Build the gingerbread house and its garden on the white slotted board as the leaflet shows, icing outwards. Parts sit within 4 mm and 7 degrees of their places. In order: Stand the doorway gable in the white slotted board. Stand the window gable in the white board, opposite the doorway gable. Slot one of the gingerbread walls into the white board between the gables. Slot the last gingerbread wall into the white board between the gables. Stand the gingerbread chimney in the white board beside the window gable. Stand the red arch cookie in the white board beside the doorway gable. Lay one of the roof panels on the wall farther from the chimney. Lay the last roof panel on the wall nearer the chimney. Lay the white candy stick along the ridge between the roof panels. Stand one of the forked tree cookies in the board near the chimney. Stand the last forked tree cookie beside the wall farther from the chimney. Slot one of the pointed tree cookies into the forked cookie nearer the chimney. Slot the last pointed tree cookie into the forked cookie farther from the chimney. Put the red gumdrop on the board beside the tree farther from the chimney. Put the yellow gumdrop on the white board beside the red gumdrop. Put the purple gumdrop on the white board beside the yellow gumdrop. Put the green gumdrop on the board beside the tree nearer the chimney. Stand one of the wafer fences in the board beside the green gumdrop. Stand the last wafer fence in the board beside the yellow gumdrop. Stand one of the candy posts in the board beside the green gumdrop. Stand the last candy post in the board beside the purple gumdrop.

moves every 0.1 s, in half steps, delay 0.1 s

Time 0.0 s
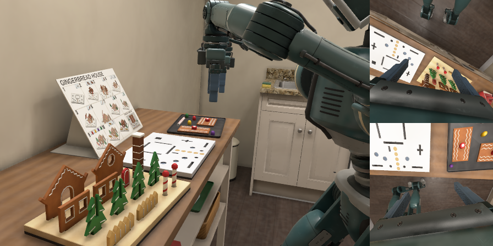C515 R538553559500600500503500600110e608498585 L521544468500600499497499400110e539499396

hold
B502498497
B508492490
B516485481
B523477472
B529471464
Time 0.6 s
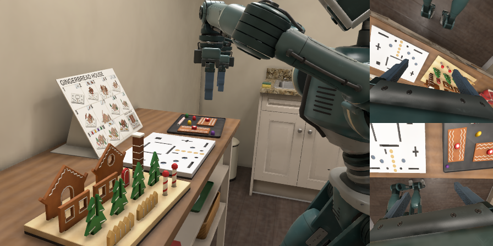C515 R538553568500600500508500600110e609498592 L517544478500600499492499400110e531499406

B533467459
B535465456
B535464456
B533466458
B529471463
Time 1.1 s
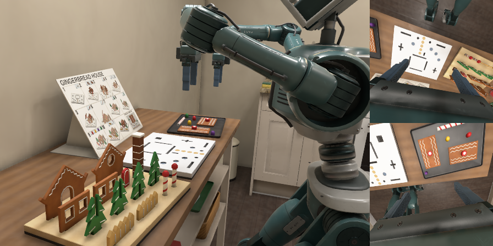C515 R539553597500600500522500598110e613498608 L506544511500600499478499402110e512499433

B523477470
B517483479
B509491488
hold
hold
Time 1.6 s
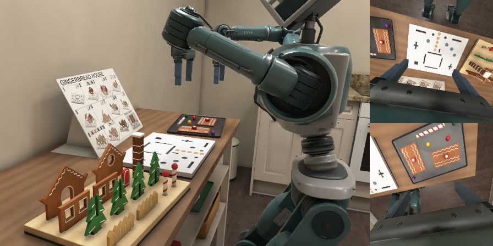C515 R542553614500600499530501595110e617498620 L502544531500600499470499405110e500499456

hold
hold
hold
hold
hold
E508501
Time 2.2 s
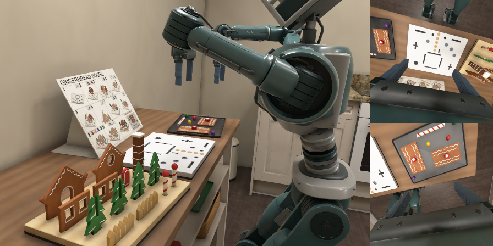C515 R542553613500600500530500595110e617498620 L502544530500600499470499405110e500499456

E531503
E560506
E580509
E578509
E556506
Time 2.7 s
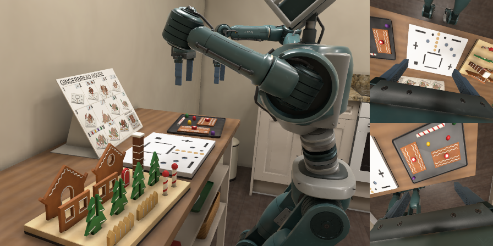C515 R542553613500600500530500595110e617498620 L502544530500600499470499405110e500499456

hold
hold
hold
hold
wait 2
L486504477500498500460
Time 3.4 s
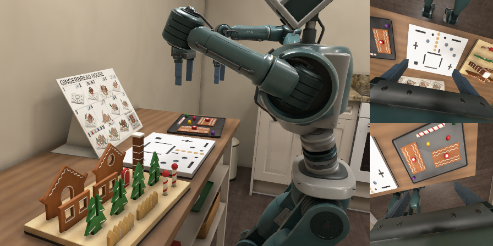C515 R542553613500600500530500595110e617498620 L502544530500600499470499405110e500499456

L469508450500496500460
L454510425500492500460
L445512413500486500460
L441514406500480500460
L441516406500474500460e500512411
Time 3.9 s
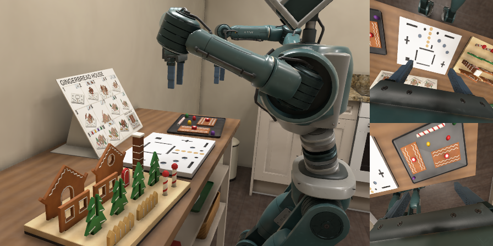C515 R542553613500600500530500595110e617498620 L492546514500600499477499403079e497502437

L444514407500466500460
L445512411500462500465
L448512416500462500500
L451512422498462500500
L455510427498460500500
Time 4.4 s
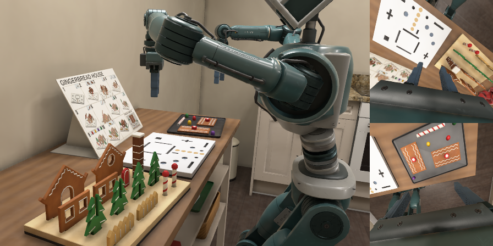C515 R542553613500600500530500595110e617498620 L479549492500600500505500400038e499505421

L458510430500460500500
L458510432500460500500e516506457
L459510434500462500500
L459508434500460500500
L459510434500460500500
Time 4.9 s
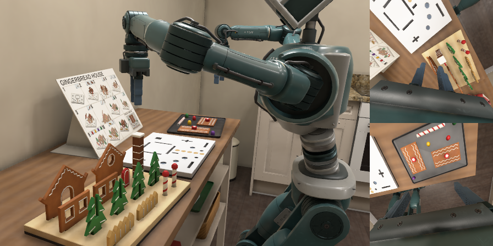C515 R542553613500600500530500595110e617498620 L467552474500600500540500408030e502508408

L458510432500462500500
L458510430500462500500
L455512427500460500500
L452514423500460500500
L448516418500462500500e512506481
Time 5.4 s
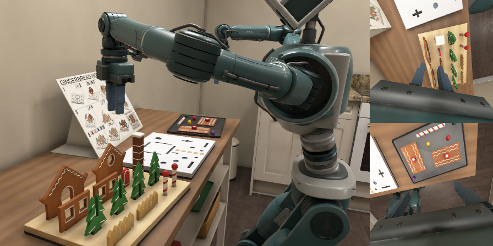C515 R542553613500600500530500595110e617498620 L455555454501600500572500431030e506512399

L445520413498464500500
L444522407500466502500
L444528409500472502500
L445536411500478500500
L449542420498484500500
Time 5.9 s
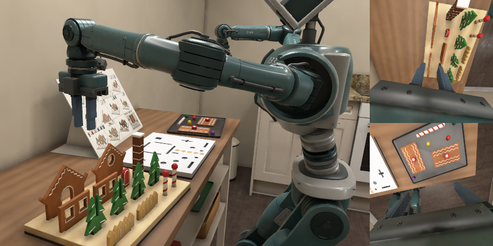C515 R542553613500600500530500595110e617498620 L442560433500600501588500453030e508515396

L463546443
L480542468
L491524488500500502500
L497508497
hold
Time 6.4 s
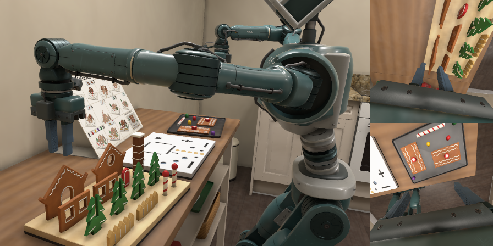C515 R542553613500600500530500595110e617498620 L434570420500600500592500460030e506519397

hold
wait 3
L508514498500500498500
L514530497497500497500
L512546497
L504552501
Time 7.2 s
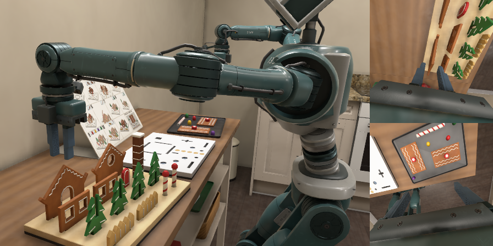C515 R542553613500600500530500595110e617498620 L436574419501600499592499460030e507521396

L500550502
L500540500
L500524498
L500510500
L500502500
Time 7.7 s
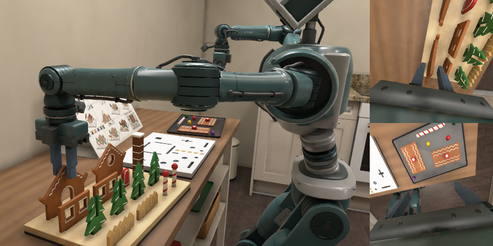C515 R542553613500600500530500595110e617498620 L436584419501600499592498460030e507524396

hold
L500500500500498500477
hold
L500500500
hold
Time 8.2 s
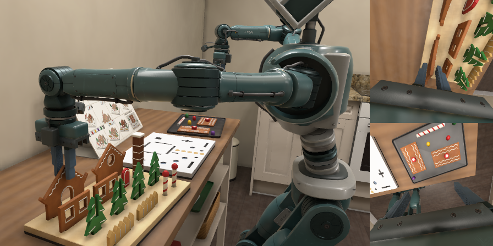C515 R542553613500600500530500595110e617498620 L436584419501600499592499461018e507524396

hold
hold
L500496500e502494500
L500480500500500500497e502488500
L500460500500500500506e500480502
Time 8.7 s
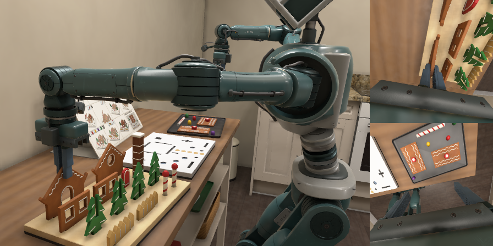C515 R542553613500600500530500595110e617498620 L436583419501600499592499461008e507523396

L500436506
L502418516
L503414538
L507420560
L512436581
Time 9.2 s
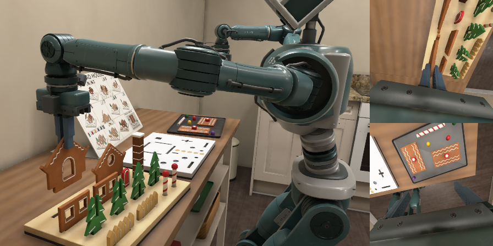C515 R542553613500600500530500595110e617498620 L437566425501600499592499461008e506517397

L516454595500498500500
L520472602
L524484605502498500500
L531496606502498500500e483488537
L535504605500496500500e486488536
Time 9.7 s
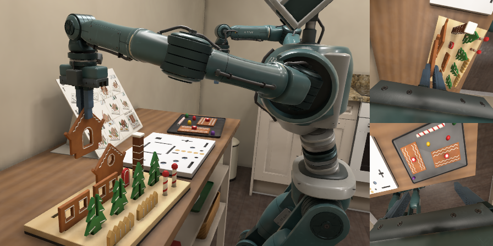C515 R542553613500600500530500595110e617498620 L442556453501600499593499463008e501512408

L538508604500496500500e487488538
L542512601
L545512598502498500500
L549514597502496500500
L553514596502496500500
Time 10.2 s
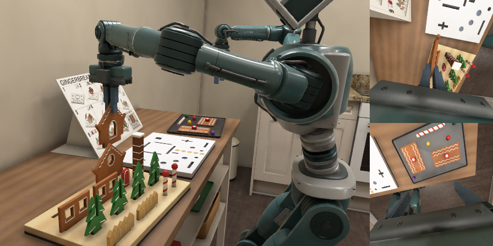C515 R542553613500600500530500595110e617498620 L454559479500600499594499466008e498510419

L558514593500496500500
L562514590
L563516587502498500500
L567518586502498500500
L569520584e496494557
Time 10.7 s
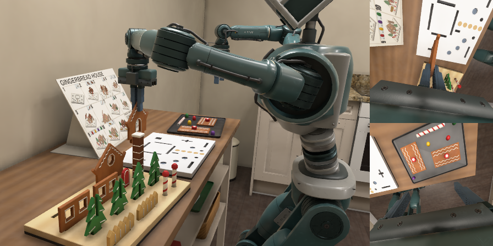C515 R542553613500600500530500595110e617498620 L468563501500600500595500468008e495510429

L572522581500498500500
L573526577
L572534573500498500500
L566540564
L549542546
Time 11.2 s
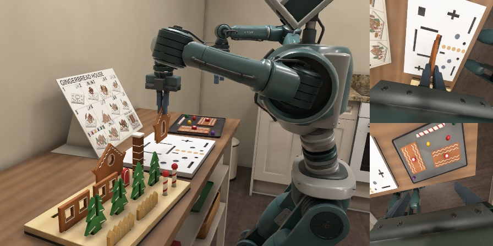C515 R542553613500600500530500595110e617498620 L487571521500600499595500470008e495510445

L527538526
L511522510
hold
hold
L500500500
hold
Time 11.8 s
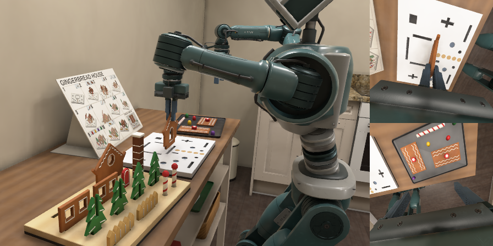C515 R542553613500600500530500595110e617498620 L492577526500600500595500470008e494513451

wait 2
L504506499
L506512499
L504516499500498498500
L502516500
L500518500500500500500
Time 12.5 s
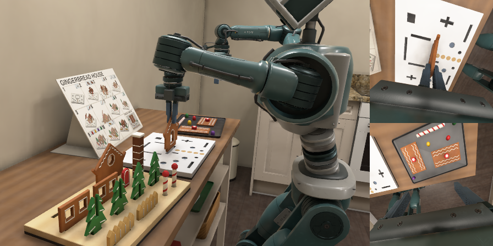C515 R542553613500600500530500595110e617498620 L493580526501600499595499470008e494514451

L500518500
L500520500
L500522500
L500514500
L500504500
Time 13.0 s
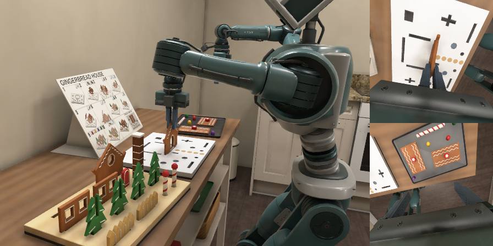C515 R542553613500600500530500595110e617498620 L493584526500600499595500470008e494517452

hold
hold
L500504500500500500514
hold
L500504500
hold
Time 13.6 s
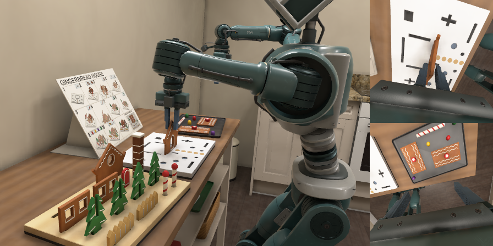C515 R542553613500600500530500595110e617498620 L493585526500600499595500470022e494517452

L500486500
L500460500
L497442495500500500508
L489444482
L475456459
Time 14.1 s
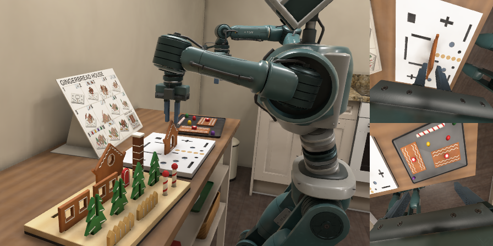C515 R542553613500600500530500595110e617498620 L492577525500600499595500470027e494514451

L460466432e500480436
L446474410500502500500
L440480402500504500500
L440484402500506500500
L440486400500506500500
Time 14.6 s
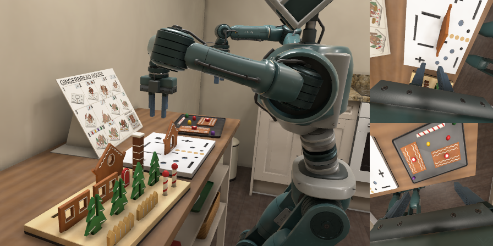C515 R542553613500600500530500595110e617498620 L479569502500600500595500467030e495511429

L442488399498506500500
L439490398498506500500
L439494398500506498500e521506435
L440500400500506498500e521506443
L440506402e520510450
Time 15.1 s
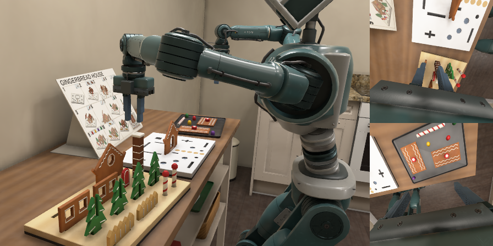C515 R542553613500600500530500595110e617498620 L465566478501600500593499463030e499512413

L444516407498502500500e518516456
L454528425498502500500e513518468
L471536452e507518480
L486532477e505510488
L494516491e503504495
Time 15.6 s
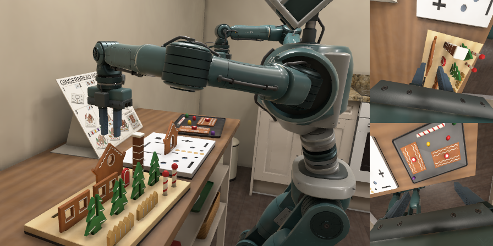C515 R542553613500600500530500595110e617498620 L454573459502600499592498461030e503516404

L498504499
hold
hold
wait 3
L500520502500500502500
L499542502
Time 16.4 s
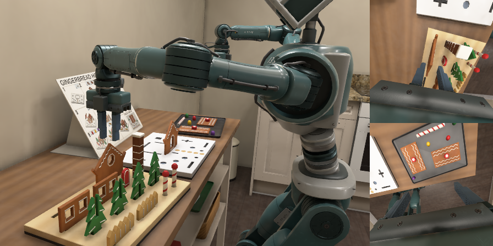C515 R542553613500600500530500595110e617498620 L453574459501600499592499461030e503517403

L500552500
L500544500
L500526500
L500512500
hold
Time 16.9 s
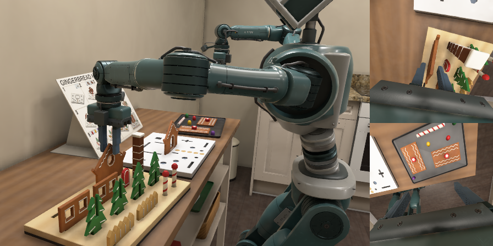C515 R542553613500600500530500595110e617498620 L453584459501600499592499461030e502521403

hold
L500498500500500500478
hold
hold
hold
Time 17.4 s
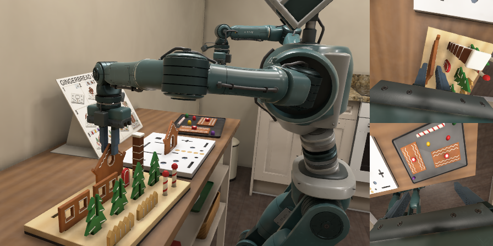C515 R542553613500600500530500595110e617498620 L453584459500600499592499461017e502521403

hold
L500500500500500500497
hold
hold
L500498500
L500480500
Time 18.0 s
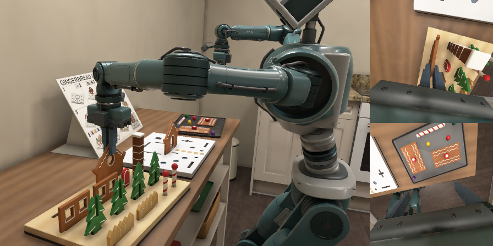C515 R542553613500600500530500595110e617498620 L453584459501600499592499461008e502521403

L499460502
L493456520500496500500
L487464540500490500500
L485474555500478500500
L486482559500468500500
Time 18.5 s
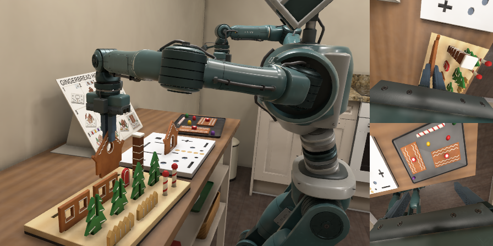C515 R542553613500600500530500595110e617498620 L451576464500600499594499465008e501518407

L488488552500462500500
L491492546500460500500
L493494539502460500500
L495494536502460500500
L494494534500460500500
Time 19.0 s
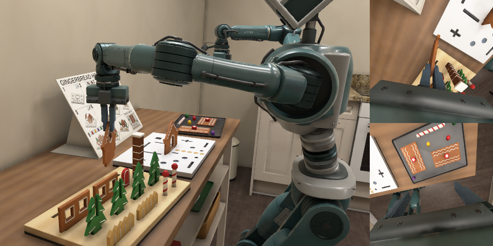C515 R542553613500600500530500595110e617498620 L449573477501600500600499500008e496516418

L496496532500460500500e495492528
L497496530500460500500e496490526
L499496527500462502500e496492524
L501498527500462500500e499492521
L501498527502460500500e496494524
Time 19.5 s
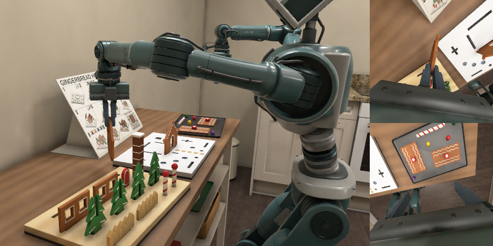C515 R542553613500600500530500595110e617498620 L448572486500600500592500538008e495514427

L498496525500460500500e497500521
L500496525500460500500e497498521
L502498524500460500500
L502496524500460500500
L502498524500462500500
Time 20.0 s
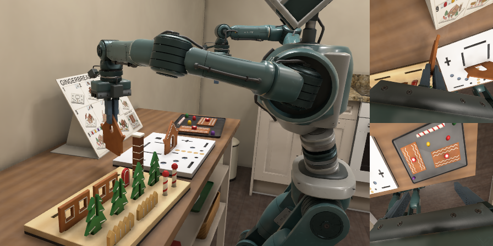C515 R542553613500600500530500595110e617498620 L448571491500600500575500566008e494514432

L502496524500462500500
L501498522500460500500
L503498522500460500500
L503498522500460500500
L504496524500460500500
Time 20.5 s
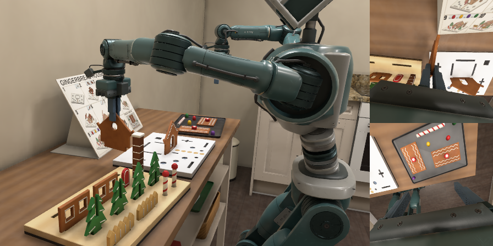C515 R542553613500600500530500595110e617498620 L448571498500600500543500590008e494513438

L504496524500460500500
L506498523500462500500
L505498521500460500500
L505498521500460500500
L508498523500460500500
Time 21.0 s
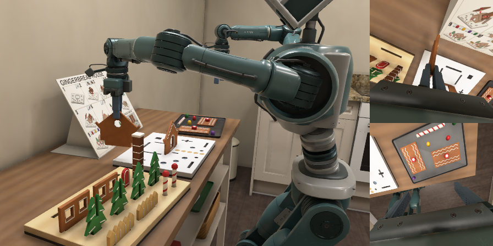C515 R542553613500600500530500595110e617498620 L450570503500600500512500599008e494512442

L508498523500460500500
L508498523500460500500
L508498523500462500500
L510498522500462500500
L510498522500460500500
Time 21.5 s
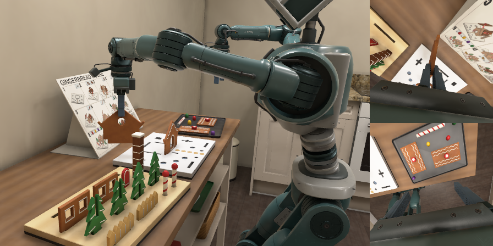C515 R542553613500600500530500595110e617498620 L452570509499600500476500597008e494511447

L510500522500460500500
L512500524500460498500
L513500526500460498500
L515500525500460500500
L517500525500460500500
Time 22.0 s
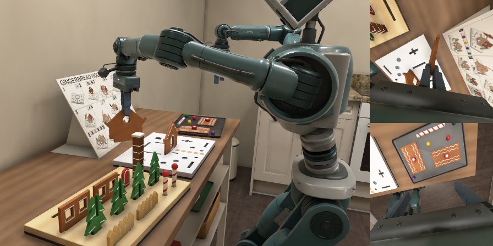C515 R542553613500600500530500595110e617498620 L454570516500600499443501582008e495511452

L517500527500462500500e507490521
L518502529500462500500
L520502530500460500500
L525502533500460500500
L527506534500460500500
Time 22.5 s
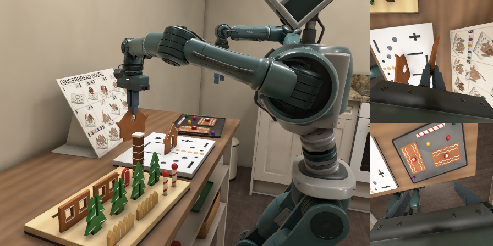C515 R542553613500600500530500595110e617498620 L460570524499600499416500554008e497509459

L535514541500462498500
L539520542500466498500
L534530535500478500500
L522532521500488500500
L511522510
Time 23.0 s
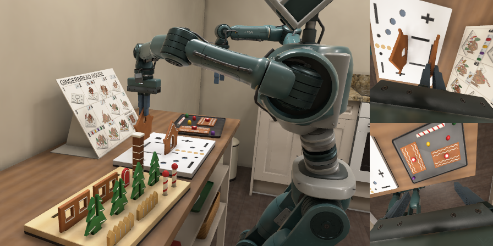C515 R542553613500600500530500595110e617498620 L468576532500600499405500532008e498510465

hold
hold
L500500500
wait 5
L500506500500498502500
L500514500
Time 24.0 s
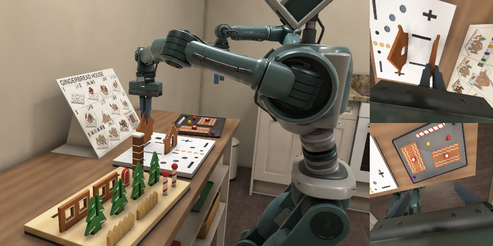C515 R542553613500600500530500595110e617498620 L468577533500600499405500531008e498511466

L500520498
L500522498
L498524500
L500524500
L500516500
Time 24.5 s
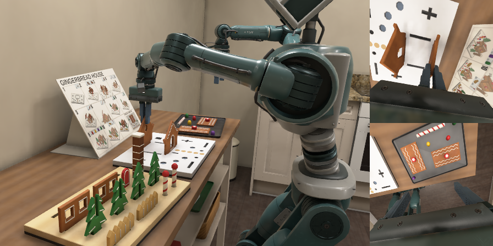C515 R542553613500600500530500595110e617498620 L468583533499600499405500530008e498513466

L500506500
hold
hold
L500504500500500500515
hold
hold
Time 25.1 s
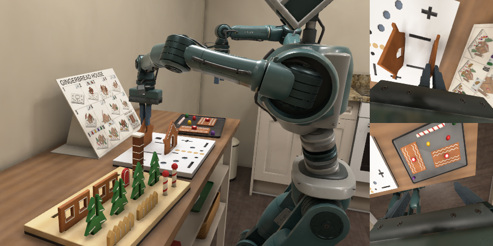C515 R542553613500600500530500595110e617498620 L468584533499600499405500530010e498514466

L500500500
L500486500
L500462500
L499446496500500500508
L499448486500502500500
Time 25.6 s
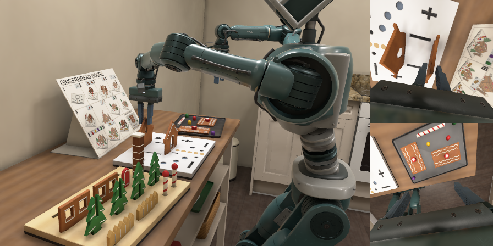C515 R542553613500600500530500595110e617498620 L468580533499600499405499530023e498511465

L497458462500508500500
L491468432500518500500
L490478418500528500500
L491486422500534500500
L492492434500538500500
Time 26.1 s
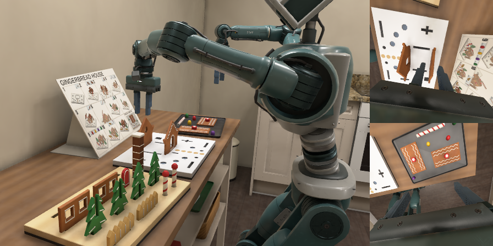C515 R542553613500600500530500595110e617498620 L467571519499600499410499544031e496506449

L492494444500540500500
L494494450500540500500
L495496454500538500500
L496496458500538500500
L497498462500538500500
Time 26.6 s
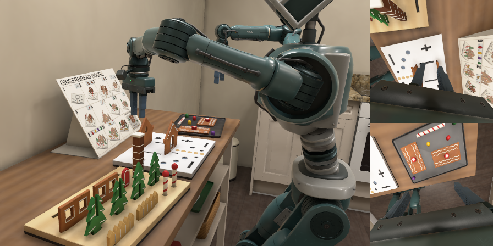C515 R542553613500600500530500595110e617498620 L465569506499600500428499570031e496506438

L495496462498540500500
L495498464498540500500e505496470
L495498464500538500500
L498498466500538500500
L496498466500538500500
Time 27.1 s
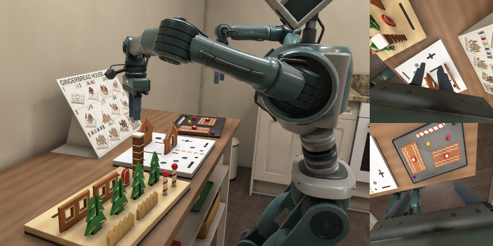C515 R542553613500600500530500595110e617498620 L464569495499600500461499592031e497506427

L496498468500540500500
L496498468500540500500
L497498470500538500500
L497498470500538500500
L497498470500540500500
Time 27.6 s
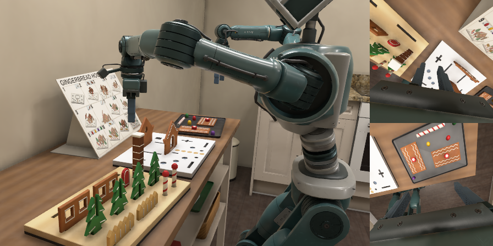C515 R542553613500600500530500595110e617498620 L463568488500600501492499600031e498508421

L497500470500538500500
L497500470500538500500
L497498470500540500500
L497498470498540500500
L497498470499538502500
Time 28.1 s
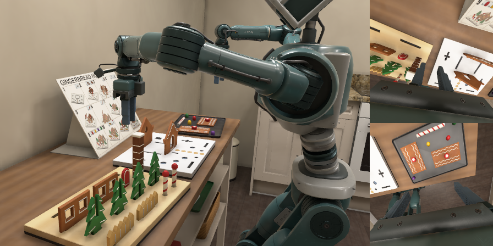C515 R542553613500600500530500595110e617498620 L462568480500600501527499596031e499510414

L497498470500538500500
L497498470500538500500
L497500470500540500500
L497500470500540500500e511500479
L496500468500538500500
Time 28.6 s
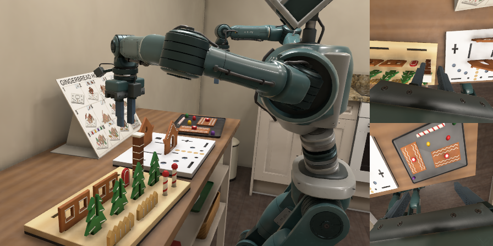C515 R542553613500600500530500595110e617498620 L462567472500600501559499581031e502511408

L496500468500538500500
L496502468498540500500
L496502468498540500500
L496502468500538500500
L496502468500538500500
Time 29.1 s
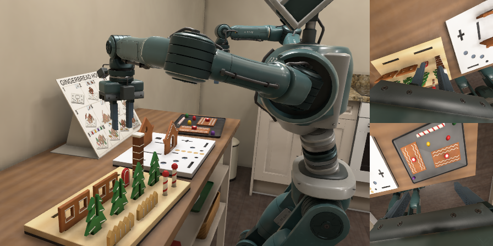C515 R542553613500600500530500595110e617498620 L461568464501600500584499555031e504512403

L496502466500538500500
L495502464498540500500
L495504462498540500500
L497506462500538500500
L496508460500538500500
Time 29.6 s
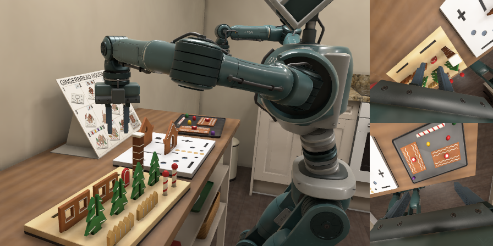C515 R542553613500600500530500595110e617498620 L459568455501600500598499522031e507515397

L496510458500540500500
L495512456500540500500e517504477
L494516452498538500500
L493520446499538502500
L492536444500538500500
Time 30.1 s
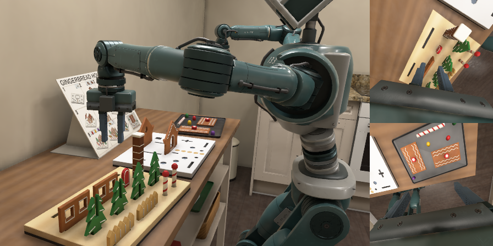C515 R542553613500600500530500595110e617498620 L458571443501600499599499487031e511517391

L492552444500534500500
L495560454498526500500
L497558472498514500500
L499544488500506500500
L499522496
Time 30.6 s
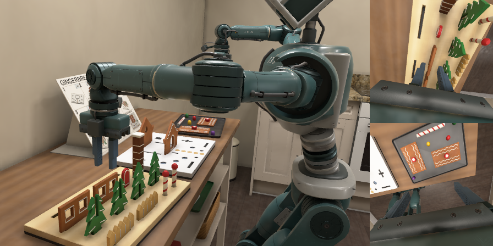C515 R542553613500600500530500595110e617498620 L457584431501600499592499461031e515522386

hold
hold
hold
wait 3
L500518502
L500538502
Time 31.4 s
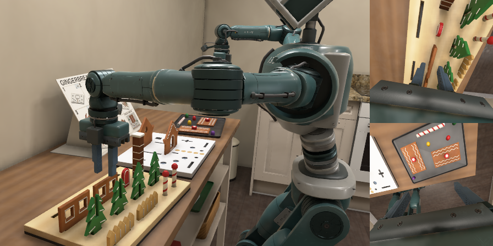C515 R542553613500600500530500595110e617498620 L457586431501600499592499461031e516523385

L500546502
L500538500
L500524500
hold
L500502500
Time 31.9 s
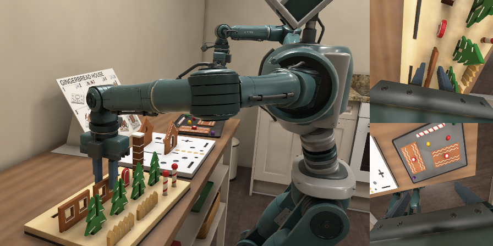C515 R542553613500600500530500595110e617498620 L457595431501600499592499461031e515526386

L502500500500502500477
hold
hold
hold
hold
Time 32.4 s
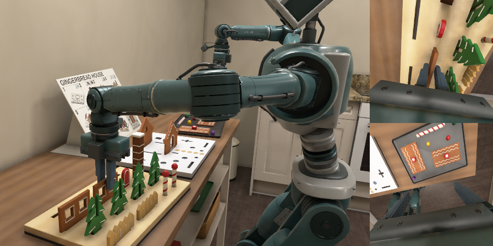C515 R542553613500600500530500595110e617498620 L457596431501600499592499460008e515526386

hold
L500496500
L500480500500500500497
L499458502
L498440515500498500500e499474504
L496430532500496500500
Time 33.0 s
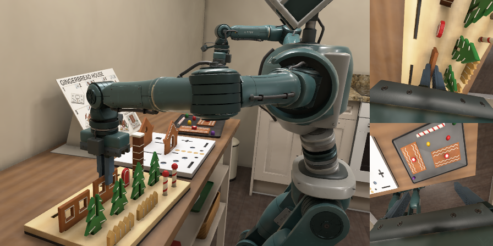C515 R542553613500600500530500595110e617498620 L457591431501600499592499460007e515525386

L494428559500490500500
L492434582502482500500
L492446599502474500500
L495454604500470500500
L501462601500466500500
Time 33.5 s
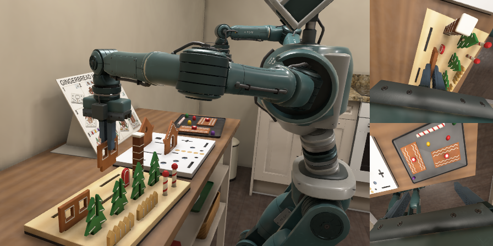C515 R542553613500600500530500595110e617498620 L455573450501600500597499475007e506516398

L502468597500462500500
L504474590502460500500
L507478585502460500500e478476559
L510480580500460500500
L511480576500460500500
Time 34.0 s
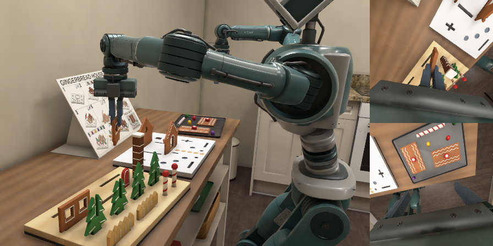C515 R542553613500600500530500595110e617498620 L456566474501600500600499509007e499511415

L514484573500460500500
L514484571500460502500
L517484568500460502500
L518482570502460500500
L521484569502460500500
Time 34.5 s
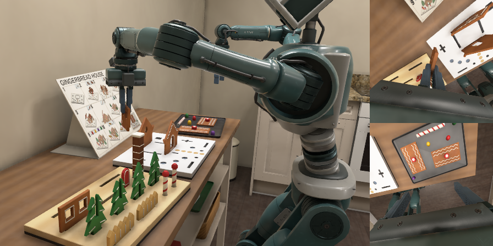C515 R542553613500600500530500595110e617498620 L459562491499600499591501541007e497508426

L521484569500460500500
L526484570500460500500
L529486573500460500500
L534488576500460500500
L536492578500462500500
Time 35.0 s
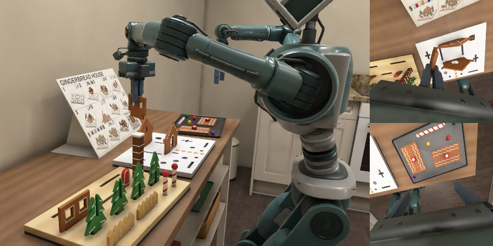C515 R542553613500600500530500595110e617498620 L465558510500600500570501571007e496504441

L544496584500462500500e514486571
L549504589500462500500e518488578
L556520591500464500500
L554538585500470500500
L546560569500478500500
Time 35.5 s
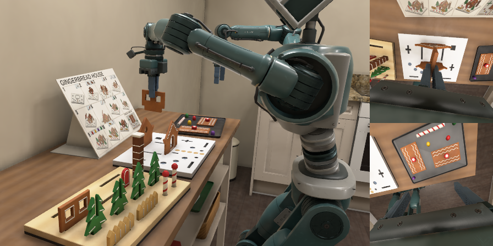C515 R542553613500600500530500595110e617498620 L477558532499600499542501591007e500502461

L536576551500484500500
L521574528500490500500
L509558512
L502530501
hold
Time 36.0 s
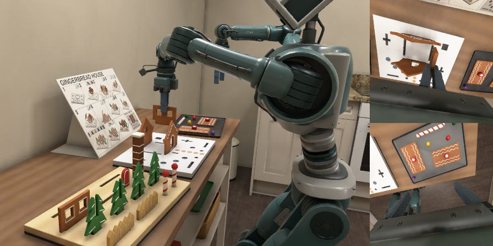C515 R542553613500600500530500595110e617498620 L485576544499600498530502595007e501510472

L500500500
hold
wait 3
L497506497
L494514493502500500500
L495520495
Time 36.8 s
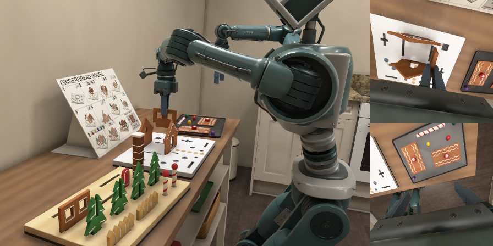C515 R542553613500600500530500595110e617498620 L485577543499600499530501595007e500511471

L498522499
L500532502
L500542500
L500548500
L500546500
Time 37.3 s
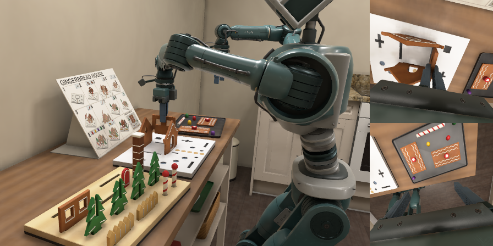C515 R542553613500600500530500595110e617498620 L484585543500600499530501595007e499516471

L500538500
L500528500
L500526498
L500526500
L500518500
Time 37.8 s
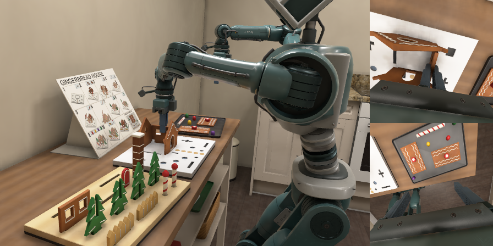C515 R542553613500600500530500595110e617498620 L484594543499600499530501595007e499519472

hold
hold
L500504500500498500515
hold
L500502500500500500500
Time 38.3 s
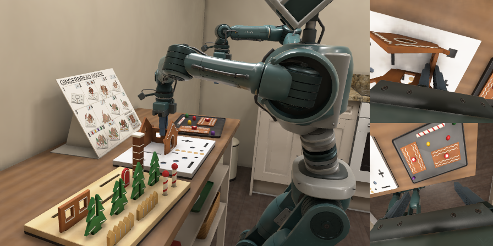C515 R542553613500600500530500595110e617498620 L484596543500600499530501596015e499521472

hold
L500494500
L500474500
L500452498500500500508
L491440488
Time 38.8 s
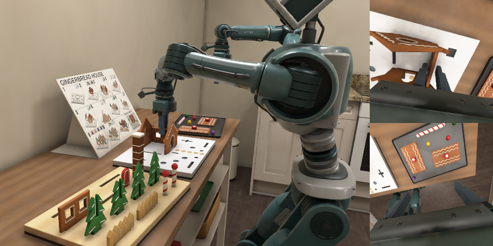C515 R542553613500600500530500595110e617498620 L484593543500600499530501595022e499520472

L481446472500502500500
L464454447500506500500
L452462423500512500500
L445472411500518500500
L443480405500524500500
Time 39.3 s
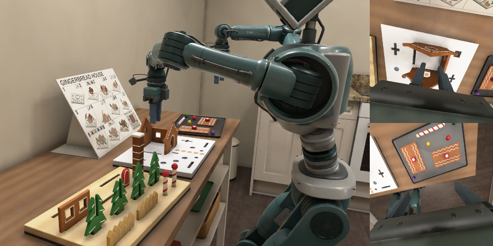C515 R542553613500600500530500595110e617498620 L476580530499600500536500593030e497512461

L445484403500530500500
L448488402500534500500e495492421
L453492405498536500500
L459494409498538500500
L464494414500540500500
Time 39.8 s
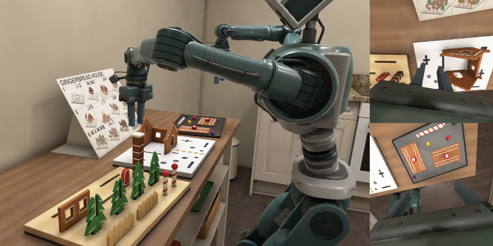C515 R542553613500600500530500595110e617498620 L463577505500600500561500579030e494510439

L467494418500540500500
L470496421500538500500
L473496424500538500500
L474496422500540500500
L477496423498540500500
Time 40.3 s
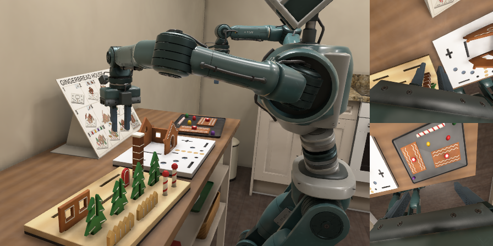C515 R542553613500600500530500595110e617498620 L455575484500600500585500553030e496512423

L479498423498540500500
L480496422500540500500
L482496422500538500500e521500451
L484496420500538500500
L483496418500540500500
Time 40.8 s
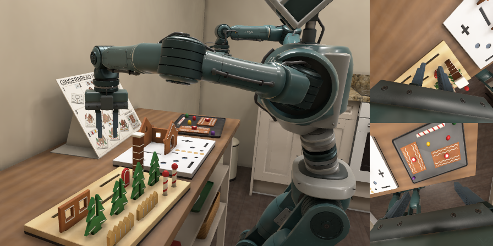C515 R542553613500600500530500595110e617498620 L450574463500600500598499520030e500514410

L484496413498540500500
L487498406498540500500
L490500402498538500500
L490502395500536500500
L493506390500536500500
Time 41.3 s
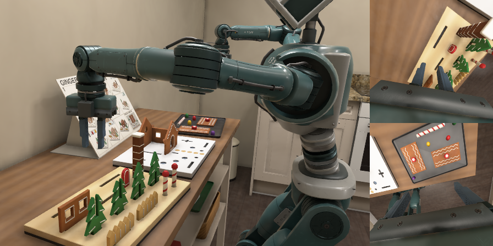C515 R542553613500600500530500595110e617498620 L446574439501600500599499485030e507516397

L494512388498530500500
L497520389498526500500e533510461
L499532399500518500500
L501544413500512500500
L502550442498506500500
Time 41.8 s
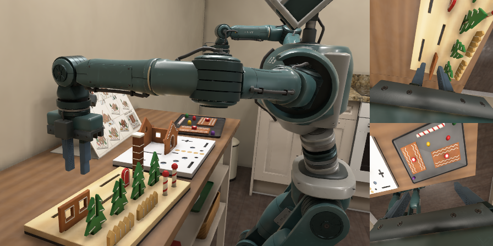C515 R542553613500600500530500595110e617498620 L446581410501600500592499462030e516521385

L500544469
L501526489500502500500
L501510498
L500502500500500500500
hold
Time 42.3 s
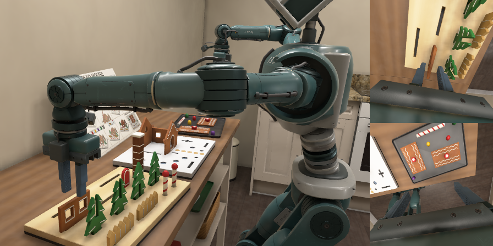C515 R542553613500600500530500595110e617498620 L446587405501600500592499460030e517523384

hold
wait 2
L500518502
L500536502
L502544500
L500536500
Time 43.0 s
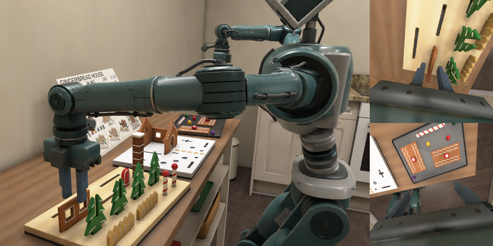C515 R542553613500600500530500595110e617498620 L446592406501600499592499460030e517524384

L500522500
hold
hold
L500500500500500500478
hold
hold
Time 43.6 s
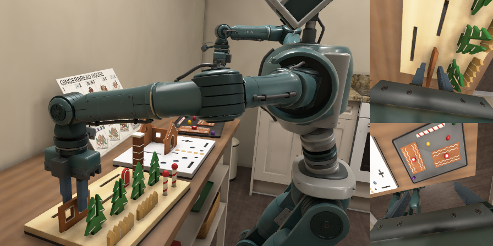C515 R542553613500600500530500595110e617498620 L446596406501600499592499460030e516526384

hold
hold
L500500500500500500497
hold
hold
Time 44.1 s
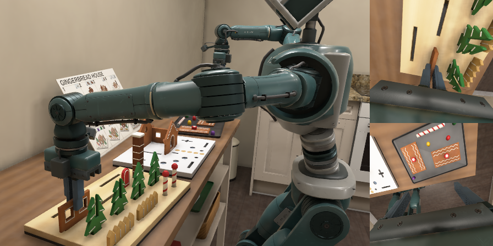C515 R542553613500600500530500595110e617498620 L446596406501600499592499460007e516526385

L500496500
L500480500
L499462502
L497456519
L496460540500502500500
L493466572500508500500e479480524
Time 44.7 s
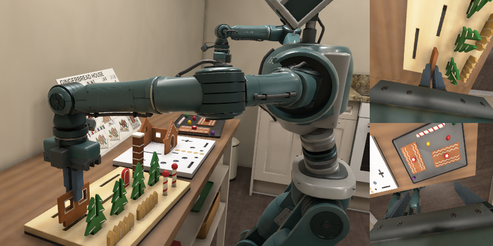C515 R542553613500600500530500595110e617498620 L446590407501600499592499460007e516524385

L492470593500516500500e469478534
L495472604500524500500
L498476608500530500500
L503480600500534498500
L506482596500538500500
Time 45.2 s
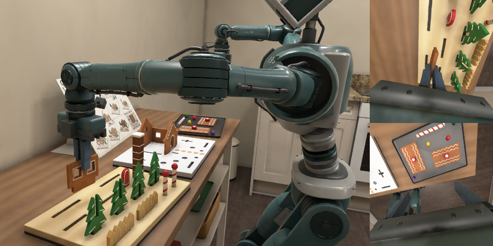C515 R542553613500600500530500595110e617498620 L444582430501600499584499446007e509520393

L509484586500538500500
L510486580500538500500
L511486576500538500500
L514488571500538500500e484486535
L516488570502538500500
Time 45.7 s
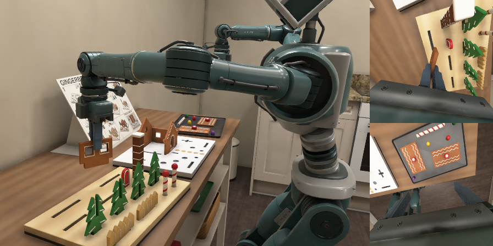C515 R542553613500600500530500595110e617498620 L446578453501600498561498421007e502518404

L517486568500538502500
L519488567500538502500
L521488567500540500500
L523488566500538500500
L523488568500538500500
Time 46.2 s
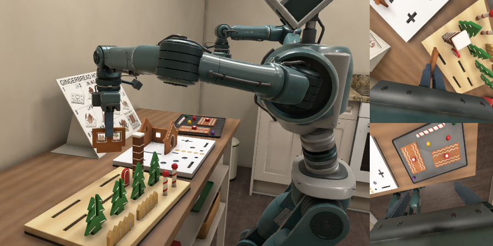C515 R542553613500600500530500595110e617498620 L451574471500600499530499405007e499515413

L528488571500538500500
L533488574502538500500
L538490579502538500500e490486550
L544490586500538500500
L552492590500534500500
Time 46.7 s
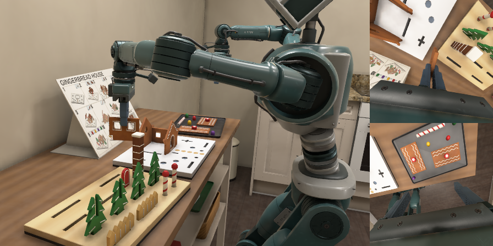C515 R542553613500600500530500595110e617498620 L459572490500600499495499400007e495513424

L558498591500530500500
L559506586500522500500
L554514577500516500500
L540524554
L522528530
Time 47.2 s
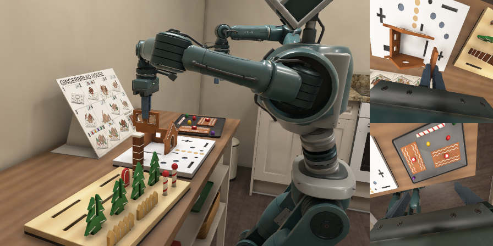C515 R542553613500600500530500595110e617498620 L474572514499600499471498404007e494513442

L509520510502500500500
hold
hold
hold
hold
hold
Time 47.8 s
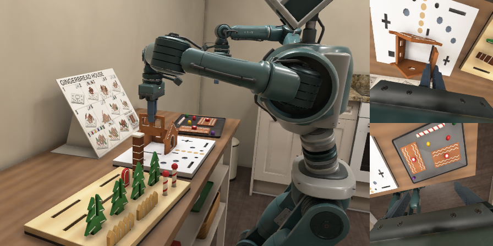C515 R542553613500600500530500595110e617498620 L476576516499600499470499404007e493514443

hold
L502508500498500500500
L502514501498502499500
L502518501
L500520500
L500524500
L500528500
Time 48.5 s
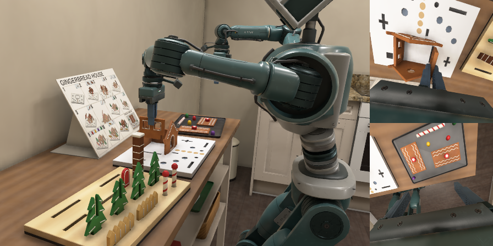C515 R542553613500600500530500595110e617498620 L476579516500600498470498405007e493516444

L500536500
L500544500
L500542500
L500534500
L500528500
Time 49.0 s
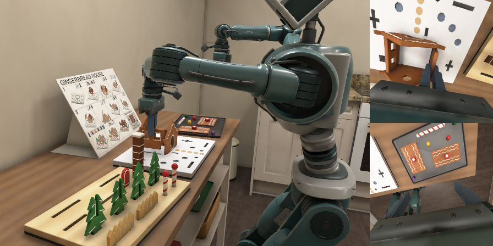C515 R542553613500600500530500595110e617498620 L476589516500600498469499405007e493521445

L500522500e500504506
L500522500
L500524500
L500518500
hold
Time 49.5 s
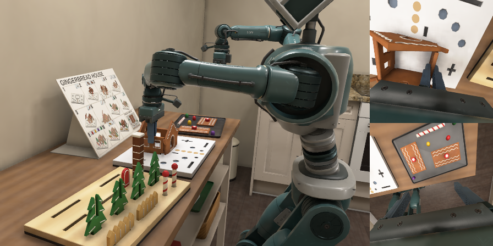C515 R542553613500600500530500595110e617498620 L476596516500600498469499405007e492524445

hold
hold
L500504498500500500515
hold
hold
hold
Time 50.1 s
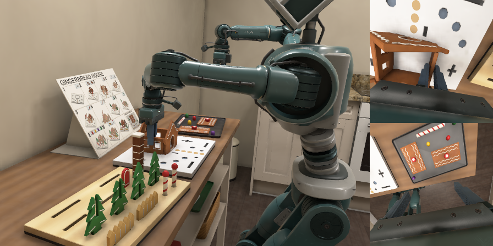C515 R542553613500600500530500595110e617498620 L476596516500600498469499405017e492524445

L500486500
L500464502
L500446494500500500528
L499442482500500502500
L494442460501500504500
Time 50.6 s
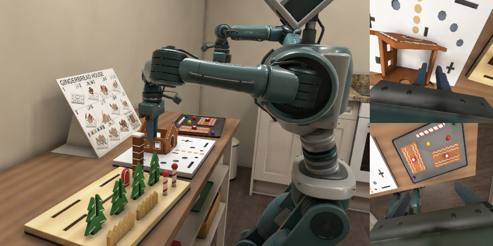C515 R542553613500600500530500595110e617498620 L477590516500600499469499405028e493521444

L492442436502502510500
L490444418505504513500
L488446412507506519500
L488448410508508523500e531472395
L488450410508508525500
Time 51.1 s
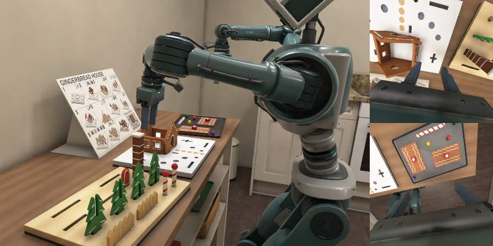C515 R542553613500600500530500595110e617498620 L474574497488599503466499406050e497511419

L487454408508506523500
L486460404507506521500
L490472410506506515500
L493486421504504509500
L494506442501502506500
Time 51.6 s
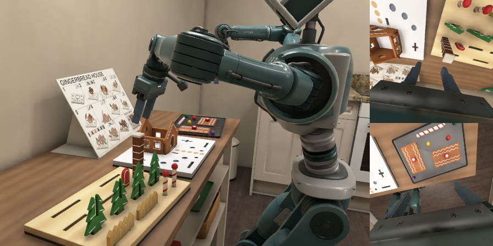C515 R542553613500600499530500595110e617498620 L471564475472595511461500408050e508512396

L495522464
L498526482
hold
hold
hold
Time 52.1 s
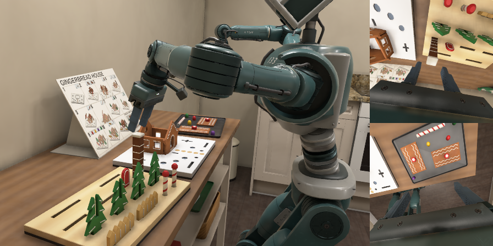C515 R542553613500600500530500595110e617498620 L471567466470594513460499408050e514516389

hold
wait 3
L499518502
L499534502500498500500e498502500
L500540500
L500532500
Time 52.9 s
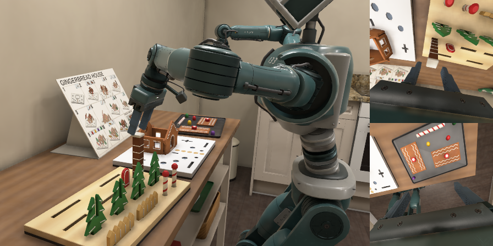C515 R542553613500600500530500595110e617498620 L470571466470594512461499408050e513517389

L500522500
hold
hold
L500500500500500500475
hold
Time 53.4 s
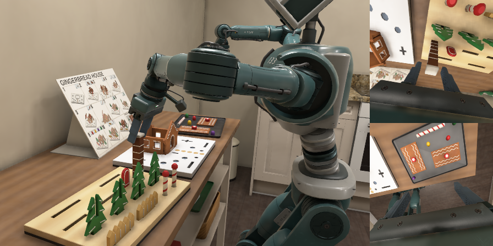C515 R542553613500600500530500595110e617498620 L470575466469594512461499408050e513518389

hold
hold
hold
hold
L500496500
L500480500500500500497
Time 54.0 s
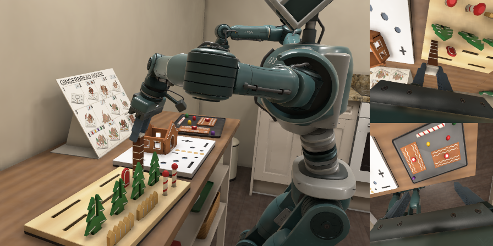C515 R542553613500600500530500595110e617498620 L470575466469594512461499408027e513518389

L500458502
L501436510
L504424526
L505426552
L507434579
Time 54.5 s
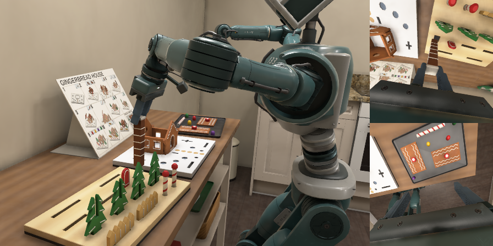C515 R542553613500600500530500595110e617498620 L471562470469594512461499408027e512514391

L508448597500498500500e459452583
L510462607e462452594
L511474611502496500500
L510480613
L510482613500496500500
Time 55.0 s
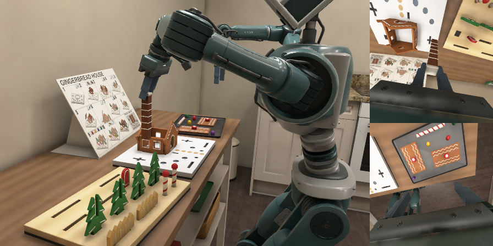C515 R542553613500600500530500595110e617498620 L473551496469594512463500407027e502502413

L510484613
L510484613500496502500
L510484613502496501500
L510484613502496501500e509486611
L510486613500496500500e520490611
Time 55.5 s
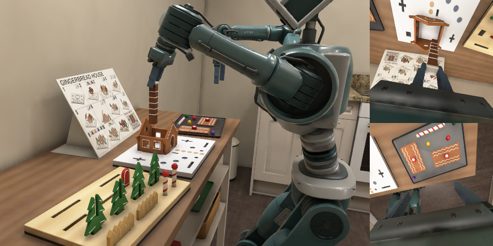C515 R542553613500600500530500595110e617498620 L475546526468594510467499406027e499498442

L509496611
L509512609500498502500
L507532595502498501500
L505552577502498501500
L500576548
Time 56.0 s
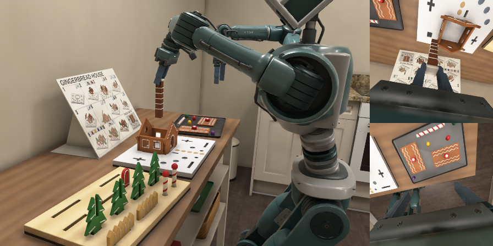C515 R542553613500600500530500595110e617498620 L478551555468594509470499405027e506502475

L498592525
L498584507500498500500
L498562500
L500532500
hold
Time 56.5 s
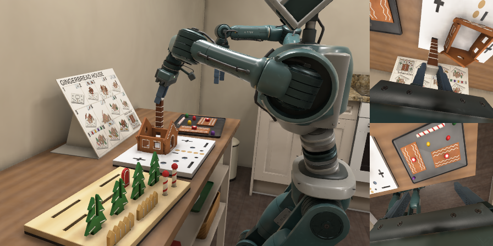C515 R542553613500600500530500595110e617498620 L478569558467594509471499404027e505511479

hold
hold
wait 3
L498506499
L496514499500502500500
L496518499
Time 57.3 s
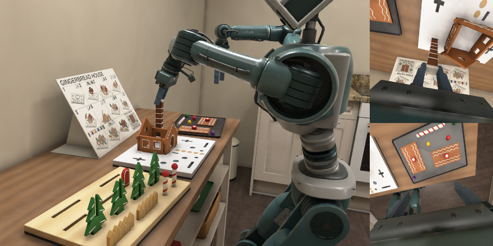C515 R542553613500600500530500595110e617498620 L478570558467594509470499405027e504511479

L498520499
L500522500
L500524500
L500516500
hold
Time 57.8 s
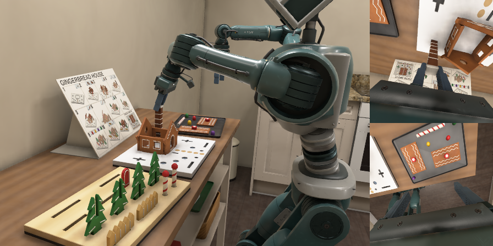C515 R542553613500600500530500595110e617498620 L477575558467594509469499405027e504514479

hold
L500502500500500500515
hold
hold
hold
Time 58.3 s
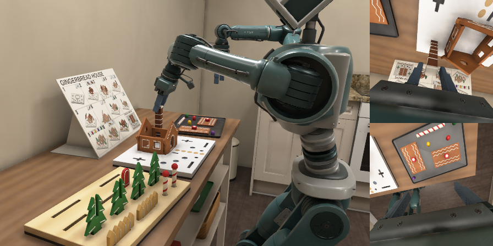C515 R542553613500600500530500595110e617498620 L477576558467594509469499405042e504514479

L500486500
L500462500
L499448490500498500488
L497452472
L492466444500494498500
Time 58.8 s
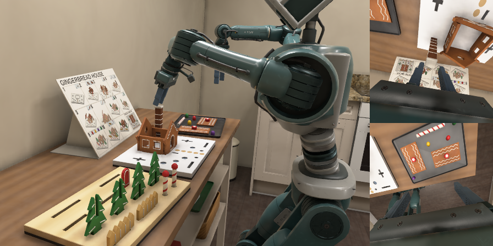C515 R542553613500600500530500595110e617498620 L477567556467594509470499405030e503509476

L487478417499486496500
L487492398498478492500
L487500392497470488500
L489508398497466486500e485488423
L491510407497464486500
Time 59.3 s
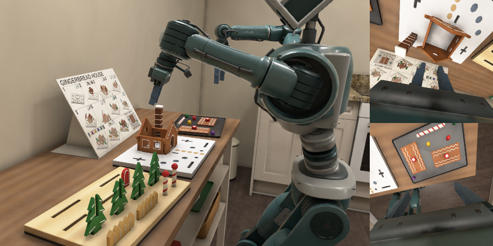C515 R542553613500600500530500595110e617498620 L474565531473596502491499400030e497505455

L494510419499464486500
L494512425500462485500
L493512430501462487500
L494512434501462487500
L494510435501464487500
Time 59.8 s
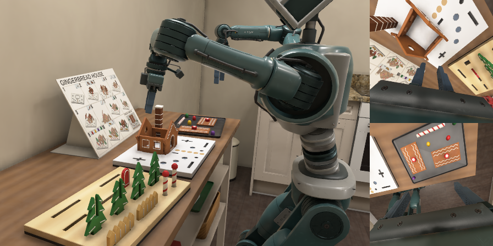C515 R542553613500600500530500595110e617498620 L472567513484599496521499402030e496505443

L495512437503464487500
L495512439505464488500
L495510439505464488500
L495510437505464488500
L493512438507464488500
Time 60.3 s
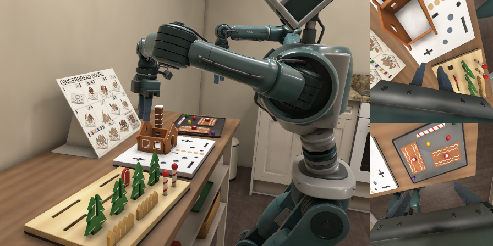C515 R542553613500600500530500595110e617498620 L471570497496600496552499414030e496508429

L493514438508464490500
L492512436508464490500e517508438
L493514432508464490500
L492516426510462491500
L490522418511464493500
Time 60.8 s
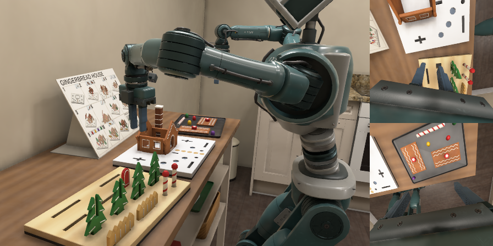C515 R542553613500600499530500595110e617498620 L469574479505600504577499436030e500512412

L488526410509466494500
L484532405509470494500
L484542405507476496500
L488546420503484497500
L493546448e522514472
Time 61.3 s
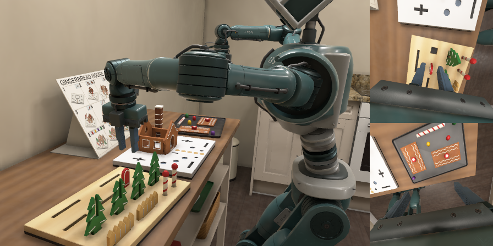C515 R542553613500600500530500595110e617498620 L466582456508599514591499459030e510519393

L496534476500498500500
L498516492
hold
hold
hold
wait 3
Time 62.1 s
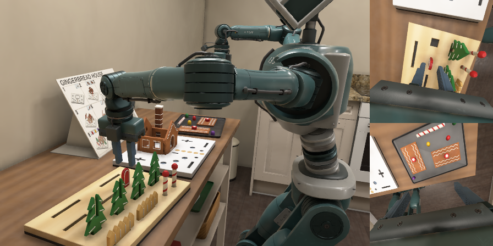C515 R542553613500600500530500595110e617498620 L466588451508599514592498461030e512522389

L499518502502500500500
L499536502
L500544500
L500536500
L500522500
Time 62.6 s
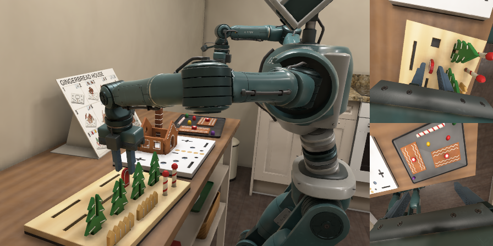C515 R542553613500600500530500595110e617498620 L466595451508599515592499460030e512524390

hold
L500502500
L500502500500500502477
hold
L502500500500500500500
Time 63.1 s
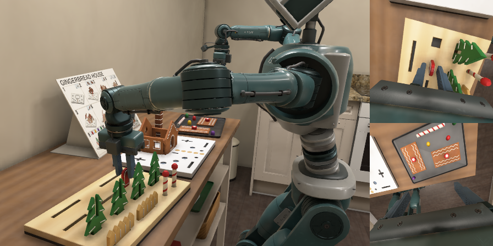C515 R542553613500600500530500595110e617498620 L465597451507599515592499460019e511525390

hold
hold
hold
L500496500
L500480500500500500497
L501460504
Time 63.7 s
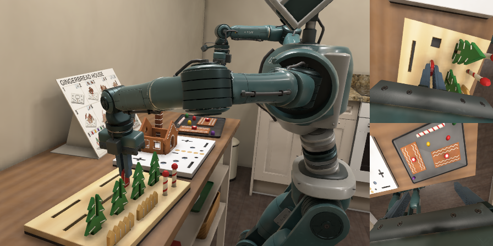C515 R542553613500600500530500595110e617498620 L466597451508599515592499460008e512525390

L509450518500498500500
L518448537500494500500
L530452561500482500500e490472517
L536454576500472500500
L538462577500466500500
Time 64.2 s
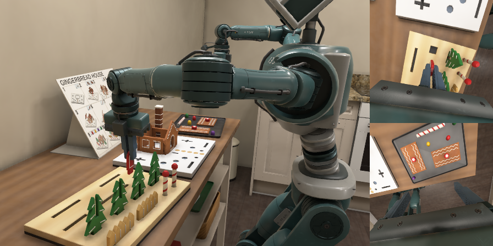C515 R542553613500600500530500595110e617498620 L470584461506599516595500469007e510518392

L534470568502462500500
L529476559502460500500
L526478553502460500500
L523482550500460500500
L520482547500460500500
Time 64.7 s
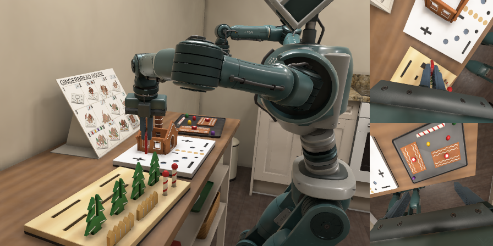C515 R542553613500600500530500595110e617498620 L477577476500599517600500499007e507515398

L521484544502462500500
L521484542502462500500e488474534
L521484542500460500500
L519484543500460500500
L520484540500460498500
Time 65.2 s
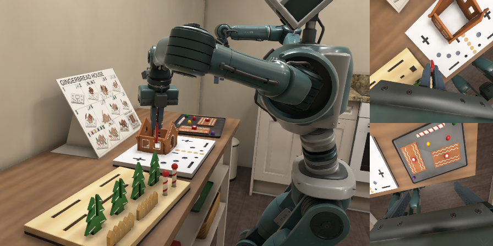C515 R542553613500600500530500595110e617498620 L483573487494599516594500534007e503509406

L520484540501462498500
L521484542500462500500
L521486544500460500500
L522488546500460500500
L524492547500460500500
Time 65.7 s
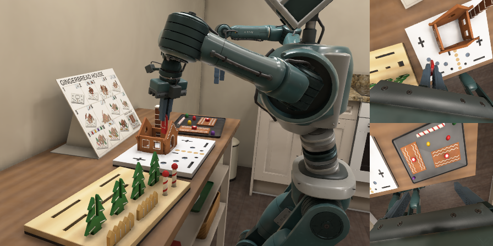C515 R542553613500600500530500595110e617498620 L489568499488599512574500568007e500502420

L527498551500460500500
L528506553500462500500e497478569
L525522551500464500500e497486571
L522540548502464500500e495498569
L517568533501468498500
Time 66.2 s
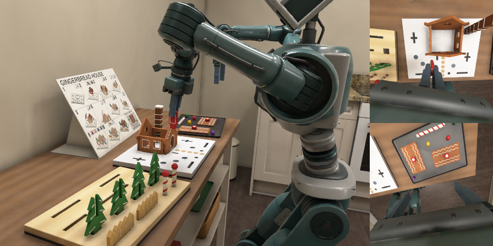C515 R542553613500600500530500595110e617498620 L494569511484598507549501587007e499498434

L509584518500474498500
L504580507500482500500
L502558501
L502532500
L500510500500500500500
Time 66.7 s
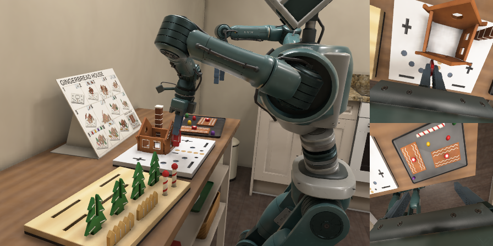C515 R542553613500600500530500595110e617498620 L497587516484599504530501595007e496504445

hold
hold
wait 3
L497506505
L497514511500498502500
L498518509
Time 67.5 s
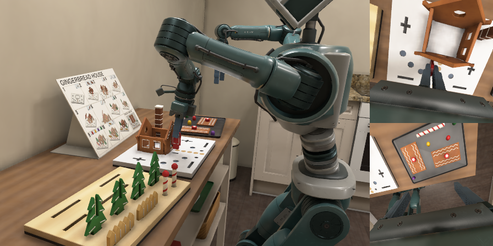C515 R542553613500600500530500595110e617498620 L497589517483599504530501595007e496505446

L499518504
L498518500
L498520500
L500522500
L500524500
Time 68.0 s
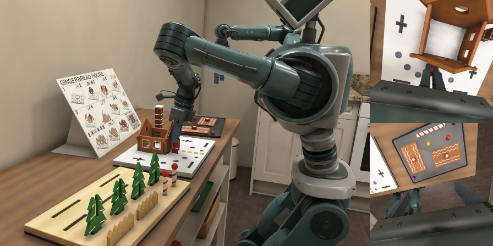C515 R542553613500600500530500595110e617498620 L496595518483598504530501595007e495509448

L500516500
hold
hold
L500504500500500498516
hold
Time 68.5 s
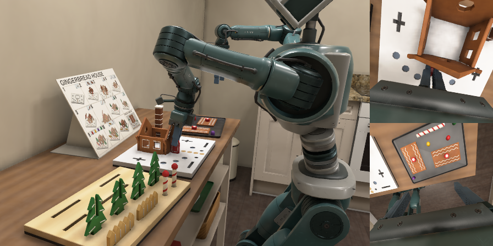C515 R542553613500600500530500595110e617498620 L496597518483598504530501595007e495510449

hold
hold
hold
hold
L500486500
L500462500
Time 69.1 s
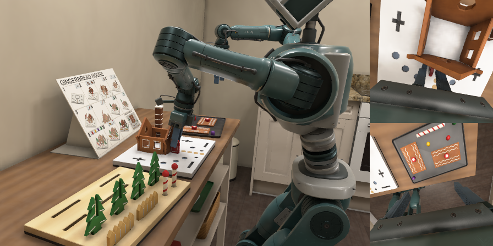C515 R542553613500600500530500595110e617498620 L496597518483599504530501595023e495510449

L500444492
L500438477e511460468
L501442454500498500500
L500446428500494500500
L500452409500490498500
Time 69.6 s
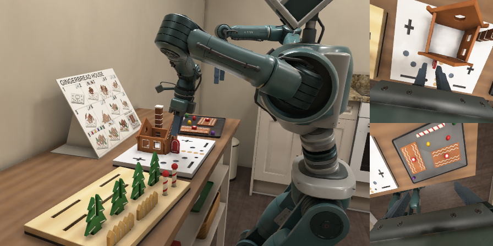C515 R542553613500600500530500595110e617498620 L497583511483598504529501596023e498501437

L499458399499488496500
L501464397499484494500
L500468395499480494500e537496394
L500472395498478492500e544500396
L500474393498476492500e550510397
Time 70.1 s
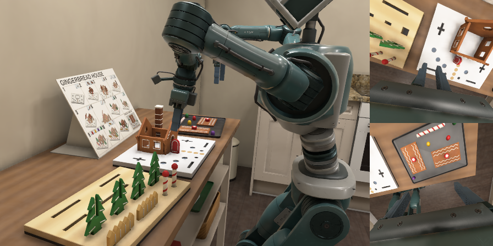C515 R542553613500600499530500595110e617498620 L497574488486599503517500599023e504498414

L499474391498474492500e557522397
L501476390498474492500e562530402
L501476390498474492500
L502478392498474492500
L499478391498474492500
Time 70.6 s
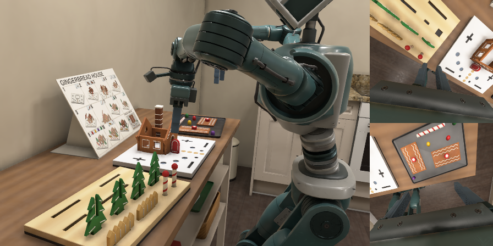C515 R542553613500600500530500595110e617498620 L497567460492600500495499600023e519505387

L499476391500476492500
L499474391500480494500
L501476390499482494500
L499476391499486494500
L500476393499490496500
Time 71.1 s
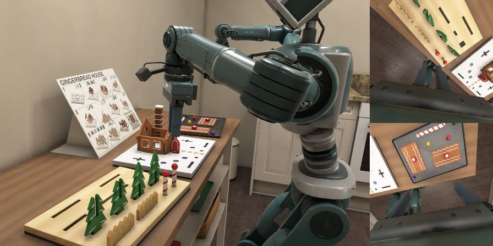C515 R542553613500600499530500595110e617498620 L497560432498600500476499597023e538522370

L500480409498492499500
L500486436498496499500
L499490457
L499494471
L499498486e505498497
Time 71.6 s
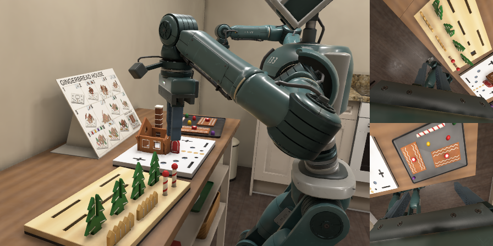C515 R542553613500600500530500595110e617498620 L498555412500600500471500596023e548534366

Le503490497
hold
hold
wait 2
R502500501500502500500
R503500503500504500500
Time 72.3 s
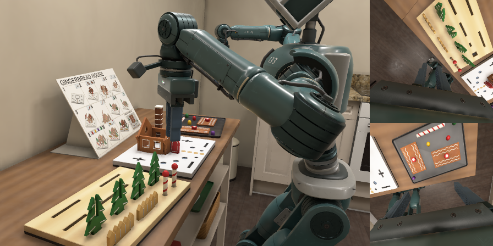C515 R542553613500600500530500595110e617498620 L497555411500600500471500596023e548532366

R505500503498506500500
R507500504499510502500e513508501
R510500506497514503500
R512500507497516503500e514506499
R515500509496518501500e518504498
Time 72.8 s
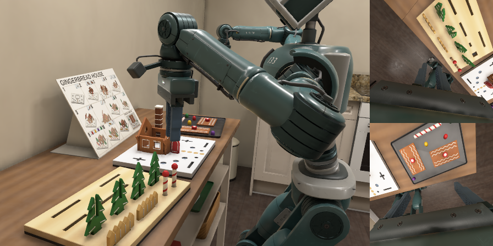C515 R544553614499600498537502593110e620500620 L497555411500600500471500596023e548532366

R514500507494520501500e518510499
R514502507493522504500e521518501
R514504507493522504500
R516506504492524502500
R513506503490526502500
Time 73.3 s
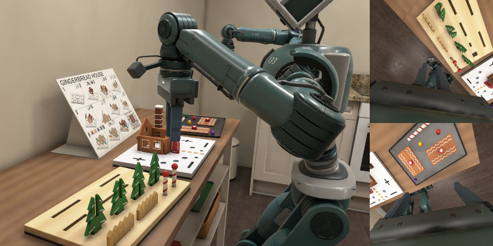C515 R547553616495600493553508584110e625504620 L497555411500600500471500596023e548533366

R510508499488526503500
R510510498488526501500e513526503
R509510494488526501500e514534505
R504510491486526501500e512538505
R500512485486526501500e508540506
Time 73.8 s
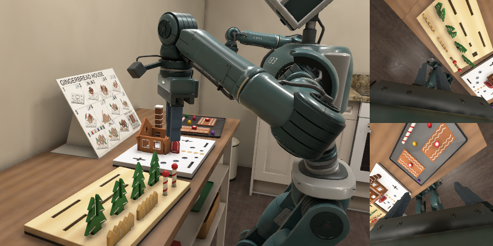C515 R550555616491598485571517568110e630511621 L497555411500600500471500596023e548532366

R496512484485526500500e500536506
R493510481485524498500e496534507
R490510478485522498500e490538509
R485506475485520498500e486536510
R482504471486518495500e482530511
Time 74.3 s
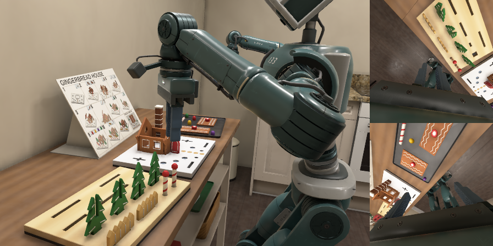C515 R549558611487595473585525546110e629523623 L497555411500600500471500596023e548533366

R480502470488518495500e478524512
R480500468490516494500e473522509
R480498468490514494500e471520509
R480496468492514492500e467516508
R480492468496514491500
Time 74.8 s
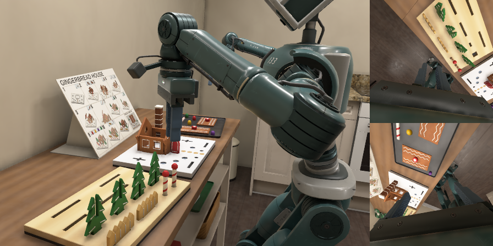C515 R544558603487593466592524531110e624528625 L497555411500600500471500596023e548533366

R480490470498514492500
R481488472500512492500
R483486473501512489500
R483484475503512489500
R486484479506514490500
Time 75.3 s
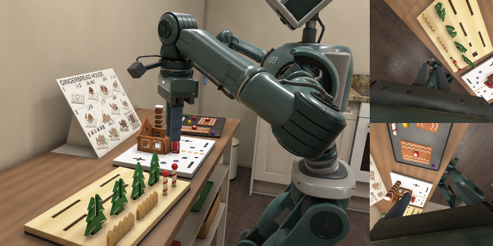C515 R539555595492594467597515518110e610534627 L497555411500600500471500596023e549532366

R489482482508514492500
R492482485508514492500e476474504
R493482489510514491500
R496482493511516493500
R496484493511514493500e521392493 Le500500498
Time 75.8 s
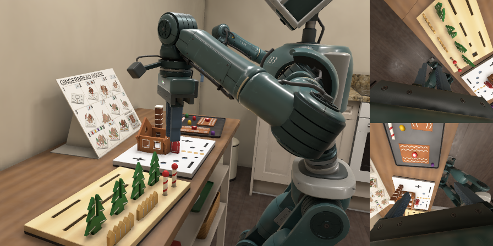C515 R537550591495597475600506506110e601531628 L497555411500600500471500596023e548532366

R497482497511514495500e529380491
R502480501513520495500e530386488
R506478509515526494500e524410488
R507474511515526494500e517424487
R506480509513522495500e508450490
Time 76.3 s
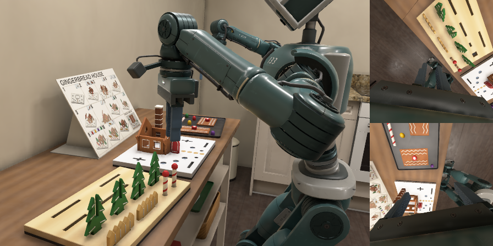C515 R536548590497599483600502498110e603517627 L497555411500600500471500596023e548533366

R503486505510516498500e502472493
R503490505508510498500e501482496
R503490505506508499500e500480494
R503492503506508499500
R500494502504506499500
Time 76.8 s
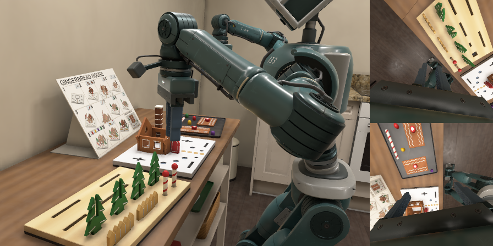C515 R537544592499600492599500484110e604508625 L497555411500600500471500596023e548533366

R500496502502504500500
hold
hold
hold
R487520507500500500460
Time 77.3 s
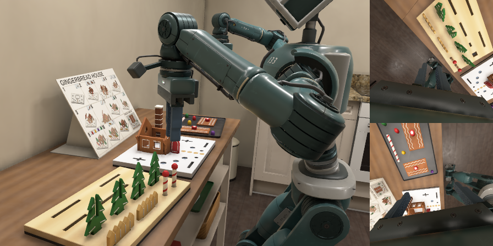C515 R537543592499600494598500481110e604507624 L497555411500600500471500596023e548533366

R473544517496500501460
R459566525486500501460
R449578527476500504460
R449580527469500508460e493526506
R454574522465500509467
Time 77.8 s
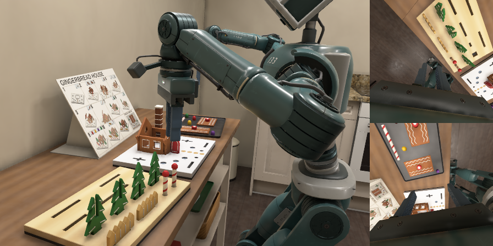C515 R528557597497598482598499481074e602511625 L497555411500600500471500596023e548533366

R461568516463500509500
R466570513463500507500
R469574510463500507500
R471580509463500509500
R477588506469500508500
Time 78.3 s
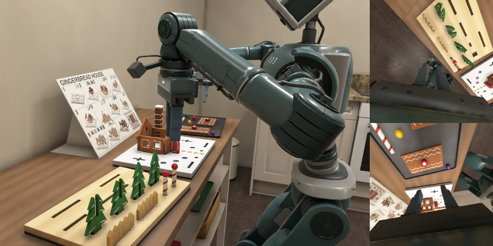C515 R519576600491587451598499481046e599518627 L497555411500600500471500596023e548533366

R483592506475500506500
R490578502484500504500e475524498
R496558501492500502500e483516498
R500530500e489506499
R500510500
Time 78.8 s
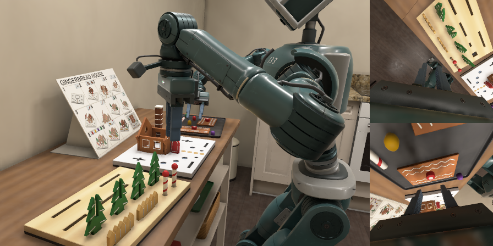C515 R516595601488577437598499481046e592526627 L497555411500600500471500596023e548533366

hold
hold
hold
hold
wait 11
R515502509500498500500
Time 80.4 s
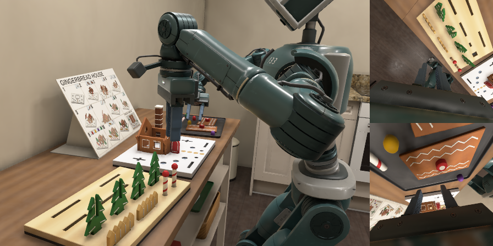C515 R515596601488577437598500481046e591526626 L497555411500600500471500596023e548533366

R530502519500496500500
R539506525500494500500
R540512527500494500500
R534524522500494500500
R525532516
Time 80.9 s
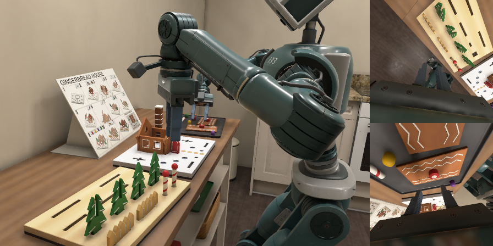C515 R523597607490577437599500485046e597527627 L497555411500600500471500596023e548533366

R513536509
R503532503
R500520500
R500510498
hold
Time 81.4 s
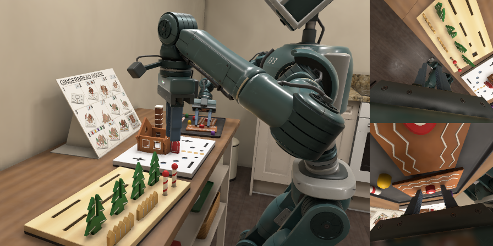C515 R526605608491577437599500486046e596529627 L497555411500600500471500596023e548533366

hold
R500502500500500500475
hold
hold
hold
hold
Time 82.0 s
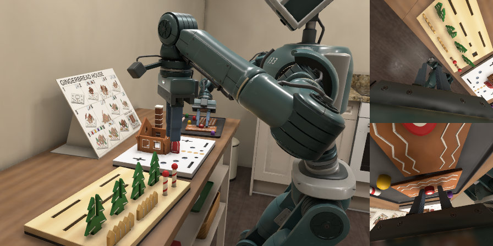C515 R526605608491577436599500486028e596530627 L497555411500600500471500596023e548533366

hold
R500498500
R501484496500500500497
R501466487
R499452465
R501450440504500499500
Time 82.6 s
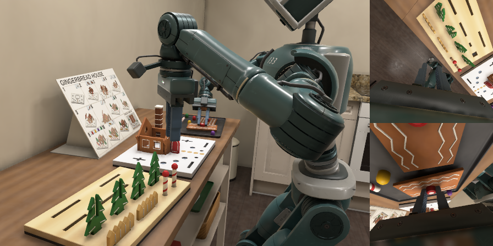C515 R526600606491577437599500486023e599528627 L497555411500600500471500596023e548533366

R498450418506502500500e518480499
R494452409508502500500
R489454406512502499500
R485456407516504496500
R479456408518506498500
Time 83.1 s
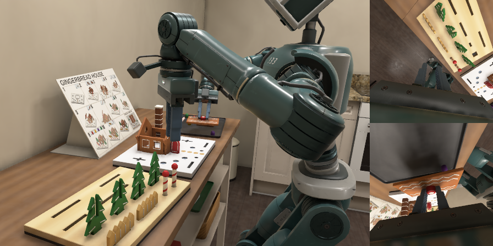C515 R525588584491582443599500485023e600523627 L497555411500600500471500596023e548533366

R473456408520506497500
R467458409522506497500e423444480
R462458413524506496500
R458460414526508496500
R454460417525508494500
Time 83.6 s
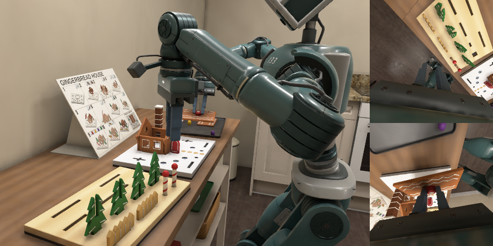C515 R518578563491591459598500480023e585512623 L497555411500600500471500596023e548533366

R448460418525506494500e397432427
R443460422524506496500e402434413
R439464422524506496500
R435466423521506495500
R430474427519506495500
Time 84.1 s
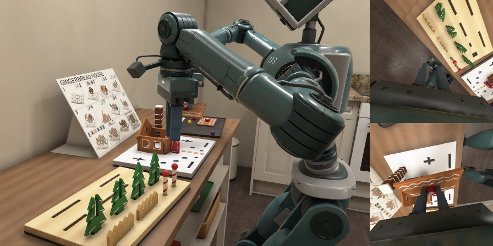C515 R504568542495598482597500475023e559495603 L497555411500600500471500596023e548533366

R426482428517506496500
R425494430514504497500
R424506435512502497500
R433524449508502500500
R447540462504502501500e462532431
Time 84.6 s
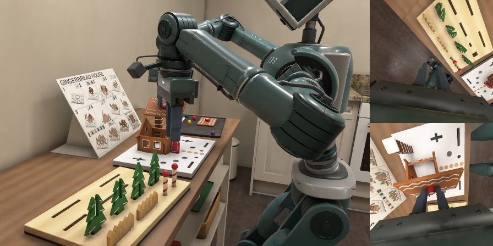C515 R485565524499600497596500471023e539495576 L497555411500600500471500596023e548533366

R468548479502500501500
R483546490
R494528500
R498510500
hold
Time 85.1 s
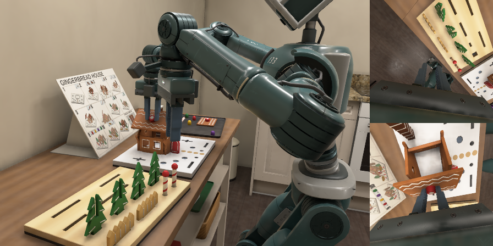C515 R477575518499600500595501470023e533502565 L497555411500600500471500596023e548533366

hold
hold
R500500502
hold
hold
hold
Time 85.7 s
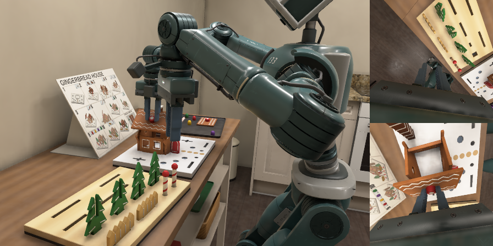C515 R477575518499600499596501470023e533502566 L497555411500600500471500596023e548533366

R504506501501502498500
R507512502503502495500
R507518502
R502520501
R502522500
R500520500
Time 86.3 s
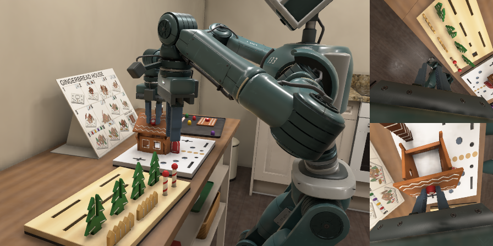C515 R478579518501600501595499470023e532504565 L497555411500600500471500596023e548533366

R500512500
hold
hold
R500500500500500500515
hold
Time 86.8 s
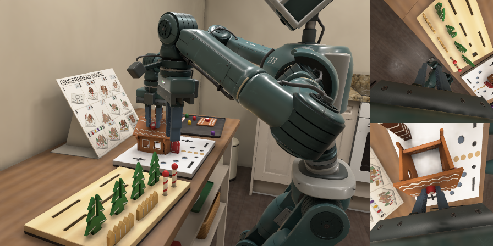C515 R478581518501600501595499470026e532505565 L497555411500600500471500596023e548533366

hold
hold
R500496500
R500474500
R503448503500500500508
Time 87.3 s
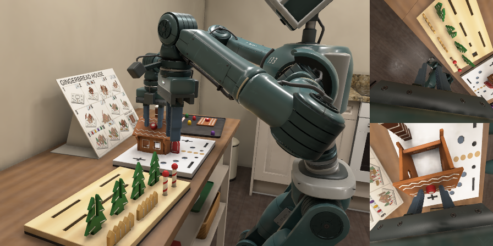C515 R478580518501600501595499470038e532504565 L497555411500600500471500596023e548533366

R509436520500502500500
R519442541500504500500
R530456571502506500500
R542470595504510499500e545462573
R548484608505514497500e553468578
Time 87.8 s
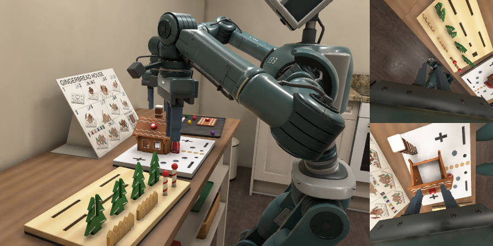C515 R483567529501600502594500467046e537497573 L497555411500600500471500596023e548533366

R548494608505518497500e552478574
R548504610507522496500e553486569
R548508610509524496500e553490565
R548510610509526494500e552496559
R548512608509530494500e549510562
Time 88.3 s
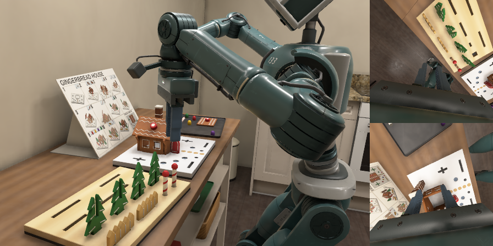C515 R497567560505600508585500448046e554491596 L497555411500600500471500596023e548533366

R550516607510532491500e549524564
R552518609510534491500e550538566
R550516609510534491500e552536559
R550514607508534492500e551540555
R551514605508534490500e551534545
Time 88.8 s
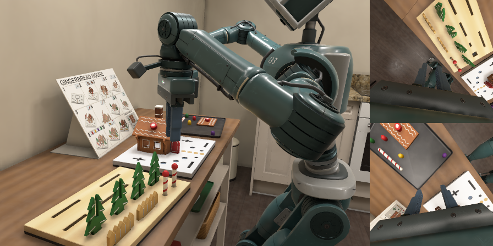C515 R510571588515598512566500425046e568500612 L497555411500600500471500596023e548533366

R552516607508534490500e549530537
R550518607508532490500e548536535
R551520605506530490500e543538532
R551526603506526490500
R548532601504524493500
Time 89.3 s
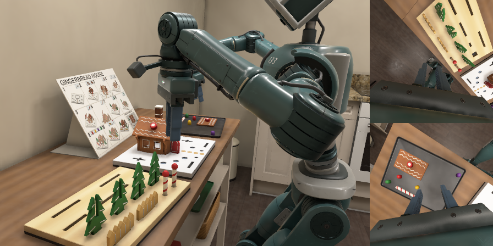C515 R523576616527596512542499409046e581508621 L497555411500600500471500596023e548533366

R545542598504520493500e534540520
R544552594502516493500
R539568581503512495500
R529578567501508498500e506542509
R519574541501504498500e497540505
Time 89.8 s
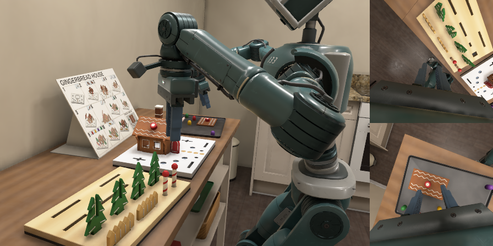C515 R533591638533594509529499404046e587519625 L497555411500600500471500596023e548533366

R509560520502502500500
R501532506
R498510500
hold
hold
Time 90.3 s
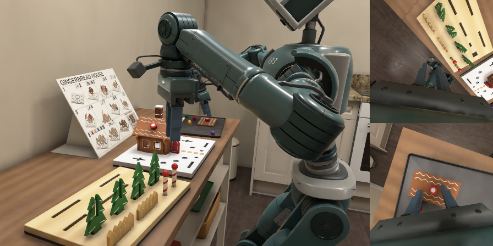C515 R534599641533594510528500404046e586522625 L497555411500600500471500596023e548533366

R500500500
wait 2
R503512497498498500500
R507522496496498501500
R508528498
R504526499
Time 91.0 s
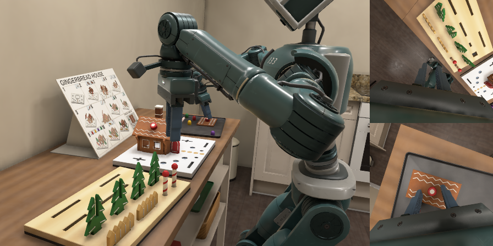C515 R535602640533594509529499404046e586523625 L497555411500600500471500596023e548533366

R502518500
R500508500
hold
hold
R500500500500500500475
hold
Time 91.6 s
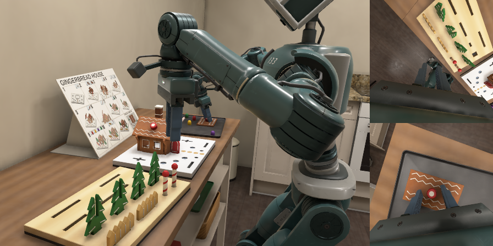C515 R535605640533594509529499404046e586525625 L497555411500600500471500596023e548533366

hold
hold
hold
hold
R500496500
R500480498500500500497
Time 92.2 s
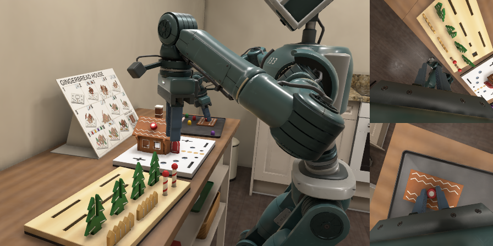C515 R535605640533594509529499404023e586525625 L497555411500600500471500596023e548533366

R496458493500498502500
R485440473500496502500
R475430451500492502500
R464430433501486506500
R460436423502482510500
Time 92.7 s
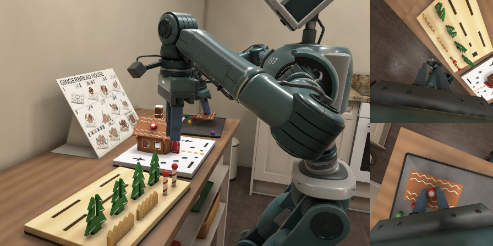C515 R532592633531595510533500406023e587520625 L497555411500600500471500596023e548533366

R457442420501476512500e488470493
R455446421499470513500
R456452422500466515500
R459458426500466516500
R460460432498466517500
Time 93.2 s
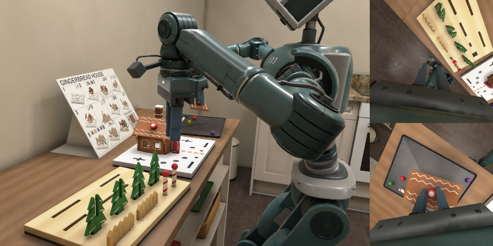C515 R522579615518597517553505415023e584514624 L497555411500600500471500596023e548533366

R464464437496466516500
R464466437496464516500
R466468438496464516500e490482492
R466470438494464516500
R466470440491466515500
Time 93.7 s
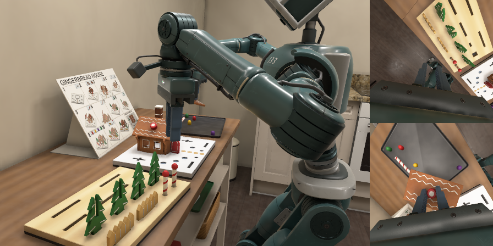C515 R512570598497599517576513436023e581510622 L497555411500600500471500596023e548533366

R466468440491466515500
R468468440491466515500
R467470436491466513500
R467470436489466513500
R466470432489464513500e481488488
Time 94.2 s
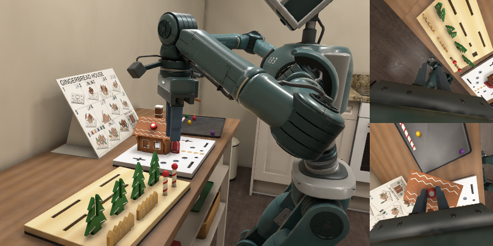C515 R503561580480598504591520463023e576508619 L497555411500600500471500596023e548533366

R466472430488464511500
R464474424486464510500
R461478419486466510500
R459488411486466510500
R458500405485468508500
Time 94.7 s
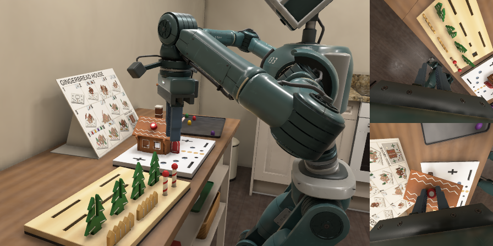C515 R495555563472595487596526488023e569506615 L497555411500600500471500596023e548533366

R462524415487472507500e449510470
R467546428491478504500e454520474
R477572450493484504500e465532484
R485588467495488503500e476544494
R492578485497492503500e485538498
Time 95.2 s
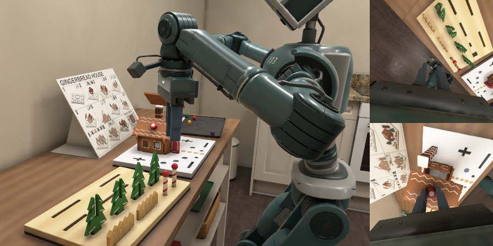C515 R486563542473592471595531508023e556511608 L497555411500600500471500596023e548533366

R497558495498496500500
R500530500
hold
hold
hold
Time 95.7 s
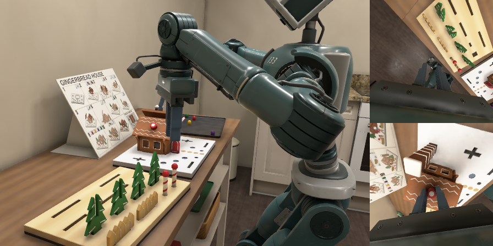C515 R485576540473591469594532511023e554517608 L497555411500600500471500596023e548533366

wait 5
R500506500498500500500
R498514499
R500518498498498499500
R500518498
R500518500500500500500
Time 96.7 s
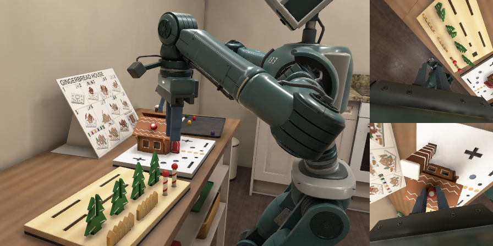C515 R485578540473591468594532510023e554519608 L497555411500600500471500596023e548533366

R500518500
hold
R500504500
hold
hold
R500500500500500500515
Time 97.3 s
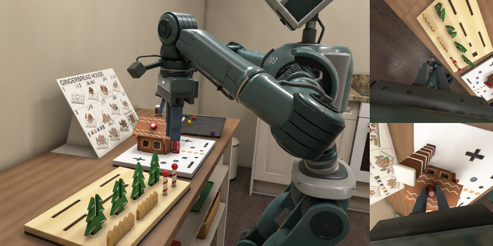C515 R485581540473591468594531510023e554520608 L497555411500600500471500596023e548533366

hold
hold
hold
R500488500
R500464500
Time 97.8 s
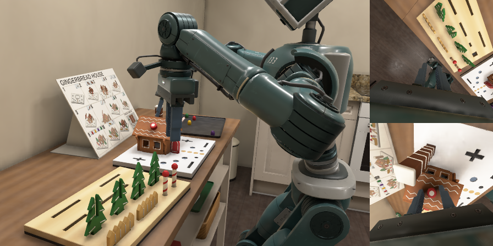C515 R485581540473591468594531510038e554520608 L497555411500600500471500596023e548533366

R502444508500500500487
R503440522
R509450545501502498500
R512464573503504495500
R518482595507508494500
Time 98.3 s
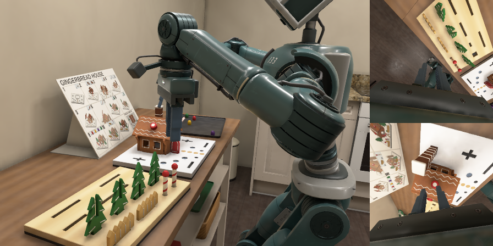C515 R485569544473591468594531510025e557516610 L497555411500600500471500596023e548533366

R520496604508510492500e549496531
R521508608510512489500e546494526
R520516611512514489500
R520520611513516486500
R522524610513516484500
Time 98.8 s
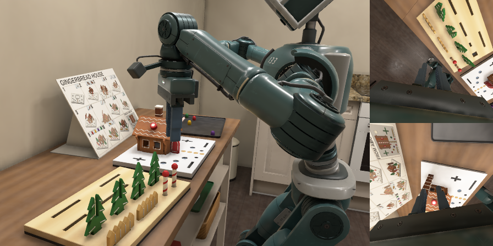C515 R490569571478595477597524503025e569515618 L497555411500600500471500596023e548533366

R523528608513516484500
R523532608515518484500
R520534604513518484500
R520540602511516485500e507508504
R521550598511514485500e505510503
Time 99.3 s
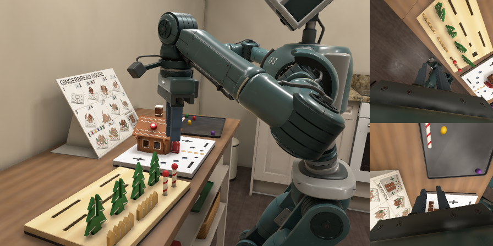C515 R495576599489599491599510490025e575518621 L497555411500600500471500596023e548533366

R519556592509512487500e500514502
R516568580506510490500
R513580567504508493500
R510580547505504495500
R504566526
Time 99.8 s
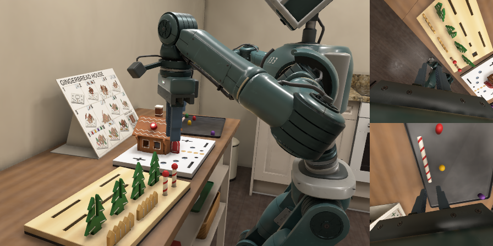C515 R500593622499600497598501480025e574523621 L497555411500600500471500596023e548533366

R500542508
R500518500
hold
hold
hold
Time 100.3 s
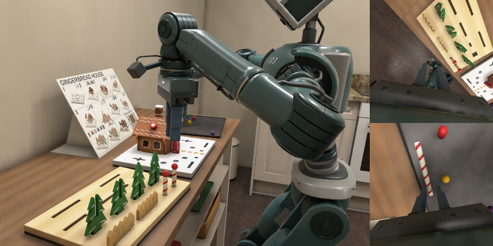C515 R501602625500600499598500480025e573527621 L497555411500600500471500596023e548533366

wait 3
R496508501502502500500
R494516500
R495522497
R500520498
R502512500
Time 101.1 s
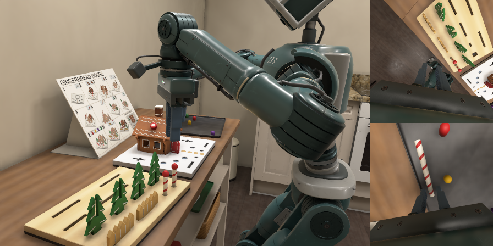C515 R500605625500600500598500479025e572528620 L497555411500600500471500596023e548533366

hold
R502500500
R504502501
R504506501
R502510500
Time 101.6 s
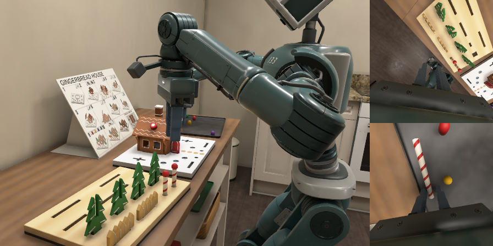C515 R500607625500600500598500479025e572529621 L497555411500600500471500596023e548533366

R500508498
R500504500
R500502500
R500502500500500500485
hold
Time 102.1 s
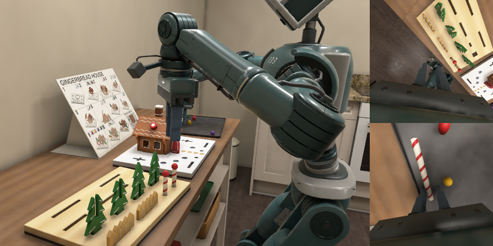C515 R501608625500600500598500479025e572529621 L497555411500600500471500596023e548533366

hold
hold
R500500500500500500497
hold
R500488500500500500497
R500466498500500500497
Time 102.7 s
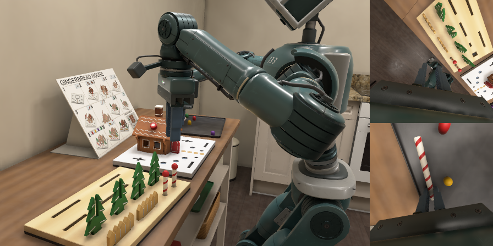C515 R501608625500600500598500479012e572529621 L497555411500600500471500596023e548533366

R498442484500498500500
R497426462500492500500
R495422437500484500500e504462499
R493428421500476500500e497460495
R492438411500468500500
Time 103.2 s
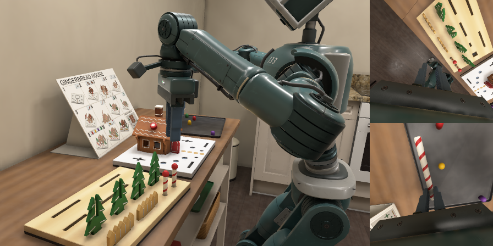C515 R500590613499600500599501489012e573521621 L497555411500600500471500596023e548533366

R492448411500464500500
R492458418500462498500
R493466423500460498500
R492468428500460500500
R493472432500460500500
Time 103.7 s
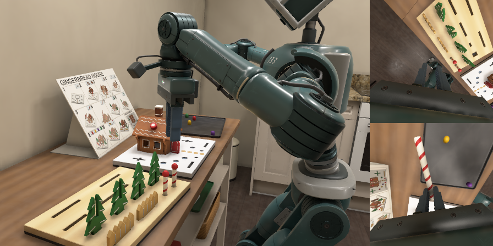C515 R498580594500600500598500520012e569517618 L497555411500600500471500596023e548533366

R494474434500460500500
R494476435500462500500
R494476435498462500500
R494478435498460499500e474482478
R494478435500460498500
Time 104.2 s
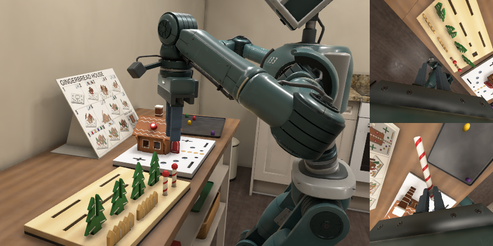C515 R496573577499600499585501553012e563514614 L497555411500600500471500596023e548533366

R494478434500462500500
R495476431500462500500
R494476427500460500500
R493478421500460500500
R491478416498462500500
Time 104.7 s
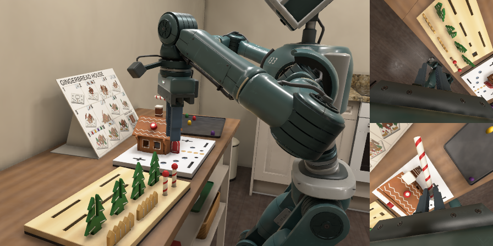C515 R495566556500600500557501582012e553509605 L497555411500600500471500596023e548533366

R493480405500462500500
R490484395500464500500
R491496397500472500500e452490434
R491512407498482500500e457496437
R495526431498490500500
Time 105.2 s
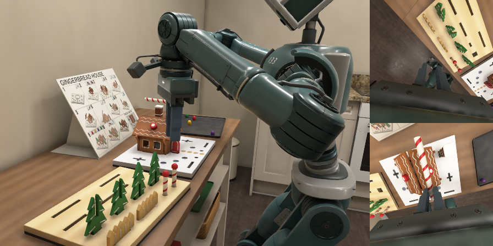C515 R493564533500600499534500594012e543508592 L497555411500600500471500596023e548533366

R497536462500494500500
R498532484
hold
R500504498
hold
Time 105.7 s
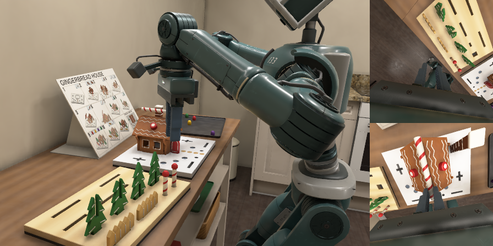C515 R492570526500600499530501595012e538510585 L497555411500600500471500596023e548533366

R500500500
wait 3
R497506503
R493512504
R493516504500498498500
R496518501
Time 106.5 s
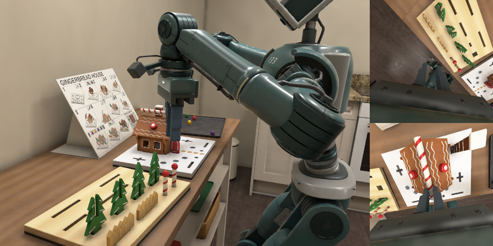C515 R491572526500600499530501595012e538511586 L497555411500600500471500596023e548533366

R500518500
R500516500
R500510502
hold
hold
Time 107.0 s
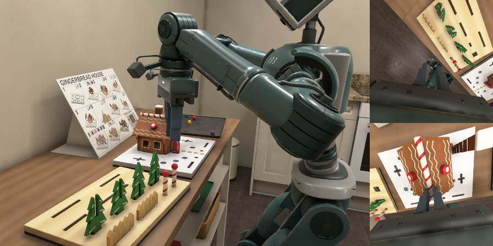C515 R491575526501600499529501596012e537513585 L497555411500600500471500596023e548533366

hold
R500498500
R500496500
R503496497
R507498496
R506502499
R502504500
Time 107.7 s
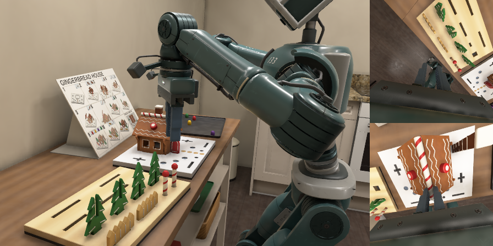C515 R492575526501600499529501596012e537513586 L497555411500600500471500596023e548533366

R500504500
hold
hold
R500500500500500500514
hold
hold
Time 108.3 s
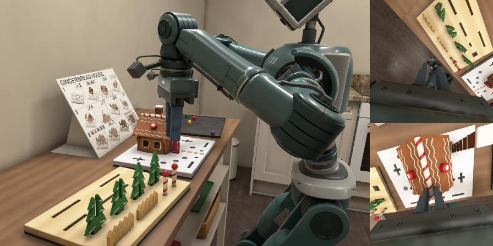C515 R492575526501600499529501596019e537513586 L497555411500600500471500596023e548533366

hold
R500490502
R503472505
R516460521500502500500
R536462547
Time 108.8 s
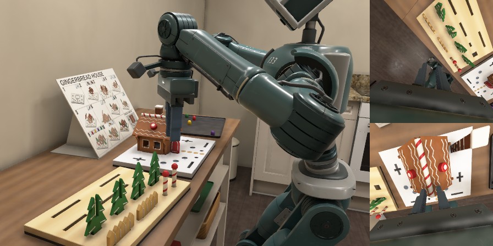C515 R493571528501600499530501596026e539510588 L497555411500600500471500596023e548533366

R554470569498506500500
R564474583500510500500e570484583
R570480590500514500500e580484581
R571482592500518500500
R573484593500520498500
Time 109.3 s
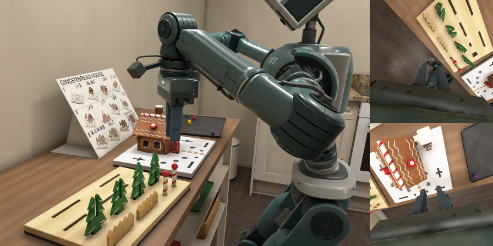C515 R508565546500600498537502593026e553507604 L497555411500600500471500596023e548533366

R573486593501522498500
R573488593501526498500
R573488593502528500500
R573488593502528500500
R573488593502528500500e614522533
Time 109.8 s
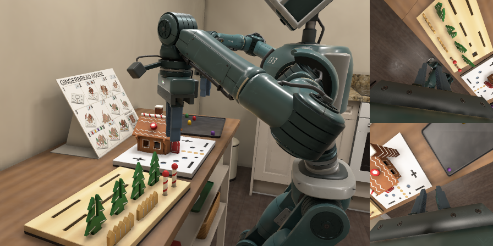C515 R527561570499600499557501582026e579510621 L497555411500600500471500596023e548533366

R573488593500526498500
R573488595500526498500
R573490595501522498500
R573488593501520498500
R573488593501516498500
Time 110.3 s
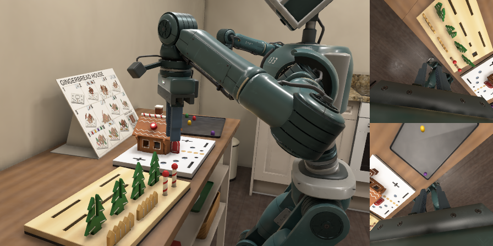C515 R545558594500600499573501568026e608520627 L497555411500600500471500596023e548533366

R573488593502512500500
R564490583502508500500
R552492565
R534494543
hold
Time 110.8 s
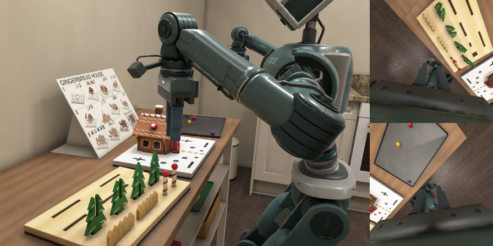C515 R561555614499600500579501562026e629530624 L497555411500600500471500596023e548533366

R503500505
hold
hold
hold
L499498502500504500500
L497496505500512500500
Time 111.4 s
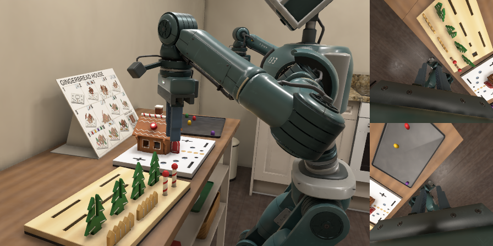C515 R562555616500600500579500562026e630531623 L497555411500600500471500596023e548533366

L496496509500522500500
L493494514500532502500
L492492517500542502500
L491488521500550502500
L490488525500556500500
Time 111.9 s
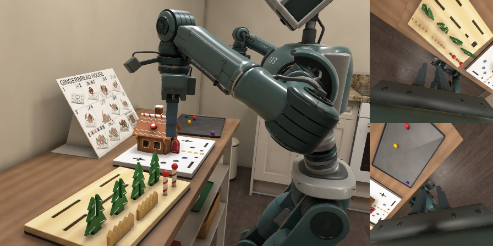C515 R562555616500600500579500562026e630531623 L496554414500600500498500600023e546531367

L488488528500564500500
L487486530498570500500
L488484534499574502500
L488484536500578502500
L491486537500582500500
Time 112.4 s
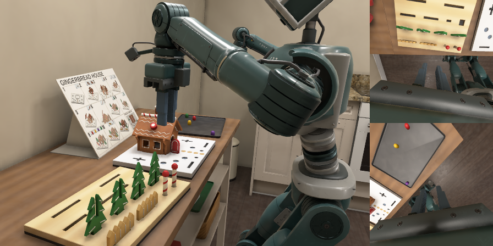C515 R562555616500600500579500562026e630531623 L493550422499600500556500583023e540525369

L491486537498584500500e477468514
L491486539498584500500
L493484537500582502500
L495488538500580500500
L495488536500578500500e480472517
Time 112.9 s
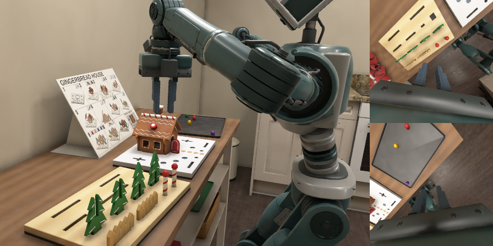C515 R562555616500600500579500562026e630531623 L491546432499600501597501523023e533517373

L496488534498574500500e482472517
L498488532498568500500e484474517
L497492530500560500500e484480517
L499494527500554500500e487482514
L500494523500546500500e487486514
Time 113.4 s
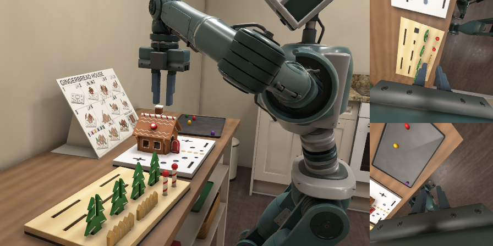C515 R562555616500600500579500562026e630531623 L490543440500600500593500462023e528511378

L501494518500538500500e490488511
L499496513500528500500e494490508
L500498508500518500500
L501500504500510500500
hold
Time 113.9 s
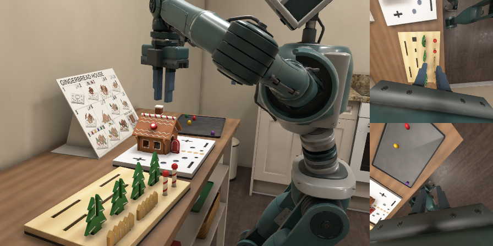C515 R562555616500600500579500562026e630531623 L490542444500600500578500438023e525508381

hold
L488512484500498500508
L473528468501496498500
L457544451503492497500
L448552441507488494500
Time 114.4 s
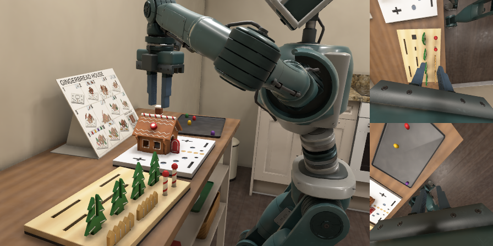C515 R562555616500600500579500562026e630531623 L486546440501600501579500439031e526510379

L447556437509484494500
L449558438511480493500
L450564442511478493500
L454572448511478493500
L463582458509482494500
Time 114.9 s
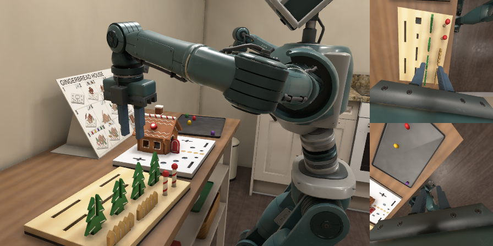C515 R562555616500600500579500562026e630531623 L473562424507599510588499453031e529519375

L472584470507486496500
L483572484504492499500
L492552492
L498528499
hold
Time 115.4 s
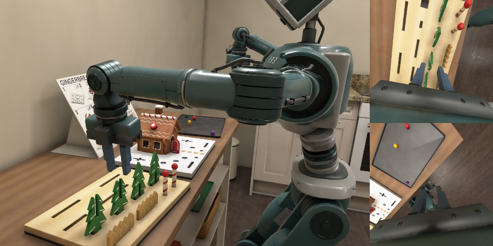C515 R562555616500600500579500562026e630531623 L468580418508599515592498461031e530523375

hold
L500498500
hold
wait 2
L500522500502500500500
L500544500e502502500
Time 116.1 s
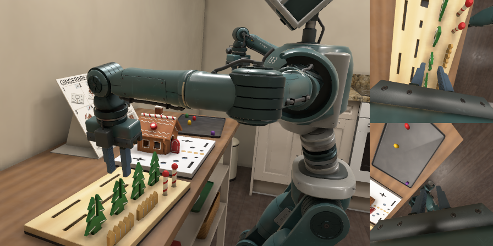C515 R562555616500600500579500562026e630531623 L468580418508599515592499461031e530523374

L502554500e500502500
L500544502e495502503
L500530500
hold
L500502500
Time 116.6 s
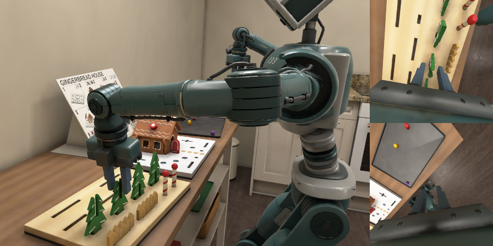C515 R562555616500600500579500562026e630531623 L468591418508598516592499460031e529524375

hold
L500500500500500500477
hold
hold
hold
hold
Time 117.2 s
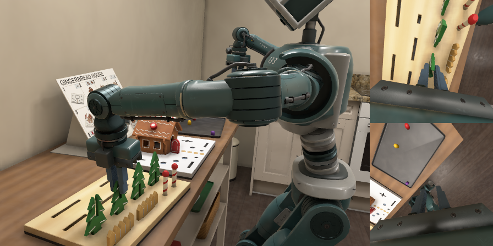C515 R562555616500600500579500562026e630531623 L468591418508598516592499460009e529524375

hold
L500488500
L500468500500500500497
L502442501
L505420505
L512406514
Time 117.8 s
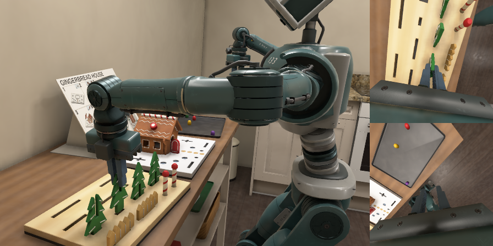C515 R562555616500600500579500562026e630531623 L468585418508598516592499461008e530524374

L523400527
L536406547500498500500
L549422564
L557442578e494474508
L561458588
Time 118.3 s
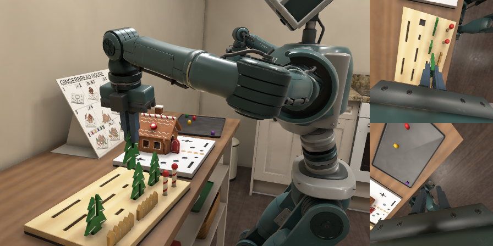C515 R562555616500600500579500562026e630531623 L477560430507598516592500462007e530519375

L563472594500498498500
L560486600
L557496603500496500500
L554502606e461460541
L550506607502498500500e457452552
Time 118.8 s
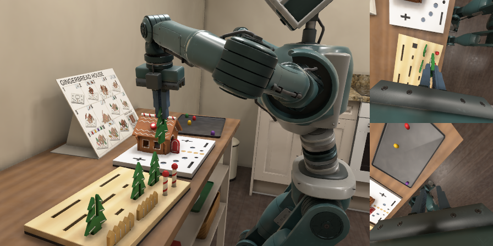C515 R562555616500600500579500562026e630531623 L491554452507599515593499463007e524513380

L546510608502498500500
L542512611501496498500
L539512614
L533510615502496500500e452456597
L529510616e458458603
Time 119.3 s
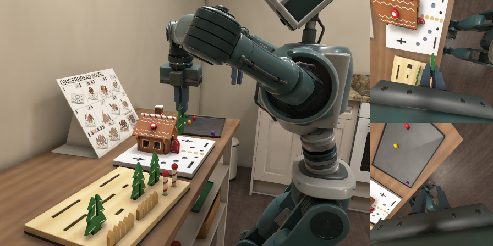C515 R562555616500600500579500562026e630531623 L502556480507599515594498466007e511501398

L525510617502496500500e462468613
L521512616e467478616
L517514617502498500500e474486618
L513514618502498500500e482492618
L509520619
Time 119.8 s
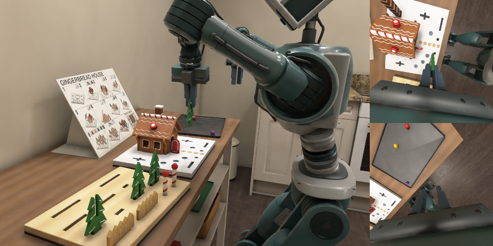C515 R562555616500600500579500562026e630531623 L509559509506599514595499468007e502493427

L505526618502498500500
L500534615
L497542612502498500500
L495556602
L491572589502498501500
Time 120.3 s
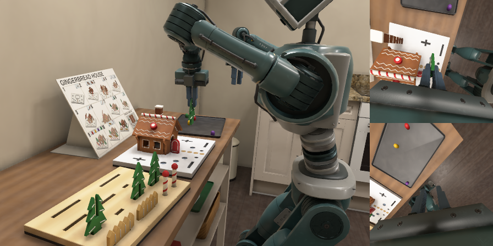C515 R562555616500600500579500562026e630531623 L510568542507599514595498470007e501499463

L491576564
L493568537
L496548516e501522518
L497524505e501506506
hold
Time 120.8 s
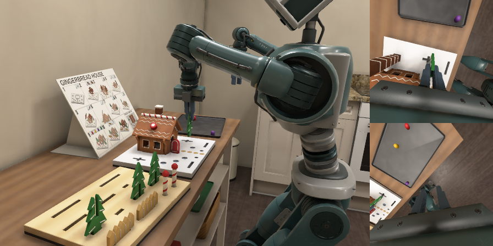C515 R562555616500600500579500562026e630531623 L509583553506599515596499471007e502508473

hold
hold
hold
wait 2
L492504502502500500500
L488510501
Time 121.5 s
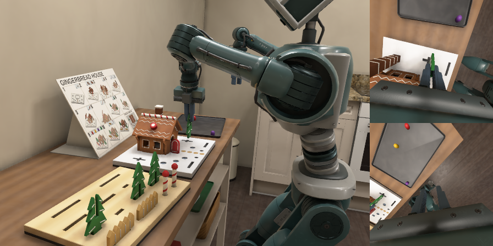C515 R562555616500600500579500562026e630531623 L509584553506599516596499470007e502508473

L490514501502500500500
L496516501
L498518500
L500520500
L500522500
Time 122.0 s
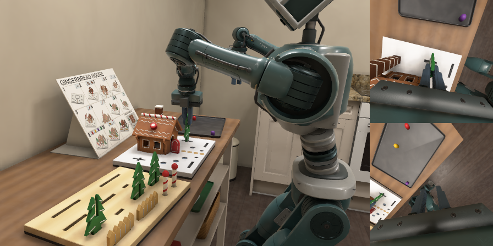C515 R562555616500600500579500562026e630531623 L507588553506598517596499470007e501511473

L500522500
L500516500
hold
hold
L500504500500500500515
hold
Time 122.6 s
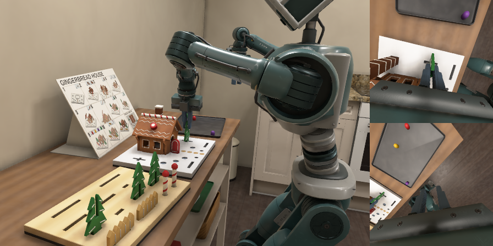C515 R562555616500600500579500562026e630531623 L507591553506598517596499470007e501512473

hold
hold
L500494500
L498472500
L498446499500500500508
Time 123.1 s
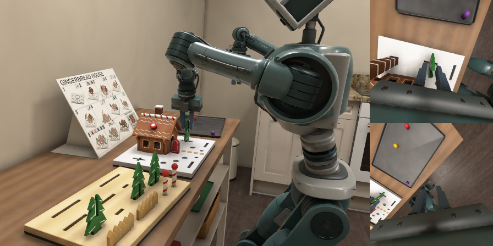C515 R562555616500600500579500562026e630531623 L507591553506598517596499470022e501512473

L498430490
L494428477
L485438448
L474448422498500500500
L469462401498502500500e487466406
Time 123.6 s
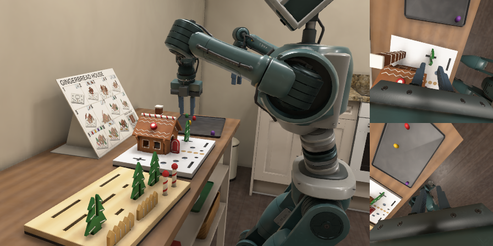C515 R562555616500600500579500562026e630531623 L505575548506598517596500470030e501504466

L467474395498502500500
L466486389496502501500
L463492386
L463496388496502501500
L463500388494502501500e512502400
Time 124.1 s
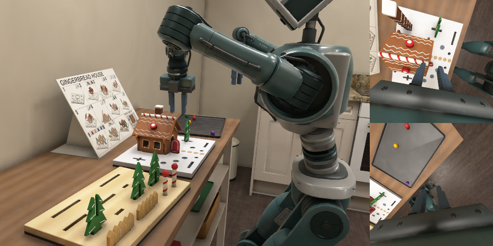C515 R562555616500600500579500562026e630531623 L497569521505599515595500469030e498499439

L465502385492504502500e517504405
L465502385494504501500e522510406
L463504386494504501500e526514407
L463504388494502501500e530518414
L463502388492502502500e533520417
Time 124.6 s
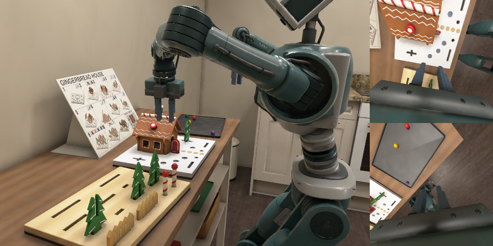C515 R562555616500600500579500562026e630531623 L487569488504599511594500466030e505502408

L465502387492504502500e536522423
L465502387494504501500e540520430
L463504386494502501500
L463502388494502501500
L463504386492502502500
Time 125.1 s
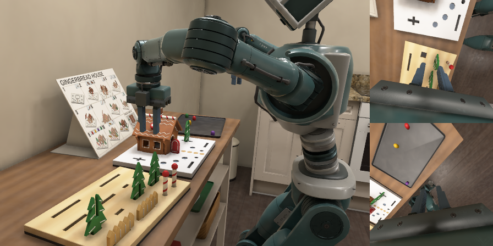C515 R562555616500600500579500562026e630531623 L478570458503600506593499464030e515509389

L463504386494502501500
L465504387494502501500
L465504387495502503500e538522464
L463506388495502503500
L463510388496502501500
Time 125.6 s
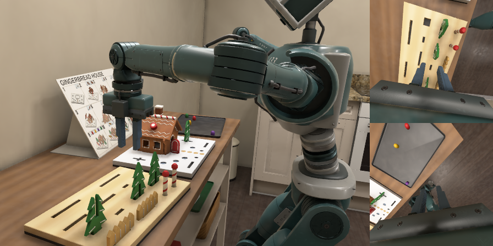C515 R562555616500600500579500562026e630531623 L470571432502600502592499462030e524515380

L464516389
L465524393
L469532403
L478538429497500503500
L486538460
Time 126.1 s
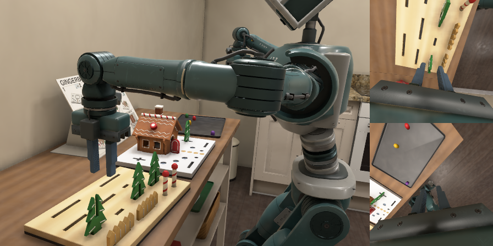C515 R562555616500600500579500562026e630531623 L461576404502600501592498461030e530521375

L494524483
hold
L500500500500500500500
hold
hold
hold
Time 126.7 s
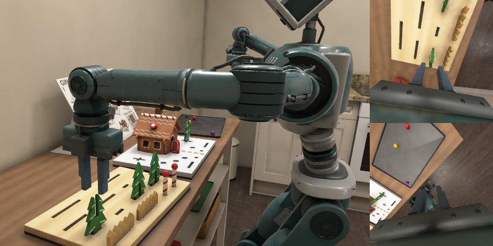C515 R562555616500600500579500562026e630531623 L459581398501600500592499461030e530522374

hold
L500522502
L499542502
L500552500
L500544500
L500528500
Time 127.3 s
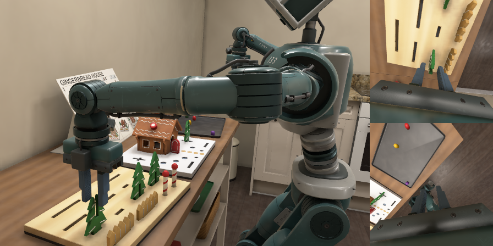C515 R562555616500600500579500562026e630531623 L459590398502600500592499461030e529523375

hold
hold
L500500500500502500477
hold
L500500500500500500500
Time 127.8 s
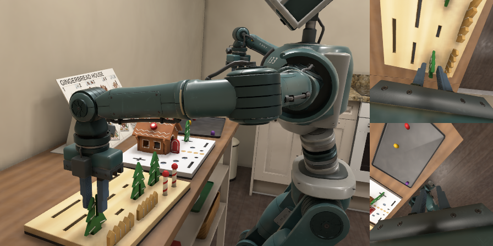C515 R562555616500600500579500562026e630531623 L459591398501600500592499460022e529524375

hold
hold
hold
L500496500500500500497
L500480500
L500462502
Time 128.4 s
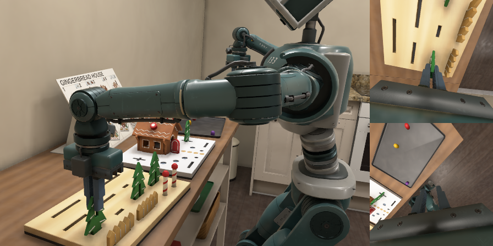C515 R562555616500600500579500562026e630531623 L459591398501600500592499460008e529524375

L501458520
L503464545
L505472577
L509476601500498500500
L510482613
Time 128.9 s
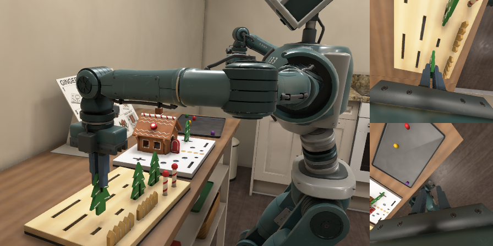C515 R562555616500600500579500562026e630531623 L460582410501600500592499461007e527522376

L510486613500496500500e458470537
L508490613
L508488613502496500500
L510492615502496500500
L508492615502494500500
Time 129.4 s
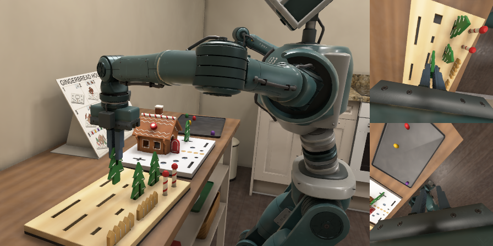C515 R562555616500600500579500562026e630531623 L462578439501600500593499464007e516515386

L510494615e453474568
L510492615500496500500
L510494615500496502500
L510498615502496501500
L508502613502496500500
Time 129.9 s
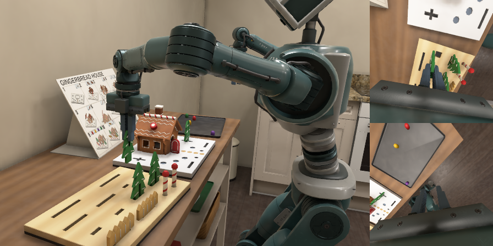C515 R562555616500600500579500562026e630531623 L465577472501600500595499468007e502509409

L507506612500496500500e468492593
L509516609e472498594
L510524598e478506586
L507530570502500500500e485514562
R500500500 L502532539e491514537
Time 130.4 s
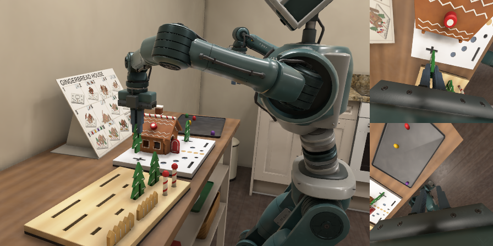C515 R562555616500600500579500562026e630531623 L467580497501600499595499470007e496509428

L500522515e495510514
hold
hold
hold
hold
hold
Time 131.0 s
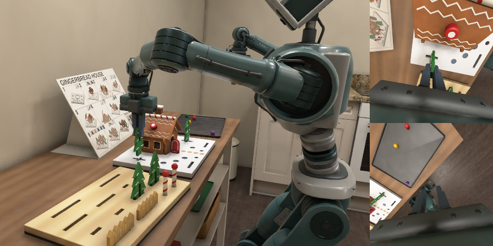C515 R562555616500600500579500562026e630531623 L467584500501600500595499470007e495511433

hold
L502508500
L502518500500498500500
L502522500
L500522502
L500524502
L500526500
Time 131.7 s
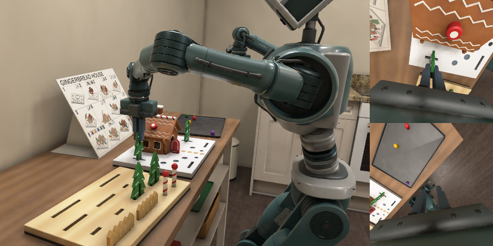C515 R562555616500600500579500562026e630531623 L467588500501600500596499471007e494512433

L500518498
hold
L500502500
hold
L500502500498500500515
hold
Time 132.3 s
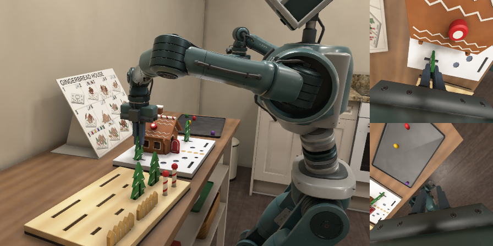C515 R562555616500600500579500562026e630531623 L467591500501600500596499471007e494514433

hold
hold
L500496500
L500474500
L501448498500500500508
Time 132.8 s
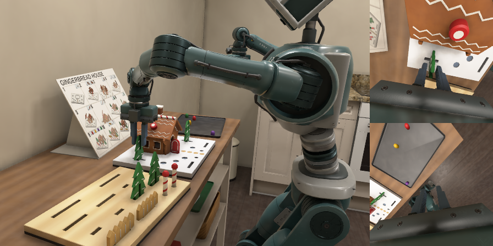C515 R562555616500600500579500562026e630531623 L467591500500600499596499471022e494513434

L503438489
L510444473500502500500
L519454444
L527460417500504500500
L532468399500506500500e536482398
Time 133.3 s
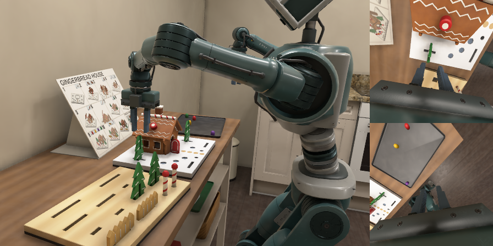C515 R562555616500600500579500562026e630531623 L470578494500600499595500470030e497508426

L535472392500508500500e545488394
L534480390500510498500e552500394
L535486392500510498500
L532502399500508498500
L527516413
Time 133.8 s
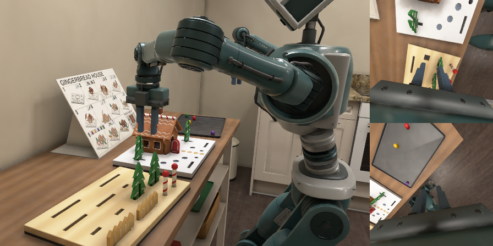C515 R562555616500600500579500562026e630531623 L479571464500600500593500462030e511508394

L518530440
L510536467
L505526486
hold
hold
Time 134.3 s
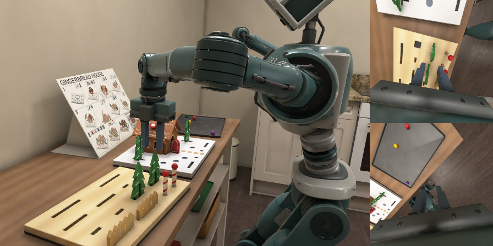C515 R562555616500600500579500562026e630531623 L483578453501600500592499461030e516513387

L500500500500502500500
hold
L498500500500500500500
hold
hold
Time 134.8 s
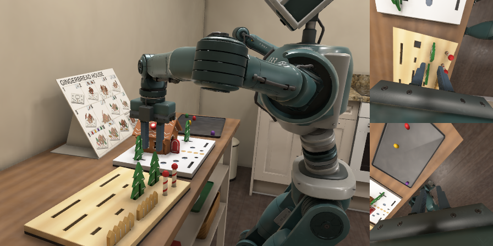C515 R562555616500600500579500562026e630531623 L483578453501600500592499461030e516513387

hold
L500518500
L498538500
L498552500498500500500e491506506
L500552500
L500546500
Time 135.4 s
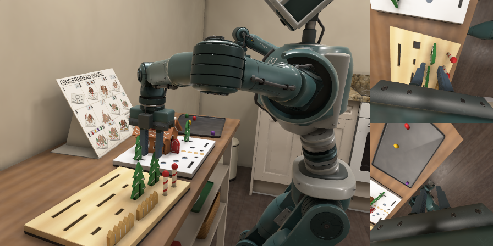C515 R562555616500600500579500562026e630531623 L483586453501600499592499461030e514515388

L500538500
L500522500
hold
L500500500
L500500500500500500477
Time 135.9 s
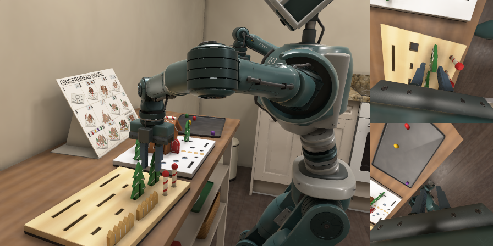C515 R562555616500600500579500562026e630531623 L483592453501600499592499461030e514517389

hold
hold
hold
hold
hold
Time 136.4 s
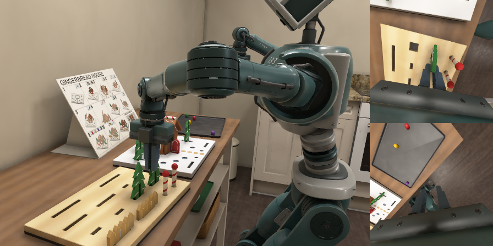C515 R562555616500600500579500562026e630531623 L483592453501600499592499461008e514517389

L500496500
L500480500500500500497
L502460501
L517454516500498500500
L535456534502494500500
L554460559500486500500
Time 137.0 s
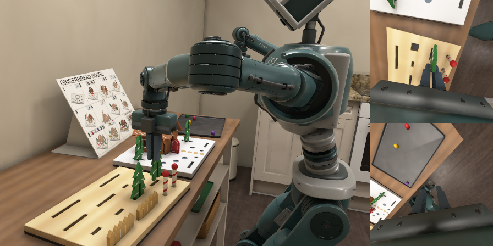C515 R562555616500600500579500562026e630531623 L486584457501600500593499463007e514514389

L566462574500476500500e474460544
L568466580500468500500e469456557
L560472576500462500500e470458561
L551476572501460498500e472464563
L541478566501460498500
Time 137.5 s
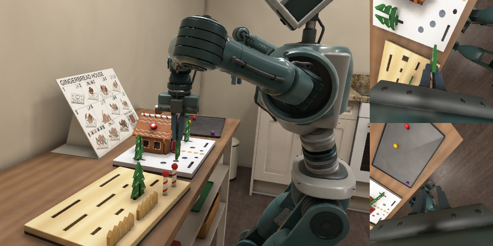C515 R562555616500600500579500562026e630531623 L502575476501600499600499491007e507504403

L534480562502460500500
L530482561500458500500
L527484557500458500500
L525484558502460500500
L522484556502460500500e496472559
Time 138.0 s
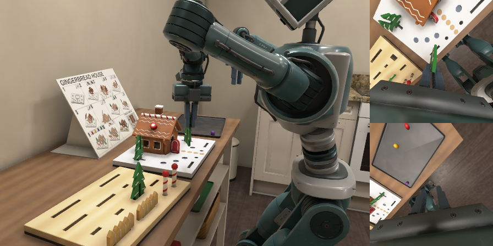C515 R562555616500600500579500562026e630531623 L509571490500600499597500524007e503498416

L520484555500460500500e501470560
L516484556500460500500e501474562
L515486558502460500500e503478559
L513486559501458498500
L511486561500460498500
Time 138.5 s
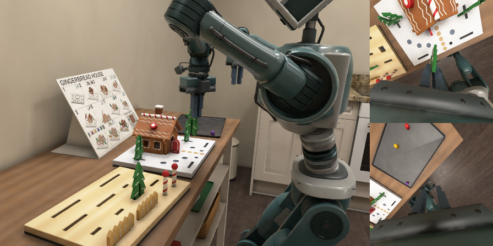C515 R562555616500600500579500562026e630531623 L513567505500600500582500557007e503491432

L510484564500460500500
L508486566500460500500
L506486573500460500500
L504486580500460500500
L498486591500460500500
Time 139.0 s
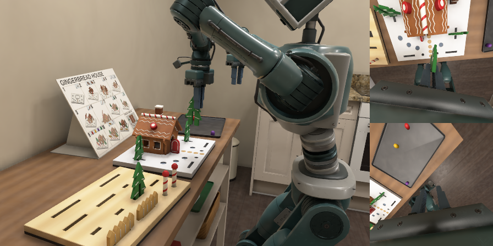C515 R562555616500600500579500562026e630531623 L515563525500600499553501585007e506487454

L494488600500462500500
L490498606500468500500
L486508598502478500500
L487520571502488500500
L489526540
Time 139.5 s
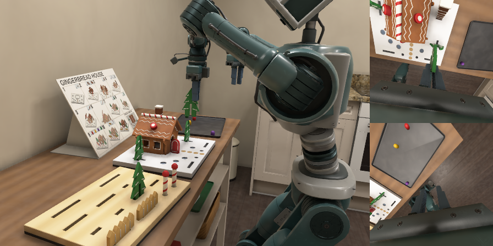C515 R562555616500600500579500562026e630531623 L513562548501600499531501595007e511490473

L494520516
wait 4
L500500500
hold
hold
L498508500
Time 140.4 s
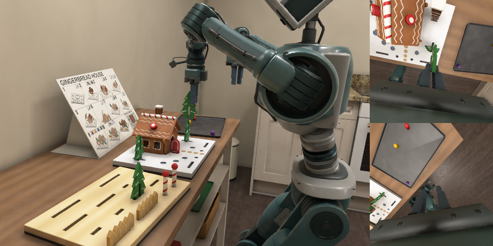C515 R562555616500600500579500562026e630531623 L512566551501600500530500595007e511494478

L496514501499498502500
L496522501
L498526500
L500536500
L500544500
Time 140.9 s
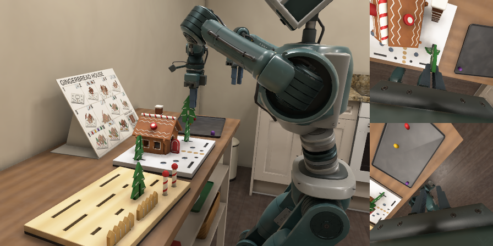C515 R562555616500600500579500562026e630531623 L511572551499600499529501596007e511497480

L500546500
L500540500
L500532500
L500528500
L498534500
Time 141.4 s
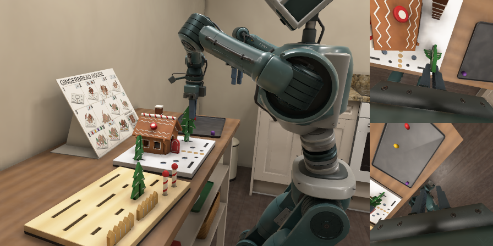C515 R562555616500600500579500562026e630531623 L511582551500600499529501596007e510501481

L498540500
L500534500
L502526500e501506506
L500526500
L498526500
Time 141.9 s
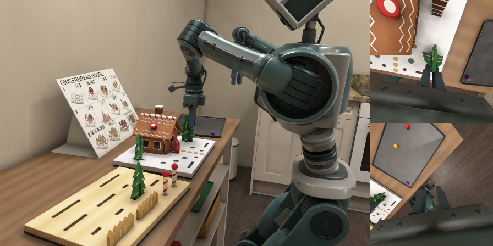C515 R562555616500600500579500562026e630531623 L511589551500600499529501596007e509505483

L498518500
hold
hold
L500502500500500500515
hold
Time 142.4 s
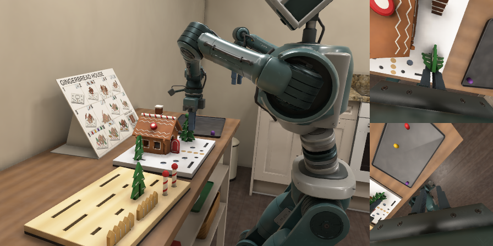C515 R562555616500600500579500562026e630531623 L511592551500600499529501596009e509506484

hold
L500500500
L500486500
L500460500
L500438498
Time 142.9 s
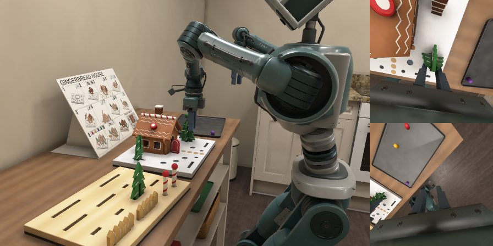C515 R562555616500600500579500562026e630531623 L511591552500600499529501596022e509506483

L500428498
L496432483500502500508
L487442458500506500500
L478458429500512500500
L470468406500522500500
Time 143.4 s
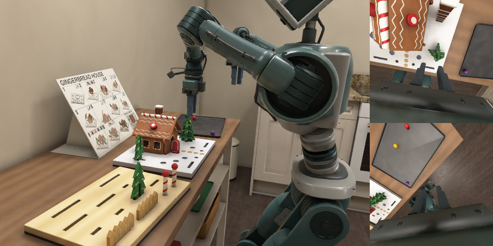C515 R562555616500600500579500562026e630531623 L509574546499600499532501595030e509496476

L468478397500530500500
L469486401500536500500
L471492408500538500500
L473494418498540500500e490498418
L475496426498540500500e494500427
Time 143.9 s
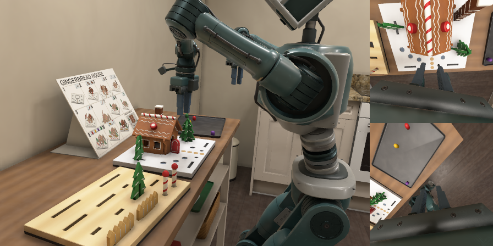C515 R562555616500600500579500562026e630531623 L502570521500600500558500581030e502492451

L479498431500540500500e496506429
L479498433500540500500
L480498435500540500500
L480498439498540500500
L480500439498540500500
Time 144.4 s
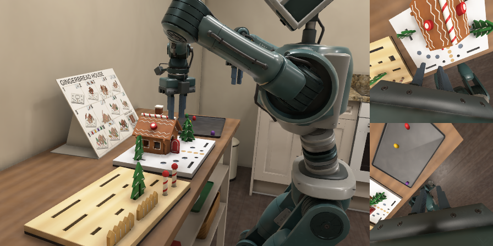C515 R562555616500600500579500562026e630531623 L496569501500600500585500552030e501494429

L480500439500540500500
L480500437500540500500
L480500437498540500500e514510441
L482500436498540500500
L480498435500540500500
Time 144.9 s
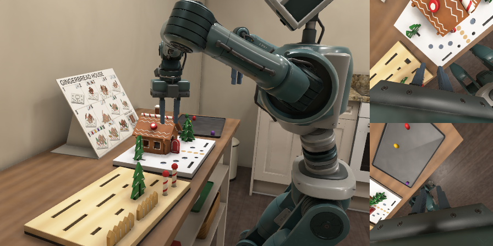C515 R562555616500600500579500562026e630531623 L491569485500600500598500518030e504499412

L479500431500542500500
L477502425498540500500
L476504421498540500500
L472506414498540500500
L469508403498540500500e541530434
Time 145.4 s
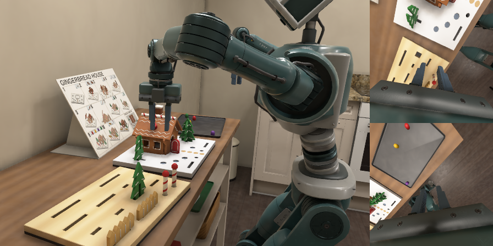C515 R562555616500600500579500562026e630531623 L486569468501600500599499485030e509504399

L468516397498534500500e545532435
L468524399500526500500e547534441
L475532416500516500500e538532455
L482536447498508500500e520528474
L491530473e508516490
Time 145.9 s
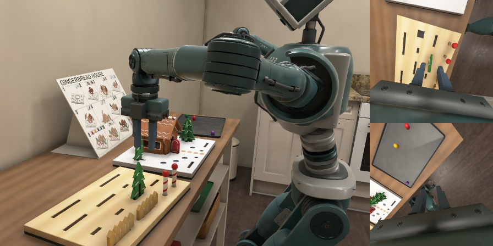C515 R562555616500600500579500562026e630531623 L478576443501600500592499461030e521515382

L496516491e501506498
hold
hold
hold
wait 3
L502518501
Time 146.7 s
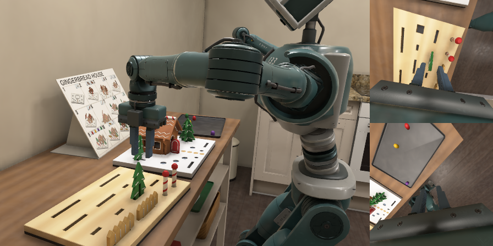C515 R562555616500600500579500562026e630531623 L478578441501600499592499461030e522516381

L502536501500502498500
L502550501
L500550500
L500546500
L498536500
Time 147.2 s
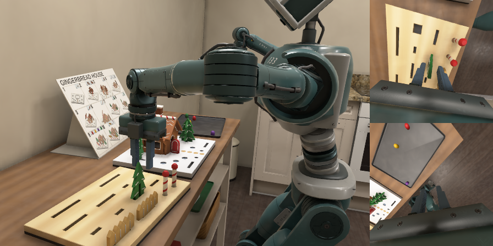C515 R562555616500600500579500562026e630531623 L478587442502600499592498460030e520518382

L498522500
L500508500
L500502500
hold
L500500500500500500478
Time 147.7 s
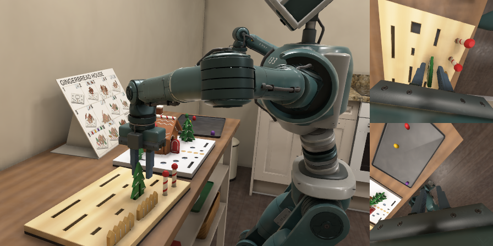C515 R562555616500600500579500562026e630531623 L478592442501600499592498460030e519519383

hold
hold
hold
hold
L500500500500500500497
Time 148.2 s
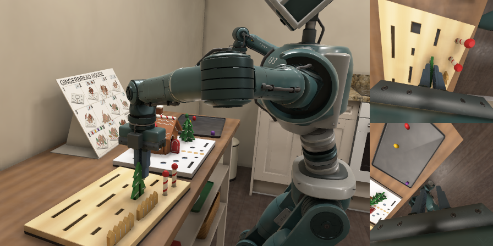C515 R562555616500600500579500562026e630531623 L478592442501600499592498460008e519519383

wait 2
L500496500
L500480500
L499462502
L496450517500496500500
L492448535500488500500e483472521
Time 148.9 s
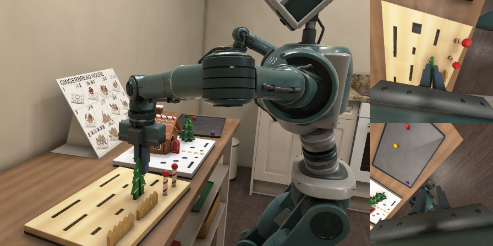C515 R562555616500600500579500562026e630531623 L478588442501600499592498460007e520518382

L488452552500478500500e471466534
L486458559500470500500e467466541
L487468555502464500500e471472540
L489474548502462500500
L490478542500462500500
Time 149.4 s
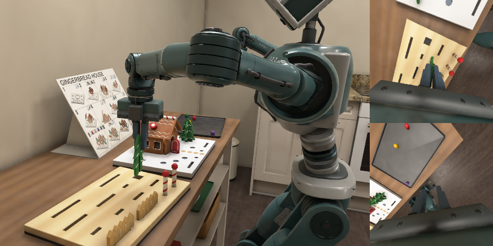C515 R562555616500600500579500562026e630531623 L475577454501600500598499481007e513511391

L489480540500462500500
L490484535502462501500
L492484533502462501500
L492484533500462500500
L494484533500462500500
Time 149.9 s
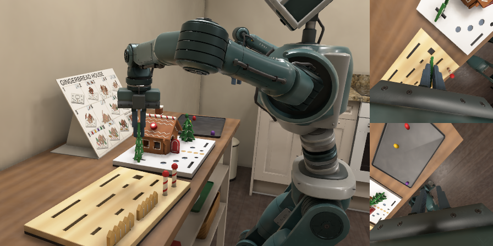C515 R562555616500600500579500562026e630531623 L472572464500600501599499516007e509507399

L494486533500462500500
L491486531500462500500
L491486531500462500500e491480531
L493486531500462500500
L492484533500462500500
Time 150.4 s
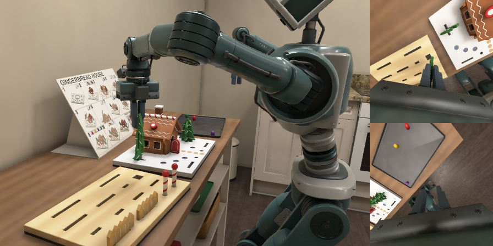C515 R562555616500600500579500562026e630531623 L470568473500600500586500552007e505502408

L492484533500462500500
L492486535500462502500
L492486535500464502500
L491486539500464500500
L490486542500462500500
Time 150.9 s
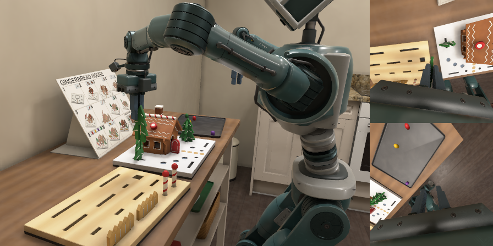C515 R562555616500600500579500562026e630531623 L468564482499600500563501578007e503498417

L489486548500462500500
L487488553500464500500
L484494560502468500500
L485502562502474500500
L489516548500482500500e492502551
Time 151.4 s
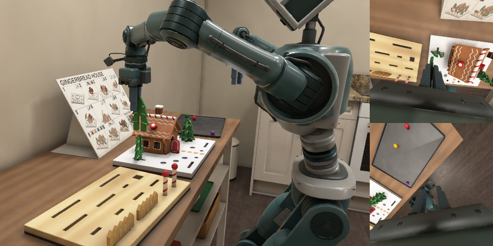C515 R562555616500600500579500562026e630531623 L464561496499600500535500594007e500497432

L495524528e494504533
L496518509
L499508502
hold
L500500500
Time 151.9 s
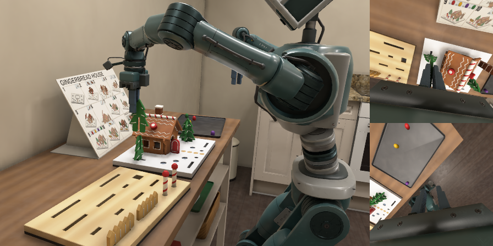C515 R562555616500600500579500562026e630531623 L463565501499600500530501595007e499498436

L500500500500498500500
hold
hold
L500506500
L502514500
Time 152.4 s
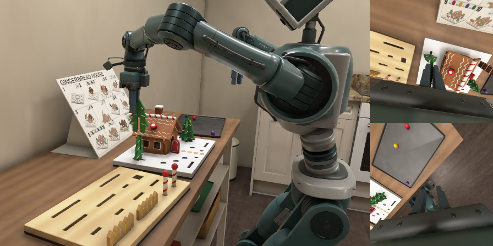C515 R562555616500600500579500562026e630531623 L463565501499600500529501596007e499498436

L502518500
L500520500
L500528500
L500538500
L500542500
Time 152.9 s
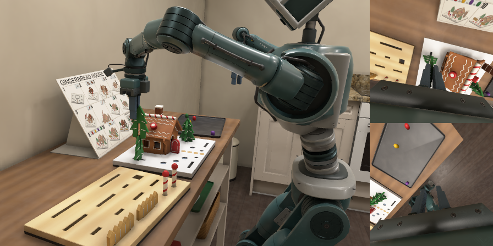C515 R562555616500600500579500562026e630531623 L463571501499600500529501596007e498500436

L498542500
L500536500
L500528500500498500500
L500526500
L500530500
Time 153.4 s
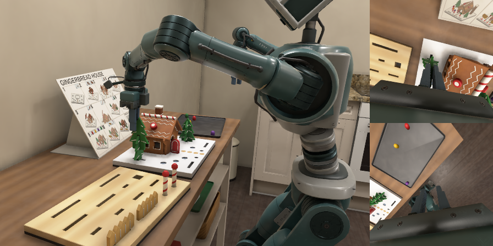C515 R562555616500600500579500562026e630531623 L463581501499600499529501596007e496505437

L500532500
L500534500
L500530500
L500524500
L500522500
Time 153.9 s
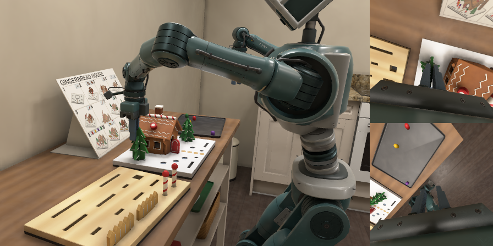C515 R562555616500600500579500562026e630531623 L463588501499600499529501596007e495508438

L498524500
L498516500
hold
hold
R479514516500500500514 L498500500500500500515
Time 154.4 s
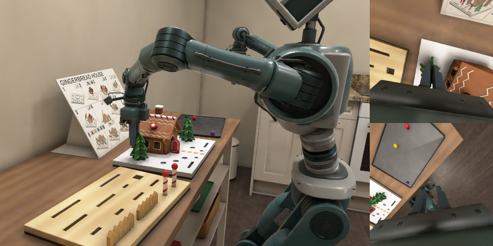C515 R562555616500600500579500562026e630531623 L463592501500600499529501596007e494510438

R457530534 L498496500
R436544549500498498500 L500476500
R426550558500494500500 L502450500
R419556562500490500500 L501432498e511462493
R419556564500488502500 L504434491
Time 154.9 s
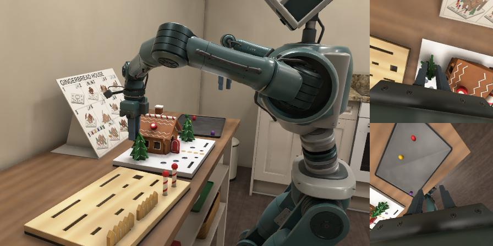C515 R548564627500600500577500564040e622528625 L463585501499600499529501596022e495508438

R419558564502488501500e432478507 L513444468
R422560561502486501500 L522458441500498500500
R423562556502486501500 L530464416500494500500
R429572553500488502500 L535468402500490500500
R436582549500490502500 L538470398500486498500
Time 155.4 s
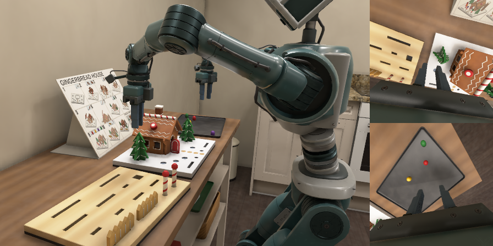C515 R528581642500600499569500572040e603523627 L468573487499600500526501597022e500500425

R449588542502492501500 L540472395500482498500e549488399
R466578527 L539476393500480498500e552506396
R483560513 L539476393500478500500e556528395
R493534504 L541478391498476499500
R498512500 L541478391498476499500e565548405
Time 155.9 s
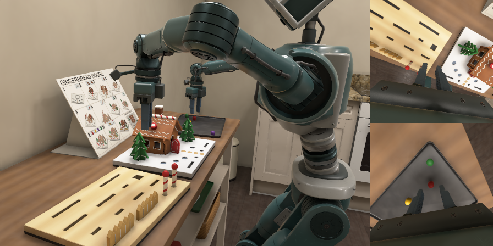C515 R518600649500600500566500575040e587528626 L480565458499600500507500600022e516502392

L539478391500478498500e570564408
R500500500 L539478391500478500500e575568419
L539480391498480499500
L541478391498482499500
L539478393500486498500
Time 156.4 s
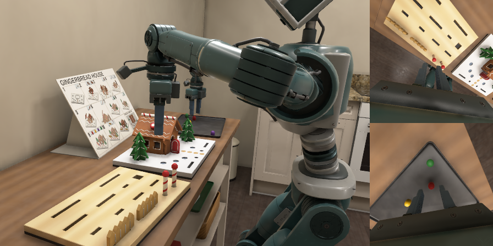C515 R518600650500600500566500575040e587528626 L489560433500600500490500600022e532516374

L538480398500490498500
L529486420498494499500
L520490448
L512492464e521512493
L507494478e513500495
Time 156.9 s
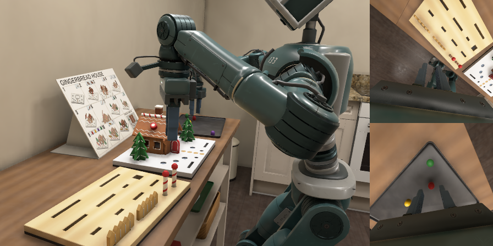C515 R518600650500600500566500575040e587528626 L497556413500600501484499599022e546533367

hold
hold
hold
R499512502500502498500
R497526503500504498500
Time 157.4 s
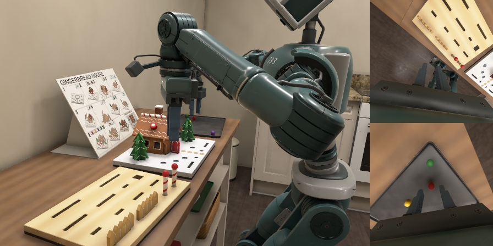C515 R518600650500600500566500575040e587528626 L497555411500600500484500599022e548533366

R497532503
R498530500
R500520500
hold
hold
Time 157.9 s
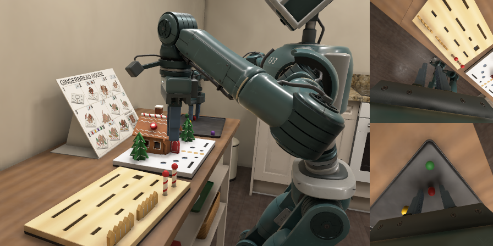C515 R518607650501600500567500574040e585530625 L497555411500600500484500599022e548533366

R500500500500500500475
hold
hold
hold
hold
hold
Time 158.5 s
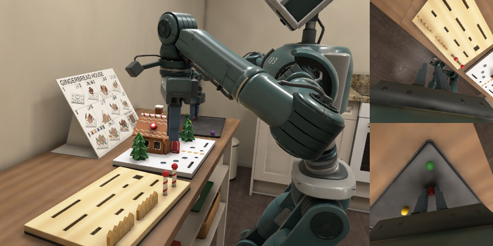C515 R518607650501600500567500574017e585530625 L497555411500600500484500599022e548533366

R500496500
R501482496
R503466487e513480503 Le500500500
R505460462
R508462432
R510468409500498500500
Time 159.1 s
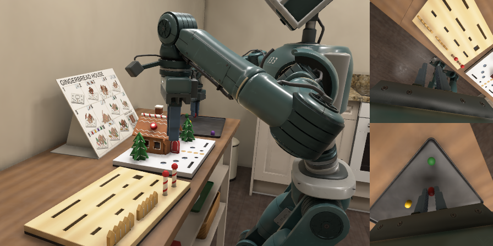C515 R518600644500600500567500574017e589526626 L497555411500600500484500599022e548533366

R511468396
R510470390500496500500
R505472389498494500500
R501474388498492500500e493484498
R499476389498492499500
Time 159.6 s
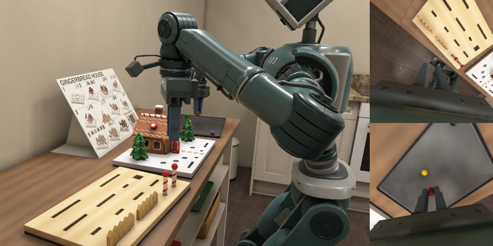C515 R521592617500600500564500577017e594524627 L497555411500600500484500599022e548533366

R496476387500492500500
R494476388500490500500
R493478388498490500500
R488476387498488500500
R486476386498488500500e432476476
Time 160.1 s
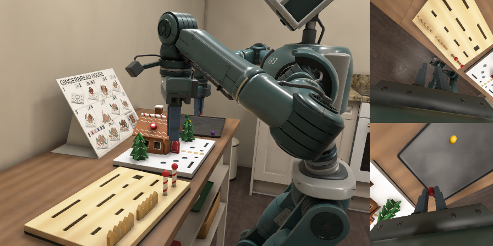C515 R520587591500600500558500581017e586521625 L497555411500600500484500599022e548533366

R482476389498488500500e426472469
R480476389498488500500e420476460
R478476388498488500500e418478455
R474476389500488500500e416478447
R471476392500486500500e418478438
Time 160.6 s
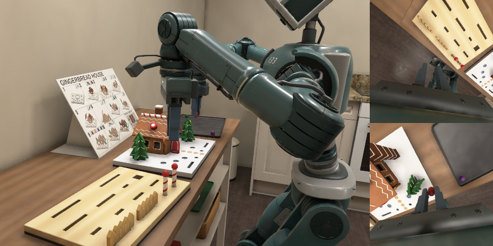C515 R516580562500600500549500587017e566514616 L497555411500600500484500599022e548533366

R469476392498486500500e423480433
R465474393498488500500
R463476394498490500500
R461482394498490500500
R457488395498490500500
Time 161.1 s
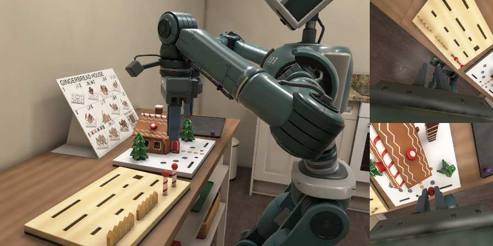C515 R507574534500600500539500592017e546510598 L497555411500600500484500599022e548533366

R453496396500490500500
R450508399500492502500e452506401
R449522404499492502500e459514401
R451544413499494502500
R457566426498494500500 L500500500
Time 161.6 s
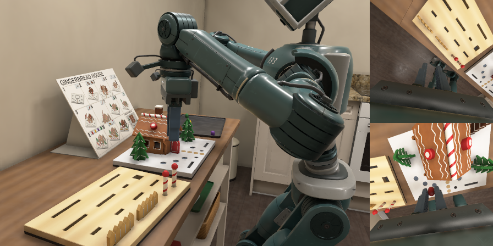C515 R495574507500600499532501595017e532511572 L497555411500600500484500599022e548533366

R466588449
R476596469500498502500
R486586487
R495564497
R498534500
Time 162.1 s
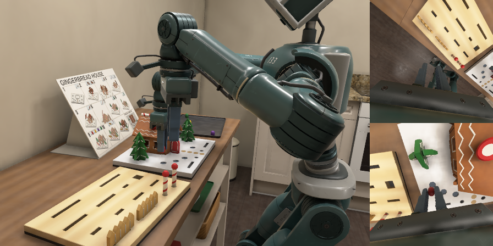C515 R488595494500600499529501596017e527524556 L497555411500600500484500599022e548533366

R500512502
hold
hold
hold
hold
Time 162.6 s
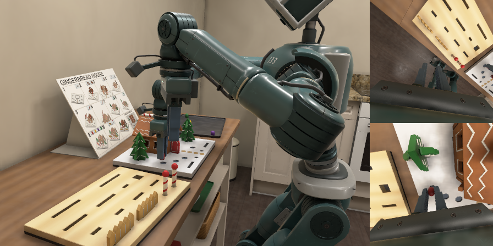C515 R488599494500600499529501596017e527526556 L497555411500600500484500599022e548533366

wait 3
R504506501
R508510500500500498500
R508514500
R504516501
R500518502
R500516500
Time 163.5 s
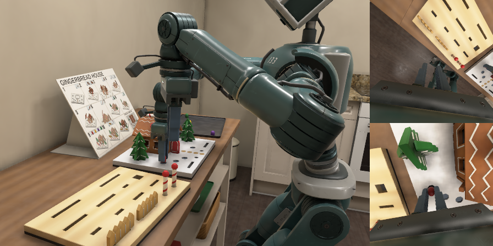C515 R489602494501600499529501596017e527528557 L497555411500600500484500599022e548533366

R500510498
hold
hold
R500504500500500500515
hold
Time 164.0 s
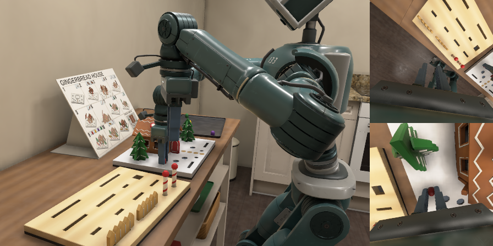C515 R489604494501600499529501596017e527529556 L497555411500600500484500599022e548533366

R500502500
hold
R500496502
R500474502
R500446500500500500508
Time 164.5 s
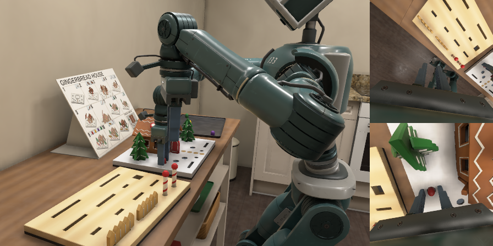C515 R489602494501600499529501596032e527528557 L497555411500600500484500599022e548533366

R501416506500502500500
R501398514500504500500
R505394536500508500500
R510404555500510498500
R514424579500512498500e527450574
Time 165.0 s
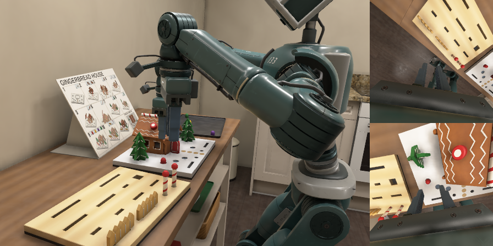C515 R490580499500600499533501594040e528517562 L497555411500600500484500599022e548533366

R518444595500516500500
R519462607500520500500
R518476611500522498500
R519490615501524498500
R519500615502526500500
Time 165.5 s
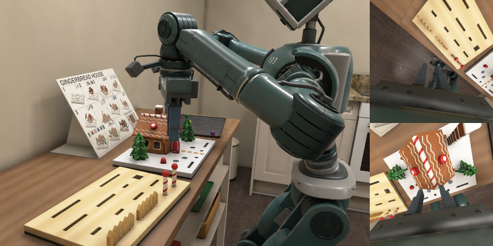C515 R495568528500600499550501587040e540509589 L497555411500600500484500599022e548533366

R521508614502528500500
R519512615500530500500e560502574
R519514615500530500500
R519512615502530500500
R521512614502530500500
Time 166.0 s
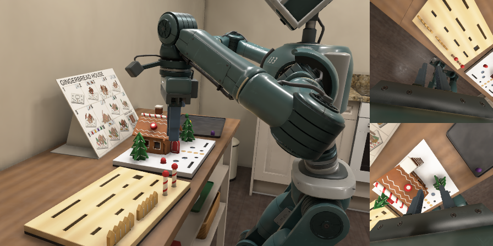C515 R499571555500600499569501572040e553509605 L497555411500600500484500599022e548533366

R521514614502530500500
R520514613500530500500
R518514613500528500500e561510536
R519518615501526498500
R520520613502524500500
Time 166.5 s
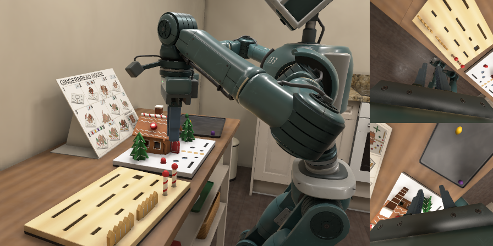C515 R504574585500600499586501552040e570514618 L497555411500600500484500599022e548533366

R520526611502522500500
R519530609500520500500
R519540607500518500500
R518552603502514500500
R516566589502510500500
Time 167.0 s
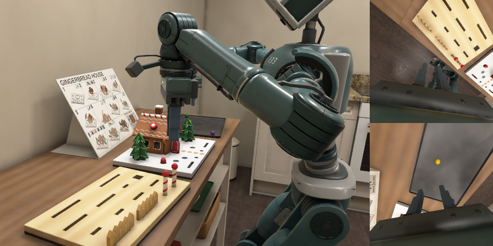C515 R509583614500600500594500535040e582519624 L497555411500600500484500599022e548533366

R512576571500508500500e503520503
R507574546
R503560522
R501534506
hold
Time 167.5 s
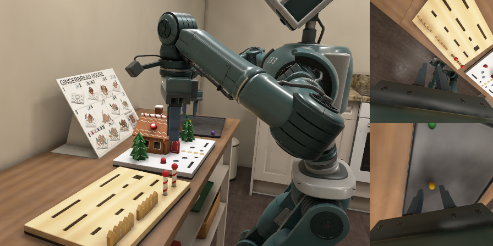C515 R511601627500600499595500531040e583526625 L497555411500600500484500599022e548533366

hold
hold
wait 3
R500514500
R502526501501498498500
R502532501
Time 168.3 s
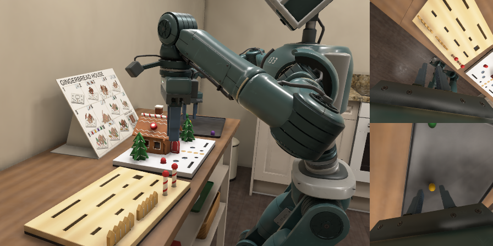C515 R511602627500600500595500531040e583526625 L497555411500600500484500599022e548533366

R500526500
R500516500
R500506500
hold
R500502498500500500475
hold
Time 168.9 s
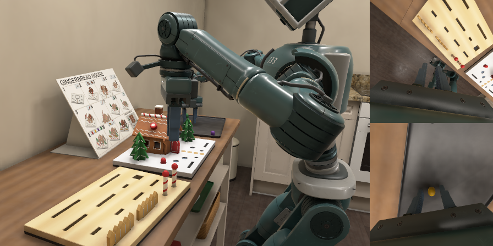C515 R511607627501600500595499531040e582528624 L497555411500600500484500599022e548533366

R500500500
hold
hold
hold
R500496500
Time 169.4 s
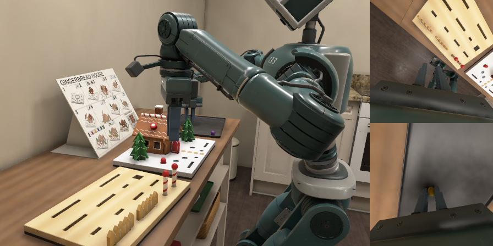C515 R511607627501600500595499531017e582528624 L497555411500600500484500599022e548533366

R501480498
R503460489
R510448465
R517448438
R522456414500502500500
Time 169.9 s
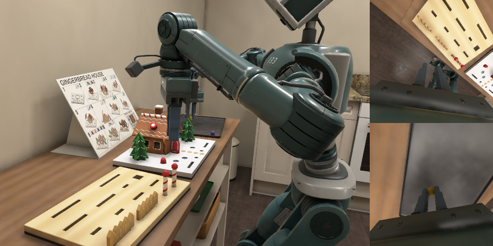C515 R513597620501600500595499532017e586525625 L497555411500600500484500599022e548533366

R522462400
R522468391e500482498
R520472390498502500500e488478495
R515476387e475482492
R510478386
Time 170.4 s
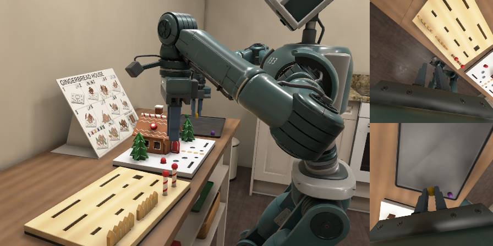C515 R519589595500600500595500530017e586521625 L497555411500600500484500599022e548533366

R507480387500502498500
R504480386500504498500
R500480385498504500500
R496480386498504500500e426476461
R490482387e422474454
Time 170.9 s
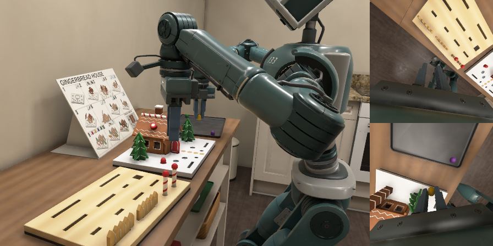C515 R520583563501600500596499527017e569516618 L497555411500600500484500599022e548533366

R486480386498502500500e417476440
R482480387498504500500e419480434
R476480388e419482423
R470486388498502500500e424486418
R466490389498502500500
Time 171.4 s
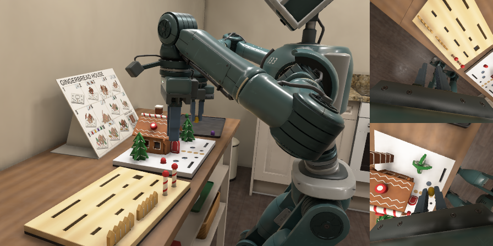C515 R515579533501600500597499525017e547510599 L497555411500600500484500599022e548533366

R462500392
R459508395498502500500
R454524400
R452542409500502502500
R459566428500502502500
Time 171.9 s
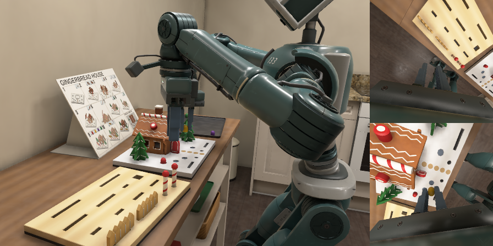C515 R504583507502600500597499523017e532514574 L497555411500600500484500599022e548533366

R468580448
R481576474
R489560490
R496534499
hold
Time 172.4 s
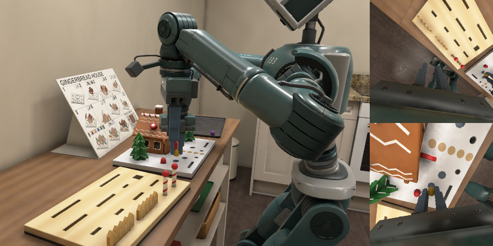C515 R499599499501600500597499522017e528523565 L497555411500600500484500599022e548533366

hold
hold
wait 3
R500506502
R500512502500500502500
R500518502
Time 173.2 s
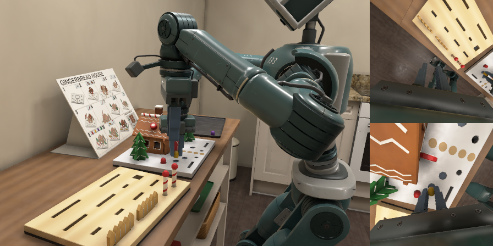C515 R499599499501600499597499522017e528524565 L497555411500600500484500599022e548533366

R500518502
R500516500
R500514500
hold
R500504500
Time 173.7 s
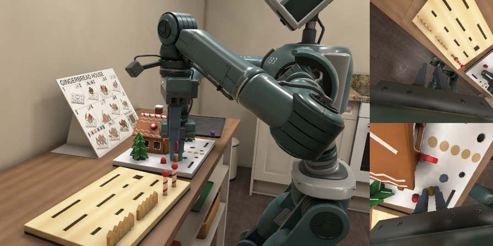C515 R499604499500600500597500522017e528526565 L497555411500600500484500599022e548533366

hold
hold
R500502500502500500515
hold
hold
hold
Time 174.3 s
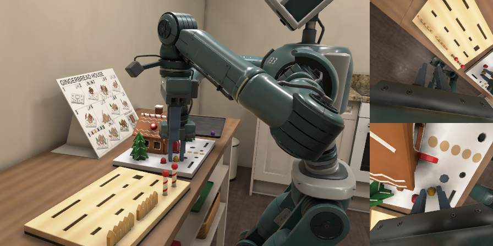C515 R499604499500600500597500522031e528526565 L497555411500600500484500599022e548533366

R500488500
R500464500e503472505
R500436502500502500500
R503412505
R509404518500504500500
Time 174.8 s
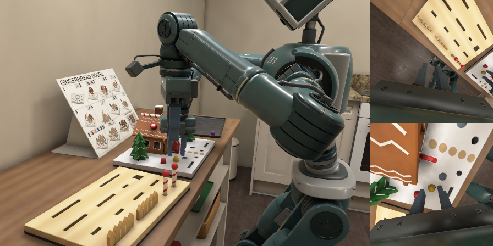C515 R499597499500600500598500522032e528521565 L497555411500600500484500599022e548533366

R515406535502506500500
R522422556504508499500
R529440575504510501500
R536462592504512501500
R539482597506514499500
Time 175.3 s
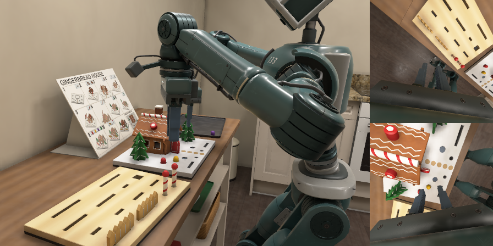C515 R504575511500600502599500516032e534509577 L497555411500600500484500599022e548533366

R542498601508516498500e551484580
R542510603508516500500
R540518603508518500500
R540524601508518498500
R539528599508518498500
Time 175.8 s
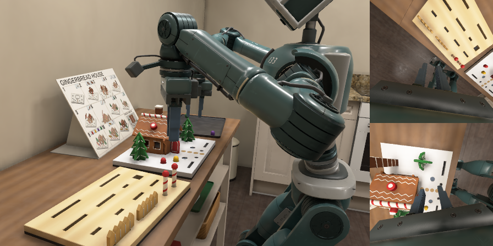C515 R515575540500600509600500500032e551507602 L497555411500600500484500599022e548533366

R541532599508518498500
R541532599508516498500e568514557
R541534599506514499500e573514552
R539536597506512499500
R540540595506512499500
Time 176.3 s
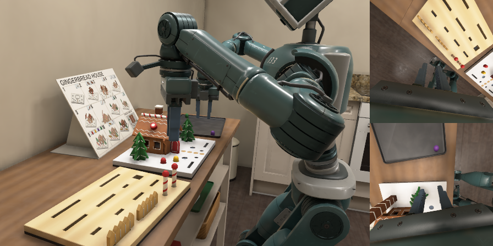C515 R525583563503599514599499487032e566510615 L497555411500600500484500599022e548533366

R539546591504510499500
R536552586504506499500
R528552569
R518548545502502500500
R510536522
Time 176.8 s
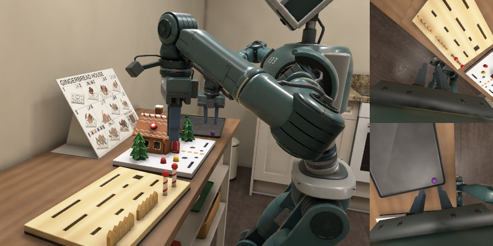C515 R534595585504599516598499480032e585519624 L497555411500600500484500599022e548533366

hold
R500504502
hold
hold
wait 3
R505510497
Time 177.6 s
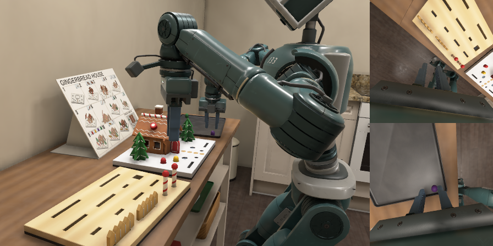C515 R536600588504599517598499479032e587521625 L497555411500600500484500599022e548533366

R513520495500500502500
R511530495
R504534499e489508497
R500524500e486502495
R500510500
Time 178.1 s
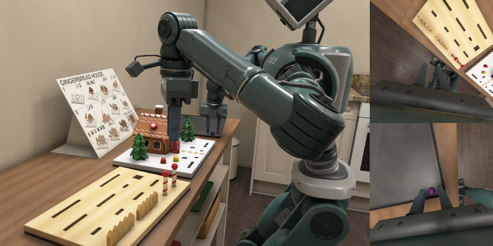C515 R537606587504599517598500479032e586523625 L497555411500600500484500599022e548533366

hold
hold
R500500500500500500483
hold
hold
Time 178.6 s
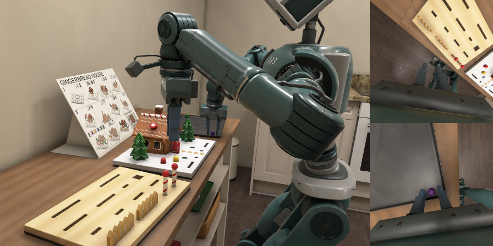C515 R537606587503599517598500479026e586523625 L497555411500600500484500599022e548533366

hold
R500496500
R500480498
R499460494
R492444477500496500500
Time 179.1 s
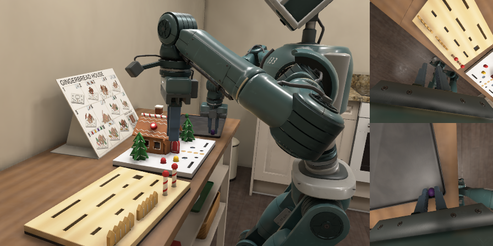C515 R537602587503599517598500479017e587522625 L497555411500600500484500599022e548533366

R483438459500492500500
R473444435502486500500
R466454416502480500500e417464465
R463466404500472498500e409468457
R462474405498466499500e414472452
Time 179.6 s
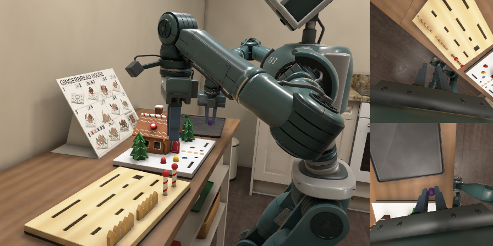C515 R531590572501598518600500492017e576515621 L497555411500600500484500599022e548533366

R464484408500462500500e416480445
R466488414500462500500e424486443
R466492416500462500500e432490445
R467494420498462500500e441494445
R469496419498462500500e444496442
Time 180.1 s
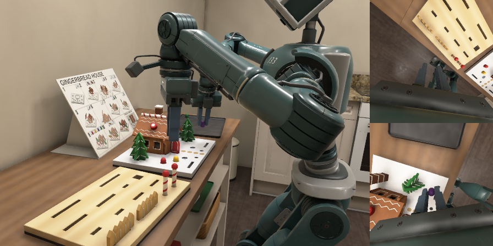C515 R522586549496598518597500525017e555510607 L497555411500600500484500599022e548533366

R467498418500464500500
R465500412500464500500
R464504406500462500500
R463512402498466500500
R463520404498470500500
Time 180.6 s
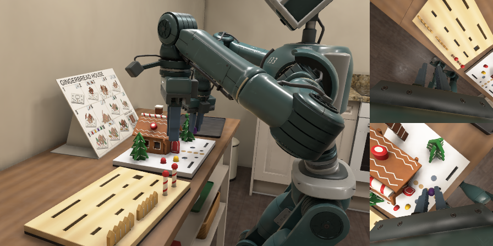C515 R512587523490598515581499558017e537511584 L497555411500600500484500599022e548533366

R466534414500478500500
R471544427500486502500
R482548455499492502500
R491544480
R497528495
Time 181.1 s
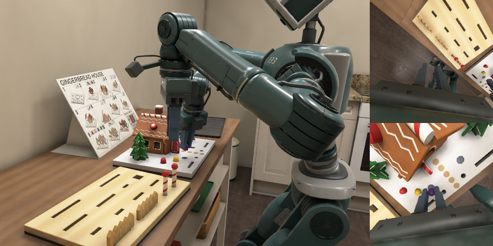C515 R507597507488598513573500568017e530519569 L497555411500600500484500599022e548533366

R500510498500500500500
hold
hold
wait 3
R500506502498500499500
R500512502
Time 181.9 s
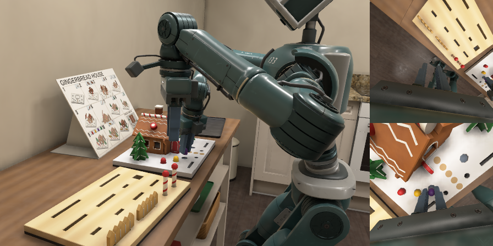C515 R506599507488598513573500568017e530520569 L497555411500600500484500599022e548533366

R500516502
R500516500
R500516500
R500514500
R500510500
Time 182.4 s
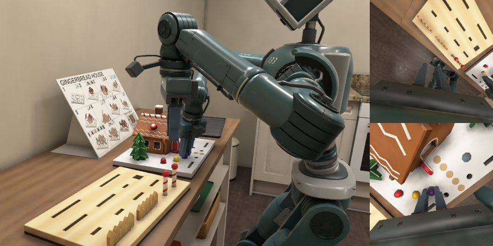C515 R507602507489599512573500568017e529522569 L497555411500600500484500599022e548533366

hold
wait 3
R500500500500500500515
hold
hold
hold
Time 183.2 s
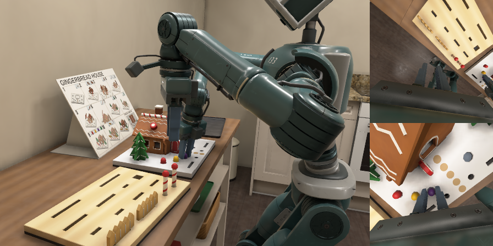C515 R507603507489599512573500568030e529523569 L497555411500600500484500599022e548533366

hold
hold
R500486500
R500462500
R504438509498502499500e510456516
R510424522498506499500e518446531
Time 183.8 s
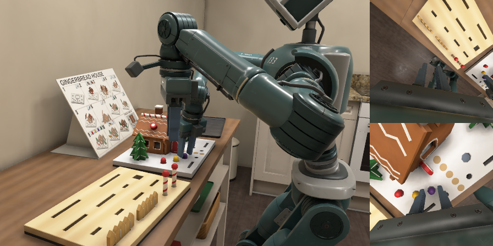C515 R507600507489599512573500568032e530521570 L497555411500600500484500599022e548533366

R519424545500510498500e525454551
R528436569500516498500e537462571
R533454589498524499500
R535470598497532497500
R535482598497536497500
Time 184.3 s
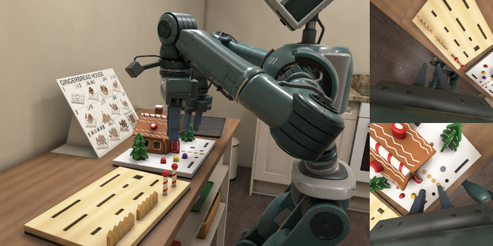C515 R513582524491599511582501557032e541509590 L497555411500600500484500599022e548533366

R530494594495538497500
R524500587495538497500
R520502580495540497500
R519504574496540499500
R516504570496540499500
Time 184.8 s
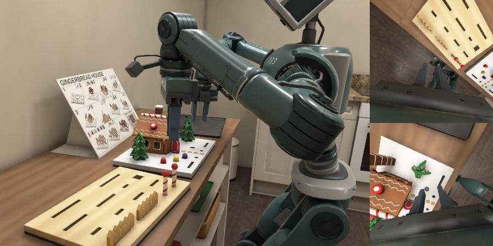C515 R519581545497600509596501529032e553510605 L497555411500600500484500599022e548533366

R512506565496538499500e553504540
R510506564496538499500
R509506562496538499500
R509506562496538499500
R506506558496538501500
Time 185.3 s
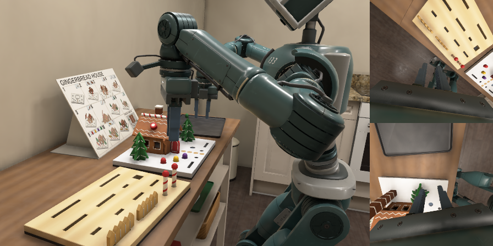C515 R523582563500600504599500490032e571514618 L497555411500600500484500599022e548533366

R504504559496538501500
R504504557496538501500
R504506557494540501500
R502506557495540503500
R502506557497538503500
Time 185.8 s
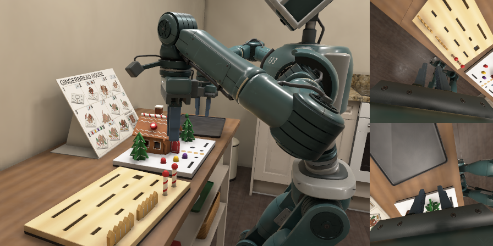C515 R524583577500600500591500459032e581517623 L497555411500600500484500599022e548533366

R500504556497538503500
R498504558497538503500e535504508
R498504558497538503500
R498504558497538503500
R496504559497540505500
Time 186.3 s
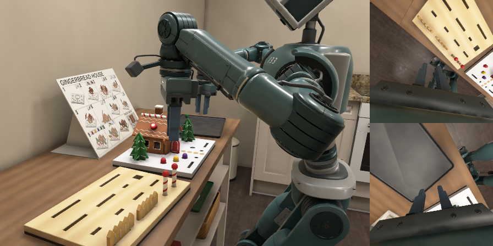C515 R523585592497600497572500430032e592519626 L497555411500600500484500599022e548533366

R495504561497540505500
R495504563497538505500
R494506565497538505500
R492506566499538504500
R491506570499538504500
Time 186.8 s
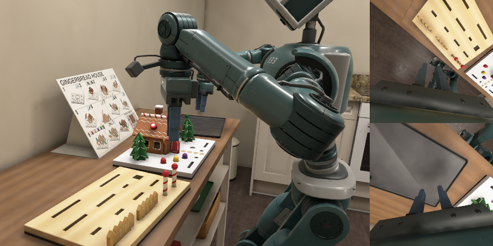C515 R522586608492600496543499410032e599522627 L497555411500600500484500599022e548533366

R489506573500538506500
R487508578500540506500
R484510584501540506500
R482510593501538506500e487496499
R480514600501536504500
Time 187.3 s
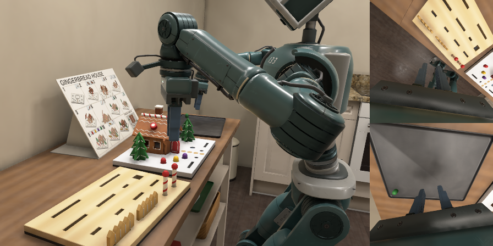C515 R518588630486599499505500400032e600524627 L497555411500600500484500599022e548533366

R475518605501532504500
R474526603501526504500
R473532599501518504500
R477538582501512504500
R485540553
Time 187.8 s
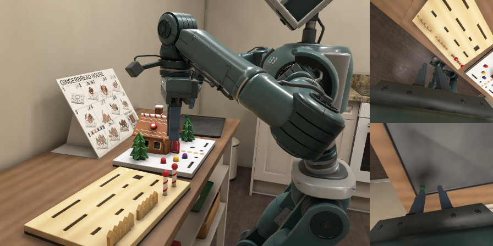C515 R512595657483599503481499402032e587526626 L497555411500600500484500599022e548533366

R492532525
R496516507
hold
hold
R500500500
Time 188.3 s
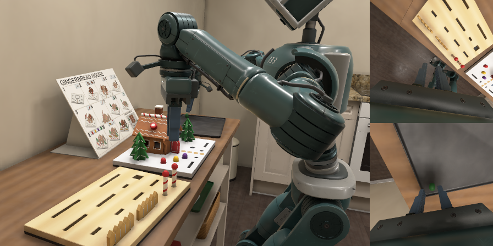C515 R510600662483598503480500402032e584528625 L497555411500600500484500599022e548533366

hold
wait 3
R492510500
R486520501
R488528501
R496532501
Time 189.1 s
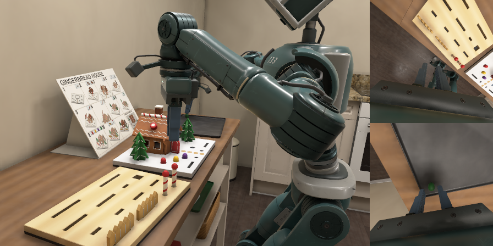C515 R508603662483598503480500402032e581529624 L497555411500600500484500599022e548533366

R500522500
R500510500
hold
hold
R500500500500500500483
hold
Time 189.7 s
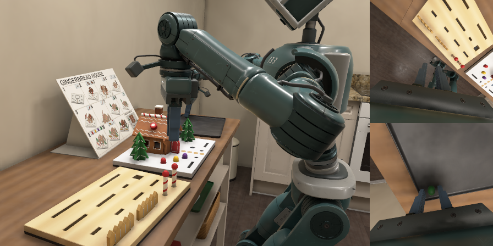C515 R508606662483598503480500402031e580532624 L497555411500600500484500599022e548533366

hold
hold
R500496500
R501480498
R504464491
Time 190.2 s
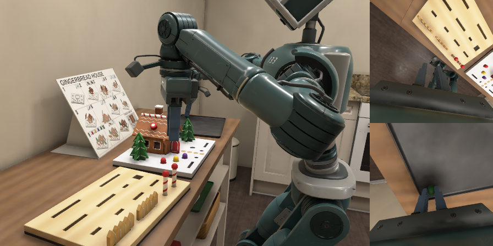C515 R508605662483598503480500402016e580531624 L497555411500600500484500599022e548533366

R513456470
R522458447
R530464422500502498500e567472512
R534470407e568480510
R535476401e564490507
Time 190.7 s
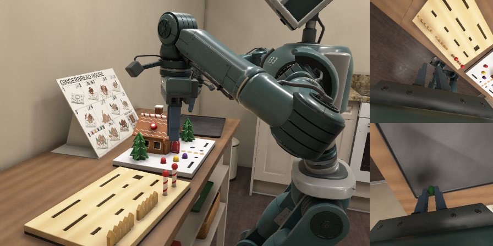C515 R513595649483599504479500402017e591526626 L497555411500600500484500599022e548533366

R534482399500502500500e550496504
R529486396
R526488392498502499500
R524490391498504499500
R521492394
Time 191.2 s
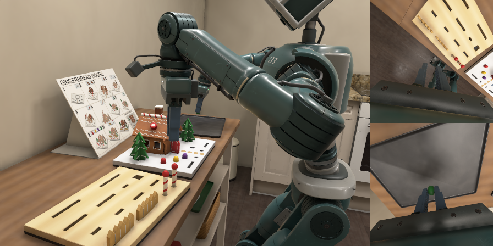C515 R522591619483599504477500403017e604524627 L497555411500600500484500599022e548533366

R516492391500502500500
R512492392500504498500e477486500
R509494388498504499500e458482496
R504492392e449482494
R499492391498502500500e435478489
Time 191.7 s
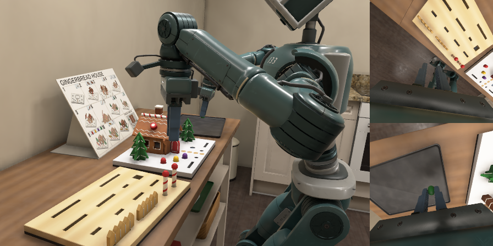C515 R525589593484599504474500403017e600522627 L497555411500600500484500599022e548533366

R495492390498504500500e422478485
R491492389e410478477
R486496388498502500500e401478469
R481500391500502500500e395482458
R477502392498504500500e394482446
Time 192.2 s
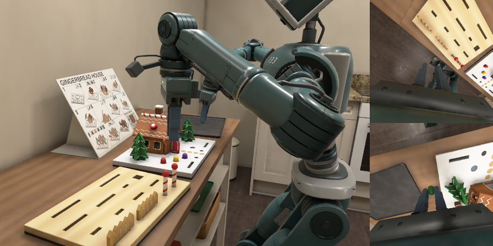C515 R523587565484599504472500404017e579516622 L497555411500600500484500599022e548533366

R471508394
R468516397
R469530409
R471542425
R480546452
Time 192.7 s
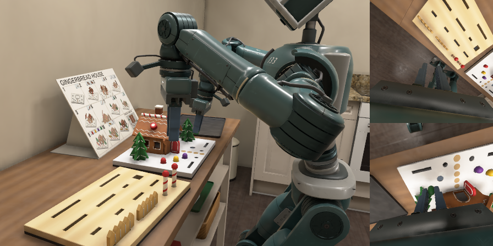C515 R515593537485599504470499405017e548517603 L497555411500600500484500599022e548533366

R488542476500500500500
R496526493
hold
hold
hold
hold
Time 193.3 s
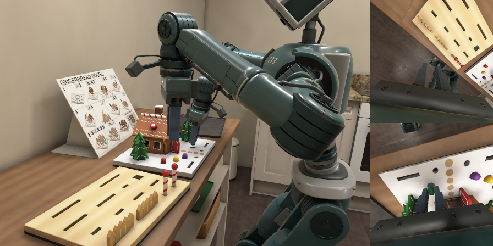C515 R514599534485599504470499405017e545521599 L497555411500600500484500599022e548533366

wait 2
R498510500
R498518500500500502500
R500522500
R500520500e494504493
R500514500e497500497
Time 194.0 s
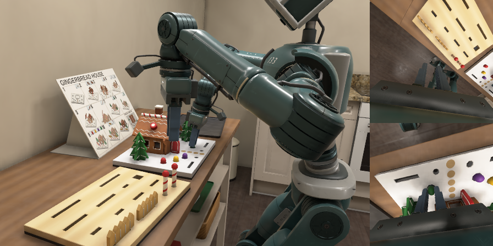C515 R514603534484599504470499405017e544522599 L497555411500600500484500599022e548533366

hold
hold
hold
R500504500500500500516 L489516505500508502508
R500500500 L480530509501518504500
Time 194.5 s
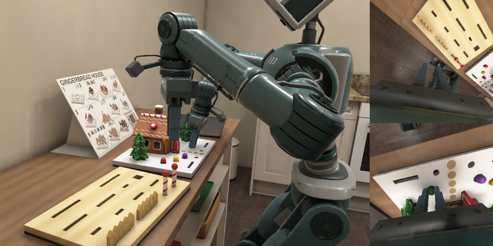C515 R514603534484599504470499405017e544522599 L497555411500600500485500599022e548533366

R500476500 L476534510499528504500
R500444502 L480528509500534506500
R507416511500502498500 L484524508500538506500
R514400523500506498500 L485520508500538508500
R525400541500510498500 L485518508502540508500
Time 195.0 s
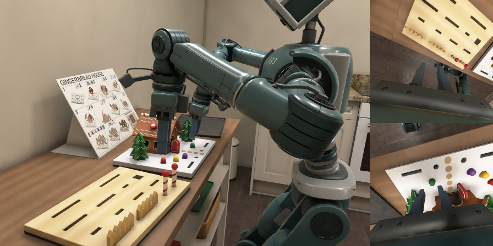C515 R515588536484599504469499405033e549514602 L491564414495600501516500599030e548533366

R535410557499512496500e568454547 L487518507501540506500
R542422570499516494500e580466554 L489516507501538506500
R549434578499520494500e591478558 L489514507501538506500
R553444588498522492500 L489514507504538507500
R556452593496524493500 L491514504504540507500
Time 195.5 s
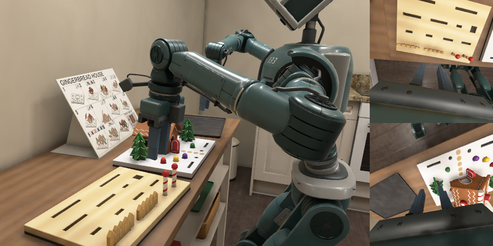C515 R526568555489599505455499411033e571507616 L488568415491599506550500587030e549534366

R557460595496526493500 L491514504503540505500
R559468596496528493500 L491514506503540505500
R560472598496528491500 L493514506505538505500
R560476600496526491500 L495514505505538505500
R560476598496524493500 L495514505505538503500
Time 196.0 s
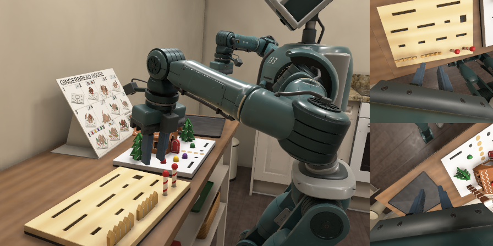C515 R539560577495600503437499422033e594513625 L487571417490599513575499566030e551534366

R560478600497524495500 L495516505505540503500
R558480601499520494500 L493514506505540503500
R558482601499518494500 L495514505505540503500
R558486599499514496500 L495516505505540503500
R554492594499510496500 L497518505507540502500e497506503
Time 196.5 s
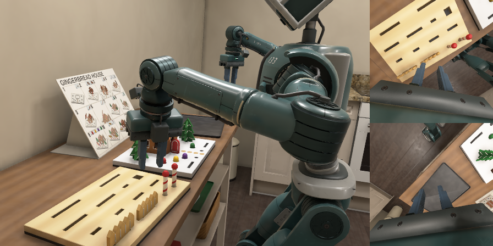C515 R554554602499600500424499435033e619524626 L485575418493598521593499535030e551534366

R543502572 L497516505507538502500
R527510549 L497516503507538502500
R513510526 L499520504506540500500
L497520505506540500500
L497520505506540499500
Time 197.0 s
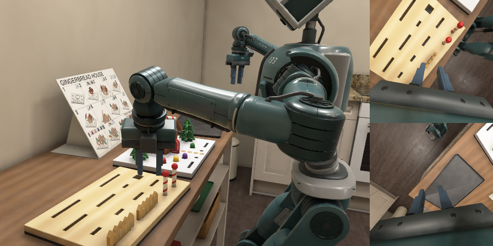C515 R562555616500600500422500437033e630531623 L485581419502596529600499497030e549533366

L499524502506538499500
L499528502506538499500
L500534502506536499500
L499536502504530499500
L500538500502520500500
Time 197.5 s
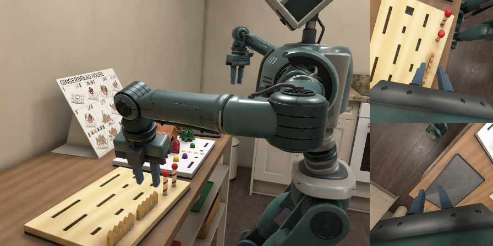C515 R562555616500600500422500437033e630531623 L485587420513594531594498467030e544531367

L500524500
hold
hold
L500500500500500500500
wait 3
L500522502
L501544504500502500500
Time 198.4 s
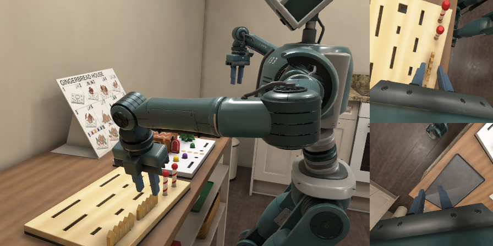C515 R562555616500600500422500437033e630531623 L484592420514594531592499461030e542530368

L501552504
L499544502500500502500
L500528500
L500512498
hold
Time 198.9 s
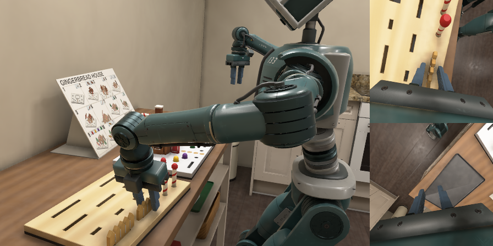C515 R562555616500600500422500437033e630531623 L485602421514594531592499460030e540530369

hold
L500500500500500500477
hold
hold
hold
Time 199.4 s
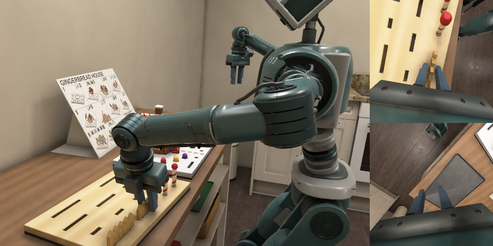C515 R562555616500600500422500437033e630531623 L485602420514594531592499460016e540530369

hold
hold
L500496500500500500497
L500478500
L500456502
L504432507
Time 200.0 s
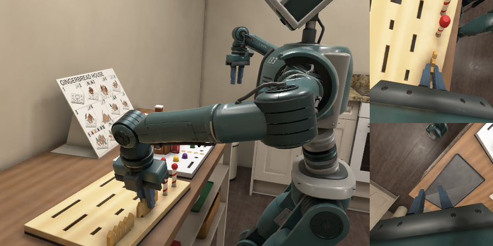C515 R562555616500600500422500437033e630531623 L485599420514594531592499460007e541530369

L506416517
L514412540
L522420563
L530438585500498498500
L535456596
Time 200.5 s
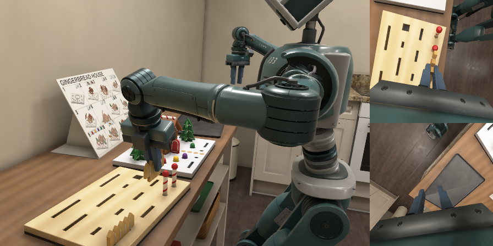C515 R562555616500600500422500437033e630531623 L488579430514594531592499461007e541529368

L537474604502498500500
L538486608502498500500
L540498610502496500500e445466535
L538504610
L539508612502496500500
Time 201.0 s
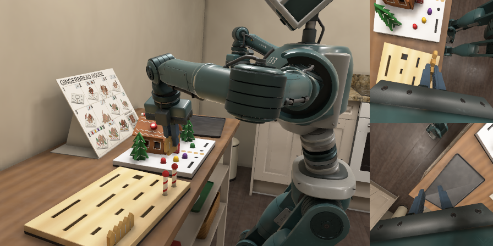C515 R562555616500600500422500437033e630531623 L498574458513594531593499463007e530522375

L539512612502496500500
L538514610e428464574
L538512610502496500500e428464590
L538512610e432466598
L538514610502496500500e437474611
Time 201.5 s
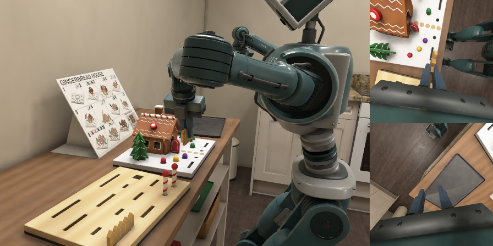C515 R562555616500600500422500437033e630531623 L508577486512594531594499466007e511513393

L536514611e445476617
L537514612502496501500
L538516610
L538518608502496500500
L536522611e485500628
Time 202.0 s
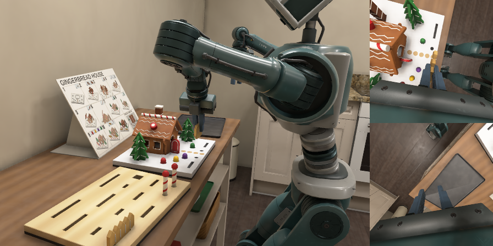C515 R562555616500600500422500437033e630531623 L518581514511594531595499469007e497507424

L536526609e494504625
L535534605e501516619
L530540596502498500500e506526606
L521544569e507528579
L510542541
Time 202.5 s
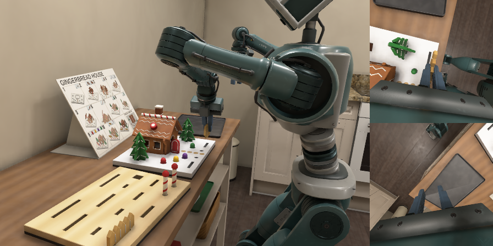C515 R562555616500600500422500437033e630531623 L528591542511594532595499470007e496511459

L502526516
hold
hold
L498500500
hold
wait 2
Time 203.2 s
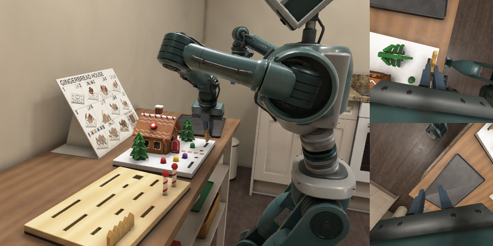C515 R562555616500600500422500437033e630531623 L528594544511594532595499470007e496513461

L492508500
L487514499498500500500
L490518501
L496518501
L498520500
L498520500
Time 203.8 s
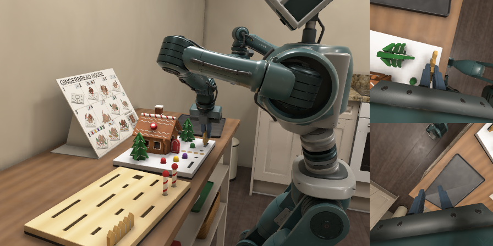C515 R562555616500600500422500437033e630531623 L526597544511594531595499470007e496515462

L500522500
L500524498
L498516500
hold
hold
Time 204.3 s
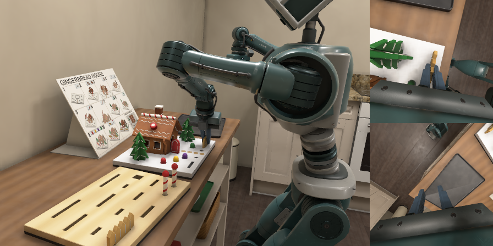C515 R562555616500600500422500437033e630531623 L526602544511594531595499470007e496518463

L498500500500500502515
hold
L500500500500500500500
hold
L500486500
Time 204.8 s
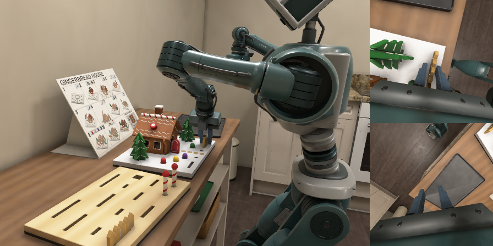C515 R562555616500600500422500437033e630531623 L526603544510594531595500470022e496518463

L500462500
L499444494500500500508
L496442484
L486448462
L475458432498500500500e496464427
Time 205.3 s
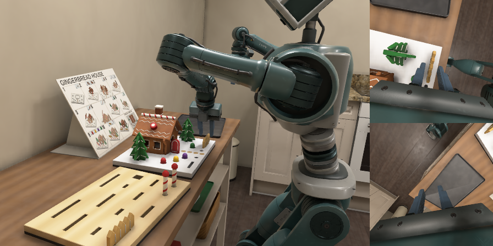C515 R562555616500600500422500437033e630531623 L525593542510594531595499470030e496513459

L467468409
L464478398496502501500
L463486394494502501500
L461492392492502502500
L461496392492502502500e518498392
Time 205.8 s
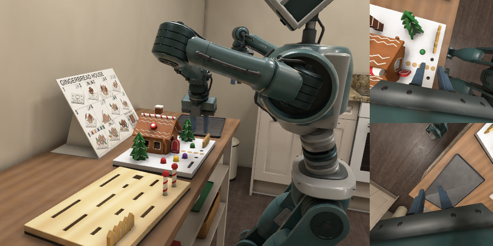C515 R562555616500600500422500437033e630531623 L517585520510595529595500470030e495507434

L462498390492504502500e527500396
L462500390490504502500
L462500390490502502500
L460500390489502505500
L460500390489504505500
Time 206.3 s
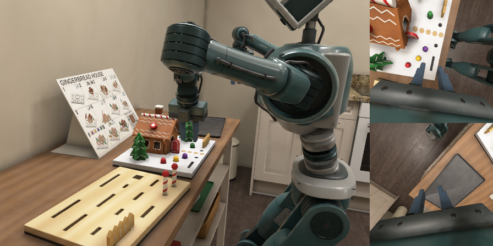C515 R562555616500600500422500437033e630531623 L507584489509597523595499467030e505510402

L460502389488504503500e554516420
L460502390488504503500e556516428
L460500390487504505500e557524432
L460500389487502505500e559528438
L457500387488502503500
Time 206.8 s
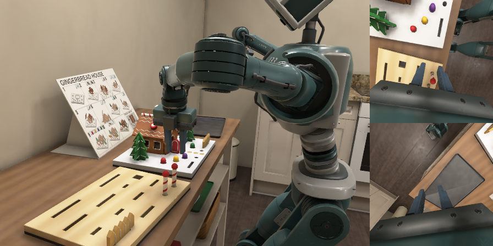C515 R562555616500600500422500437033e630531623 L497583460506599513593500464030e521516382

L460500389488502503500
L460500389489502505500
L460500389489502505500
L460502389490502502500
L460504389490502502500
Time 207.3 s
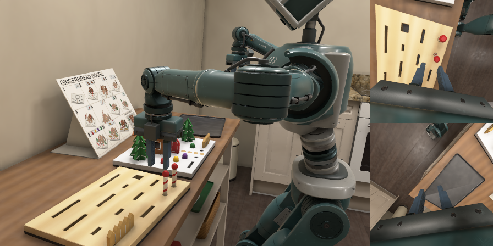C515 R562555616500600500422500437033e630531623 L488583435503600506593500462030e533523373

L460506390492502502500
L460510390492502502500
L461518394
L464526400496500501500
L471532419497500503500
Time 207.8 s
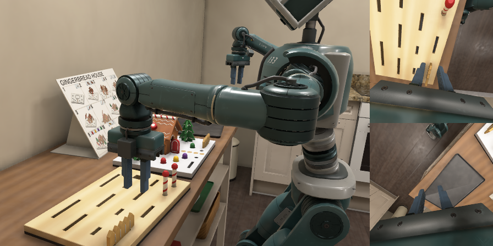C515 R562555616500600500422500437033e630531623 L478586407502600501592499460030e542529368

L481536447
L489530472
L496516491
hold
hold
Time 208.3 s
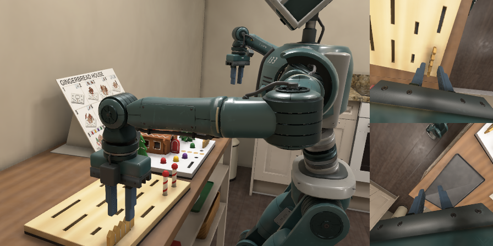C515 R562555616500600500422500437033e630531623 L473593394501600500592499460030e543530368

hold
hold
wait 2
L500518498
L500538498500500498500
L500546498
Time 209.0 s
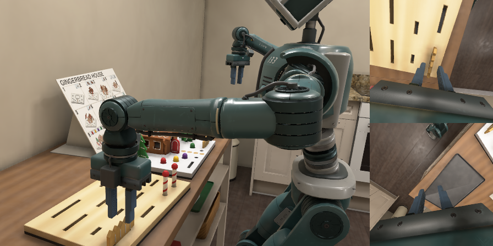C515 R562555616500600500422500437033e630531623 L473597394501600499592499460030e542530368

L500540500
L500526500
hold
hold
hold
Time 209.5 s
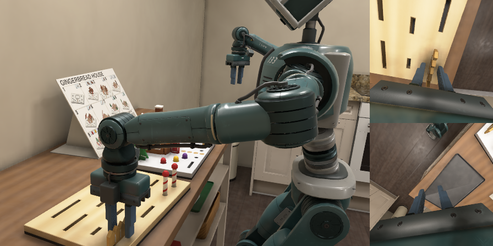C515 R562555616500600500422500437033e630531623 L473602394501600499592498460030e541530369

L500500500500500500477
hold
hold
hold
hold
hold
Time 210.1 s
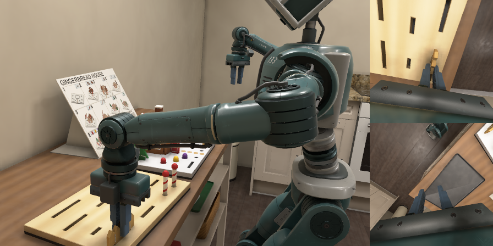C515 R562555616500600500422500437033e630531623 L473602394501600499592498460008e541530369

L500490500
L500470500500500500497
L499458511
L497462530
L498470556
L496474583500498500500
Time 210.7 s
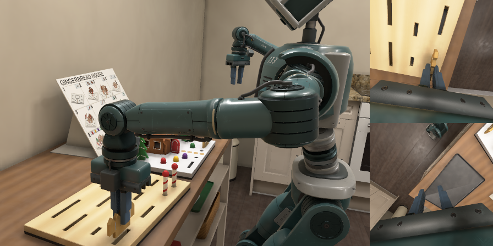C515 R562555616500600500422500437033e630531623 L473596397501600499592499460007e541529369

L501480601
L505484608
L509488609502498500500
L513488610502496500500e449474534
L521488608500496500500e448470538
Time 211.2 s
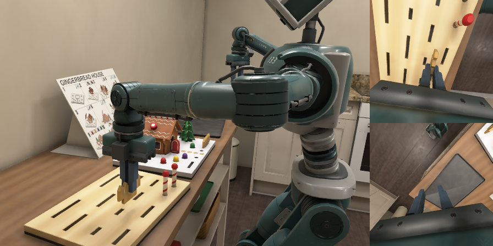C515 R562555616500600500422500437033e630531623 L474590422501600499592499462007e530525374

L527490607500496500500
L531492606500496500500
L536494602502496500500
L542492603502496500500
L548494599500496500500e451474560
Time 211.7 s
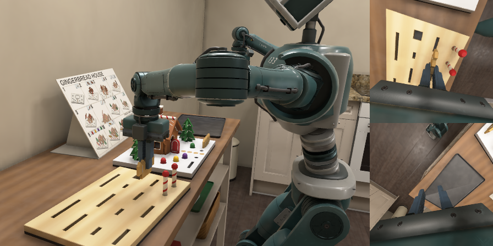C515 R562555616500600500422500437033e630531623 L481588449501600499594499465007e516519386

L552496598500496500500e452476564
L557498595502496500500e455478569
L562502592502496500500
L566504589
L567512584
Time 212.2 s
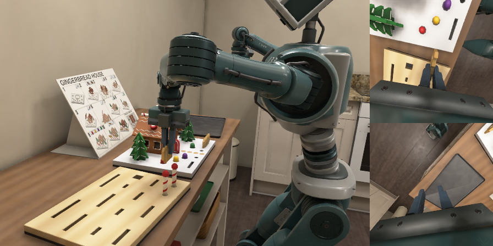C515 R562555616500600500422500437033e630531623 L495587475501600499595499469007e504513403

L565520577500498500500
L556528560
L536530536e484508551
L517526518502500500500e492506525
hold
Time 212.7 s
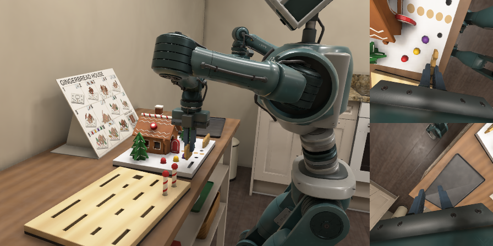C515 R562555616500600500422500437033e630531623 L510593492500600498595499470007e496514424

hold
L500500500
hold
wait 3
L501506498
L503514497502500500500
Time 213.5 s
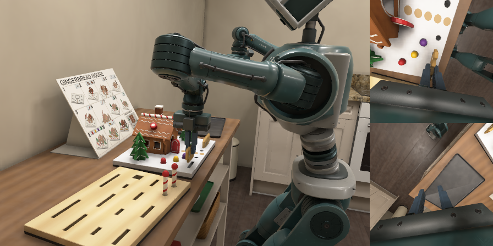C515 R562555616500600500422500437033e630531623 L510594493500600499595499470007e495514424

L504518499
L500518500
L500518500
L500518500
L500520500
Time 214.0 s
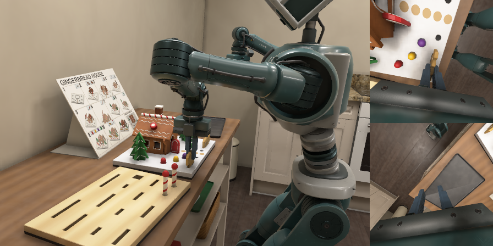C515 R562555616500600500422500437033e630531623 L510600492501600500595499470007e495517424

L500520500
L500514500
hold
hold
L500502500500500500515
hold
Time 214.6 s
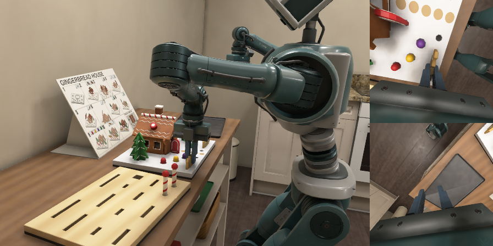C515 R562555616500600500422500437033e630531623 L510602492501600499595499470007e494518425

hold
hold
L500488500
L500464500
L499448496500500500518
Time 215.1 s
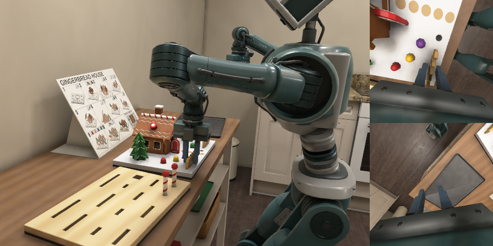C515 R562555616500600500422500437033e630531623 L510602492501600499595499470022e495518425

L497442486
L489446466500502500500
L481448441500504500500e531474426
L476454420500506500500e543482409
L473458410500508500500e553494398
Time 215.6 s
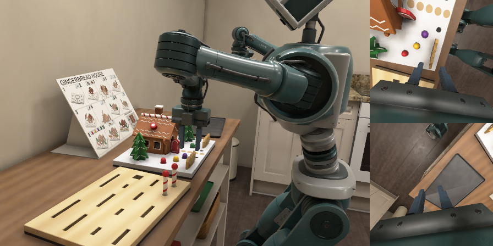C515 R562555616500600500422500437033e630531623 L508586483500600500595500468040e501510409

L472466404500510500500e559510400
L469472403498510499500e564516401
L471484408498508499500e561524416
L476502420e554528435
L483520440498502500500e539524457
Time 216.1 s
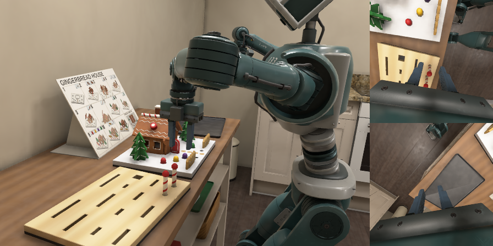C515 R562555616500600500422500437033e630531623 L501579462501600500592499462040e514514388

L487530466
L494528485
hold
L500504500
hold
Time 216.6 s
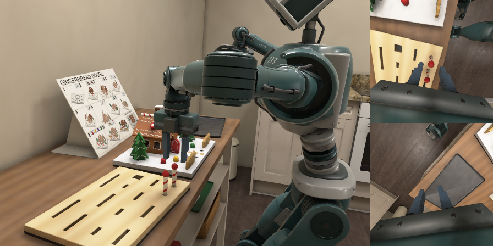C515 R562555616500600500422500437033e630531623 L499585453501600500592499461040e520518382

hold
hold
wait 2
L500516498
L500532498
L500538498
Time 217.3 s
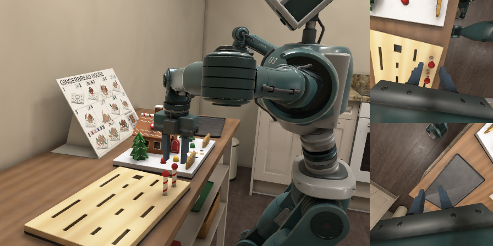C515 R562555616500600500422500437033e630531623 L499587453501600500592499461040e520518382

L498532500500502500500
L500520500
L500508500
hold
hold
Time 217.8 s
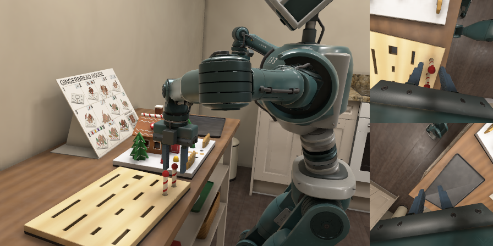C515 R562555616500600500422500437033e630531623 L498592453501600500592499460040e519520383

L500500500500500500475
hold
hold
hold
hold
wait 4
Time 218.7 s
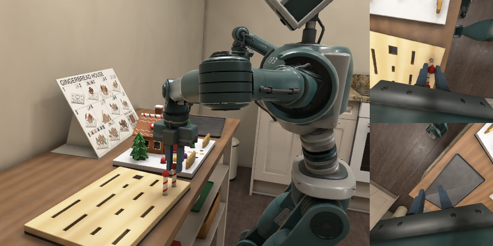C515 R562555616500600500422500437033e630531623 L498592453501600500592499460018e519520383

L500500500500500500496
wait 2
L500496500
L500480500
L500464502
L505452511
L509448527
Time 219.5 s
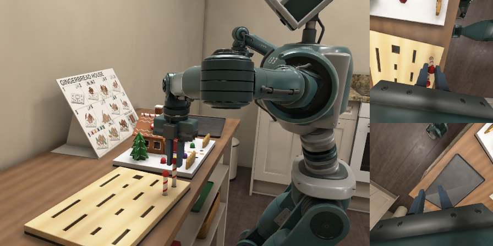C515 R562555616500600500422500437033e630531623 L499586454501600500592499460017e519519383

L516450554500498500500
L524458579e450456564
L530468594500498500500e444450580
L531474599500496500500e445454592
L531480599502494500500e451462599
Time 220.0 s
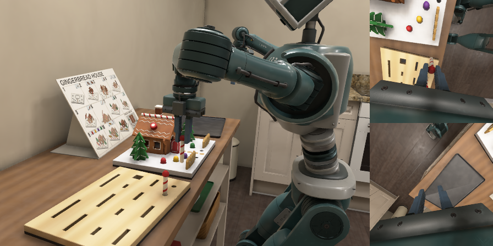C515 R562555616500600500422500437033e630531623 L505576473501600499593499462017e507508400

L532486601502494500500e456468604
L532490601502496500500e463474608
L534492603502496500500e472478610
L532496601502494500500e480484610
L532500601502494500500e487490611
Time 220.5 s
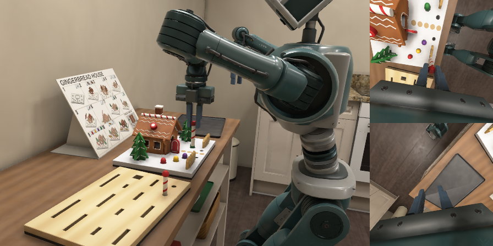C515 R562555616500600500422500437033e630531623 L512573497500600499594499466017e499502423

L532508601502496500500e493498611
L531516599500496500500e499504610
L528532586e502516597
L521544569502498500500e503522578
L513548542
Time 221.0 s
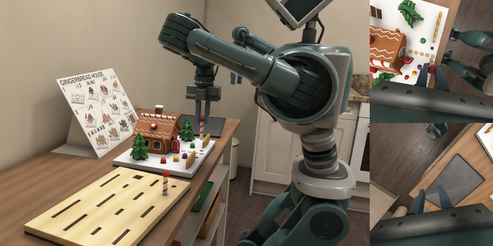C515 R562555616500600500422500437033e630531623 L520579523501600499595499470017e498503455

L503544520
L500528506
L500510502
hold
hold
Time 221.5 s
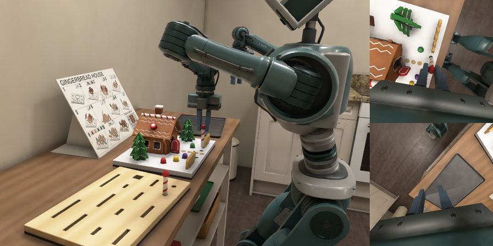C515 R562555616500600500422500437033e630531623 L521585526501600500595499470017e498506459

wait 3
L498508499
L496516499498500500500
L496522499
L498522500
L500524500
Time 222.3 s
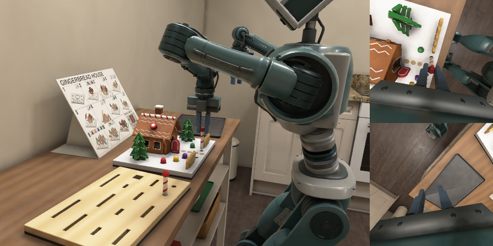C515 R562555616500600500422500437033e630531623 L520588526500600499595499470017e497508459

L500526500
L500518500
hold
hold
L500500500500500500515
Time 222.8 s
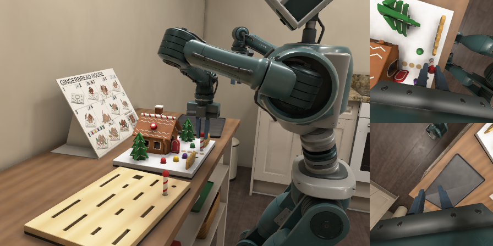C515 R562555616500600500422500437033e630531623 L520593526500600499595499470017e497510460

hold
hold
hold
L500496500
L500476500
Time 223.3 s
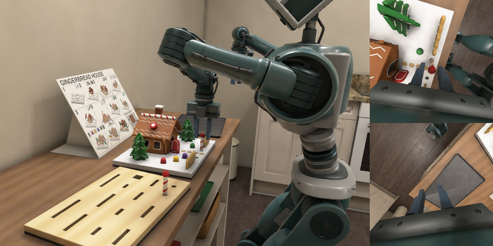C515 R562555616500600500422500437033e630531623 L520593526500600499595499470032e497510460

L499456496500500500508
L493452479
L485462456
L476470428502500500500
L470476404504502499500
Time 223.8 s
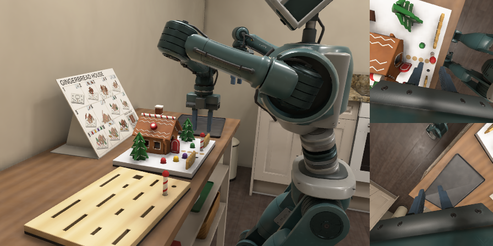C515 R562555616500600500422500437033e630531623 L519584522500600499595499470040e497506454

L465482393504504499500e503490373
L464486391506504499500e514498369
L465488393506504499500e524508364
L464490391507504496500e535520361
L464492391507506496500e548526364
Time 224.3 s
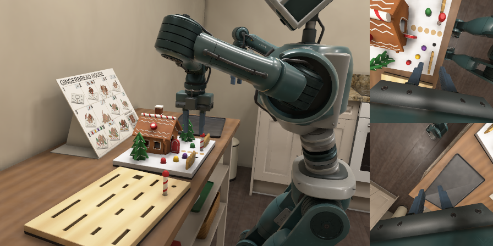C515 R562555616500600500422500437033e630531623 L510579495502600504595500467040e499505421

L464492391507506496500e560534369
L465494393507506496500e569540380
L464496391507504496500e576542394
L464500391505504497500
L464504391504504499500
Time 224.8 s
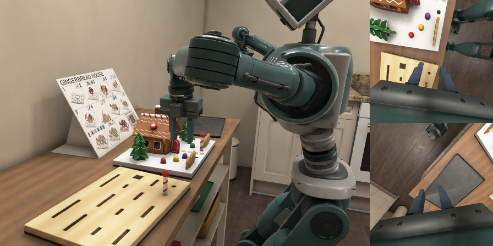C515 R562555616500600500422500437033e630531623 L501577464507599513593499462040e520516383

L465514395502502500500
L468524405501502498500
L476532430
L486534460
L492524484
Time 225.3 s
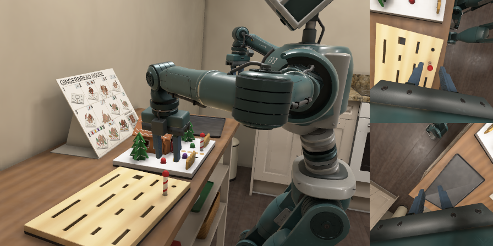C515 R562555616500600500422500437033e630531623 L494582442509598516592498460040e534526372

hold
hold
hold
hold
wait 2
L500516502500500502500
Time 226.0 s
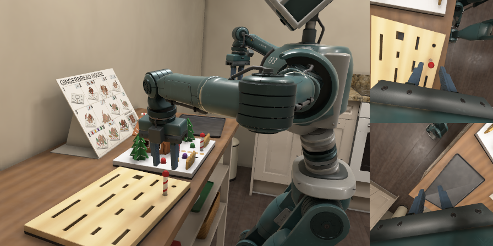C515 R562555616500600500422500437033e630531623 L493584441508598515592498460040e534526372

L501534504
L503540503
L500534502
L500520500
L500508498
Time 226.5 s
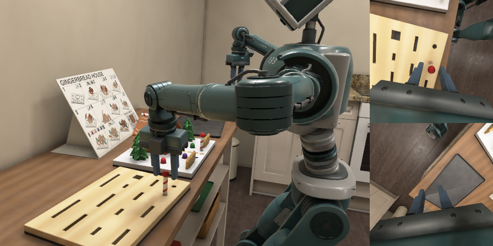C515 R562555616500600500422500437033e630531623 L493592441508599515592499460040e533527373

L500502500
hold
hold
L500500500500500500475
hold
hold
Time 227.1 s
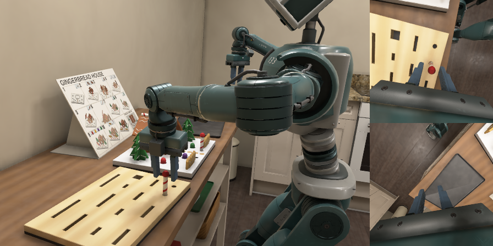C515 R562555616500600500422500437033e630531623 L493592441508599515592499460035e533527372

hold
hold
L500500500500500500496
L500496500
L500478500
L501460504
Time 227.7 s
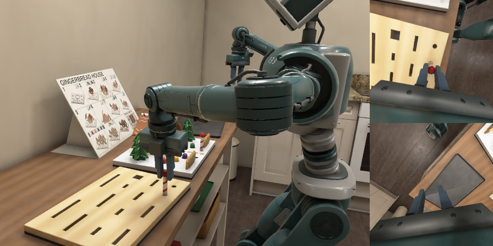C515 R562555616500600500422500437033e630531623 L493592441508599515592499460017e533527372

L507452521
L516452546e473478517
L525456574500498500500e456462530
L530460594500496500500
L535464605502496500500
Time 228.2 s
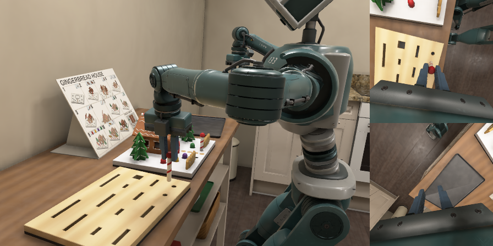C515 R562555616500600500422500437033e630531623 L496581450507599515592499461017e528522376

L535466607502496500500
L536468609502494500500
L536472609500494500500e436448588
L536478611500494500500e442446597
L534484611502494500500
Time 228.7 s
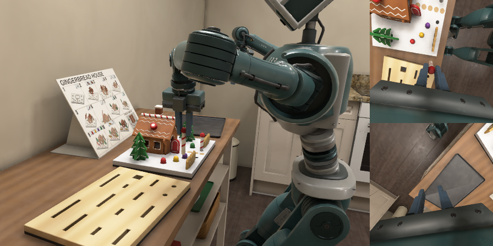C515 R562555616500600500422500437033e630531623 L506572480506599515594499466017e507506400

L536498611502494500500
L535514605502496500500
L528538586
L519556565502498500500e477510580
L510562539
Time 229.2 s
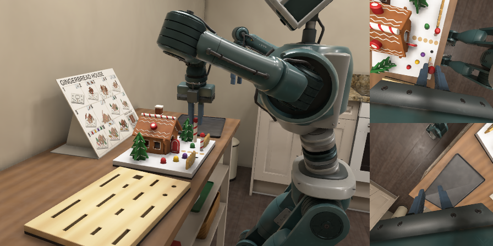C515 R562555616500600500422500437033e630531623 L514574504505599515595500469017e499503423

L504554517
L499534504
L498512500
hold
hold
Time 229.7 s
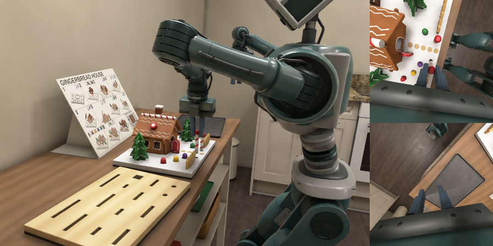C515 R562555616500600500422500437033e630531623 L515585509505599516595500470017e496507431

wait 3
L500510500
L501518498502498500500
L501522498
L500520498
L500520500
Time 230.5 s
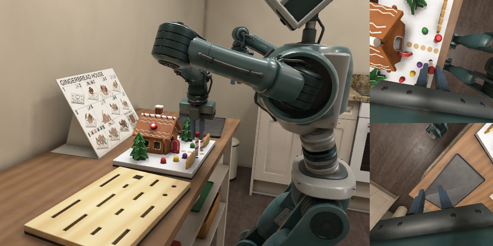C515 R562555616500600500422500437033e630531623 L515588509505598517596500471017e496508431

L500518500
L500520500
L500522500
L500516500
hold
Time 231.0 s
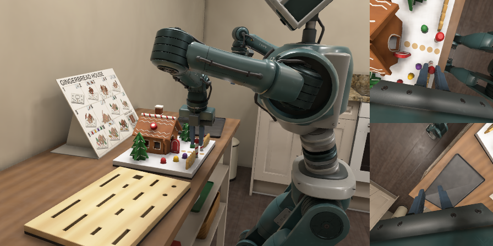C515 R562555616500600500422500437033e630531623 L515593509505598517596500471017e495511432

hold
L500498498
L500486500
L500474500
L500468500
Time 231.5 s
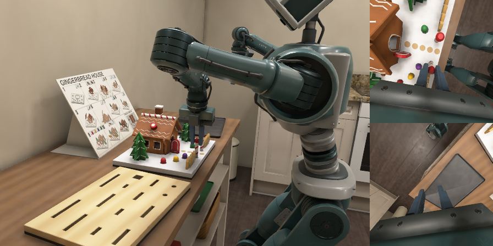C515 R562555616500600500422500437033e630531623 L515592509505598517596500471017e495511432

L500470500
L500474502e505480497
L500484502
L500494500500500502500
L500500500
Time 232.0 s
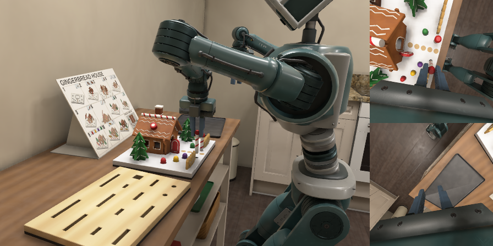C515 R562555616500600500422500437033e630531623 L515585509505598517596500471017e496506431

hold
hold
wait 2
L500502500496500499500
L502506500492500500500
L502512501492502500500
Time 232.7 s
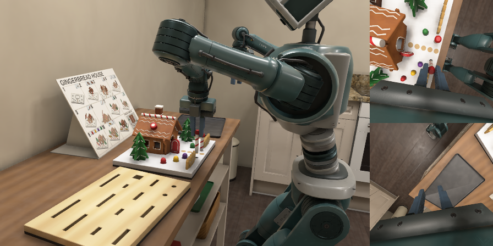C515 R562555616500600500422500437033e630531623 L515585509505599515596500471017e496506433

L500518500
L500520500498500500500
L500520500
L500522500
L500524500
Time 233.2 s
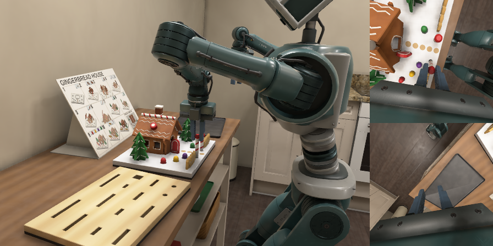C515 R562555616500600500422500437033e630531623 L516589509504599512595499470017e495508435

L500518500
hold
L500500500
hold
L500500500500500500515
hold
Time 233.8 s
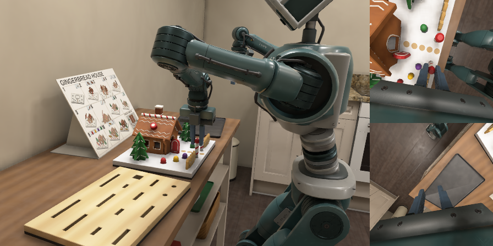C515 R562555616500600500422500437033e630531623 L516593509504599512595499470017e495510436

hold
hold
L500496500
L500476500
L500452500
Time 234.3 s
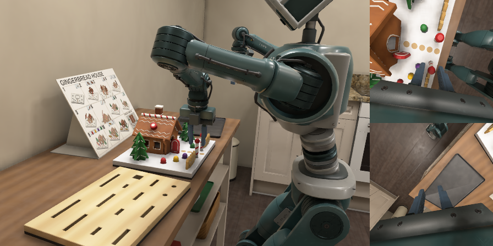C515 R562555616500600500422500437033e630531623 L516592509504599512595499470032e495509435

L500428498
L503412497e517456479
L506404492e521452476
L512406489e520458474
L513426486e519466477
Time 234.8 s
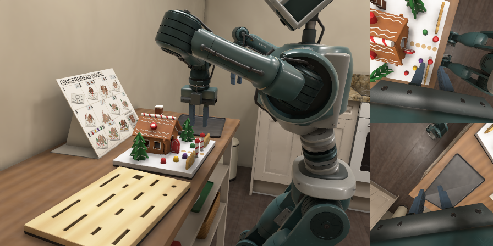C515 R562555616500600500422500437033e630531623 L516573509504599512596500470032e498500431

L513450486
L508474492
hold
hold
L498500500
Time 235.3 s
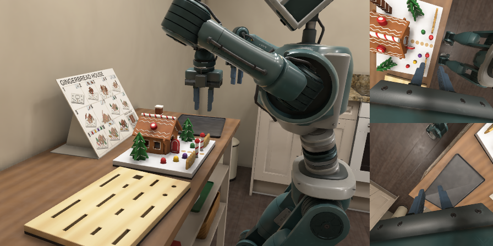C515 R562555616500600500422500437033e630531623 L519562506504599512596499470032e501495427

hold
hold
hold
hold
hold
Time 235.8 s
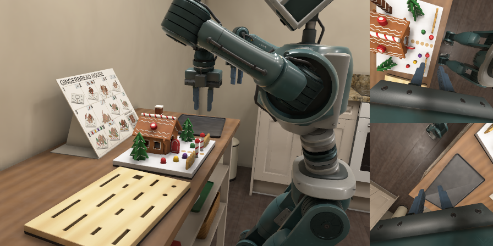C515 R562555616500600500422500437033e630531623 L518562506504599512596499470032e501495427

hold
hold
hold
hold
hold
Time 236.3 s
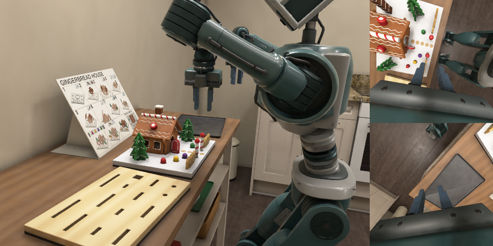C515 R562555616500600500422500437033e630531623 L518562506504599512596499470032e501495427

done
